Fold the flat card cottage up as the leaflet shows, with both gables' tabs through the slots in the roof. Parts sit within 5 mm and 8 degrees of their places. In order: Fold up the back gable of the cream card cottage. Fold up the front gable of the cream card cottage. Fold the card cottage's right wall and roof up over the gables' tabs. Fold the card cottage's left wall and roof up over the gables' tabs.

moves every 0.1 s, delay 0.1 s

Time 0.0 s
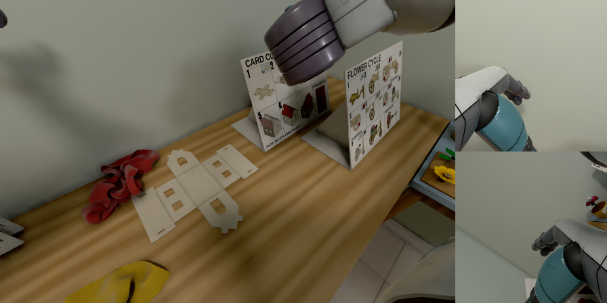C547 R553517377499509600600499501119t521486652i530630654m506630655e610451303 L427506316553551568577503437119t521513652i530370654m506370654e340547210

hold
R500498500 L500499500
R500494500e500494499 L500494500e502501505
R500489499e499489498 L500489499e504500508
R500484499e499484498 L501484499e504496508
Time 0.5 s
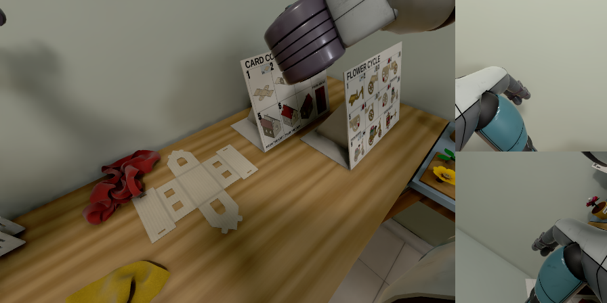C547 R552517377499508600600499501119t521486652i530630654m506630655e610451302 L426506316553551568577503437119t521513652i530370654m506370654e341549212

R500480499e499480497 L501480499e505491508
R500476500e500476495 L500475500e505486508
R501473500e501476493 L500473500e505484509
R501472500500500500500e501476493 L500473500e504483508
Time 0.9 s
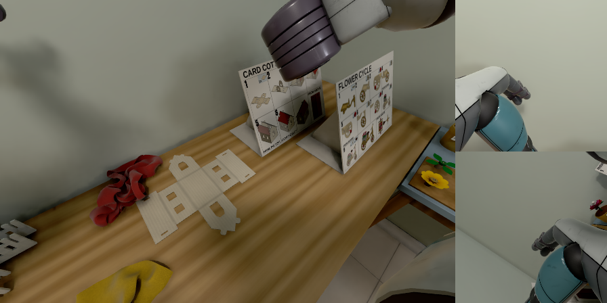C547 R551516379499508600600499501119t521486652i530630654m506630655e609450302 L425505318553551568577503437119t521513652i530370654m506370654e342552218

R500475499e500477495 L501475500e504482505
R500478500e499478497 L500478500e503483502
R500479500e499478498 L499479500e503483501
R500476500e499477496 L500476500501500500500e503482503
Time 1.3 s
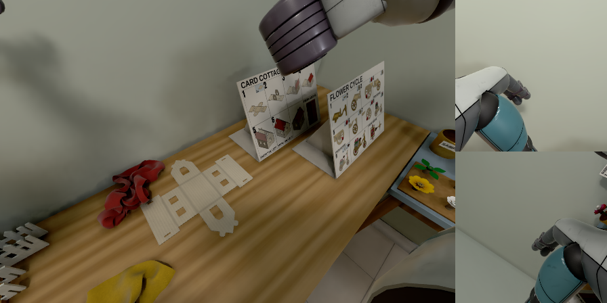C547 R551515381499508600600499501119t521486652i530630654m506630655e608450302 L425504320553551568577503437119t521513652i530370654m506370654e342554222

R500477500e499477497 L501477500e503482502
R500478500501500500500e498477497 L501478499e503481501
R500479499e498479497 L500479499e503482501
R500480499e500480497 L500480500e503483501
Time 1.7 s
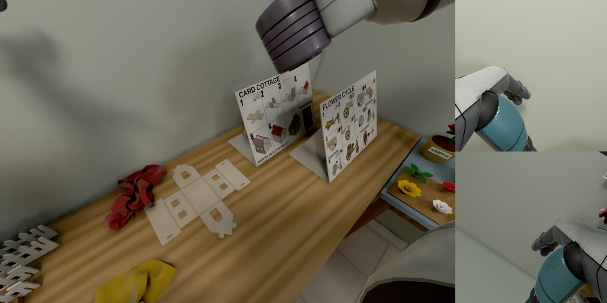C547 R550515383499507600600499501119t521486652i530630654m506630655e607450303 L424504322553550568577504437119t521513652i530370654m506370654e343556225

R500479500e500479497 L500479500e503482502
R500479500e499478497 L500479500e503482500
R500480500e498478498 L500481500e503483499
R500480500e498478498 L500480500e504483499
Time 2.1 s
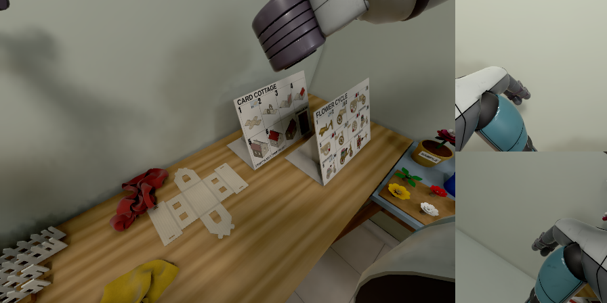C547 R548515385499507600600499501119t521486652i530630654m506630655e605450304 L423504324554550568577504437119t521513652i530370654m506370654e343558227

R500478500e499476496 L500478499e504481499
R500479499e498476497 L500479499e504481498
R500480499e498476498 L500480500e505482497
R500480500e497476497 L500479500e505482497
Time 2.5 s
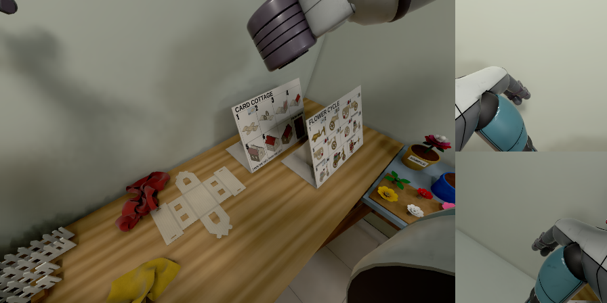C547 R547517389499507600600499501119t521486652i530630654m506630655e602451307 L421506328553550568577504437119t521513652i530370654m506370654e343561230

R500481501e496476497 L500480500e506483496
R500483500e495477499 L500484501e507485495
R499486500e493477501 L499487501e507487492
R499493501499500500500e493483502 L499493502e507493493
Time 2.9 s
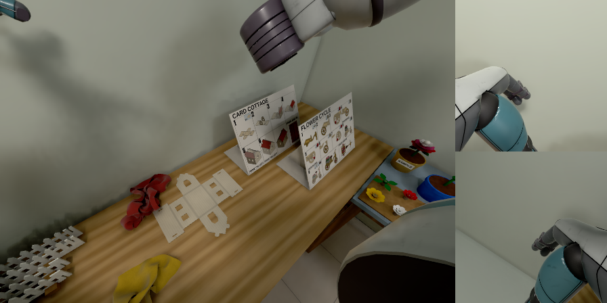C547 R544520394499507600600499501119t521486652i530630654m506630655e597452312 L418509333554550568577504437119t521513652i530370654m506370654e343565233

R499499502498500500500e495491503 L498499502499500500500e506501498
R499503502 L499503502e504504503
hold
hold
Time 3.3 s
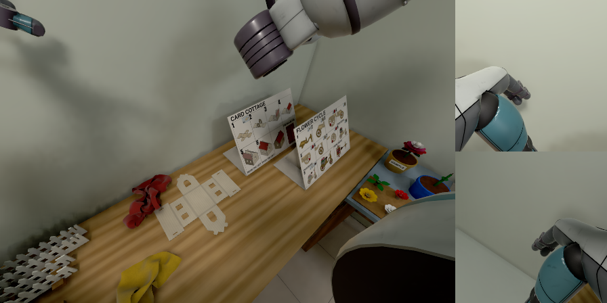C547 R543524397499509600600499501119t521486652i530630654m506630655e595453315 L417513336554551567577503436119t521513652i530370654m506370654e344569234

hold
hold
B499499501
B495496505
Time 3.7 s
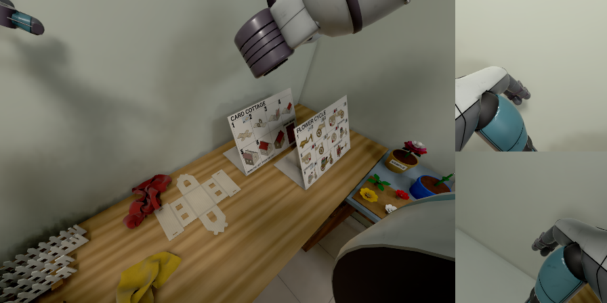C547 R543523397499509600600499501119t521486652i530630654m506630655e595453315 L417512336554551568577503436119t521513652i530370654m506370654e344569235

B489491511
B482486517
L504497497 B477482522
B472477527
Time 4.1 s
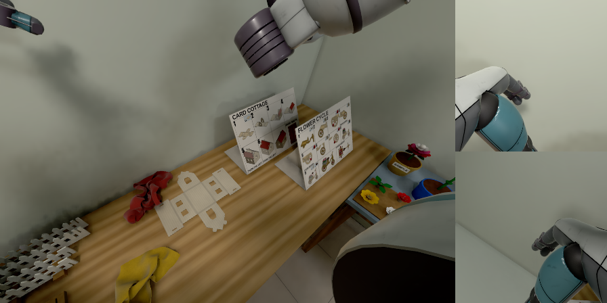C547 R543524397499509600600499501119t521486652i530630654m506630655e596453314 L417513336554551567577503436119t521513652i530370654m506370654e344569234

B467473532
B463470536
B460467540
B457464543
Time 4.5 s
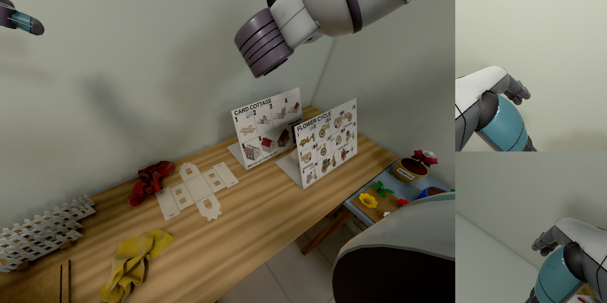C547 R543523397499509600600499501119t521486652i530630654m506630655e596453314 L417513336554551567577503436119t521513652i530370654m506370654e344569234

B454462545
B453461547
B452460548
R501500501 B452459548
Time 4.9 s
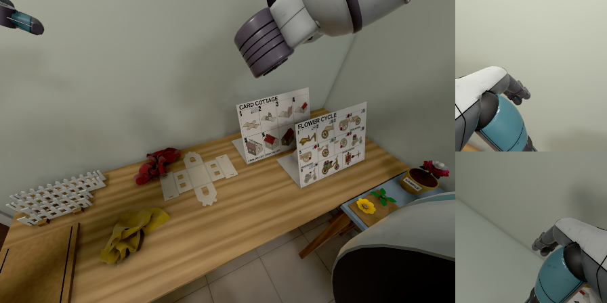C547 R543523397499508600600499501119t521486652i530630654m506630655e595453315 L417512336554550568577503436119t521513652i530370654m506370654e344569235

B453460547
B454461546
B456463544
B458465541
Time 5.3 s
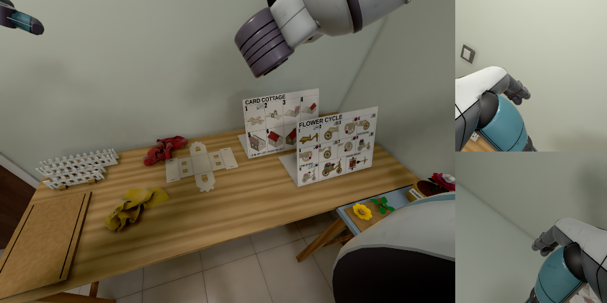C547 R543523397499509600600499501119t521486652i530630654m506630655e595453315 L417512336554551568577503436119t521513652i530370654m506370654e343569235

B461468538
B465471535
B470475530
B475480525
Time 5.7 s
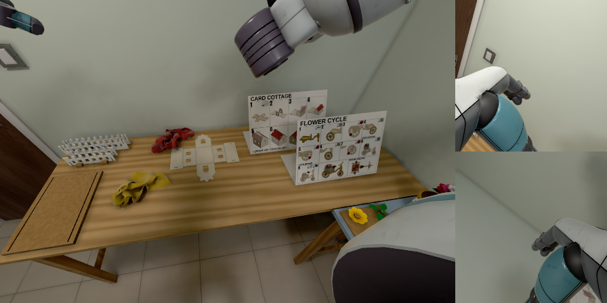C547 R543523397499508600600499501119t521486652i530630654m506630655e595453315 L417512336553551568577503437119t521513652i530370654m506370654e343569235

B480484519
B486489514
B491493509
hold
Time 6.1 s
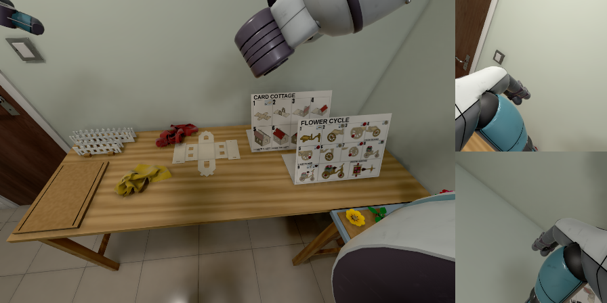C547 R543523397499508600600499501119t521486652i530630654m506630655e595453315 L417512336553551568577503437119t521513652i530370654m506370654e343569235

hold
hold
hold
hold
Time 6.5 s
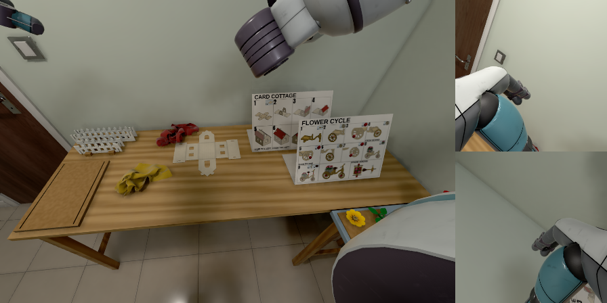C547 R543523397499509600600499501119t521486652i530630654m506630655e596453314 L417513336554551568577503436119t521513652i530370654m506370654e344569234

hold
Lt502499500i500499500
Lt529481503i501488495m500494499
Lt564446493i503477488m500479496
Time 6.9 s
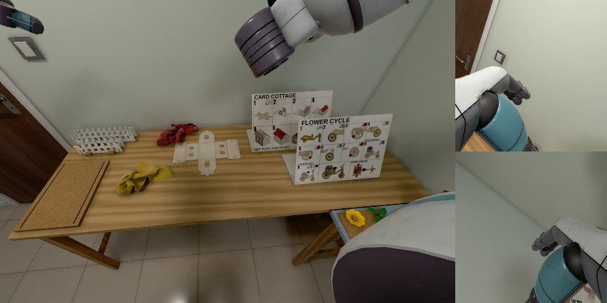C547 R543523397499508600600499501119t521486652i530630654m506630655e595453315 L417512336554551568577503436119t528510653i530369653m506369654e344569235

Lt572411470i506460473m500459487
Lt538392446i507463471m501452476
Lt490407446i505471474m501469481
Li502488487m500483486
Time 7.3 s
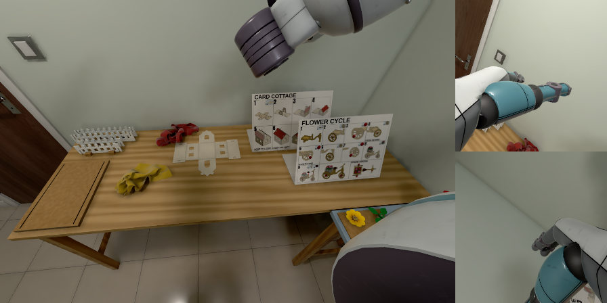C547 R543523397499509600600499501119t521486652i530630654m506630655e595453314 L417512336554551568577503437053t596396606i537328626m506319634e344569235

Lt483480489i500497497m500494494
Lt496502503i494521519m499512509
Lt495520514i488558535m499570526
Lt482536515i489593532m501618497
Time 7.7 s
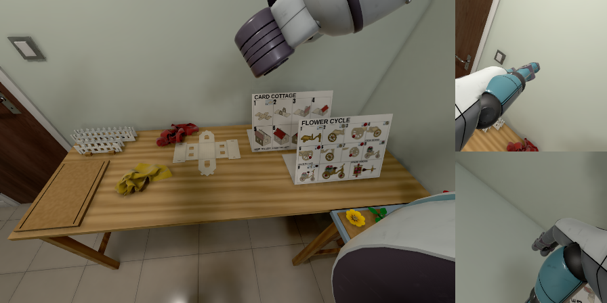C547 R543523397499509600600499501119t521486652i530630654m506630655e595453314 L417512336554551568577503436023t580384601i531346641m505336645e344569235

L500500500t463548506i495594513m503610454
Lt454545492i501563498
Lt458548492i501527495m501516468
Lt456548494i500512497m501503491
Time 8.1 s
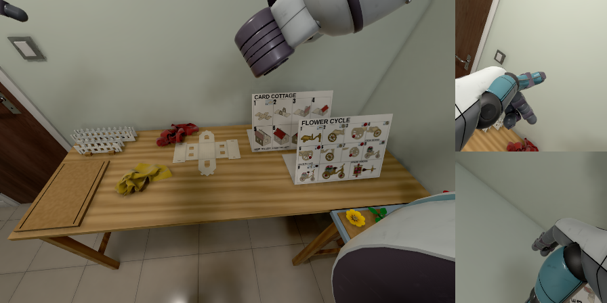C547 R543523397499509600600499501119t521486652i530630654m506630655e595453315 L417512336554551568577503436000t574396611i525431656m508445600e344569235

Lt460547490i499507498m500501493
Lt461548488i499507498
Ri498500500m500488500 Lt463547489i499509498
Ri495500500m500458491 Lt464547488i498508497
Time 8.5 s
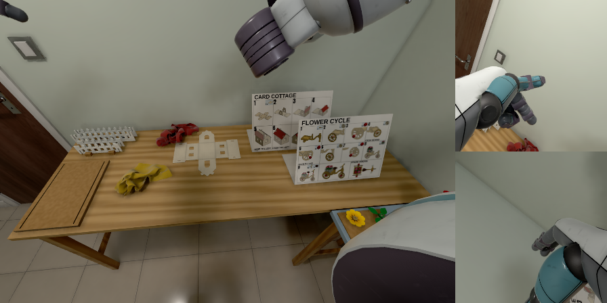C547 R543523397499509600600499501119t521486652i530630654m506628655e595453314 L417512336554551568577503436000t574396612i524428657m508446593e344569235

Ri493500499m501433464 Lt462549488i497508498
Ri494500499m503441445 Lt461550489i497508497
Rm501468454 Lt459551492i496506498
Rm501491473 Lt463549492
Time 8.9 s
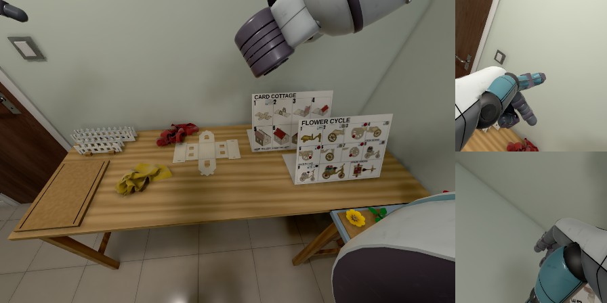C547 R543523397499509600600499501086t521486652i522629653m508556604e595453315 L417512336554551568577503436000t580393605i524431656m508446593e344569235

Rm501498490 Lt461551494i495505498
Rm500499495 Lt460552496i495504498
Lt459553495i496504499
Rm500500499 Lt459553495
Lt458553495
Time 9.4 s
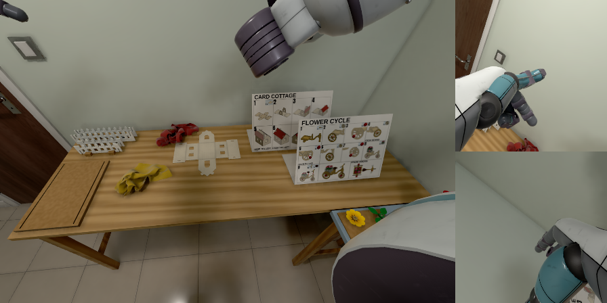C547 R543523397499509600600499501085t521486652i522629653m508554593e595453315 L417512336554551568577503436000t581392604i524429656m508446593e344569235

Lt456555493i497505498
R501501500 Lt458554494
R504502501499501501500 Lt457554494i498503499
R508505502497502502500e506501497 Lt457554494
R513507502496502504500e509501495 Lt455556492
R517510502495503505500e513502494 Lt455556492
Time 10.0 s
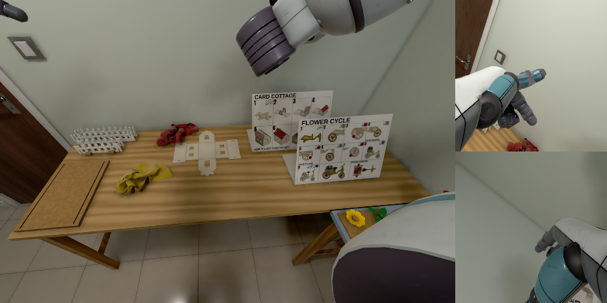C547 R546525397501511599600501499085t521486652i522629653m508554593e598453313 L417512336554551568577503436000t581392604i524429657m508446593e344569235

R521513502493504507500e516502492 Lt456555494i499504499
R525518502491505508500e518504491 Lt456555494
R527519501491506510500e522505489 Lt456555493
R529524499489507513500e525508488 Lt454557492i499504499
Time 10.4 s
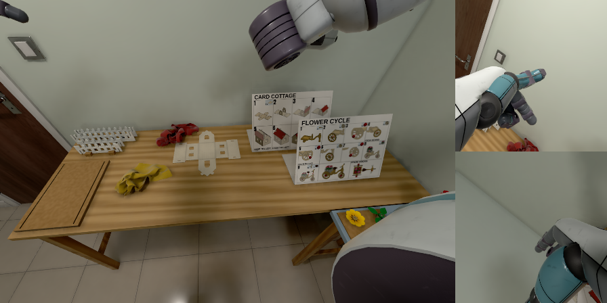C547 R555532398505521598599512492085t521486652i522629653m508554593e605455310 L417513336554551568577503436000t581392604i524428657m508446593e344569235

R529528498488507515500e528509486 Lt454557492
R529531496488507517500e530511485 Lt455555493i500505499
R526535494487507520500e531513485 Lt455555493i500504499
R522537492487507522500e533516484 Lt454556492
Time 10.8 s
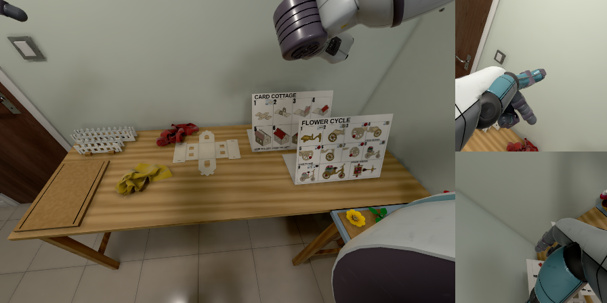C547 R568545396508539592592532479085t521486652i522629653m508554593e618460304 L417512336554551568577503436000t581393604i524428657m508446593e344569234

R517538490487507525500e534519483 Lt453557492i500504499
R512541488487507527500e534522483 Lt453557491
R504540488487508530500e534525484 Lt454555493
R497540487487508532500e534529486 Lt452557492
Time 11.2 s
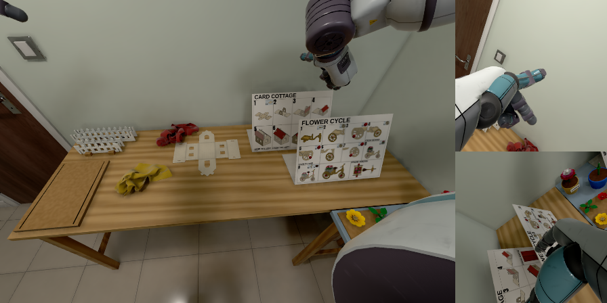C547 R573563391499556583571559462085t521486652i522629653m508554593e632469297 L417512336554550568577503436000t581393604i524428657m508446593e344569235

R489537488488508534500e534533486 Lt454555493
R481533489489509536500e533536487 Lt452557492
R473530490490510538500e531541490 Lt452557491i500503499
R467523494490512540500e529544492 Lt452557492
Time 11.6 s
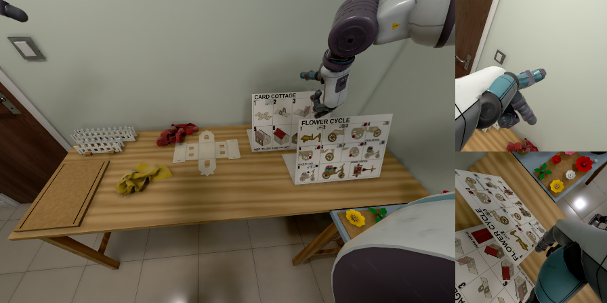C547 R566579386479562575528578444085t521486652i522629653m508554593e646484292 L417513336554551568577503436000t581393604i524428657m508446593e344569235

R463519496490513541500e526547495 Lt453555493
R460513500490514542500e523550497 Lt453555493i501502499
R458507505490516541500e520552500 Lt453555493i501502499
R459503510488517540500e515554505 Lt453555493i501502499
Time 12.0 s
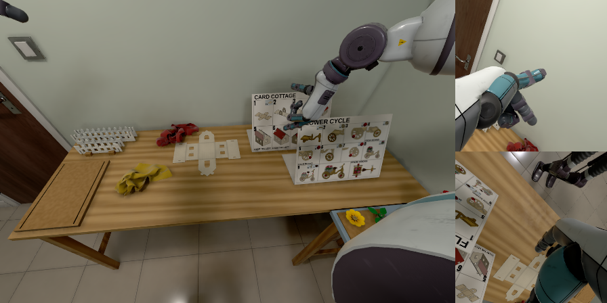C547 R549586385459554574469568434085t521486652i522629653m508554593e655505292 L417513336554551568577503436000t581393604i524430656m508446593e344569235

R461500514488518539500e511553507 Lt453555493i501502499
R463499518487519538500e506551510 Lt453556492i501502499
R466499522486520536500e502551513 Lt453556493
R470502524485520532500e498550516 Lt453555493i501502499
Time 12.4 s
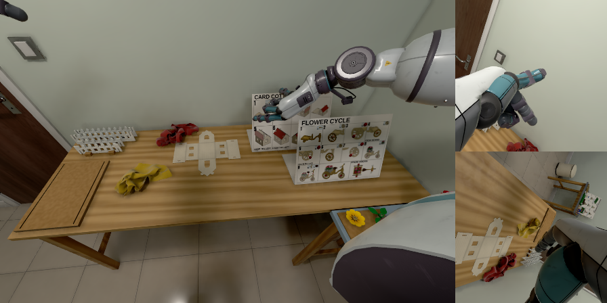C547 R532585391454544577423524441085t521486652i522629653m508554593e658526296 L417512336554551568577503436000t581393604i524430656m508446593e344569235

R472503525484520529500e494546518 Lt453555493
R473507525483520526500 Lt451557491
R474514524482519523500 Lt451557492
R474515523483518520500 Lt452555493
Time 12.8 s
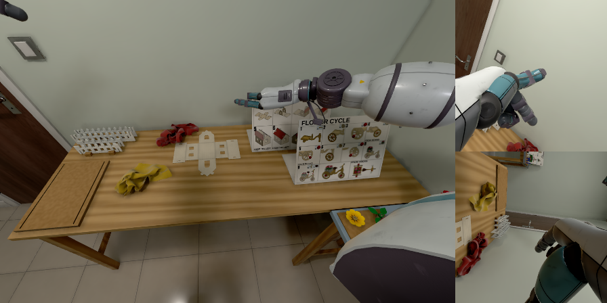C547 R521588402460547579408477468085t521486652i522629653m508554593e654544304 L417513336554551568577503436000t581393604i525430656m508446593e344569235

R474519520482517517500e482531524 Lt455554491i500502499
R473521516482515514500 Lt459552486
R473527512481514511500 Lt459552487i499503499
R474528509482513509500 Lt454555490i499502499
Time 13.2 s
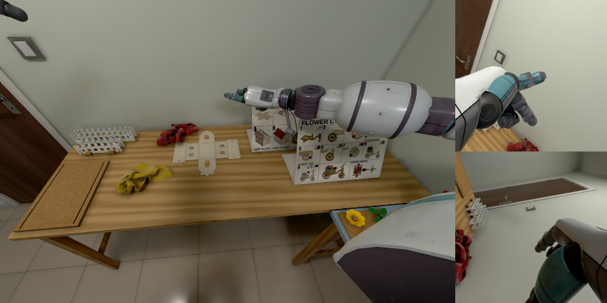C547 R510597410466559573413451499085t521486652i522629653m508554593e646556315 L417512336553551568577503437000t581393604i524431656m508446593e344569235

R477526506483511506500 Lt454556491i499502499
R478526502484509504500 Lt455555493
R479523499485508503500 Lt455555493i499499499
R481522497487507502500e483509516 Lt455555492
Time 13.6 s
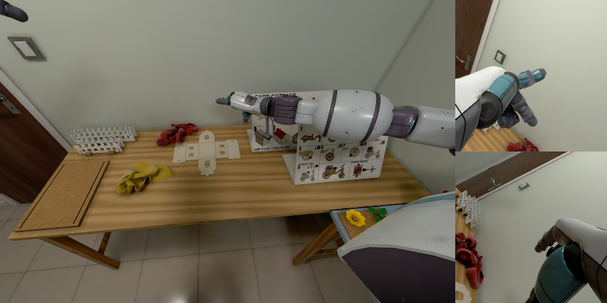C547 R501609412471574561419447525085t521486652i522629653m508554593e638563323 L417512336553551568577503437000t581393604i524432656m508446593e344569235

R483520496489506501500e486505514 Lt454555493
R486516496490505500500 Lt452557492i499499500
R488514495491504500500 Lt452557492i500501499
R491511496493502500500 Lt454555493i500502499
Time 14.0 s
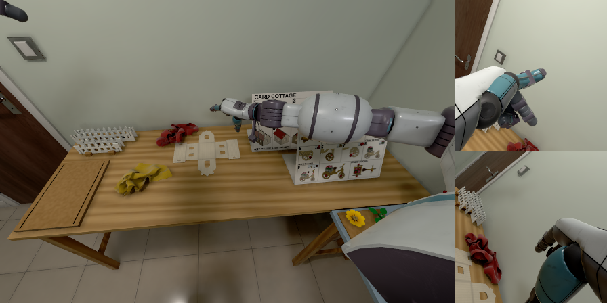C547 R494618410475583550422452541085t521486652i522629653m508554593e632565328 L417512336553551568577503437000t581393604i524431656m508446593e344569235

R493508497495501499500 Lt454555492
R496504498498501499500 Lt454555493
R498502499499501500500 Lt452557491i500498500
Lt452557492i500498500
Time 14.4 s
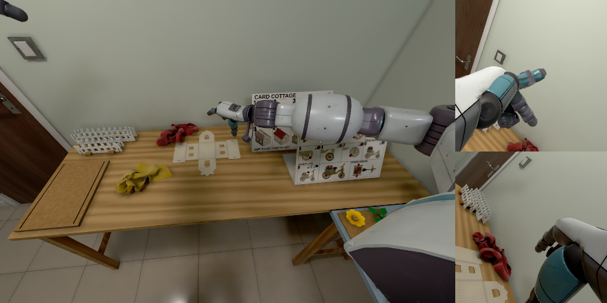C547 R491621408477586546423455545085t521486652i522629653m508554593e630566330 L417512336554551568577503436000t581393604i524432656m508446593e344569235

Lt453555493
Lt453555493i500498500
Lt453555493
Lt451557492
Lt453555493
Lt455554491
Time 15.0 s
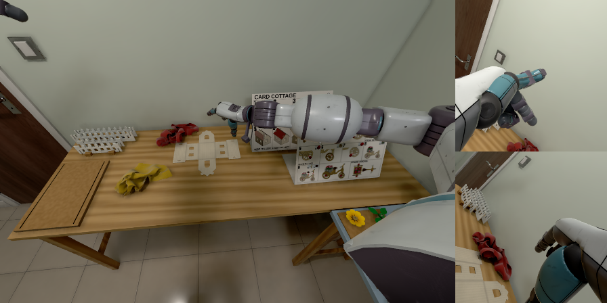C547 R491621408477586546423455545085t521486652i522629653m508554593e630566330 L417512336554551568577503436000t577395608i524430656m508446593e344569235

Rt500501500i500495501 Lt459553486i499500499
R500502498499501499500t500504501i500489502 L503511509500504504500t461551486i499500499
R501505495496502499500t500507501i500486502 L506526522500509509500t462551486
R500509494494502498500t500509501i500487501 L508541533501514514500t462551486i498501499
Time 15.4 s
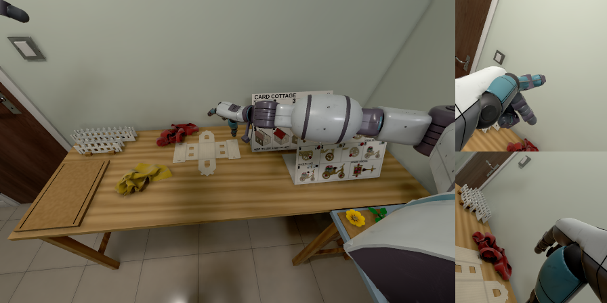C547 R491622408478587545423456547079t522489652i522622654m508554593e630566330 L418516338554553565574506433000t575396611i524428657m508446593e344572235

R500510493493503498500t500510500i500489500 L510550539501517516500t459553486
R500510492492503498500t500511500i500489500 L511555540502519517500t456555491
R500510491492504497500t500511500i500489494 L511556539504520517500t456554493i498500499e508523497
R501510491492504497500t500511500i500495497 L511557538505519516500t454556492e508521497
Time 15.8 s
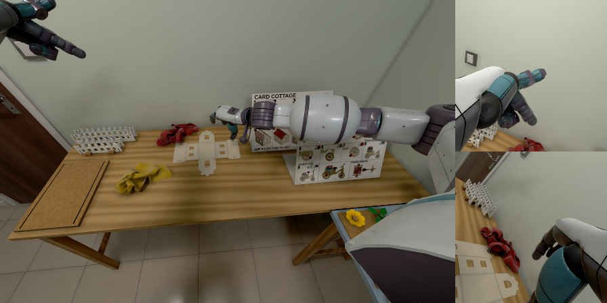C547 R492626404482591536424463554058t522502653i522606654m508554593e628566331 L423537353555565552551523417000t581393604i524430656m508446593e348582234

R501511490492504497500t500510499i500496493 L510558536505519515500t454556492
R502509492492504496500t500510492 L510557534505518514500t453556492
R501511491492503496500t500506498i500494497m500500499 L510557533506517513500t455555493i499499499
R501510492492503497500t500497502i500500499m500499500 L509556532506517512500t455555493
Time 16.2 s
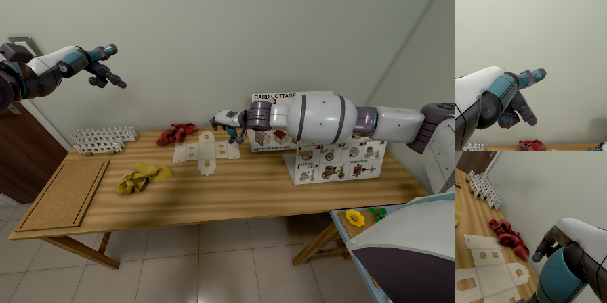C547 R493631400488596526426474562041t522516649i522599647m508554593e626566333 L427562368552574542520537409000t581393604i524430656m508446593e352589236

R501510491492504497500t500498501m500500501 L509556530506516511500t453557492
R501509491492504496500t501503496i500501500m500500501e494498506 L509554528507514511500t453557492
R501510490492503496500t500510500i501493499m500500498e493499506 L509554527507513510500t454555493
R501509491493504496500t499499500i500500499m500500499e493499506 L509554526506513510500t454555492
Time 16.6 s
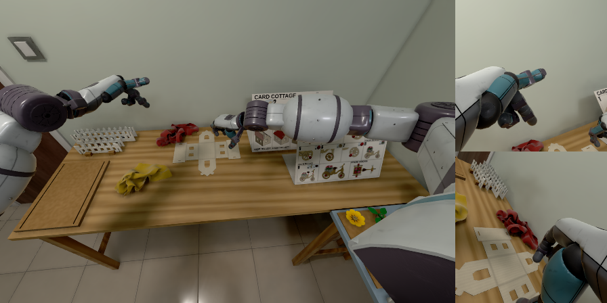C547 R493635395494599515429485569040t523516649i522599647m508554593e624566335 L431585380548579537493546411000t581393604i524430656m508446593e356594241

R501510491493504496500t499499497i499502501 L509555526506512510500t454555493
R501509492492503496500t499498494i499504500m500500501 L510555526506511510500t452557491
R501509492492503496500t500500495i500502500 L510554525506510510500t452557492i500499500e517511519
R501509491493504495500 L510553524505509510500t453555493
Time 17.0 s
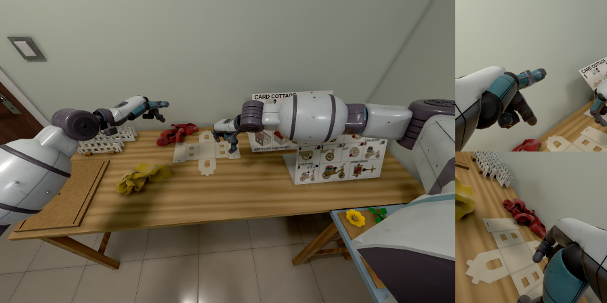C547 R494639391501600505432497573039t521517646i522599647m508554593e621566337 L435608391543583536470550419000t581393604i524430656m508446593e363599249

R501509490493504495500 L509552524505509509500t454555493
R501509490492504496500 L510554524504509508500t453555493
R502509491492504496500 L510554524504509508500t452557492
R502510492493504495500 L511553523503508507500t453555493
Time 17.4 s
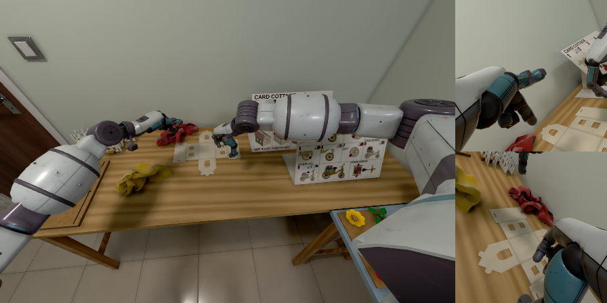C547 R495643386507600493437509577040t522517645i522599646m508554593e618568339 L439631402537586536453551428000t581393604i524430656m508446593e374606258

R502509491493503495500 L510552522503508505500t453555493
R501508491493503496500 L508547520503507504500t453555493e533515521
R501507492494503496500 L507541518503505503500t451557492e531512519
R501505494496502496500 L505532514503503501500t451557491e525509515
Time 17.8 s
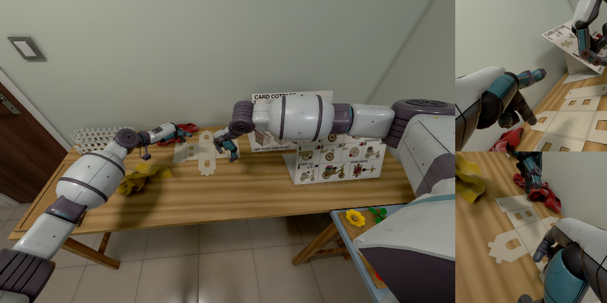C547 R496647382512598483441521578040t522517645i522599646m508554593e615569341 L443652411536586536442550436000t581393604i524430656m508446593e389613267

R501503496497502497500 L504523508502502500500t455555490e519507510
R500502498 L501511504t459552486i500500499
Lt460552486i499501499
L500500500500500501500t456554492
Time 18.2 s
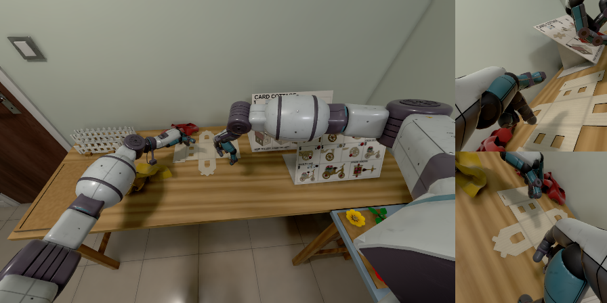C547 R496648381515597479444526579040t522517645i522599646m508554593e614569342 L445660414537586537440552439000t581393604i524429657m508446593e395615270

L500500500t455554493
Lt453556492
Lt453557491
L502502502t454555493
L509508507t454555493i499499499
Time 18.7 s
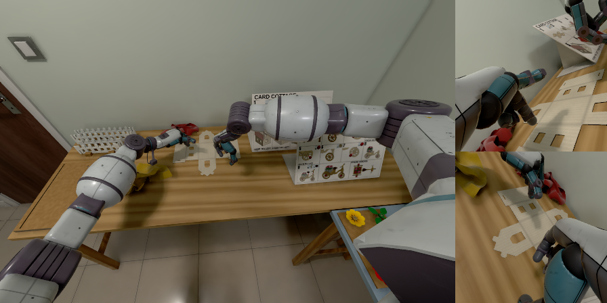C547 R496648380515597479444526579040t522517645i522599646m508554593e614569342 L445661414536586537440551439000t581393604i524430656m508446593e395615271

L514516511500501500500t454555492
L513521510t452557492i500499499
L508521506t452557492
L503516502t453555493
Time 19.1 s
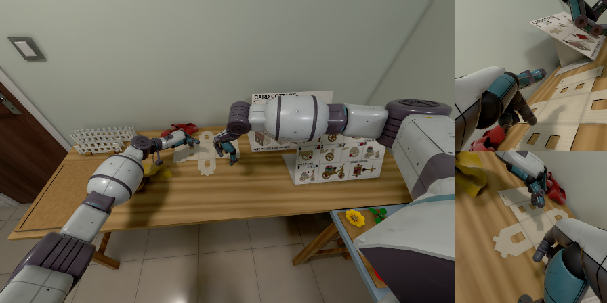C547 R496648380515597479444526579040t522517645i522599646m508554593e613569342 L449668418537586536439551439000t581393604i524430656m508446593e403617275

L500510500t454555493
L499504500t453556492
Lt452557492
Lt451557491
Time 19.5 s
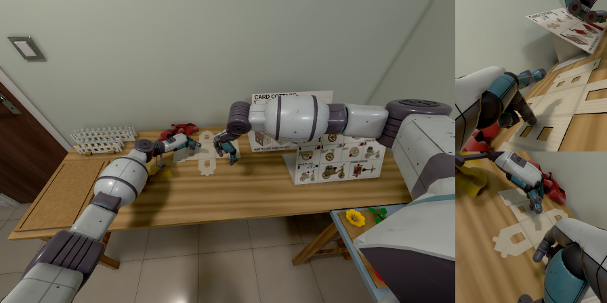C547 R496648381515597479444526579040t522517645i522599646m508554593e614569342 L450671419536586536439551439000t581393604i524430656m508446593e405617276

Lt453555493
L500501500t453556492
L500503500t451557491
L500505500t451557491
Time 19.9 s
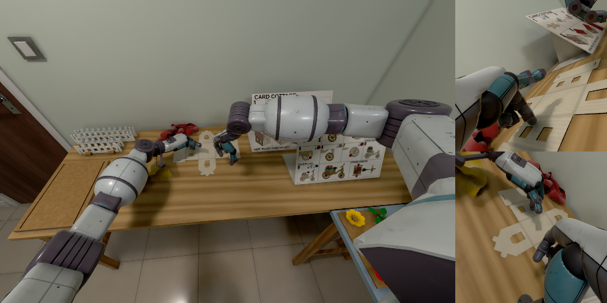C547 R496648381515597479444526579040t522517645i522599646m508554593e614569342 L450672419536586536439551439000t581393604i524430656m508446593e405617276

L500505500t453555493
L501505496t453555493
L504506486t452555493i501500499
L508507475t453555493i501501499
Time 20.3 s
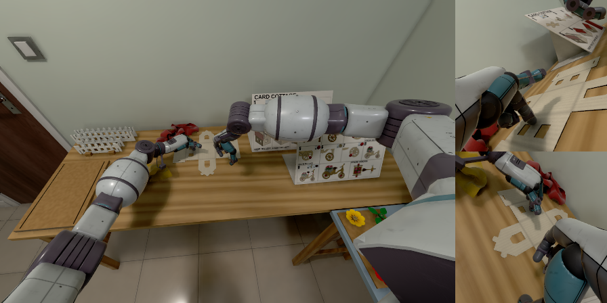C547 R496648381515597479444526579040t522517645i522599646m508554593e613569342 L450673417536586536439552439000t581393604i524429657m508446593e405619274

L511506466t455554491i501504499
L512506461t458554485i501508498
L513506459t461552485i501511498
L513506459t460553484i501513497
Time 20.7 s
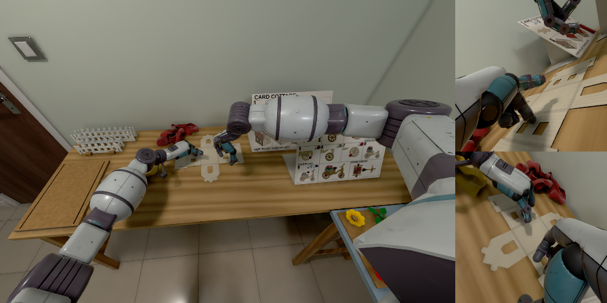C547 R496648381515597479444526579040t522517645i522599646m508554593e614569342 L455673404536586537440552439000t574396611i524426657m508446593e397626259

L514506459t462551486i501515496
L514506459t462551486i501517495
L514506459t460553486i501519495
L514507459t458554491i501519494
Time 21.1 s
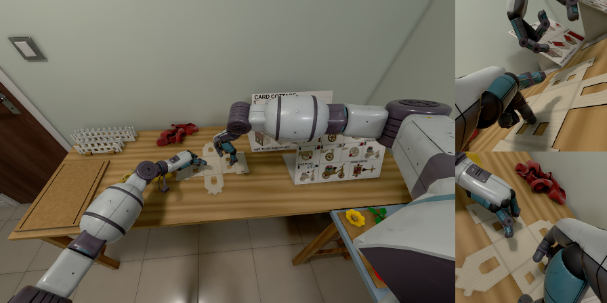C547 R496648381515597479444526579040t522517645i522599646m508554593e614569342 L460673387536585538440552439000t580393604i524429657m508446593e390630244

L514507458t456554493i501518494
L514507458t456555493i501518493
L514508458t455554494i501519493
L514508459t455555494i502519493
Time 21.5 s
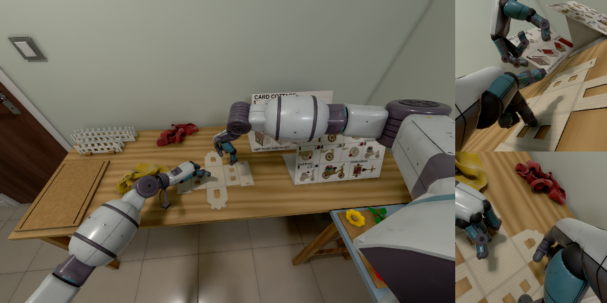C547 R496648381515597479444526579040t522517645i522599646m508554593e614569342 L465673370537585538440552440000t582393603i525435655m508446593e384631231

L513507463t453557492i502518493
L511507470t454555493i503519492
L508507479t454555493i502519492
L505507486t454555494i502517493
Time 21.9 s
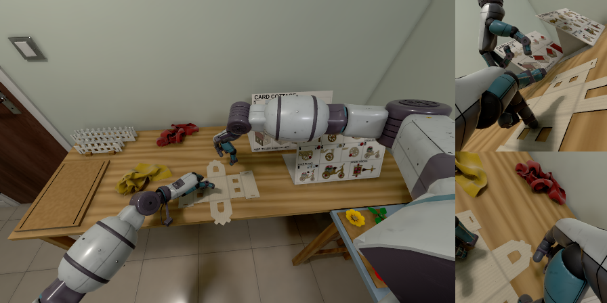C547 R496648381515597479444526579040t522517645i522599646m508554593e614569342 L470672357537585538440553440000t582393603i529440654m508446593e382632222

R500500501 L503508492t454554494i495515493
Lt452556493
Lt452555493
Lt454554494
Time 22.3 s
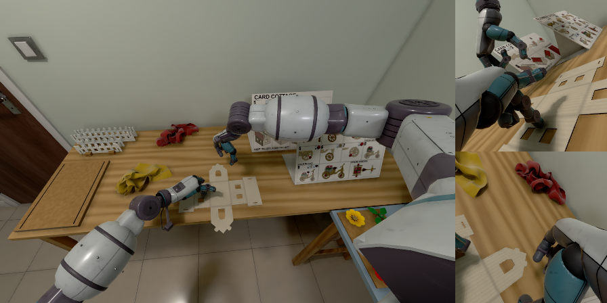C547 R496648381515597479444526579040t522517645i522599646m508554593e614569342 L471672355537585537440553439000t583393603i536443653m508446593e382632221

R498502502 Lt455553495
R493510507 L501507498t455553495
R488519513 Lt454554493
R484526517500499500500 L501506498t454554494i491513493
R483529518 Lt456552495
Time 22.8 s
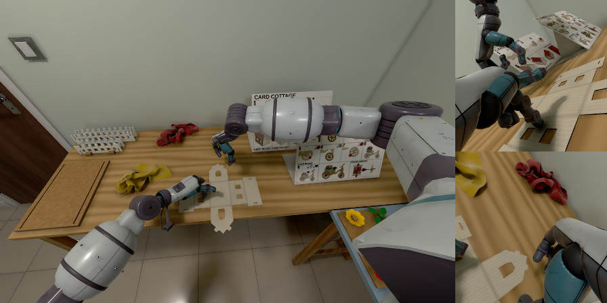C547 R493654384516597479444526578040t522517645i522599646m508554593e608573344 L471672355537585537440552439000t583393603i536443653m508446593e382632221

R484532517e479514507 Lt456552495i487515492
R487532514500500501500e481513505 L500506498t456552495i490513493
R492529508e488512501 Lt455553494i490513493
R497523503e494509499 Lt455553494i491513493
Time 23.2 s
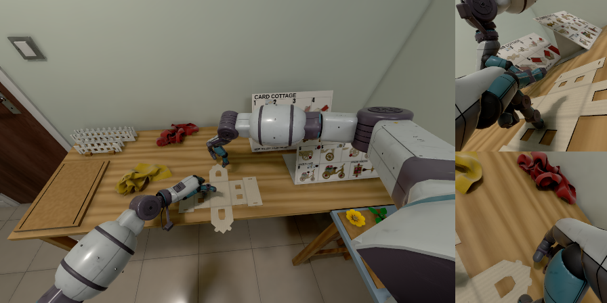C547 R487667390515596478443527578040t522517645i522599646m508554593e599579346 L471672355537585537440552439000t583393602i536444653m508446593e382632221

R500515500 L500506498t456551496i490513493
R500507500 Lt457551495i489514492
R500503500 L499506498t456551496i490514493
Lt455552495i489513493
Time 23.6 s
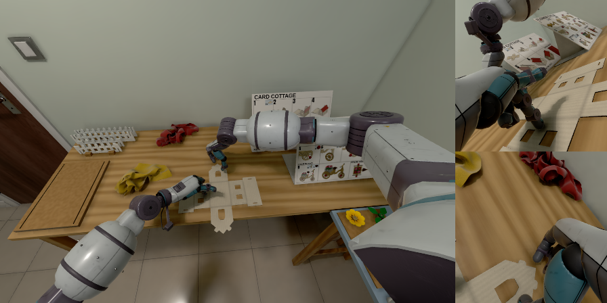C547 R486672391515597479443526578039t522517645i522598646m508554593e599581346 L471671355538585537440552439000t583393602i535445652m508446593e382632221

Lt455552495
Lt456551496i490513494
R501502497 Lt457551496i489514493
R501502489 Lt457550496i490513494
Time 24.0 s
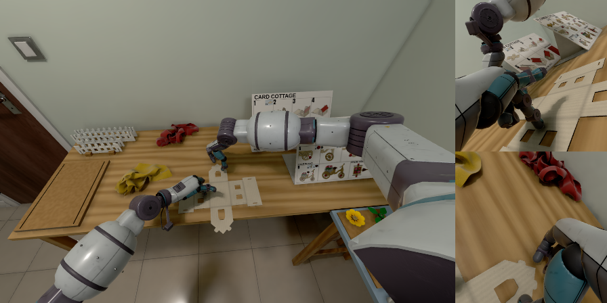C547 R486672391515597479443525578039t522517645i522598646m508554593e599581346 L471672355537585536440552439000t583393602i535444653m508446593e382632221

R502502483i500502501 Lt457550497i491512493
R502502485 Lt455552495i489514493
R503501491 Lt455552495i491512493
R502499495499499499500i500500501 Lt457550497i490513493
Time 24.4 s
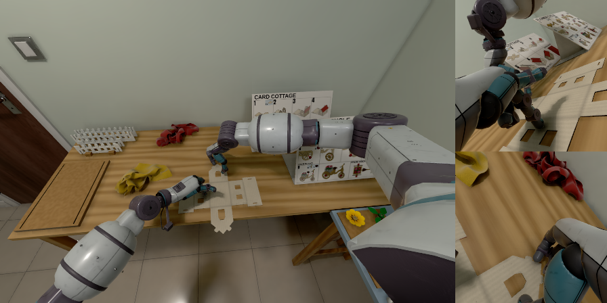C547 R487671386514597480443525578040t522517645i522601647m508554593e601581345 L471672355537585536440552439000t583393602i535445653m508446593e382632221

R501495497 Lt457550497i488514492
R501490497i500496500 Lt457550497i487514492
R501485496 Lt455551495i486515492
R501481494i501494499 Lt455551496i489512493
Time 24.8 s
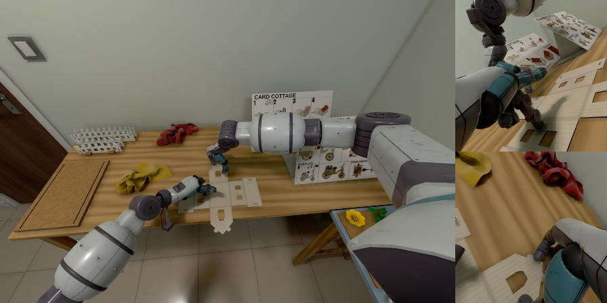C547 R487668384515597479443526578041t522517645i521603647m508554593e603579344 L471671354538585536440552439000t583393602i534446652m508446593e382632221

R501478491i501494499 Lt457550497
R502476486i501493499 L499506500t457549497i490511494
R502476481e510488499 Lt457550497i491511494
R503478476i501493499e510488499 Lt455551496i490511494
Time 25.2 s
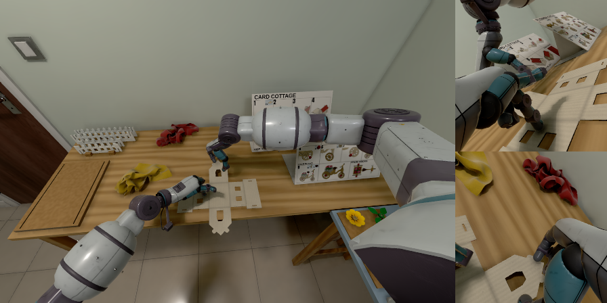C547 R488658380515597480443525578041t522517645i522602647m508554593e607575344 L471671354538585536440552439000t583393602i534447652m508446593e382632221

R503481471499500500500 Lt455551495i491505497
R504486466500500501500i501493499 Lt457550497
R505492463501499501500i501494500 L499505501t457550496i491504497
R506499462501499501500 Lt457550496i498506497
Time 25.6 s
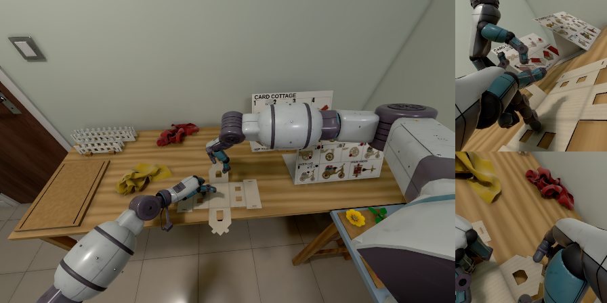C547 R489649368513598482443522579039t522517645i522598645m508554593e612573342 L471672354538585536440552439000t583393603i527445652m508446593e382632221

R506505462501500501500 L499505501t456552495
R506510464502500501500i499500501e509504492 Lt455553494i497505498
R504514466502500502500e507506492 Lt457551495i497504498
R503519470502500502500i499502500e506510492 Lt456552495i497503498
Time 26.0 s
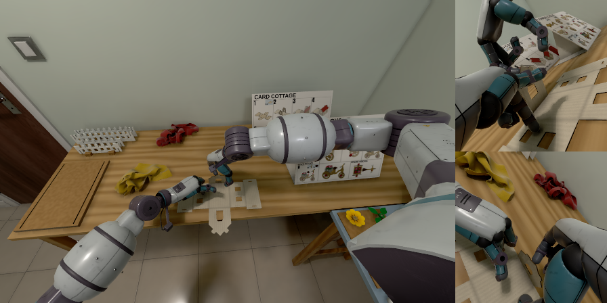C547 R491651352511598486442518579038t522517645i522595646m508554593e617575338 L471672354537585536440552439000t583393603i527446652m508446593e382632221

R503524475502500502500e504513492 L500506501t456552495i497502499
R503527482502500501500i499502500 L500506501500500501500t456552495i497501499
R502527486502500501500i499502500 Lt454554493
R502525490502500502500i499502500 Lt453555493i497500499
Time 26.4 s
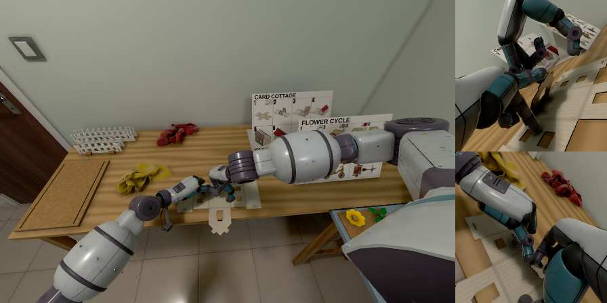C547 R492661343508599489441514580039t522517645i522597646m508554593e618581335 L471671354537585536440552440000t583393603i526444652m508446593e382632221

R501522494i499502500 Lt455553494i497500500
R501517497501500501500 Lt455553494i497499500
R500512498 Lt453555492
R500507499 Lt445567483i498501499
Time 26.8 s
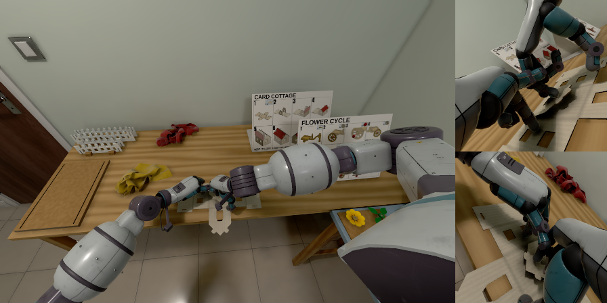C547 R493669340506599491441510580040t522517645i522600646m508554593e618584333 L471672354537585537439552440000t583393603i526443652m508446593e382632220

Lt444567483
Lt446565483
Ri500499500 Lt449563480i498504499
Lt450562479
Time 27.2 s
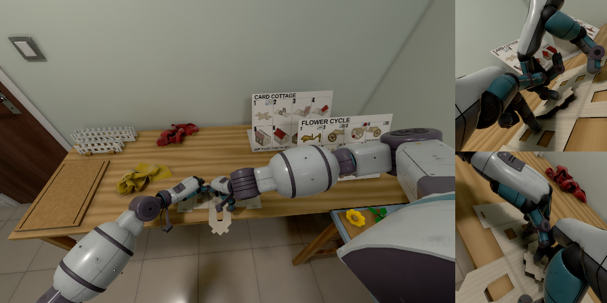C547 R493669340506599491441511580040t522517645i522600646m508554593e618584332 L471672354537585537439552441000t577395609i526443652m508446593e382632220

Lt448563477i499507498
Ri500499501 Lt451562478i499509496
Ri500498501 Lt450562476i500511496
Lt454560477i499509496
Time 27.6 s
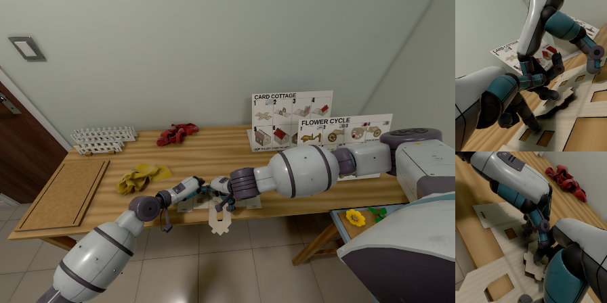C547 R493669340506599491442511580040t522517645i522600646m508554593e618584333 L471672354537585537439552440000t574397613i526443653m508446593e382632220

Lt454559477i501513494
Lt450562478
Lt451561480
Ri500498500 Lt449561478
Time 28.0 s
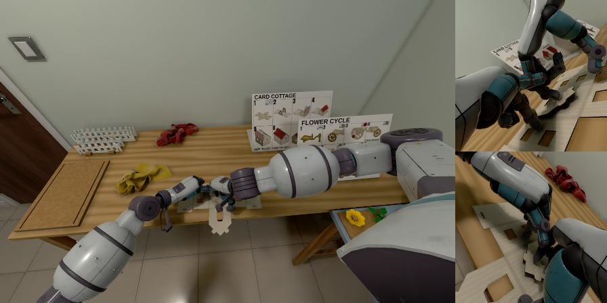C547 R493669340505599491442510581040t522517645i522600647m508554593e618584332 L471671354537585537439553441000t579396609i535444653m508446593e382632221

Lt450559480
R500503499500499499500i500498500 Lt450559481i491512493
L500506500t450560481i491512494
Lt450559482
Ri500498500 Lt447561481
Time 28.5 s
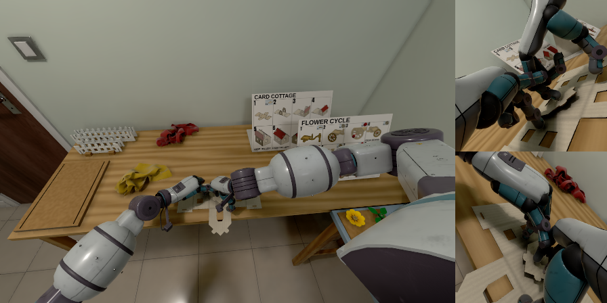C547 R493669340505600492441509580040t522517645i522599647m508554593e619584332 L471671354537585537439552440000t582395606i536444653m508446593e381632221

L501506500t447561482i490513493
Ri500498500 Lt447561482
Lt450559482i491513493
Lt450558482i491513493
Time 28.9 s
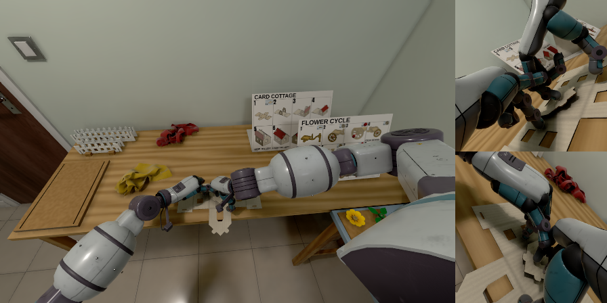C547 R493669340505600492441510581040t522517645i522599646m508554593e619584332 L471671354537585537439553440000t580396609i535445652m508446593e382632220

Lt450559481i491512493
R500502498 Lt451558481
Lt451557481
Lt449559479i491512494
Lt449559479i490507497
Lt451558480i491507496
Lt452558481i492512493
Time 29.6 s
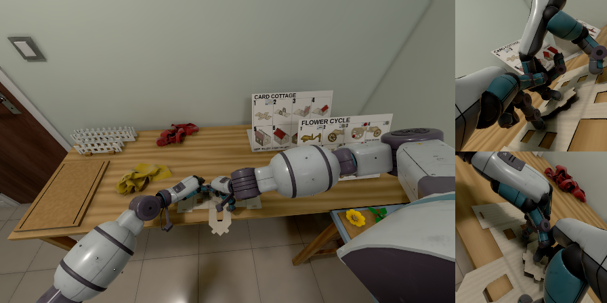C547 R493669340505599491442510581040t522517645i522599646m508554593e619584332 L471671354537585537439553440000t579396609i530444653m508446593e382632220

Lt453559481i497514493
Lt453558481
L500506500t452558481
R499500498500500499500 Lt450559480i491511494
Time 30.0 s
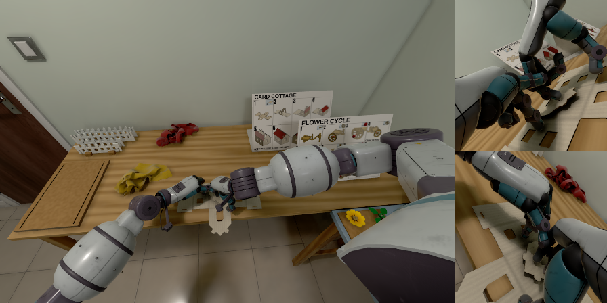C547 R493669340505599491442510581039t522517645i522599646m508554593e619584332 L471671354537585537439553441000t579397610i534446652m508446593e382632220

R496492498500503499500 Lt450558479
R493483501500504500500 Lt450559479
R494475509501502500500e496490508 Lt452557481i491511494
R497473519 Lt452558481
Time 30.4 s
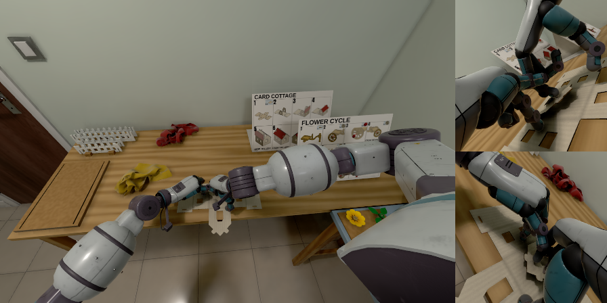C547 R491665340505599491445510583039t522517645i522598647m508554593e617583334 L471671354537585537440552440000t579397610i534447651m508446593e382632220

R498476528 Lt453556482
R498481532i500501500 Lt456552485i490511494
R498487534 Lt459548488
R498493532i500502500 Lt462546491i491511494
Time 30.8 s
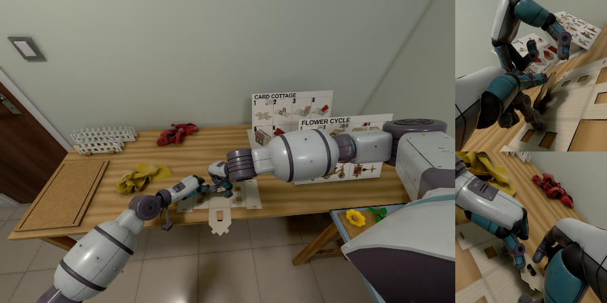C547 R490655352505599491445510583039t522517645i522598647m508554593e617578336 L471671354537585537440552439000t579397610i534447652m508446593e382632221

R496497528501498501500i500501500e498493504 Lt461546492
R495499522503495503500 Lt456550495
R492499513505491505500 Lt455551496i490511494
R490499505507489507500 Lt457549498i495508496
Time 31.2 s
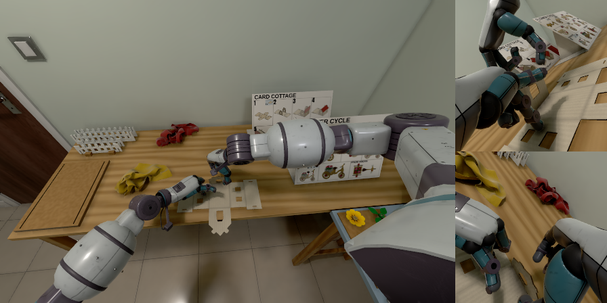C547 R488654363503600494441507580039t522517645i522599647m508554593e617576337 L471671354537585536440552439000t584393603i534447652m508446593e382632221

R490499502508488507500 Lt457549498i490503498
R490499502508487507500 Lt457549497i493506497
R489499503507487508500 Lt455551496i492503498
R490499505507489507500 Lt455552495
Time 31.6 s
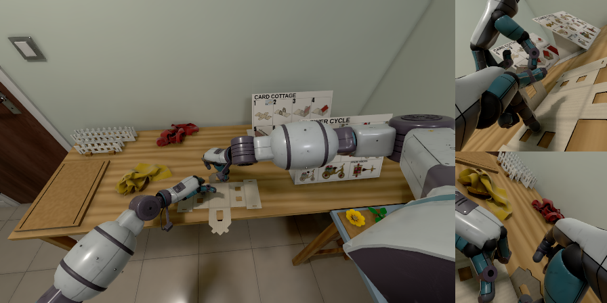C547 R483653365494600505427492568039t522517645i522599647m508554593e620576335 L471672354537585536440552439000t584393603i527445652m508446593e382632221

R493498511505492505500 Lt456551496i497504498
R495497514503495504500 L499505501t456551495i496503498
R497497512 L500506501t456551496
R499499507 Lt454553494i496502498
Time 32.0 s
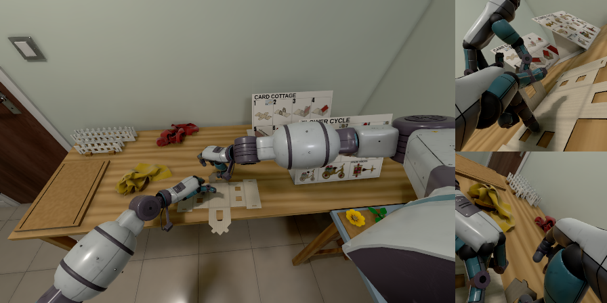C547 R480651369486598511421482559039t522517645i522599647m508554593e620575335 L471672354537586536440552440000t584393603i527445652m508446593e382632221

R500500503 Lt453554494i495499499
Lt455552495i495498500
Lt454553495i495497500
Lt454553495i495496500
Lt454553494i496498500
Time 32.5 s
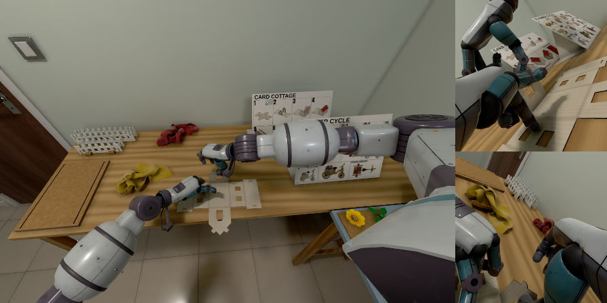C547 R480651370486598511421482559039t522517645i522599647m508554593e620575335 L471672354537586536440552440000t584393603i526444652m508446593e382632221

Lt452555493
L500505501t452555493i496498500
Lt453553494i496497500
R500502501 Lt453553494
Lt453553494i496496501
Lt451555492
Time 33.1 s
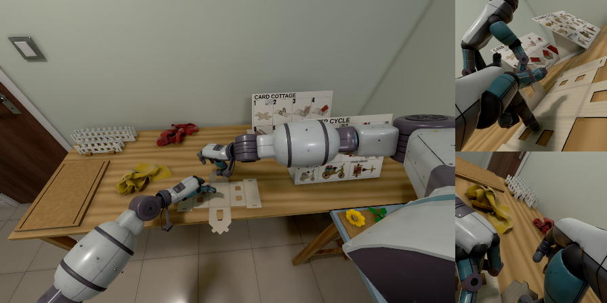C547 R480651370486598511421482559039t522517645i522599647m508554593e620575335 L471672354537586536439552440000t584393603i526443653m508446593e382632221

Lt451555492i496496501
Lt452554493i497498500
L501506501t452554494
Lt452554493
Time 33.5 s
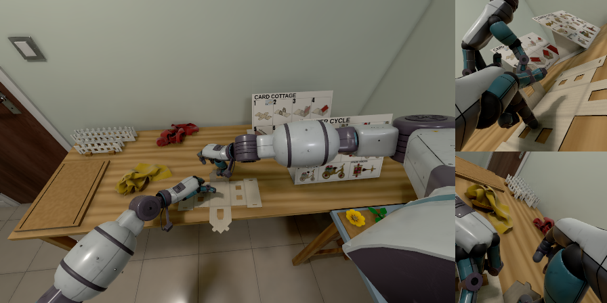C547 R480651370486598511421482559039t522517645i522599647m508554593e620575335 L471672354537585537440552440000t583393603i525438654m508446593e382632221

R500501502 L500506500t451556492
R500501504e498496503 Lt451556492i498501499
Lt452555493
Lt452555493
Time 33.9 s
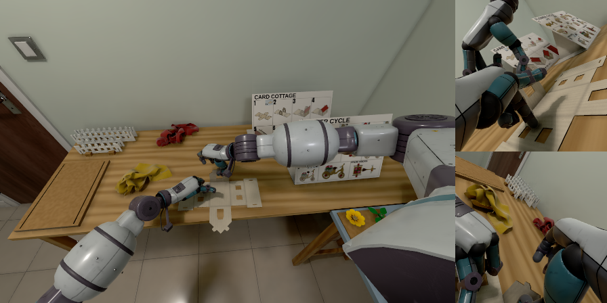C547 R480651371486598511421482559039t522517645i522599647m508554593e620574336 L471672354537585537440552440000t583393603i525437654m508446593e382632220

R500501501 Lt452555493i499503499
Lt450556492
Lt450557492i499505498
Lt452555493i500506498
Lt452555493i500507498
Lt452555493i501508497
R500501503 Lt452555493i502509497
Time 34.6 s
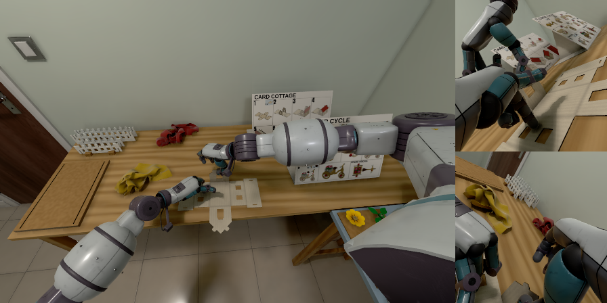C547 R480651371486598511421482559039t522517645i522599647m508554593e620574336 L471672354537585537440552440000t582393603i525438654m508446593e382632220

Lt450557492i502510496
Lt450557492i503511496
Lt451555493i503513495
L501506499t452555493
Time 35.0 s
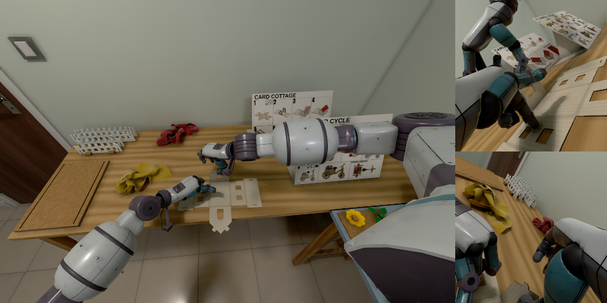C547 R480651372486598511421482559039t522517645i522599647m508554593e620574336 L471672355537585537440552440000t582393603i528439654m508446593e382632220

Lt451555493i500509496
Lt450556492i498509496
L501506498t450556492i500511495
Lt452555493i500507497
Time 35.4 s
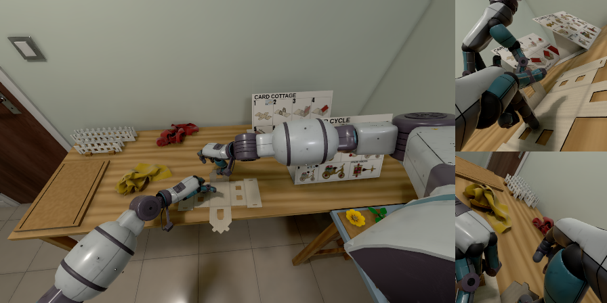C547 R480651372486598511421482559039t522517645i522599647m508554593e620574336 L471672354537585537440552440000t582393603i526440653m508446593e382632221

R499500502 Lt452555493
Lt451556492
Lt450557492
Lt450557492i501506498
Lt451555493
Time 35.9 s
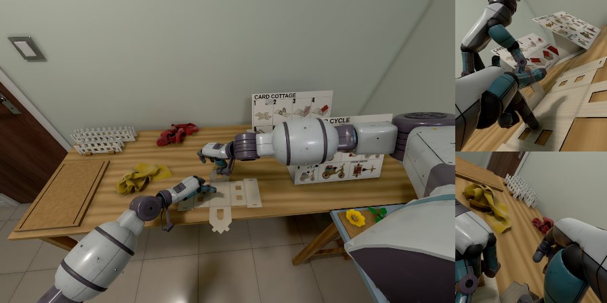C547 R480651372486598511421482559039t522517645i522599647m508554593e620574336 L471672354537585537440552440000t582393603i526440654m508446593e382632221

Lt450557492
Lt451555493i501508497
Lt450556492
R503495496501503502500 Lt449557492
R507488488504506504500 Lt451555492i502508497
R510485476506509506500 Lt453554491
R512486466508511508500 L499505500t456553485i501508497
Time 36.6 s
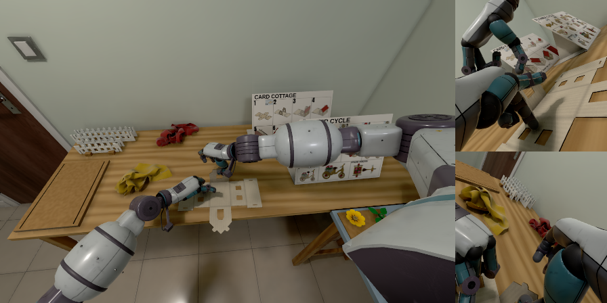C547 R482648369483597515426477563039t522517645i522599647m508554593e625576331 L471672354537585537440552440000t576396611i526440654m508446593e382632220

R511496458508509508500 Lt458553484
R507508452507506507500e511520479 Lt460551485i500509497
R505516450506504505500 L499505501t461550485i500509497
R505518449506503504500 L499506501t459553484i500510496
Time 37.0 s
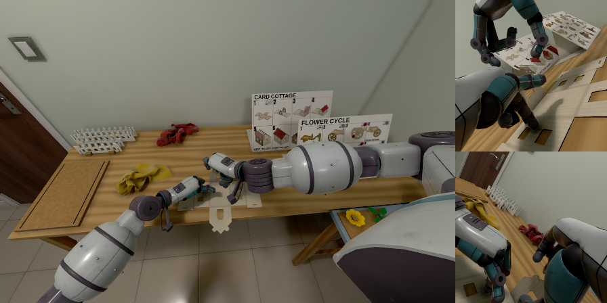C547 R485647351475593527437463568039t522517645i522599647m508554593e630584322 L471672354537585537440552440000t576396611i526440654m508446593e382632221

R506519448505503504500 Lt461550486i500511496
R506519448505503505500e502529478 Lt461550487i500512495
R505520448505503505500e500530478 Lt459552487
R505520449506503505500e498532475 Lt455555491i500512495
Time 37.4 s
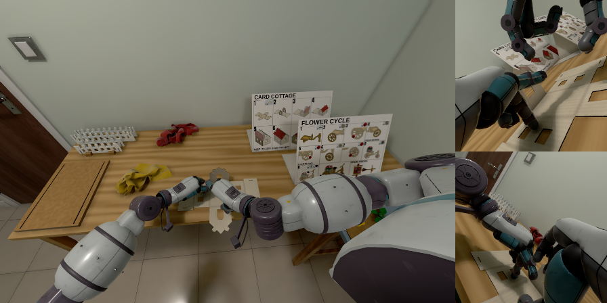C547 R488654329470588536443453567039t522517645i522599647m508554593e631596312 L471672354537585537440552440000t582393604i526441654m508446593e382632221

R504525455505503504500e496531475 Lt455554493i499511495
R503534464504503503500e494529477 Lt455555493i500510496
R500542480e492525483 Lt453556492
R499545495e492519490 Lt452556492i500510496
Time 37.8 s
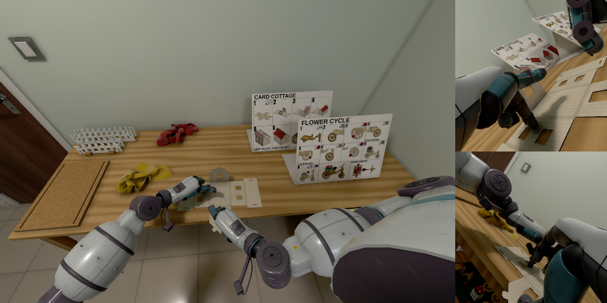C547 R489666312467584543449446566039t522517645i522599647m508554593e629608303 L471672355537585537440552440000t582393603i526441654m508446593e382632221

R497534507 Lt454555493
R496516515 Lt454555493i501510496
R496504514 Lt454554494
Lt453554494i501509496
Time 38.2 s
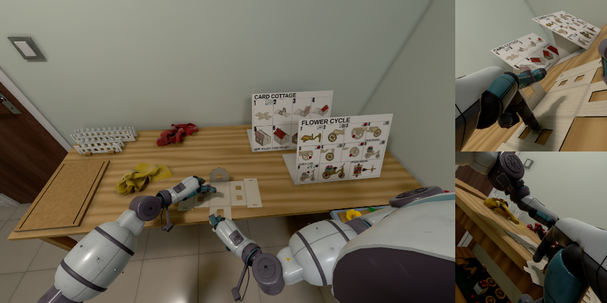C547 R488677316467584543449445566039t522517645i522599647m508554593e627610303 L471672354537585537440552440000t582393603i526441653m508446593e382632220

R500501501 Lt451556492i501509496
Lt451557492i502510496
R500500501 L499506500t453555493
R498499506 Lt453555493
R496498514 Lt453555493i502511495
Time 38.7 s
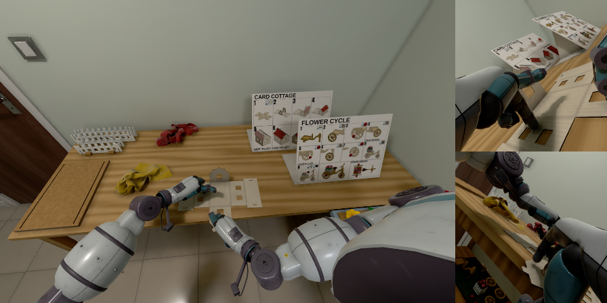C547 R488677316467584543448446566039t522517645i522599647m508554593e627610303 L471672354537585537440552440000t582393603i526440654m508446593e382632220

R496492514 Lt451556492
R499485508499500499500 Lt451556492
R501478504498500499500e503488509 Lt452555493i502509496
R501474504498500498500e504486511 Lt453555493i502510496
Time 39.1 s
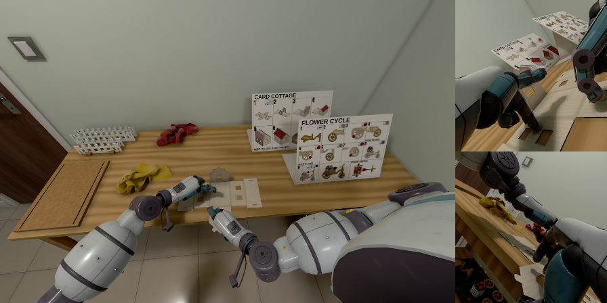C547 R487672321467585542448447567039t522517645i522599647m508554593e628607306 L471672354537585537440552440000t582393603i526441653m508446593e382632220

R500471509497500498500e504484511 Lt452556492i502510496
R501470514496500497500e504482512 Lt451557492i502510496
R501470521496500497500e504479515 Lt450557492
R501473525496500497500e503478516 Lt452555493
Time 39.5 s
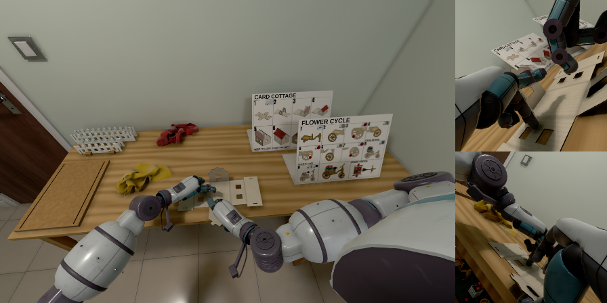C547 R488660325470588538446452569040t522516645i522599647m508554593e630599311 L471672355537585537440552440000t582393604i527440654m508446593e382632221

R500477530497500497500e502477516 Lt452556490i501512495
R500482533497500497500 Lt459551487i499510496
R501490535498497499500t500501500 Lt461551486i500512495
R501497534500493501500 Lt459552486i500512495
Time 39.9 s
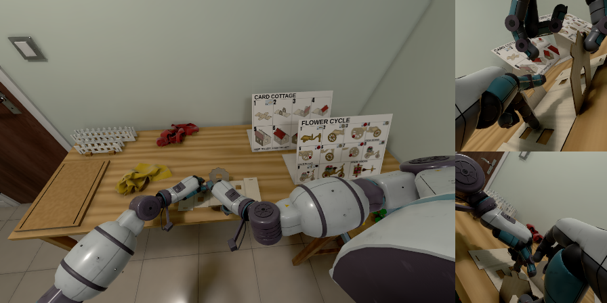C547 R488652338474590534444457571040t522516645i522599647m508554593e631590317 L471672354537585537440552440000t579394607i526440653m508446593e382632221

R501505532502490502500 L499505500t456553492i502514495
R501512530503487503500 Lt455555492i501512495
R502518525503486503500 L499506500t454555493
R503522521503487503500 Lt449560489
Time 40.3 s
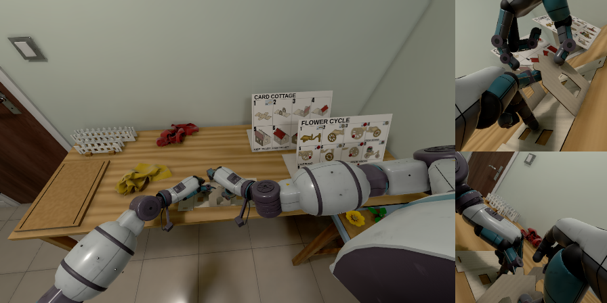C547 R488654350466589532435454560039t524517645i522599647m508554593e635583317 L470672355537585537440552439000t582393604i526444652m508446593e382632221

R503527518503487503500t496501501 Lt447566484i501508496
R502530517503488504500t493501501e501507495 Lt445567482
R501527514503492503500t492501501 Lt448564482
R501529514 L504507497t451563479i501508497
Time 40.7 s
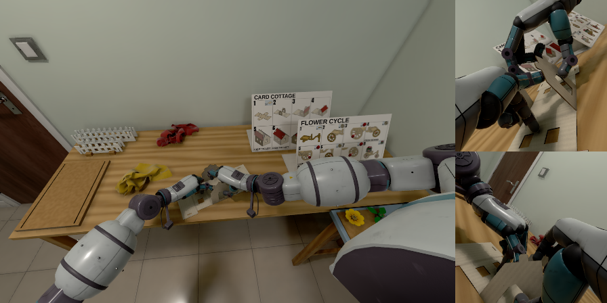C547 R488660355459587526427451548042t530515645i522599647m508557593e636581318 L470672356536586536441551438000t576396610i527445651m508446593e382633222

R500530513503499503500m500497500 Lt454562476i499507497
R500529512t484501501m500496501 Lt455561473i500509497
R500503505499500500500t481501501m500495502 L500503504499500500500t456560476i500509496
R499503506499500500500t479500501m500494502 Lt454561477i501514494
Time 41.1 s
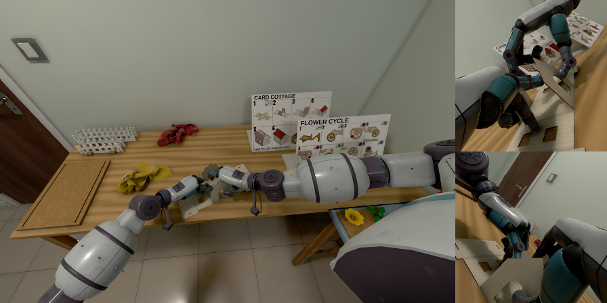C546 R489660356461588528423452543040t533519644i522599647m508559592e636578321 L470672356536586536441551437000t575396611i526443653m508446593e382633223

Rt483500500m501494501 Lt458556482i501515493
Rt490503499m501495499 Lt460553485
Rt490505499m501495499 Lt460551487
Rt492506498 Lt460548489
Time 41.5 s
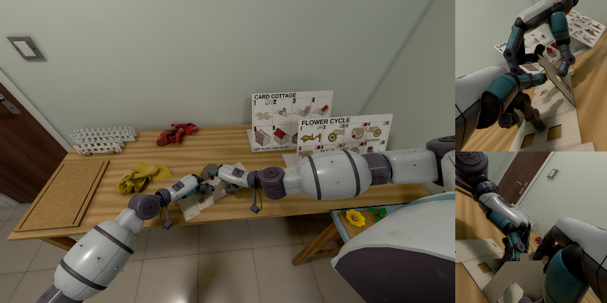C547 R489659355462589525423454544042t518514646i522599647m509554592e636578319 L470671356536586536442551437000t579397610i534446652m508446593e382633221

Rt495506498m500497501 Lt459549491
R499506502t498505498 Lt457551495
Rt499505498 Lt456551496i493509495
Rt500504499 Lt455553495
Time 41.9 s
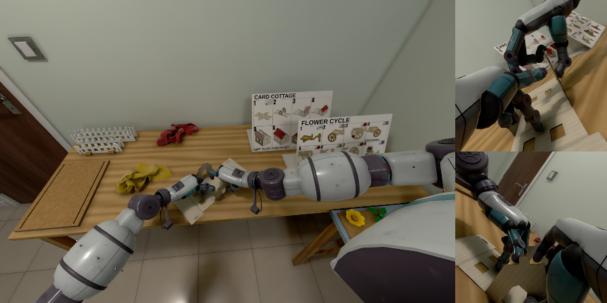C547 R489660355461588527423453544038t513517645i522599647m509551591e636579318 L470671355536586536441551437000t584393603i533448650m508446593e382632221

Rt502504499 Lt455553495
Rt503504499m500499502 Lt456551496
Rt505504499m500500502 L498500497t457551497i493508495
Rt506503499 L493489492t457551496i494508496
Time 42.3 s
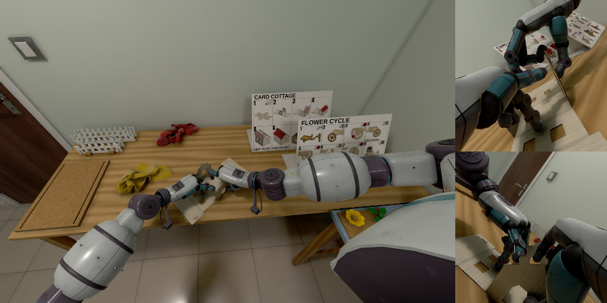C547 R489660355461588527423453543037t515518645i522599647m509551591e636579318 L470671355536586536441551437000t584393603i533449650m508446593e382632220

Rt506501499m500502502 L488481488t455552495
R500501499500500501500t504497501m500503501 L485484486t455552495i489494502
L488493488t456550496i489495501
Rt501497501 L494499494t457550496i488494502
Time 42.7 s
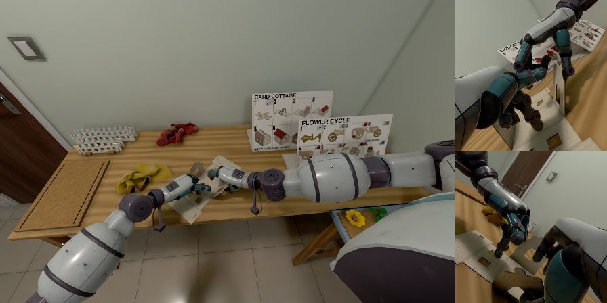C547 R489660355460587527424452543037t522519644i522599647m509553593e636580317 L464665350536586536441551437000t583393603i530443653m508446593e376629215

Lt457551496
R500502500 L501502500t455553494i496500500
Lt455553494i496499500
Lt456552495i497498500
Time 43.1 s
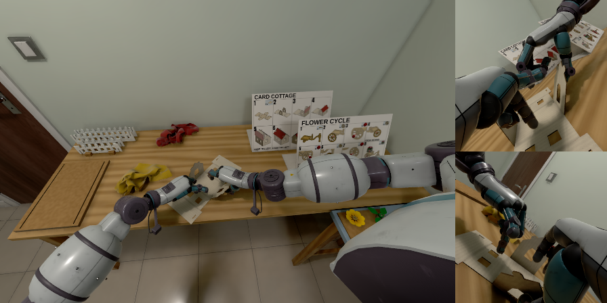C547 R489660355459587527424451543039t522517645i522599647m509554593e636580317 L464665349536586536441551437000t583393603i525437655m508446593e376628214

Lt456552495
L500501499t456553495
Lt455553495i498500499
Lt453555493i497499499
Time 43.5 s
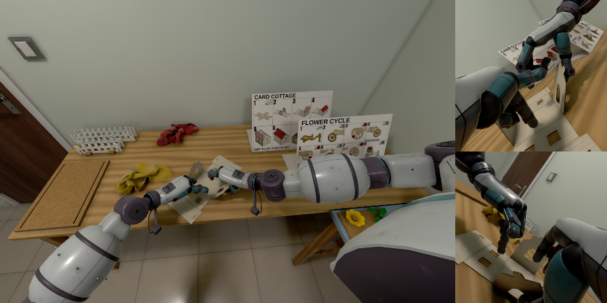C547 R489661355460587527424451543039t522517645i522599647m509554593e636580317 L464665349536586536441551437000t583393603i525436655m508446593e376628214

Lt453555493
Lt454554494i498498500
Lt454554494
Lt454554494
Lt452556492i498497500
Lt452556493
Lt453554493
Lt453554494i499498500
Lt453554494
Lt451556492i499497500
Lt451556492
Lt459547500i499499500
Lt476530510i500500499
Lt490515512
Lt499504508i500501499
Lt504497496
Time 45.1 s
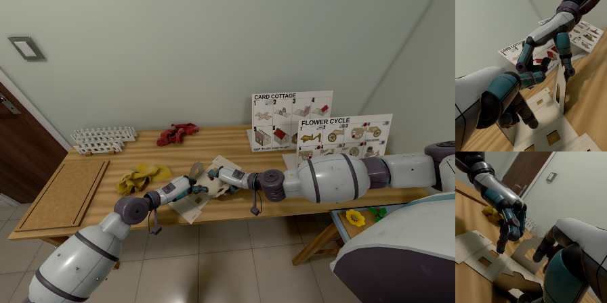C547 R489661355460587527424452543039t522517645i522599647m509554593e636580317 L464665349536586536441551437000t570395615i526440654m508446593e376629214

Lt509502496i499497500
Lt510507497i499496501
Lt506505495i499496501
Lt505504495
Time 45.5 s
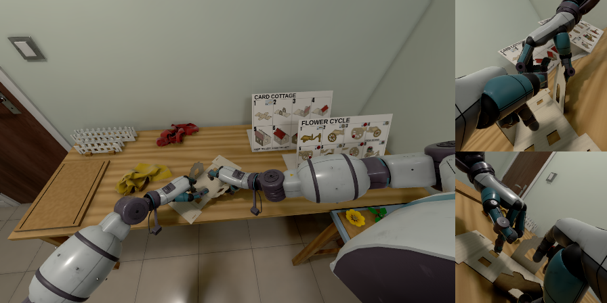C547 R489661355460587527424452543039t522517645i522599647m509554593e636580317 L464665349536586536441551437000t585399608i526443653m508446593e376629214

Lt506505496i499496501
Lt506505497i499496501
Lt503503497
Lt499500498
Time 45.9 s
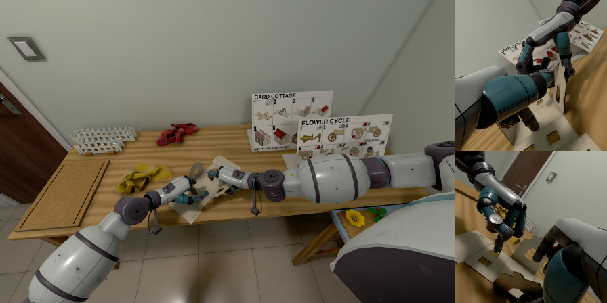C547 R489661355460587527424452543039t522517645i522599647m509554593e636580317 L464665349536586536441551437000t591403603i526444652m508446593e376629214

Lt496499499
Lt495499499
Lt496499499i499495502
Lt497500500
hold
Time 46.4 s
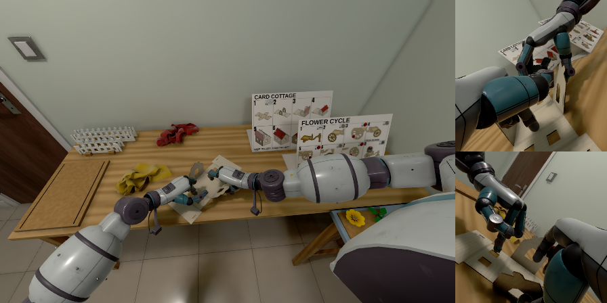C547 R489661355460587527424452543039t522517645i522599647m509554593e636580317 L464665349536586536441551437000t585401601i526443653m508446593e376629214

hold
L499504501
L498509502i500499500
L497511503
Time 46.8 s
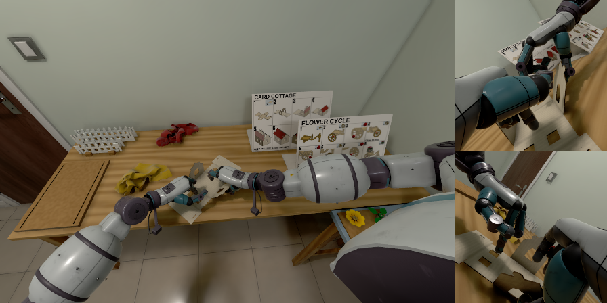C547 R489661355460587527424452543039t522517645i522599647m509554593e636580317 L463666349536586536441551437000t584402601i526440654m508446593e376629215

L497511503
L498508502
L499506501
hold
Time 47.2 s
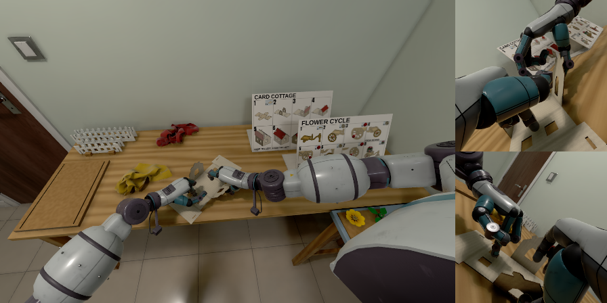C547 R489661355460587527424452543039t522517645i522599647m509554593e636580317 L462670350536586536441551437000t584402601i527444652m508446593e377629215

hold
hold
Lt520517507
Lt522520507
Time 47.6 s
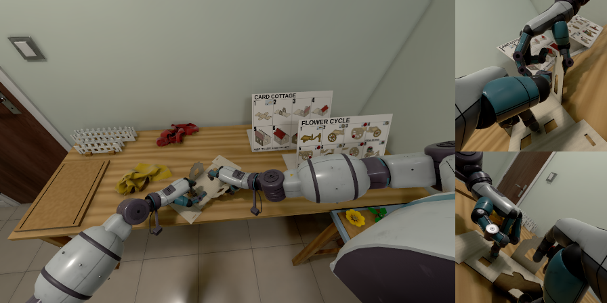C547 R489661355460587527424452543039t522517645i522599647m509554593e636580317 L462671351536586536441551437000t588404603i527444652m508446593e377629215

Lt522521505
Lt519524503
Lt518527502
Lt516528501
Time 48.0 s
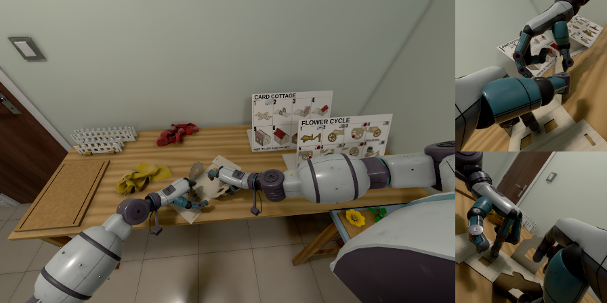C547 R489661355460587527424452543039t522517645i522599647m509554593e636580317 L462671350536586536441551437000t619440610i527444652m508446593e377629215

Lt513530499
Lt511530496
Lt509531494
Lt506532493
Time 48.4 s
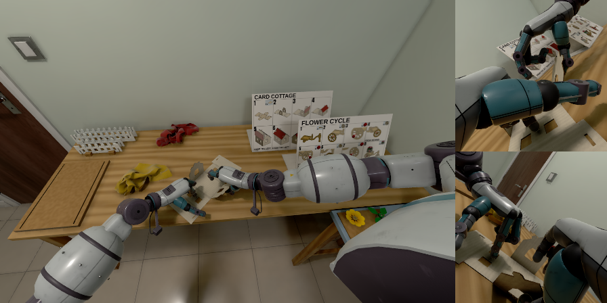C547 R489661355460587527424452543039t522517645i522599647m509554593e636580317 L462671350536586536441551437006t632472607i527444652m508446593e377629215

Lt501533493
Lt497532494
Lt481513517i499496501
Lt441471536
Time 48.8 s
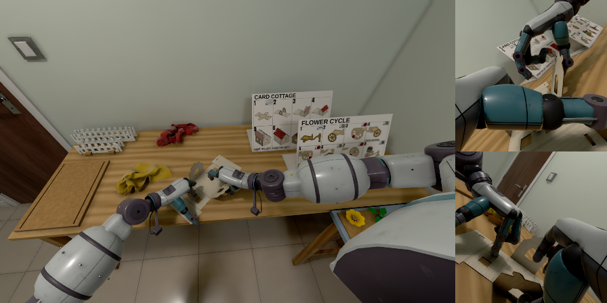C547 R489661355460587527424452543039t522517645i522599647m509554593e636580317 L462671350536586536441551437042t629508604i527444652m508446593e377629215

Lt411441514
Lt419445482
Lt452470464i499495502
Lt485492479
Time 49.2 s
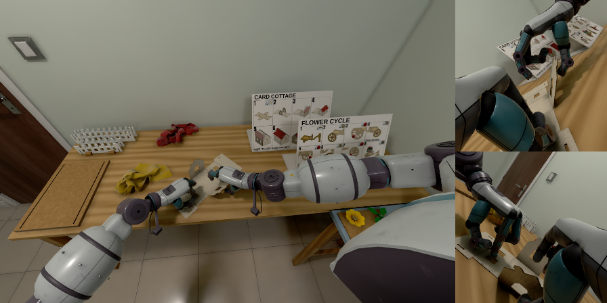C547 R489661355460587527424452543039t522517645i522599647m509554593e636580317 L462671350536586536441551437000t537450613i526441653m508446593e377629215

Lt495495491
Lt499498497
Lt499499497
R502500502 L499500501t499498495
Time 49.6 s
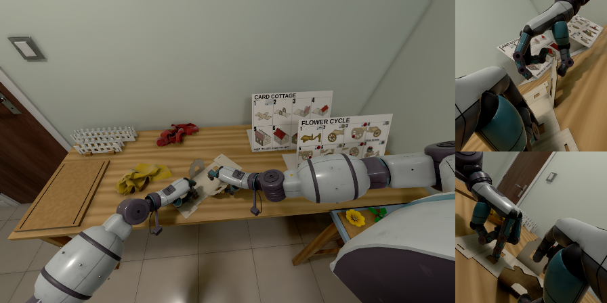C547 R489661355460587527424452543039t522517645i522599647m509554593e636580317 L462671351536586536441551437000t531447604i526439654m508446593e377629215

R510500511 L497499504t499499497
R518500523e507488498 L495498507t499499497
R520502534e505488499 L493498509
R515503541 L493499510
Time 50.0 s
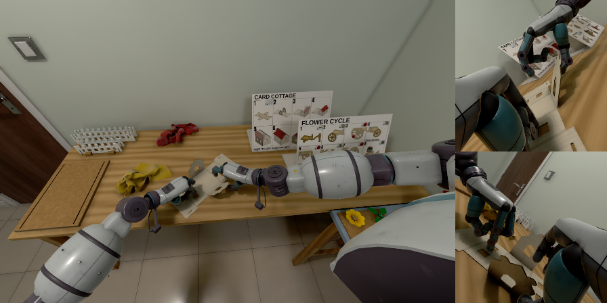C547 R495661364460587527424452543039t522517645i522599647m509554593e638577317 L460670353536586536441551437000t529446600i526439654m508446593e377629217

R501505544 L494504508
R486509543 L498510503
R482513534 L499509501
R487517522 L499505500
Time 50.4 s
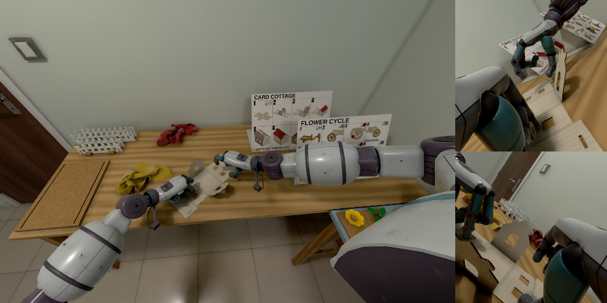C547 R492665381459587526424452543039t522517645i522599647m509554593e632581322 L459673355536586536441551437000t529446600i526439654m508446593e377629218

R495517510 L500504499
R499512504
R500506501 Li500503499
R500503499
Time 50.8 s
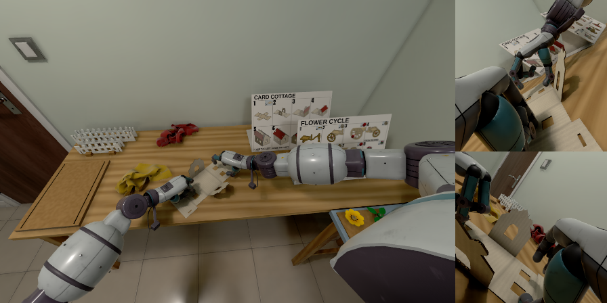C547 R491670384460588527424452543037t522519644i522599647m509554593e629586323 L458673356536586536441551437000t529446600i525439654m508446593e377629219

R504502491500503500500e506499495 Li501503499
R510502481500506500500t500497501e512499489 Li501504499
R514501470501508500500e516500484
R514501463500509501500t501495501e516500482
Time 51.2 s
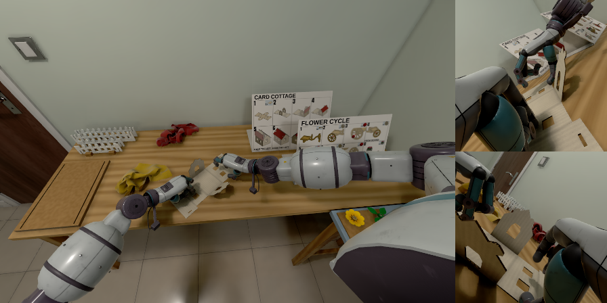C547 R495670377462588530427452548037t522519644i522599647m509554593e633585318 L459673355537586536441551437000t529446600i526439654m508446593e377629218

R511500461500509501500 Li500504499
R507501462500509500500
R503502464500509500500 Li500504499
R501501467500508500500t501496500 L500504500
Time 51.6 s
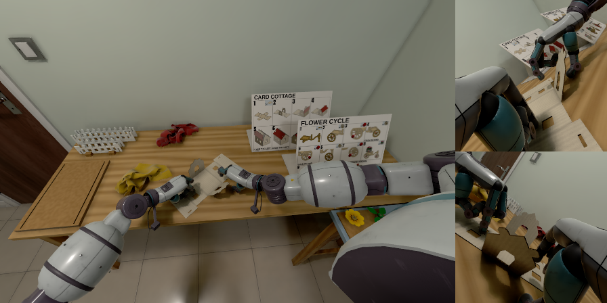C547 R498670361466588534434452558038t522518644i522599647m509554593e637586313 L459673355536586536441551437000t529446600i526439654m508446593e377629219

R499501474500506500500 Li501505498
R498501483501504500500
R499501492
Rt501497501 Li500502499
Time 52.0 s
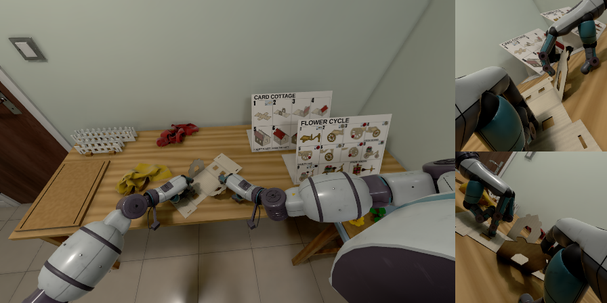C547 R498670354468587537438451561039t522517644i522599647m509554593e637589310 L459673356536586536441551437000t529446600i526441653m508446593e377629219

hold
Rm499500500
R500501501 Li500501500
R506498511t501496501
R512493524499500499500m500501499e505483506
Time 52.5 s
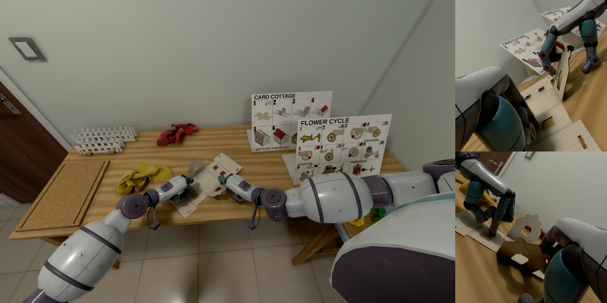C547 R499670355468587537438452561040t523516645i522599647m508554593e638588310 L459673356536586536441551437000t529446600i526440654m508446593e377629219

R511490535495500497500e502476514 Li500502499
R505489539491499494500t500502499m501500500 Li500503499
R498491536489499491500t499503499
R493493529488499490500 Li500502499
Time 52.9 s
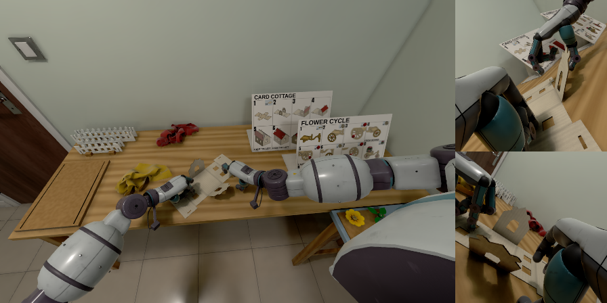C547 R502666370475593527434463565041t523516645i522599647m509554593e637579318 L459672355536586536441551437000t529446600i526441654m508446593e377629218

R489495526487499489500
R487495526487499489500e476492528
R483497526487499488500e470496530 Li500501500
R479499524487499487500
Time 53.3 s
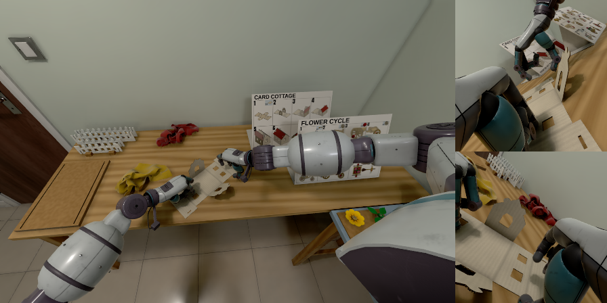C547 R497665380491599509429487569039t522517645i522599647m509554593e626575330 L459673356536586536441551437000t529446600i526441653m508446593e377629219

R476499524487499487500
R475499524487499487500
R475501524487499487500
R475505523488498487500 Li500502499
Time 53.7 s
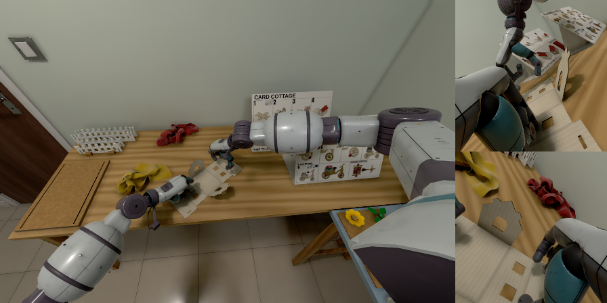C547 R488665390510599490427513567039t522517645i522599647m509554593e607574344 L459673355536586536441551437000t529446600i526440654m508446593e377629219

R481513517491499490500e457501521
R490521509495500495500
R498521503499500498500 Li500501500
R501513501 Li500500499
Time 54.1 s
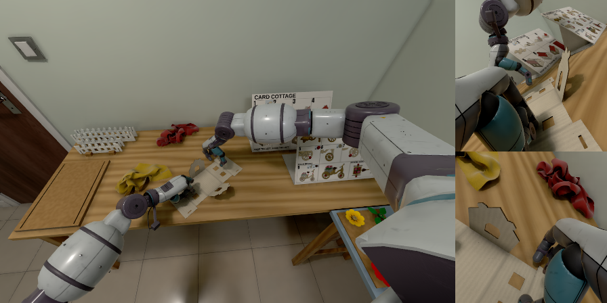C547 R483672394519596482429527565039t522517645i522599646m509554593e595576350 L459673355536586536441551437000t529446600i526441653m508446593e378629218

R500505500
hold
hold
R504504497 Li500499500
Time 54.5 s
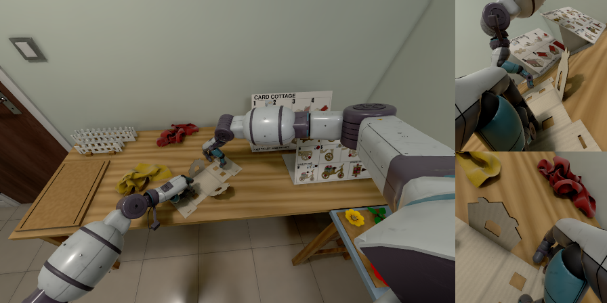C547 R483672395519597483428525565039t522517645i522597646m509554593e594577350 L459673356536586536441551437000t529446600i526440653m508446593e377629219

R507503495i499503500
R509503493
R509504493i500501500
R509503494499501499500
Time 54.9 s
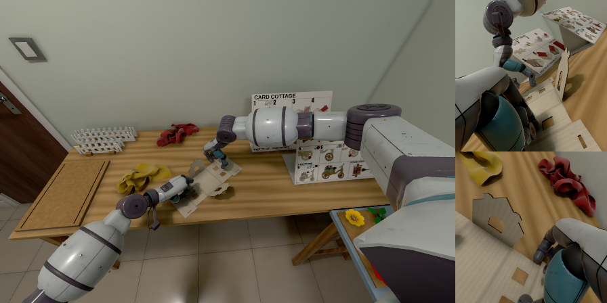C547 R485672392518597483428525565040t522517645i522600645m509554593e598576348 L459673356536586536441551437000t529446600i526440654m508446593e377629219

R510503494499502499500i500499501 Li499498500
R514503492499504499500
R519503488499506499500
R522503482499508499500i500498500 Li499497500
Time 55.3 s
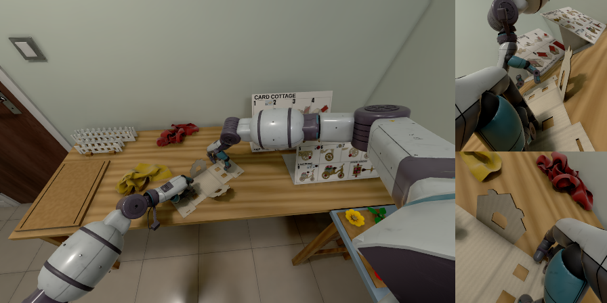C547 R490672389517597482432525569040t522517645i522601646m509554593e603576346 L459673355536586536441551437000t529446600i526440654m508446593e378629219

R525503479499509499500i500497500e523496489
R524503476499510499500e523495488
R523503474499510499500e522497488 Li499496501
R520503473499509499500i500497500e520498488
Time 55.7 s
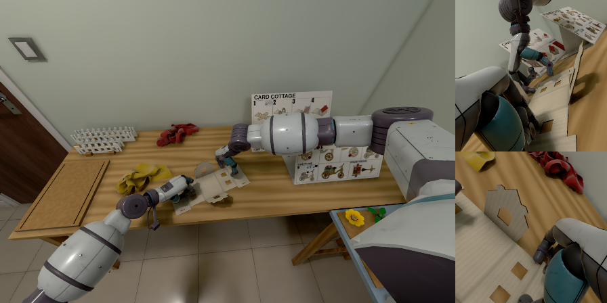C547 R500672379515597480442525578040t522517645i522599646m509554593e613574341 L459673355536586536441551437000t529446600i526439654m508446593e377629219

R517503473499509499500
R514503474499508499500i500498501
R511502477499507500500
R508502482499505500500
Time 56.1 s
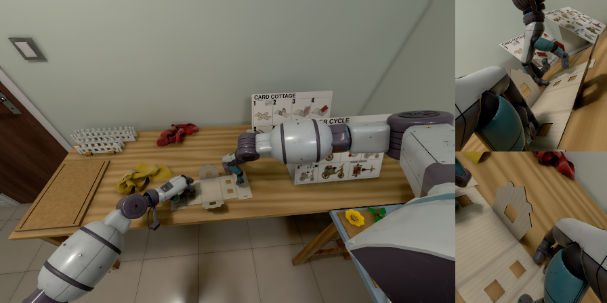C547 R505672369512597478452525584039t522517645i522599646m509554593e619574336 L459673355536586536441551437000t529446600i525438654m508446593e377629219

R506503486499503499500 Li499497500
R503503492499502499500i500499500
hold
R501503498 Li499496500
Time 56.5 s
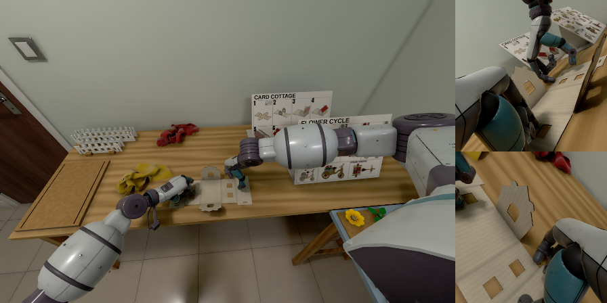C547 R507672366512597478455525586039t522517645i522599646m509554593e621575335 L459673355536586536441551437000t529446600i525438654m508446593e377629219

hold
R501503499i500499500
R503502505 L500505500
R505499509 L500506500
R505487506501500501500
R502476496504499503500i500501500
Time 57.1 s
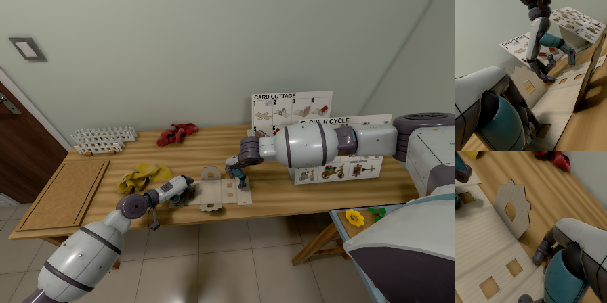C547 R508671368512597477455526585039t522517645i522597646m509554593e622573335 L459673355536586536441551437000t529446600i525438654m508446593e377629218

R497478483509497506500e516491490
R493488472514496508500i500501500e517498486
R491495466516496510500i500501500e516505484 Li499496501
R490496465516496511500
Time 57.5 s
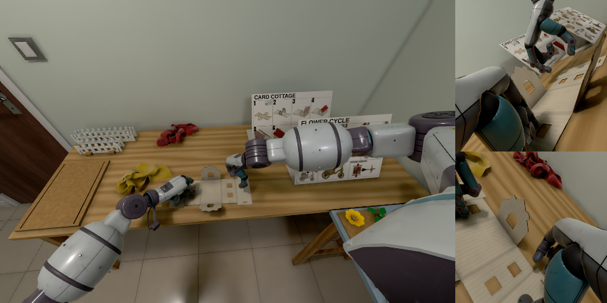C547 R506664360503600493449508586039t522517645i522598646m509554593e629572329 L459673355536586536441551437000t529446600i525438654m508446593e377629219

R490497464515496511500
R490496465516496511500 Li499497500
R490497465516496511500 Li499498500
R490498465516496511500
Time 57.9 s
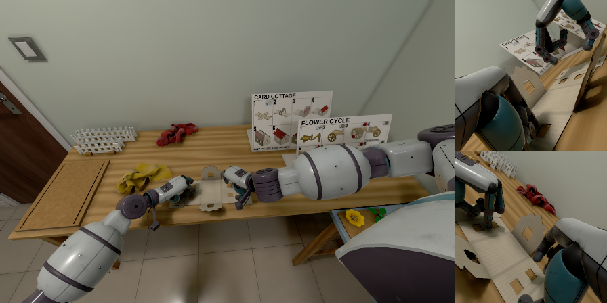C547 R501661346487598516445480581039t522517645i522599646m509554593e634578322 L459673355537586536441551437000t529446600i525437654m508446593e377629218

R487498465516495511500
R482498466515495510500
R469500474511497507500e479535500
R457502484505499504500e465539510
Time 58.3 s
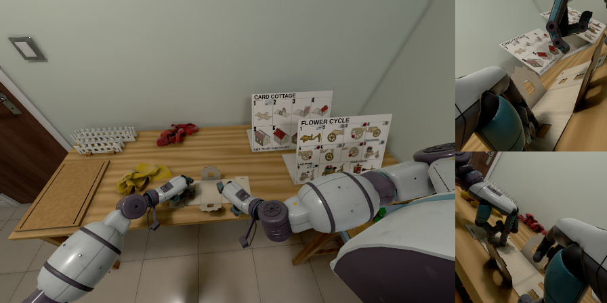C547 R494659333472589535445455571039t522517645i522599646m509554593e631589318 L459673355536586536441551437000t529446600i525438654m508446593e377629219

R457502493502500502500e464534511
R467500497500500500500e472524509
R482492507499500499500e485505510
R493484517497500498500e495490512
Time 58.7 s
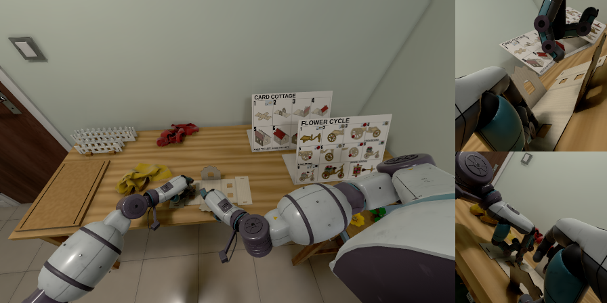C547 R478659330471588537446452569039t522517644i522599646m509554593e619600323 L459673355537586536441551437000t529446600i525438654m508446593e378629218

R499481527496500497500e502480514 Li499497500
R500486532496499497500e504478513
R500492535498496499500e509477508
R500499534501492501500e513477503
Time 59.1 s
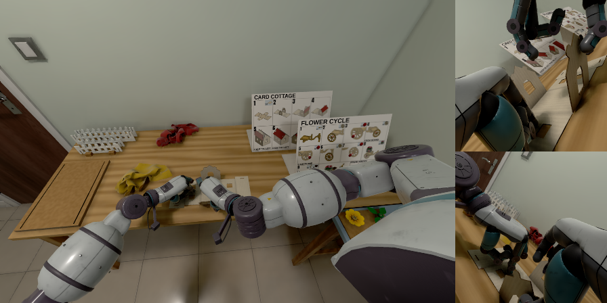C547 R478652342474591533444457571039t522517645i522599646m509554593e620591327 L459673355536586536441551437000t529446600i525438654m508446593e377629218

R501507532502489503500e514481499
R502514529503487504500e513486497
R502520523503486504500
R503522518502486503500
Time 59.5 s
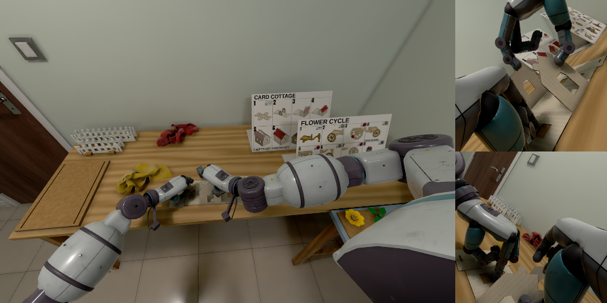C547 R478656354465588532435453559039t522517644i522599646m509554593e625585327 L459673355536586536441551437000t529446600i525438654m508446593e377629218

R503522512502487503500
R503522508502489503500
R502520506501493502500
R501516506
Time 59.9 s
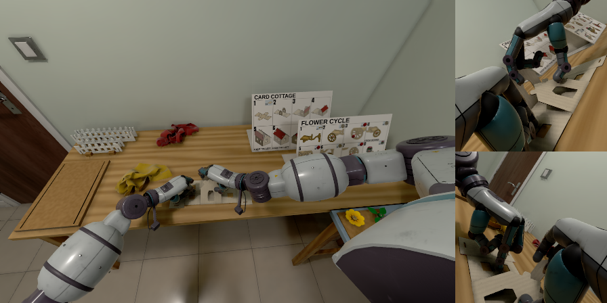C547 R478665359457586528427449546039t522517644i522599646m509554593e627586324 L459673355536586536441551437000t529446600i525438654m508446593e377629218

R500510504t501500500
hold
R499503501
Rt500498501
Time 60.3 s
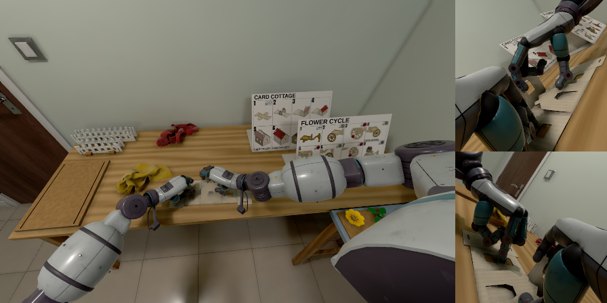C547 R479667360457586527427449545037t522519644i522599646m509554593e626588324 L459673355536586536441551437000t529446600i525438654m508446593e377629219

hold
R499501501t500497502
hold
R499501501
Rt500497501
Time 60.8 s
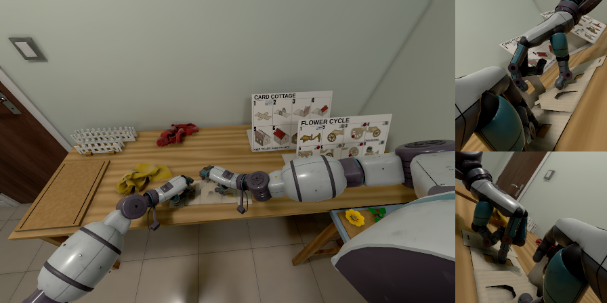C547 R478667360456586527427449545038t522518645i522599646m509554593e626587324 L459673355536586536441551437000t529446600i525438654m508446593e377629218

hold
Rt500496500
hold
hold
hold
hold
Rt500496500
hold
hold
hold
hold
Rt499496500
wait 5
Rt500496501
hold
R500501500t500497501
R500497497t500497500
R499491494500502500500t500498500
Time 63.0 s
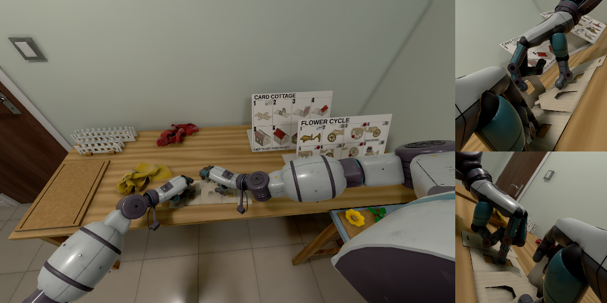C547 R478667360456586527427449545040t522516645i522599646m509554593e627587324 L459673355536586536441551437000t529446600i525438654m508446593e377629218

R498484494499506499500e499492506
R497479493498510498500e496491509
R497478489497513497500t500502500
R497480484497513496500
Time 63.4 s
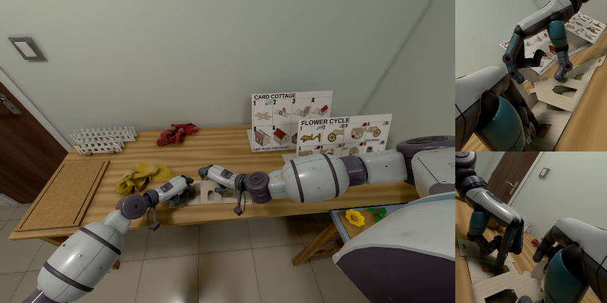C547 R478659357461587530432451554041t522515644i522599646m509554593e626584326 L459673355536586536441551437000t529446600i525438654m508446593e377629218

R498483479497513496500 Li499496501
R499487476497512497500
R502493476497510496500
R504499480496506494500e492504504 Li500498500
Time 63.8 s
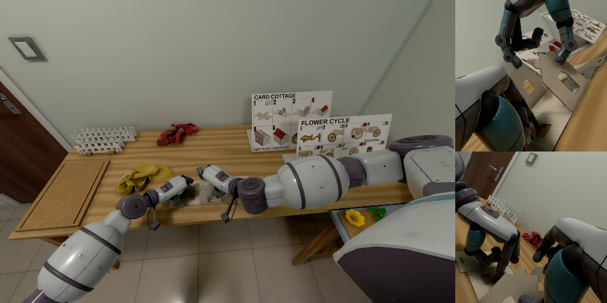C547 R478652348470590532440456567039t522517644i522599646m509554593e622588327 L459673355536586536441551437000t529446600i525437655m508446593e377629218

R508505488493499492500e498491506
R511508496491494491500e505481506
R513510498490492491500
R512507497490492491500
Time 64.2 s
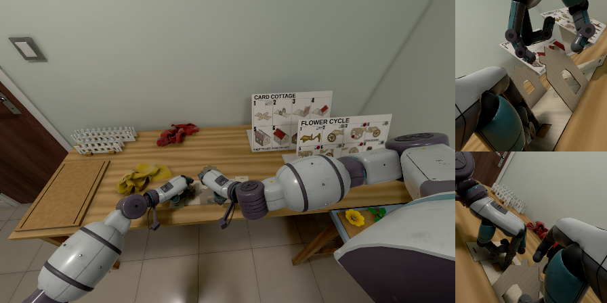C547 R482655343480596522435470570039t522517644i522599646m509554593e623583330 L459673355536586536441551437000t529446600i526438654m508446593e377629218

R510504492492494493500
R506501487495496496500 Li499497500
R503500488
R501499494
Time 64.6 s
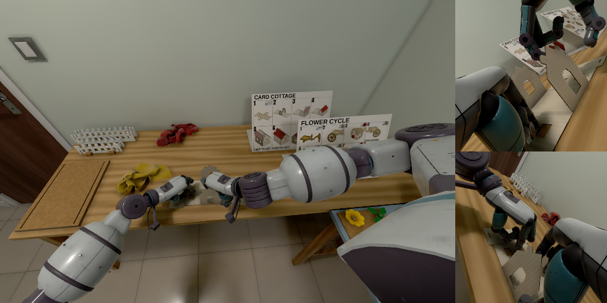C547 R486656338487598512427482566039t522517644i522599646m509554593e625579330 L459673355536586536441551437000t529446600i525438654m508446593e377629218

R500499498
hold
hold
R498500508501503501500
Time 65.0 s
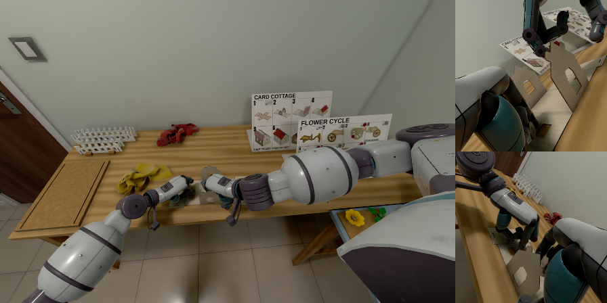C547 R486656337487598512427482566039t522517644i522599646m509554593e625579330 L459673355536586536441551437000t529446600i525438654m508446593e377629218

R497498514504506502500
R495497512506510503500
R493496505508513504500e487520501
R492495501509515505500
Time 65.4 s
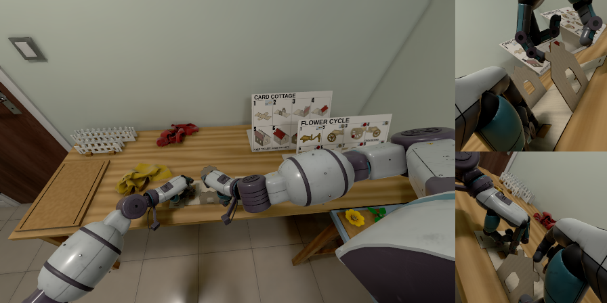C547 R484654341485597521438474574039t522517644i522599646m509554593e621584330 L459673355536586536441551437000t529446600i525438654m508446593e377629218

R492494501509516505500
R491495501510516505500
R491495500510515505500
R491495500510515505500
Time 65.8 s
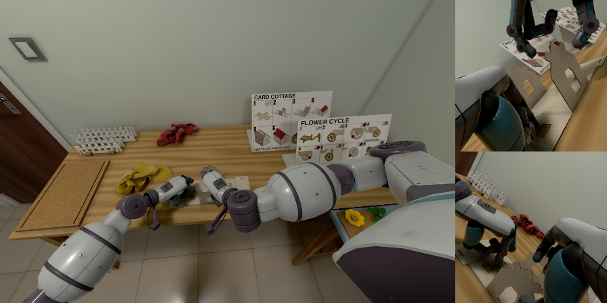C547 R481651342484592537458460581039t522517644i522599646m509554593e613597329 L459673355536586536441551437000t529446600i525438654m508446593e377629218

R492495502509515505500e472530498
R493496504508513505500e474524499
R494496506507510503500
R496497507504506501500
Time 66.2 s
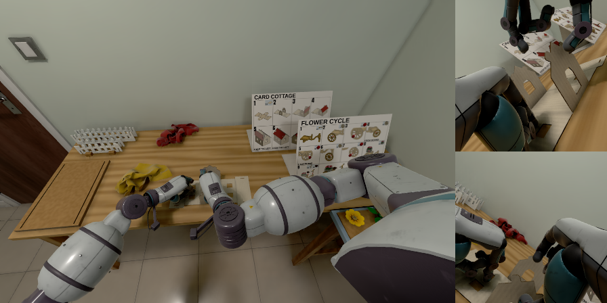C547 R478649344486586549476449582039t522517644i522599646m509554593e604607328 L459673355536586536441551437000t529446600i525438654m508446593e377629218

R498498508
hold
hold
hold
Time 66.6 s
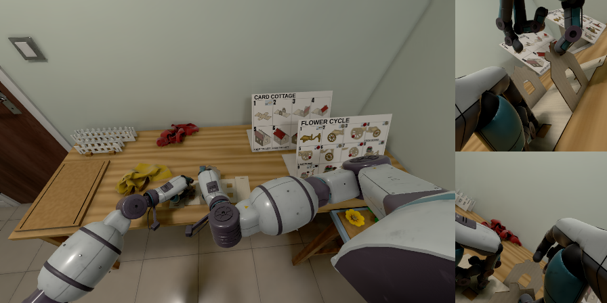C547 R477648346487585551478448582039t522517644i522599646m509554593e602607329 L459673355536586536441551437000t529446600i525438654m508446593e377629218

hold
R500501501 Li499497500
R500501502
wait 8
R500500502
hold
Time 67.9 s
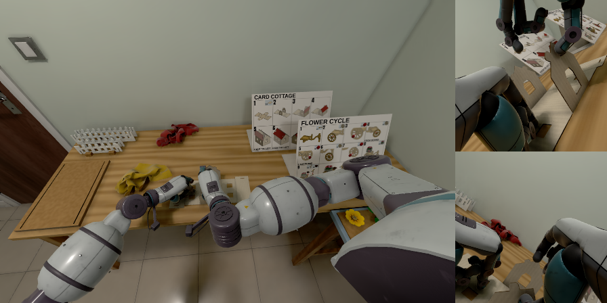C547 R478648347487585551478448582039t522517644i522599646m509554593e602607329 L459673355536586536441551437000t529446600i525438654m508446593e377629218

hold
R499501501
hold
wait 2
R502503493498497499500
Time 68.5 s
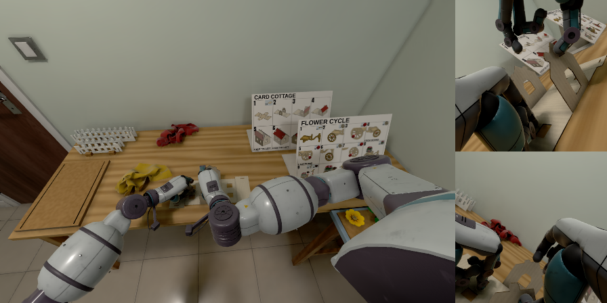C547 R477648347487585551478448582039t522517644i522599646m509554593e602607329 L459673355536586536441551437000t529446600i525438654m508446593e377629218

R505505487496493498500
R507506490494489497500
R507506497492487496500e524472504
R508506500491485495500e525467505 Li499497500
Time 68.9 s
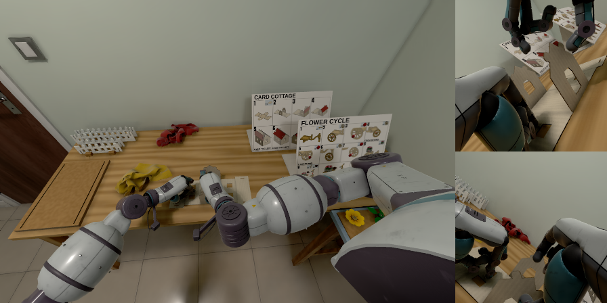C547 R480651343484589542464455582039t522517644i522599646m509554593e610601329 L459673356536586536441551437000t529446600i525438654m508446593e377629219

R508506501491485495500e526467504
R508507500490485495500
R507506500490484495500
R507506500490484495500
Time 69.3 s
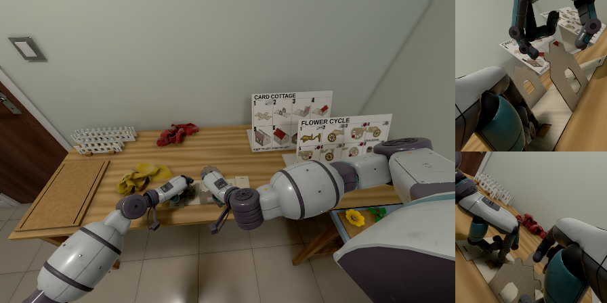C547 R483654341484595527443469576039t522517644i522599646m509554593e619588330 L459673355536586536441551437000t529446600i525438654m508446593e377629218

R508505500491485495500
R507503499492488496500
R505502496493490497500
R502501494
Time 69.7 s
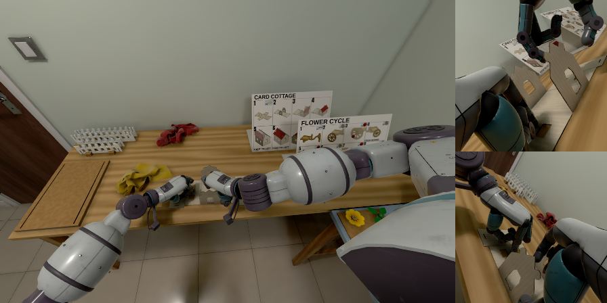C547 R486655340487598513428481567039t522517644i522599646m509554593e624579330 L459673355536586536441551437000t529446600i525438654m508446593e377629218

R501500494498498500500
R501500496
hold
hold
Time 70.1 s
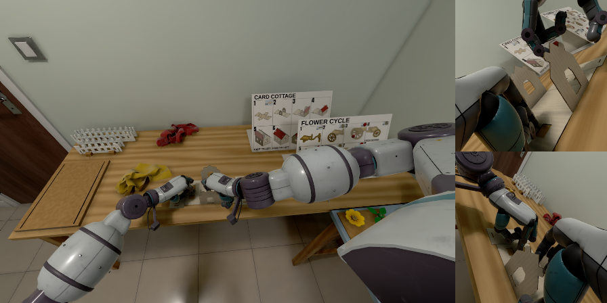C547 R486655338487598512427482566039t522517644i522599646m509554593e625578330 L459673355536586536441551437000t529446600i525438654m508446593e377629218

hold
R499501500
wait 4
R500500500
hold
hold
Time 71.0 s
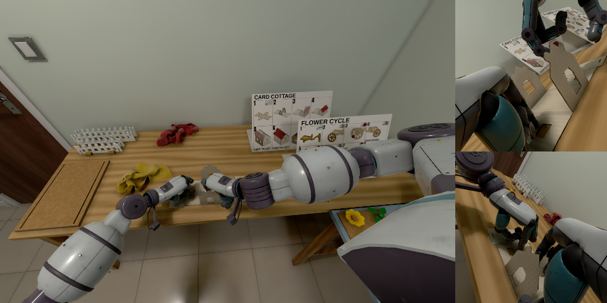C547 R486655337487598512427482566039t522517644i522599646m509554593e625579330 L459673355536586536441551437000t529446600i525438654m508446593e377629218

R500501500
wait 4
R500500500
hold
Li500497500
hold
hold
R512494504501500501500e512487494
R525489508503500503500e526477485 Li499497500
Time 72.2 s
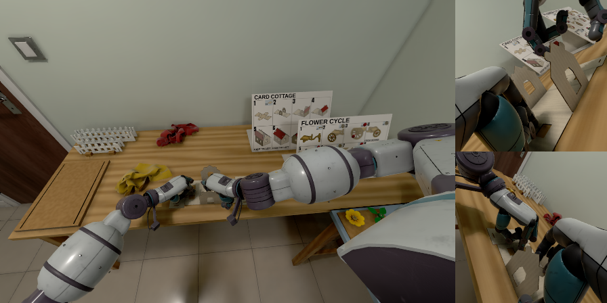C547 R487655337486598512427482566039t522517644i522599646m509554593e627577329 L459673355536586536441551437000t529446600i526438654m508446593e378629218

R534490516506501504500e534474477
R538498522507501503500e533476475 L502504500
R536506529508502502500 L502495501501503501500
R533514531508502502500 L505486501501506501500
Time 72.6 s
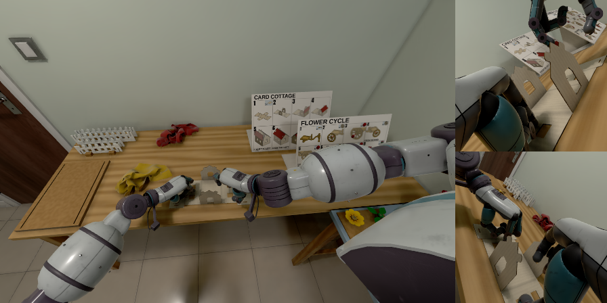C547 R501652345482596521429473565039t522517644i522599646m509554593e640567319 L459673355536586536441551438000t529446600i525438654m508446593e377629219

R531516532509503502500 L512484503501509501500i499498500
R532517531509503502500 L520489503501512500500i500500501
R531521530509503502500 L526495503500513500500i500501500
R527524527508502501500 L526500503500512500500i500501500
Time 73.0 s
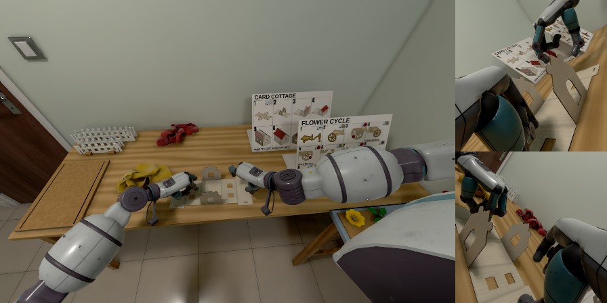C547 R515658359481592533432463564039t522517644i522599646m509554593e646564313 L465667356541585532432552448000t529446600i526439654m508446593e379628226

R517526518505501501500 L520510502499509500500
R508525509502501500500 L512518501499506500500
R502518502501501500500e495508504 L506517500i500501500
R500509500 L502512500
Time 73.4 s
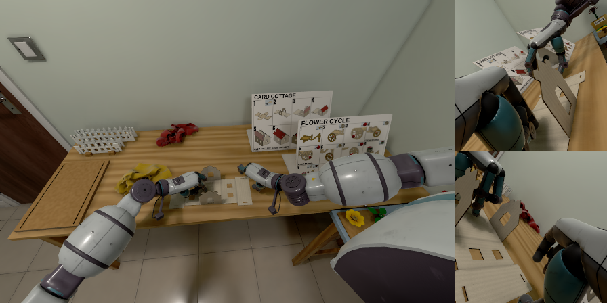C547 R521669365481590539434459562039t522517644i522599646m509554593e645568312 L473672356544586527426551456000t529446600i526440654m508446593e384631231

R500503500 L500507499
L500506499500500500500
hold
R500501501 Li500503499
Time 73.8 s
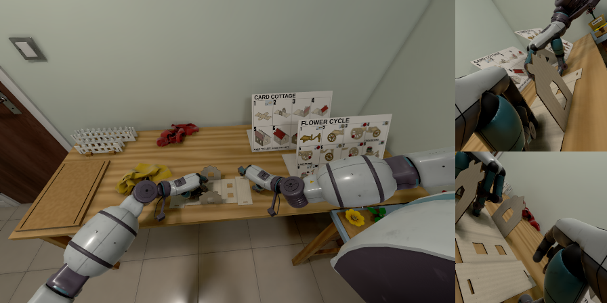C547 R521670366480590540434458562039t522517644i522599646m509554593e644568313 L473673357544585527426552457000t529446600i526439654m508446593e384632231

hold
R500502500
hold
R500502501 Li501503499
hold
Rt501499501 Li501504499
hold
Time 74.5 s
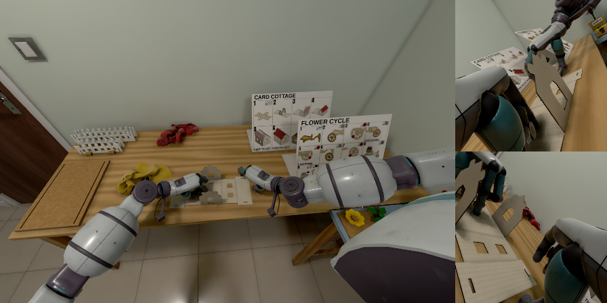C547 R521671366481590539434459562038t522518644i522599646m509554593e644568313 L473673357544585527427552457000t529446600i526439654m508446593e384632231

R499502501
R494502501
R490502501 L500506500i500504499
R489502500t501498501
R491502500
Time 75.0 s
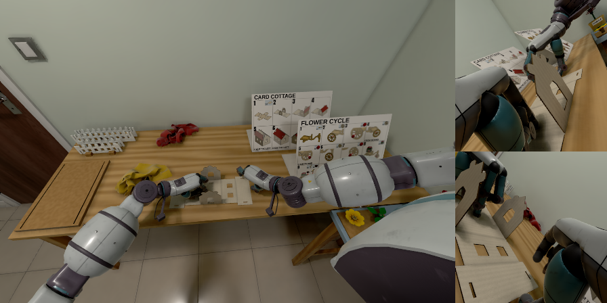C547 R519670366481590539434459562038t521518645i522599646m509554593e643570314 L473673357544585527427552457000t529446600i526440654m508446593e384632231

R494502500t502498501
R497502501t504499500
R499499501499500502500t505499500 Li501505498
R500494502497500504500
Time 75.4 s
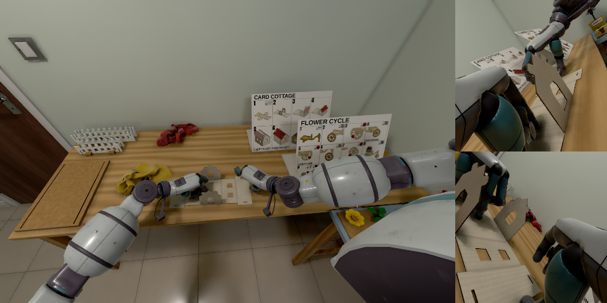C547 R517670366481590539434459562040t519516645i522599646m509554593e643570315 L473673357545585527427552457000t529446600i526440654m508446593e384632231

R499486502496500506500t505500500 Li501506498
R497478501495500507500t505501500 Li500504499
R493475501494500507500 Li501505498
R489474501494500506500t505502499
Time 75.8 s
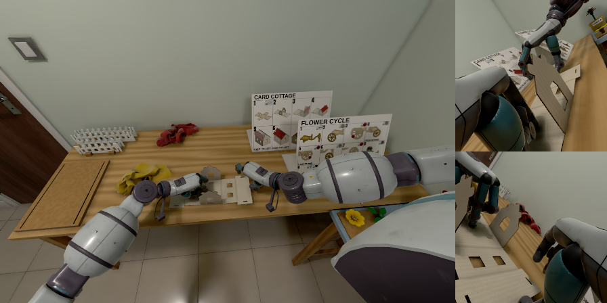C547 R517663366474591533437458565041t521515645i522599646m509554593e645565313 L473673357545585527427552457000t529446600i526441654m508446593e384632231

R484473501495500505500
R480472501496501504500t505502499 Li500502499
R476473500497501503500
R474474499498500503500e491500511 Li500501500
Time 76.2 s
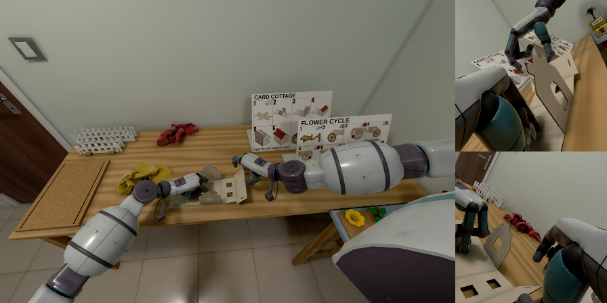C547 R510652366469591527440459568039t524517644i522599646m509554593e645563314 L473673357544585527426552457000t529447600i526442653m508446593e384631231

R470476499499500503500t501500500e488503514
R468481499499501502500
R472493500498505502500t499500500
R477503502497510502500t499500500
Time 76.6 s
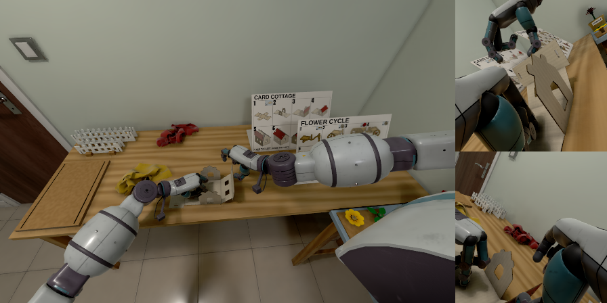C547 R497643365466590526442458570039t525517644i522599646m509554593e639567321 L473673357544585527426552457000t529446600i526441653m508446593e384632231

R478506502497512502500t498500500
R477504501498510502500t498500500
R482502501499507501500
R490502501500505500500t499499500
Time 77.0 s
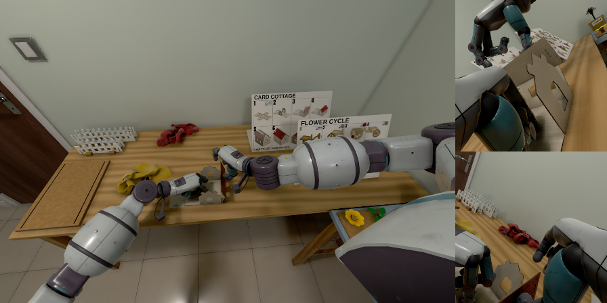C547 R488645366467591527454460579038t523518644i522599646m509554593e630576327 L473673357544585527426552457000t529446600i526441653m508446593e384632231

R496501501500502500500
hold
hold
hold
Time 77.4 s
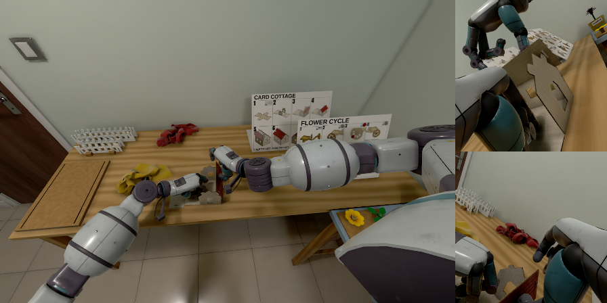C547 R486645366468591528456460580039t522517644i522599646m509554593e628577327 L473673357544585527426552457000t529446600i526441653m508446593e384632231

R500501501 Li500501500
R499501501
R497501501500501500500t500500501
R495501500
R494501500e494502506
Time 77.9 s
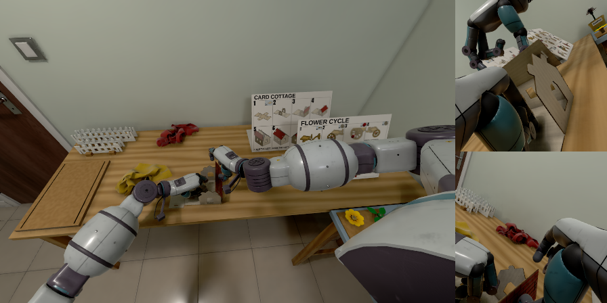C547 R485645366468591528456460581039t522517645i522599646m509554593e627578328 L473673357545585527427552457000t529446600i526440654m508446593e384632231

R494501501 Le498499501
R493500501500501500500
R494501500
R495504499 Li500503499
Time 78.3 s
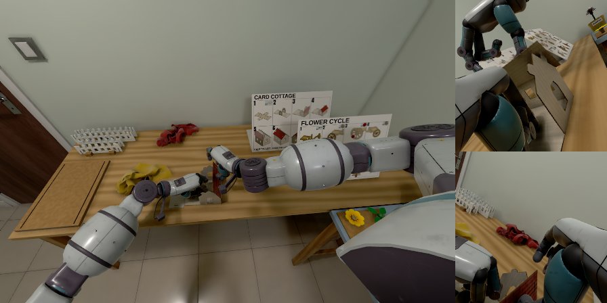C547 R483645366468591528457460581039t520517645i522599646m509554593e625579330 L473673357545585527427552457000t529446600i526440654m508446593e384631231

R495505500t503501500
R494505501 Li500502499
R495505501
R495505501t504500499
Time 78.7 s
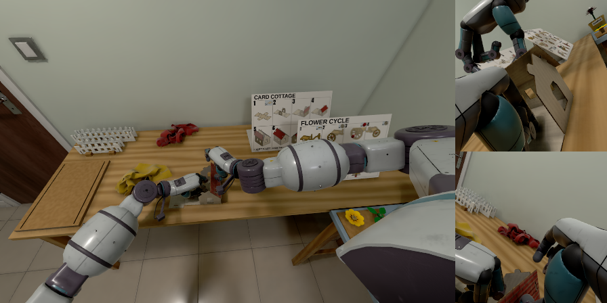C547 R481646366469591528457460581038t520518645i522599646m509554593e623580331 L473673357544585527426552457000t529446600i526441653m508446593e384631231

R494507501 Li500501500
R494508501t505499500 Li499500500
R494507501
R495507501t506498501 Li500501500
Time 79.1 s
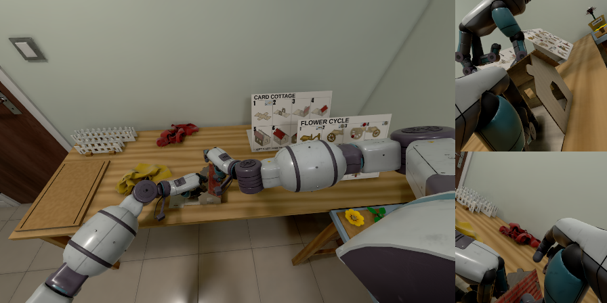C547 R480647365469591528456461581038t520519644i522599646m509554593e622582331 L473673357544585527426552457000t529446600i526440654m508446593e383631232

R500501502 L500501501500500500500
Rt507497501
hold
Li500501500
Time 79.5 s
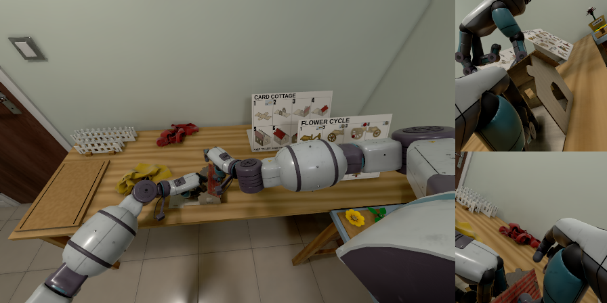C547 R480646365469591528457460581039t524517644i522599646m509554593e623581330 L473672357545585527426552457000t529446600i526441653m508446593e384631231

R499502499t503498501
R499502499500500500500 Li499500500
R505498499499501501500t502497501 L496497500499498500500
R514491498498502503500t501497501 L488486498499495500500i500499500
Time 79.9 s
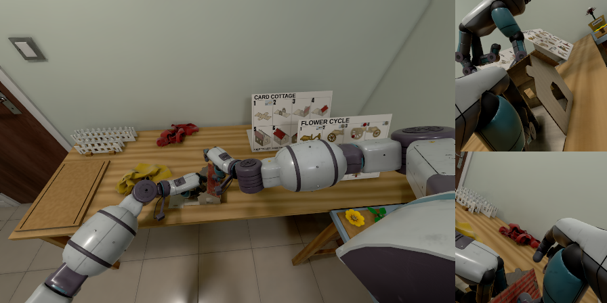C547 R481646365468591527457461581040t525516645i522599646m509554593e623581330 L472672356544586527427552456000t529446600i526441653m508446593e383630231

R518489497496504505500t499499500 L477479496500492500500
R515494495492506508500t497501500 L465480495500488501500
R509502493488507509500 L458486498500485503500i500499500
R505506494487507509500t498501500 L456487504501484505500
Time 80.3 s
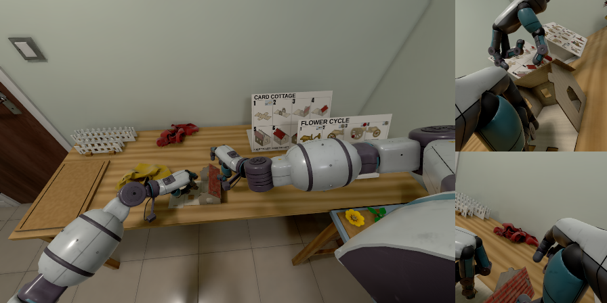C547 R487643363461590520468466588040t523516645i522599646m509554593e630577326 L458664356537587534434550444000t529446600i526441653m508446593e374625223

R504507495487508509500 L458488508501486507500
R505508495487508509500 L463490510501488509500i500498501
R505506494487508510500e506496496 L470492510501491509500
R505507493487508510500 L477495508501493507500i500499500
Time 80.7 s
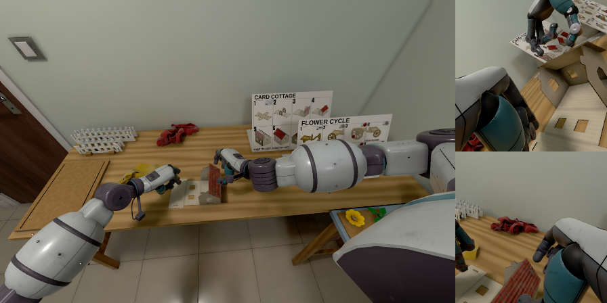C547 R488646360450586508482481597039t523517645i522599646m509554593e632577323 L442659360521589540440544433000t529446600i526440654m508446593e368621219

R505506494488507509500 L485497505500495505500
R504506494488506508500
R504505496490506507500
R503505497493505505500 Li499498501
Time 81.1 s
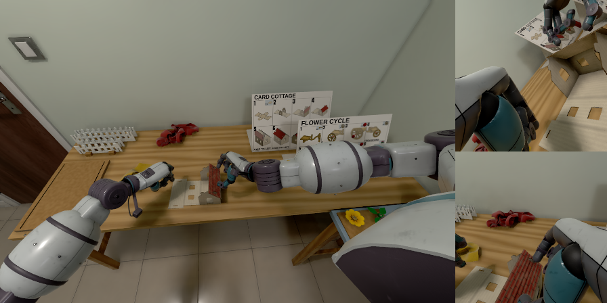C547 R490648357440580499494496600039t522517645i522599646m509554593e635576321 L438658361515590541441541431000t529446600i526441653m508446593e369621218

R502503498496503503500 L500500500
Li500499500
hold
hold
hold
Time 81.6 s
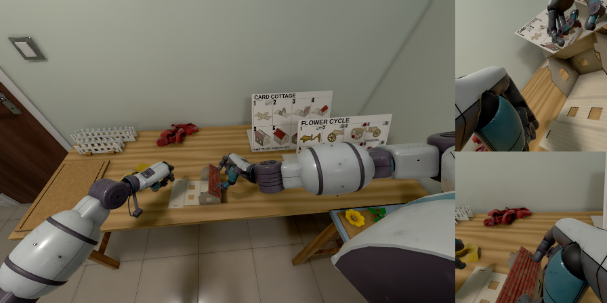C547 R490648357438578498497500600039t522517645i522599646m509554593e635576320 L438658361515590541441541431000t529446600i526441653m508446593e369621218

hold
R500500499 L501501500i499498501
hold
Li500499500
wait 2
Rt500499500i500503500m500500501
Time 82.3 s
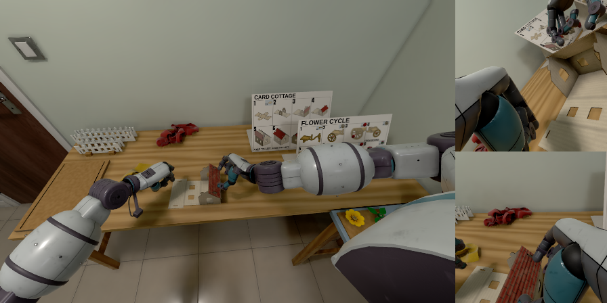C547 R490648356438578498496500600039t522517645i522599646m509554593e636576320 L438659361515590541441541431000t529446600i526441653m508446593e369621218

Rt500485504i500519500m499505514 Li499498501
Rt501464502i503536496m497534540
Rt500450492i506548487m497573542 Li500499500
Rt499456484i507538488m498594524
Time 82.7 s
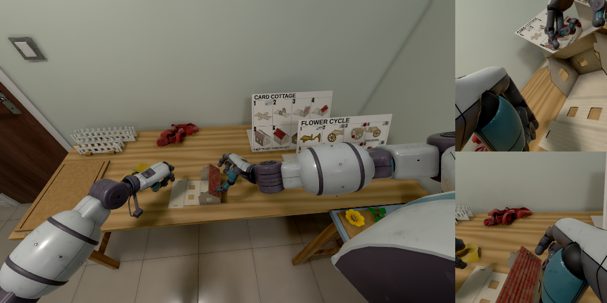C547 R490648356438578498496500600106t523483648i525634643m506585632e635576320 L438659361515590541441541431000t529446600i526440654m508446593e369621218

Rt498474484i505526488m500573500
hold
Rt499496495m500513494 Li499498501
Rt500498497
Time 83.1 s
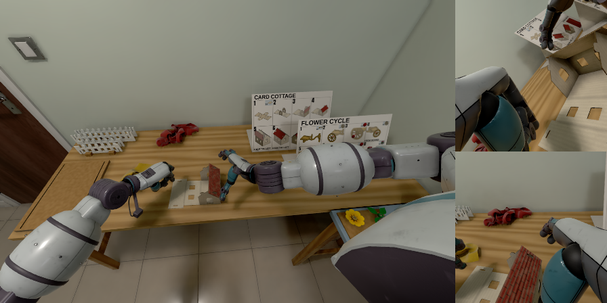C547 R490648356438578498496500600119t521457632i529660631m506658633e635576320 L438659361515590541441541431000t529446600i526441653m508446593e369621218

Li500499500
Lt500499502i499496501
Lt499501521i498483504
Lt496522546i496457505
Lt492550550i496445501
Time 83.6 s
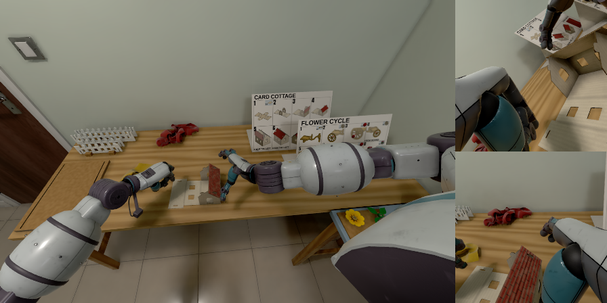C547 R490648356438578498496500600119t521456630i530660631m506660632e635576320 L438659361515590541441541431000t529446612i525432656m508446593e369621218

Lt494563530i498449496
Lt497545509
Lt499523499
Lt500509499i500490497
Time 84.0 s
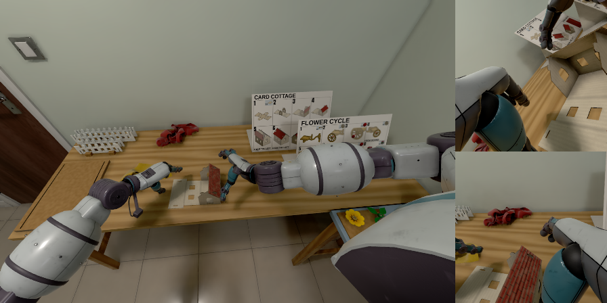C547 R490648356438578498496500600119t521456630i530660631m506660632e635576320 L438659361515590541441541431074t522508653i522379655m508446593e369621218

Lt500504499
hold
hold
hold
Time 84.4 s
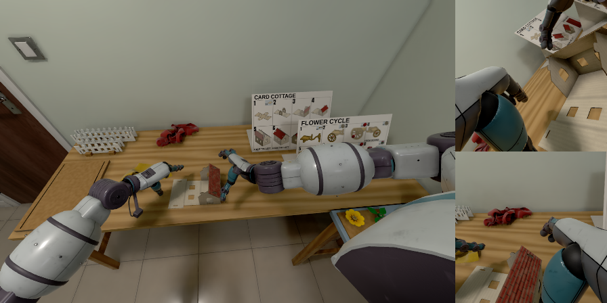C547 R490648356438578498496500600119t521456630i530660631m506660632e635576320 L438659361515590541441541431083t522513652i522374654m508446593e369621218

R490511500500499500500t500504503i500496504m500497503 L499504499501501500500t500497501i500504501
R481522500t500507507i500492507m500494507 L498507499t500494501i500507501
R481522500499499499500t500510510i500489510m500490510 L497508500t500491501i500510500
R488512501t500511509i500489510m500489510 L497504501t499490500i499508499
R495505501t500511508i500489509m500489509 L499502500t499490500
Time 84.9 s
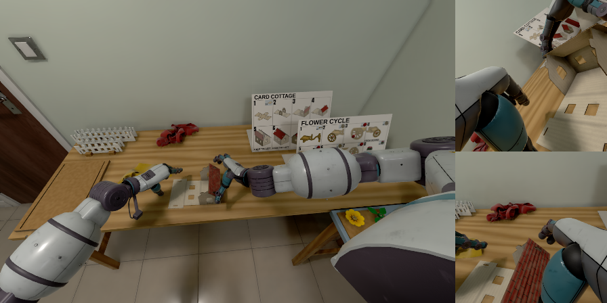C547 R484655356439579496495501600119t521464638i529651639m506652640e629584323 L437661361515590542440542432069t522505653i522385656m508446593e369621218

Rt500509506i500489508m500489508 Lt500489500i500505499
Ri500491506m500489507 Lt500489500i500507500
Rt500495498i500497502 Lt500490499i500509496
Rt500495496i500496501m500501498 Lt500490493i500508494
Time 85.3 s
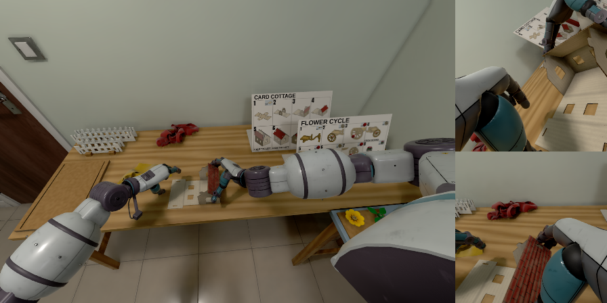C547 R483656357439579497495500600119t521471644i530642647m506640650e629584323 L437661361515590542440542432052t521492653i521393655m508446593e368621218

Rt500501499i500495501m500502497 Lt500494496i500504495
Rt500507503i500490504m500497500 Lt500497495i500502495
Rt500509504 Lt500501500
Rt500507503i500491504m500494503 L499503498t500499497i500501500
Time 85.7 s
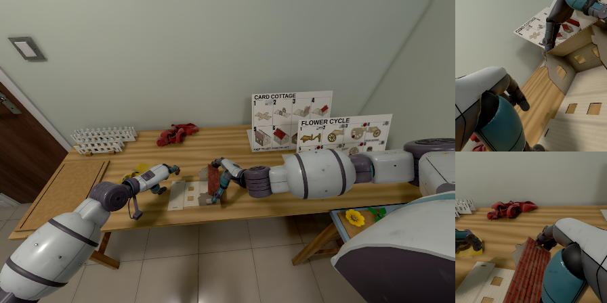C547 R483656356439579497495500600119t522471643i530638648m506638649e629585323 L437661361516590542440542432041t522484648i522400648m508446593e368621218

Rt500507502i499489504m500495502 L497509494500498499500t499499498i500500499
Rt499505502i499488505 L497516492
Rt498504501i499489504 L498518495500499500500t500499499i500500499
L499516499t501500499
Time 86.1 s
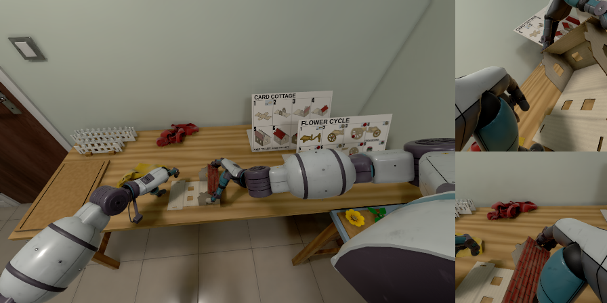C547 R483656356439579497495500600119t523474645i530639649m506638650e629584323 L436666359516590542442542431039t521483646i522401646m508446593e369622215

L501511501
hold
L500502500
hold
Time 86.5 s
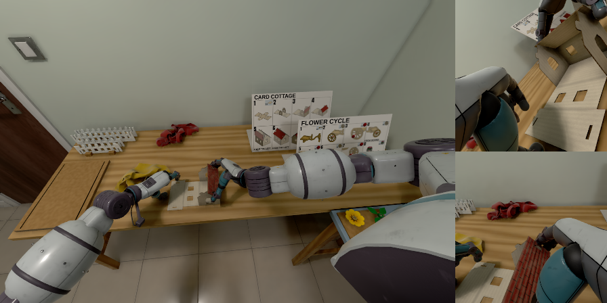C547 R483656356439579497495500600119t522475645i530639648m506638650e629585323 L436670359515590542442542431038t522482645i522401647m508446593e370623215

hold
L506501502500499500500
Rt498502500i500488504 L511502504
L512502504t501502501
L508502502
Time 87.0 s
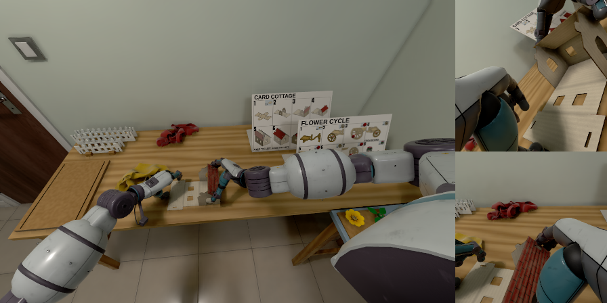C547 R483656356439579497495500600119t522475645i530639648m506638650e629585323 L439670360515590542442542430039t521482645i522401647m508446593e372625216

L505502501
L503502500500500499500
L501499501499500497500t503501500
L499494501498500496500t504501500
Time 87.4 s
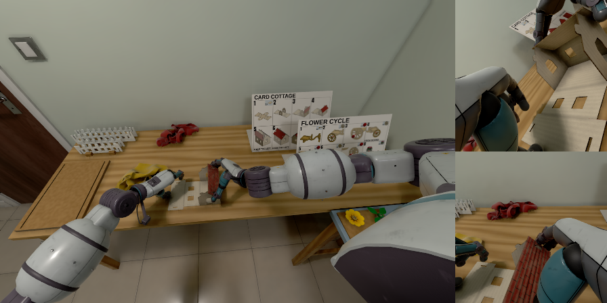C547 R483656356439579497495500600119t521475645i530639648m506638650e629584323 L440669360516590541442542430040t520484645i522401647m508446593e372625217

L500485502497500494500
L502478502495499493500t504500500
Rt500501500i499487505m500494502 L505475502495499493500t503499500
L509475502496500494500
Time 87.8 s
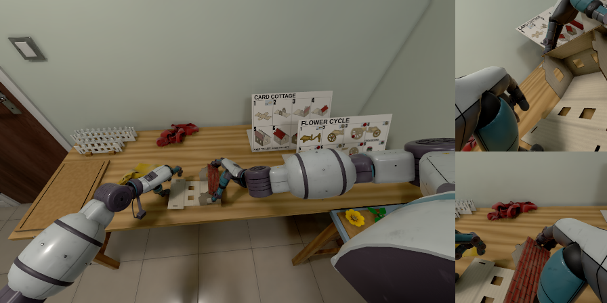C547 R483656356439579497495500600119t521475645i531639648m506638650e629584323 L441661361523591535446542427041t521485645i522401647m508446593e370622219

L514473503496500494500t503498500
L519472503497500495500t504498499
L524472503498500496500
L526473503498500497500
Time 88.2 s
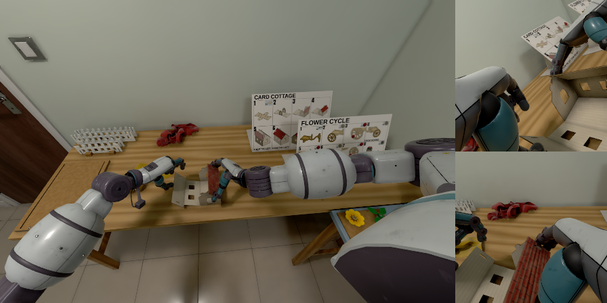C547 R483656356439579497495500600119t521474644i530639649m506638651e629584323 L448650361529590531449542425039t523483645i522401647m508446593e371622224

L529476503
L531481503499499498500t501500500
L528492503498494497500t499500500
L523502504497489497500
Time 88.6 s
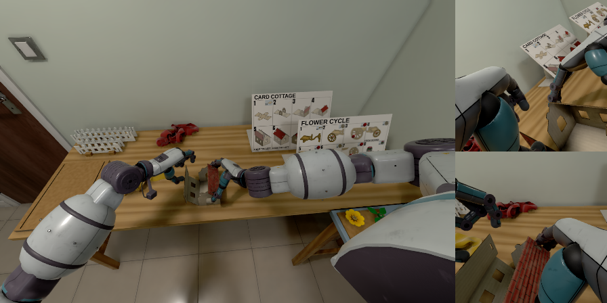C547 R483656356439579497495500600119t522474644i530639649m506637651e629584323 L461642363531590530453542423039t524483645i522401647m508446593e377626229

L523506504497488498500
L522504504498490499500
L516502503500493499500t499501501
L510502501500496499500
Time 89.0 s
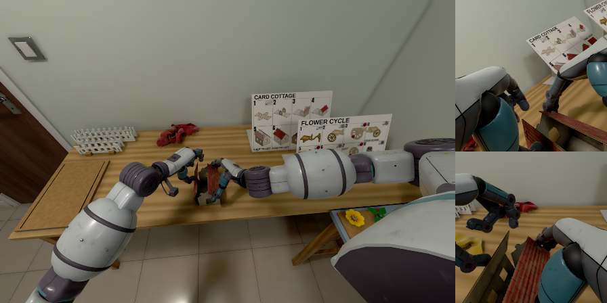C547 R483656356439579497495500600119t522474644i530639649m506637651e629584323 L469643364530590531465540415039t523483645i522401647m508446593e389635230

Ri499486505 L504501500500498500500
L501501500
hold
hold
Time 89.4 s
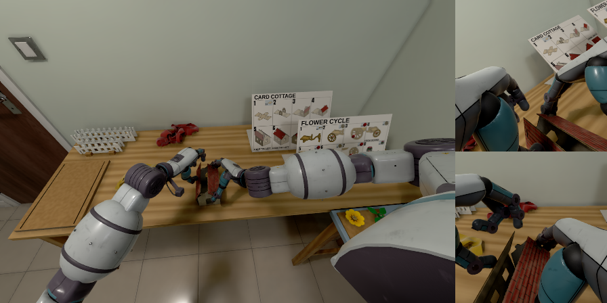C547 R483656356439579497495500600119t522474644i530639649m506637651e629584323 L470644364529590531467540415040t522484645i522401647m508446593e391636230

L501501500
L504501501
L506501501t500500499
L506501501t500499499
L506501500
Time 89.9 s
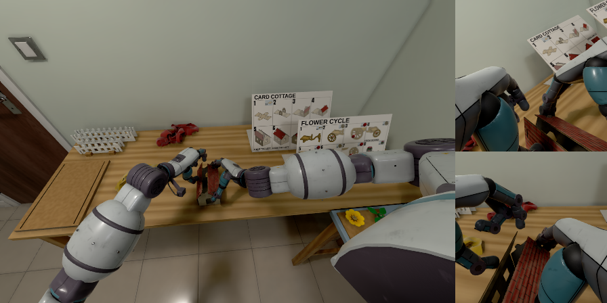C547 R483656356439579497495500600119t522474644i530639649m506637651e629585323 L472644364529590531467540415040t522484645i522401647m508446593e392637230

L506501501500499500500
L505501501
L506502501
L506503501t502500500
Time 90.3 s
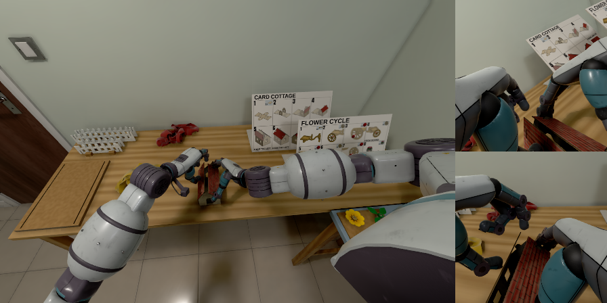C547 R483656357439579497495500600119t521474644i530639649m506637651e629584323 L474644365529591531467540415039t520483645i522401647m508446593e394638231

L506504501t503499500
L506504501
L506505501t504499500
L506506501
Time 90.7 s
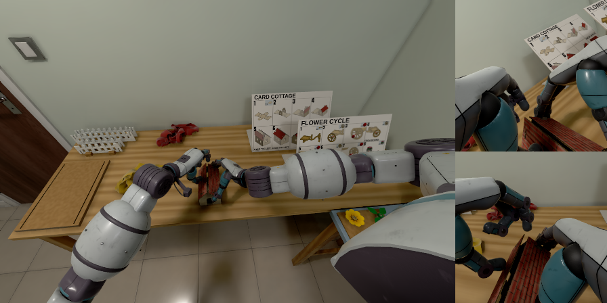C547 R483656357439579497495500600119t520474644i529639649m506638651e629584323 L476645365528591531467540415039t519483645i522401647m508446593e395638232

L505506501t505500501
L504506501t506500501
L504505501
R500500500500500500500t502501501 L500500501500500500500t507501500
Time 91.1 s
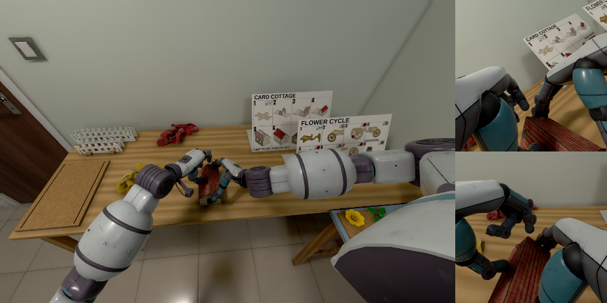C547 R483656357439579497495500600119t520474644i529639649m506638651e629584323 L476646365528591531467540414039t520482645i522401647m508446593e395639232

hold
L501501501501499499500t506501500
hold
hold
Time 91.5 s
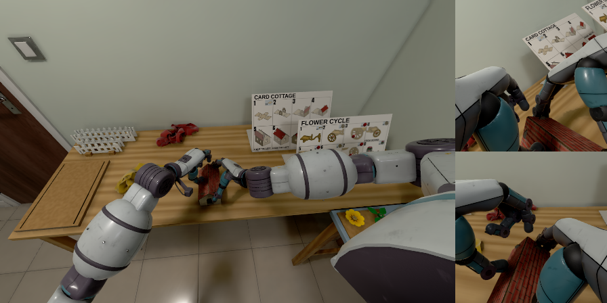C547 R484656357439579498495499600119t521473645i530639649m506637651e630584322 L476645365528591531466539414039t523483645i522401647m508446593e395638232

hold
R500500500500500500500
Lt503501501
L501501500
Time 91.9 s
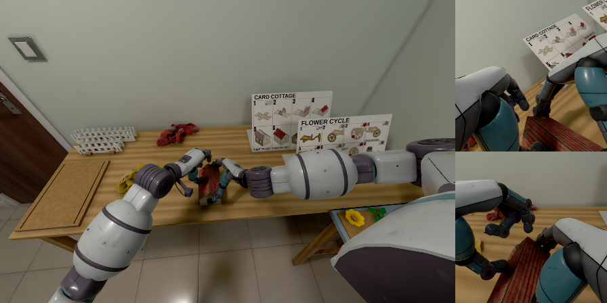C547 R484656357439579498495499600119t521473645i529639649m506637651e630584322 L476645365528591531466540415039t523483645i522401647m508446593e395638232

hold
Rt502502501i500490503m500497500 L499500500
Rt499501500i500497501m500499500 L490494498502499499500t502501500
Rt499500500i500501500m500501500 L480487494503499499500
Rt498499500i500501500m500501500 L470484486505501501500t498500500
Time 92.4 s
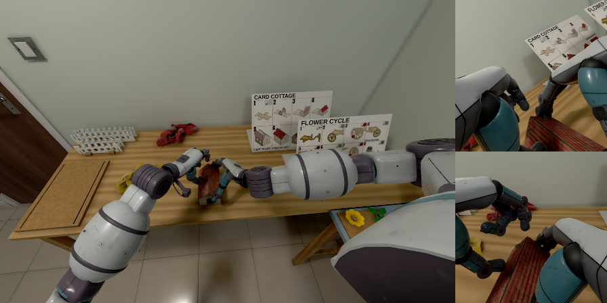C547 R484656356438579498495499600119t522473645i530640648m506638651e629584322 L472643364529590533467542415040t525484645i522401647m508446593e392637229

Rt499498499i499500500m500501499 L465486479506502502500t497500500
Rt499498499 L463489476507503502500
R502498500t502497497i500502497m500503497 L465491475507504502500
R508488501499499500500t501494495i501511492m500509493 L467492477507504502500
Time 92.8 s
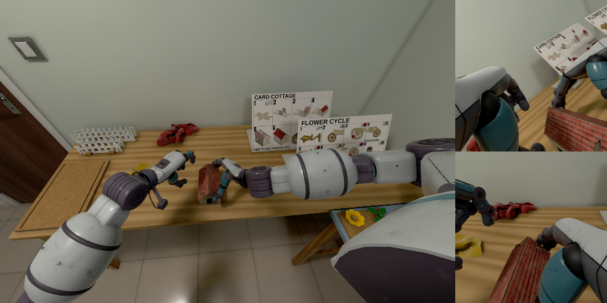C547 R484656357439579498495499600119t521470643i529641648m506640649e630584322 L457637354527587541463549421040t522483645i522401647m508446593e378630216

R516476500499498500500t499491492i501513489m500511491 L470493479506503502500
R525468499501498500500t499492491i500511490m500511491 L477494484505503501500
R532466497503497499500t500496495i500505494m500508493 L485497489503502501500
R537469495505497498500 L493499494
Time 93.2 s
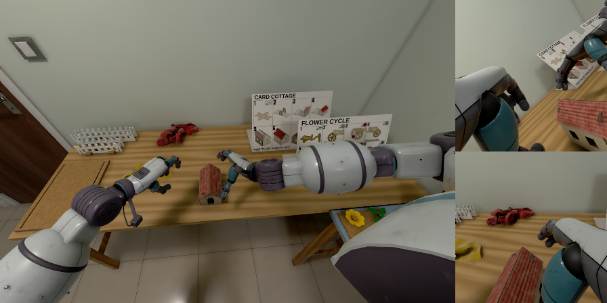C547 R494643356439579497492498600119t521460634i530654636m506652639e640571318 L447634348527584547458554427040t522484645i522401647m508446593e368622205

R540474493507497498500t500501501 L498500498
R540479491508497499500
R536481492508497499500
R527486494506498499500t500501500
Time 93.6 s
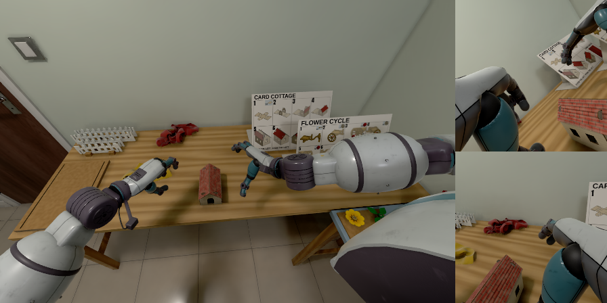C547 R510633353441581504488486598119t521461634i530655635m506654637e652553307 L446634347527584547458554427040t522484645i522401647m508446593e367621204

R518491496504498499500
R509496498
R503499500
hold
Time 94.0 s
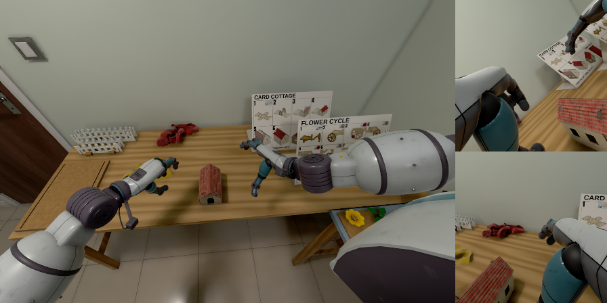C547 R515631352442581506486483598119t521461634i530655635m506654637e655547303 L446634347527584546458554427040t522484645i522401647m508446593e367621205

hold
hold
hold
hold
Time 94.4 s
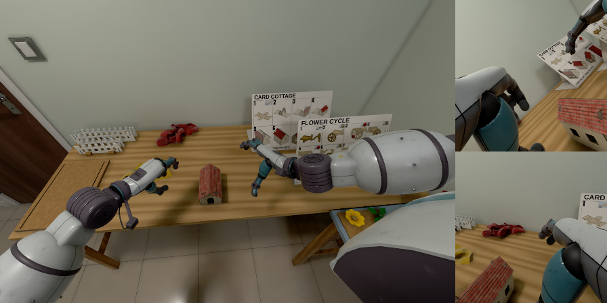C547 R515631352442581506486483598119t521461634i530655635m506654637e655547303 L446634347527584546458554427040t522484645i522401647m508446593e367621205

hold
hold
hold
hold
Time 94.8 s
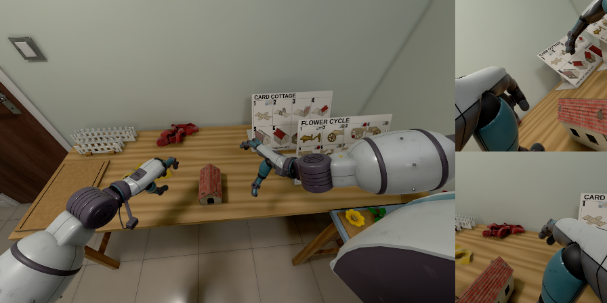C547 R515631352442581506486483598119t521461634i530655635m506654637e655547303 L446634347527584546458554427040t522484645i522401647m508446593e367621204

done
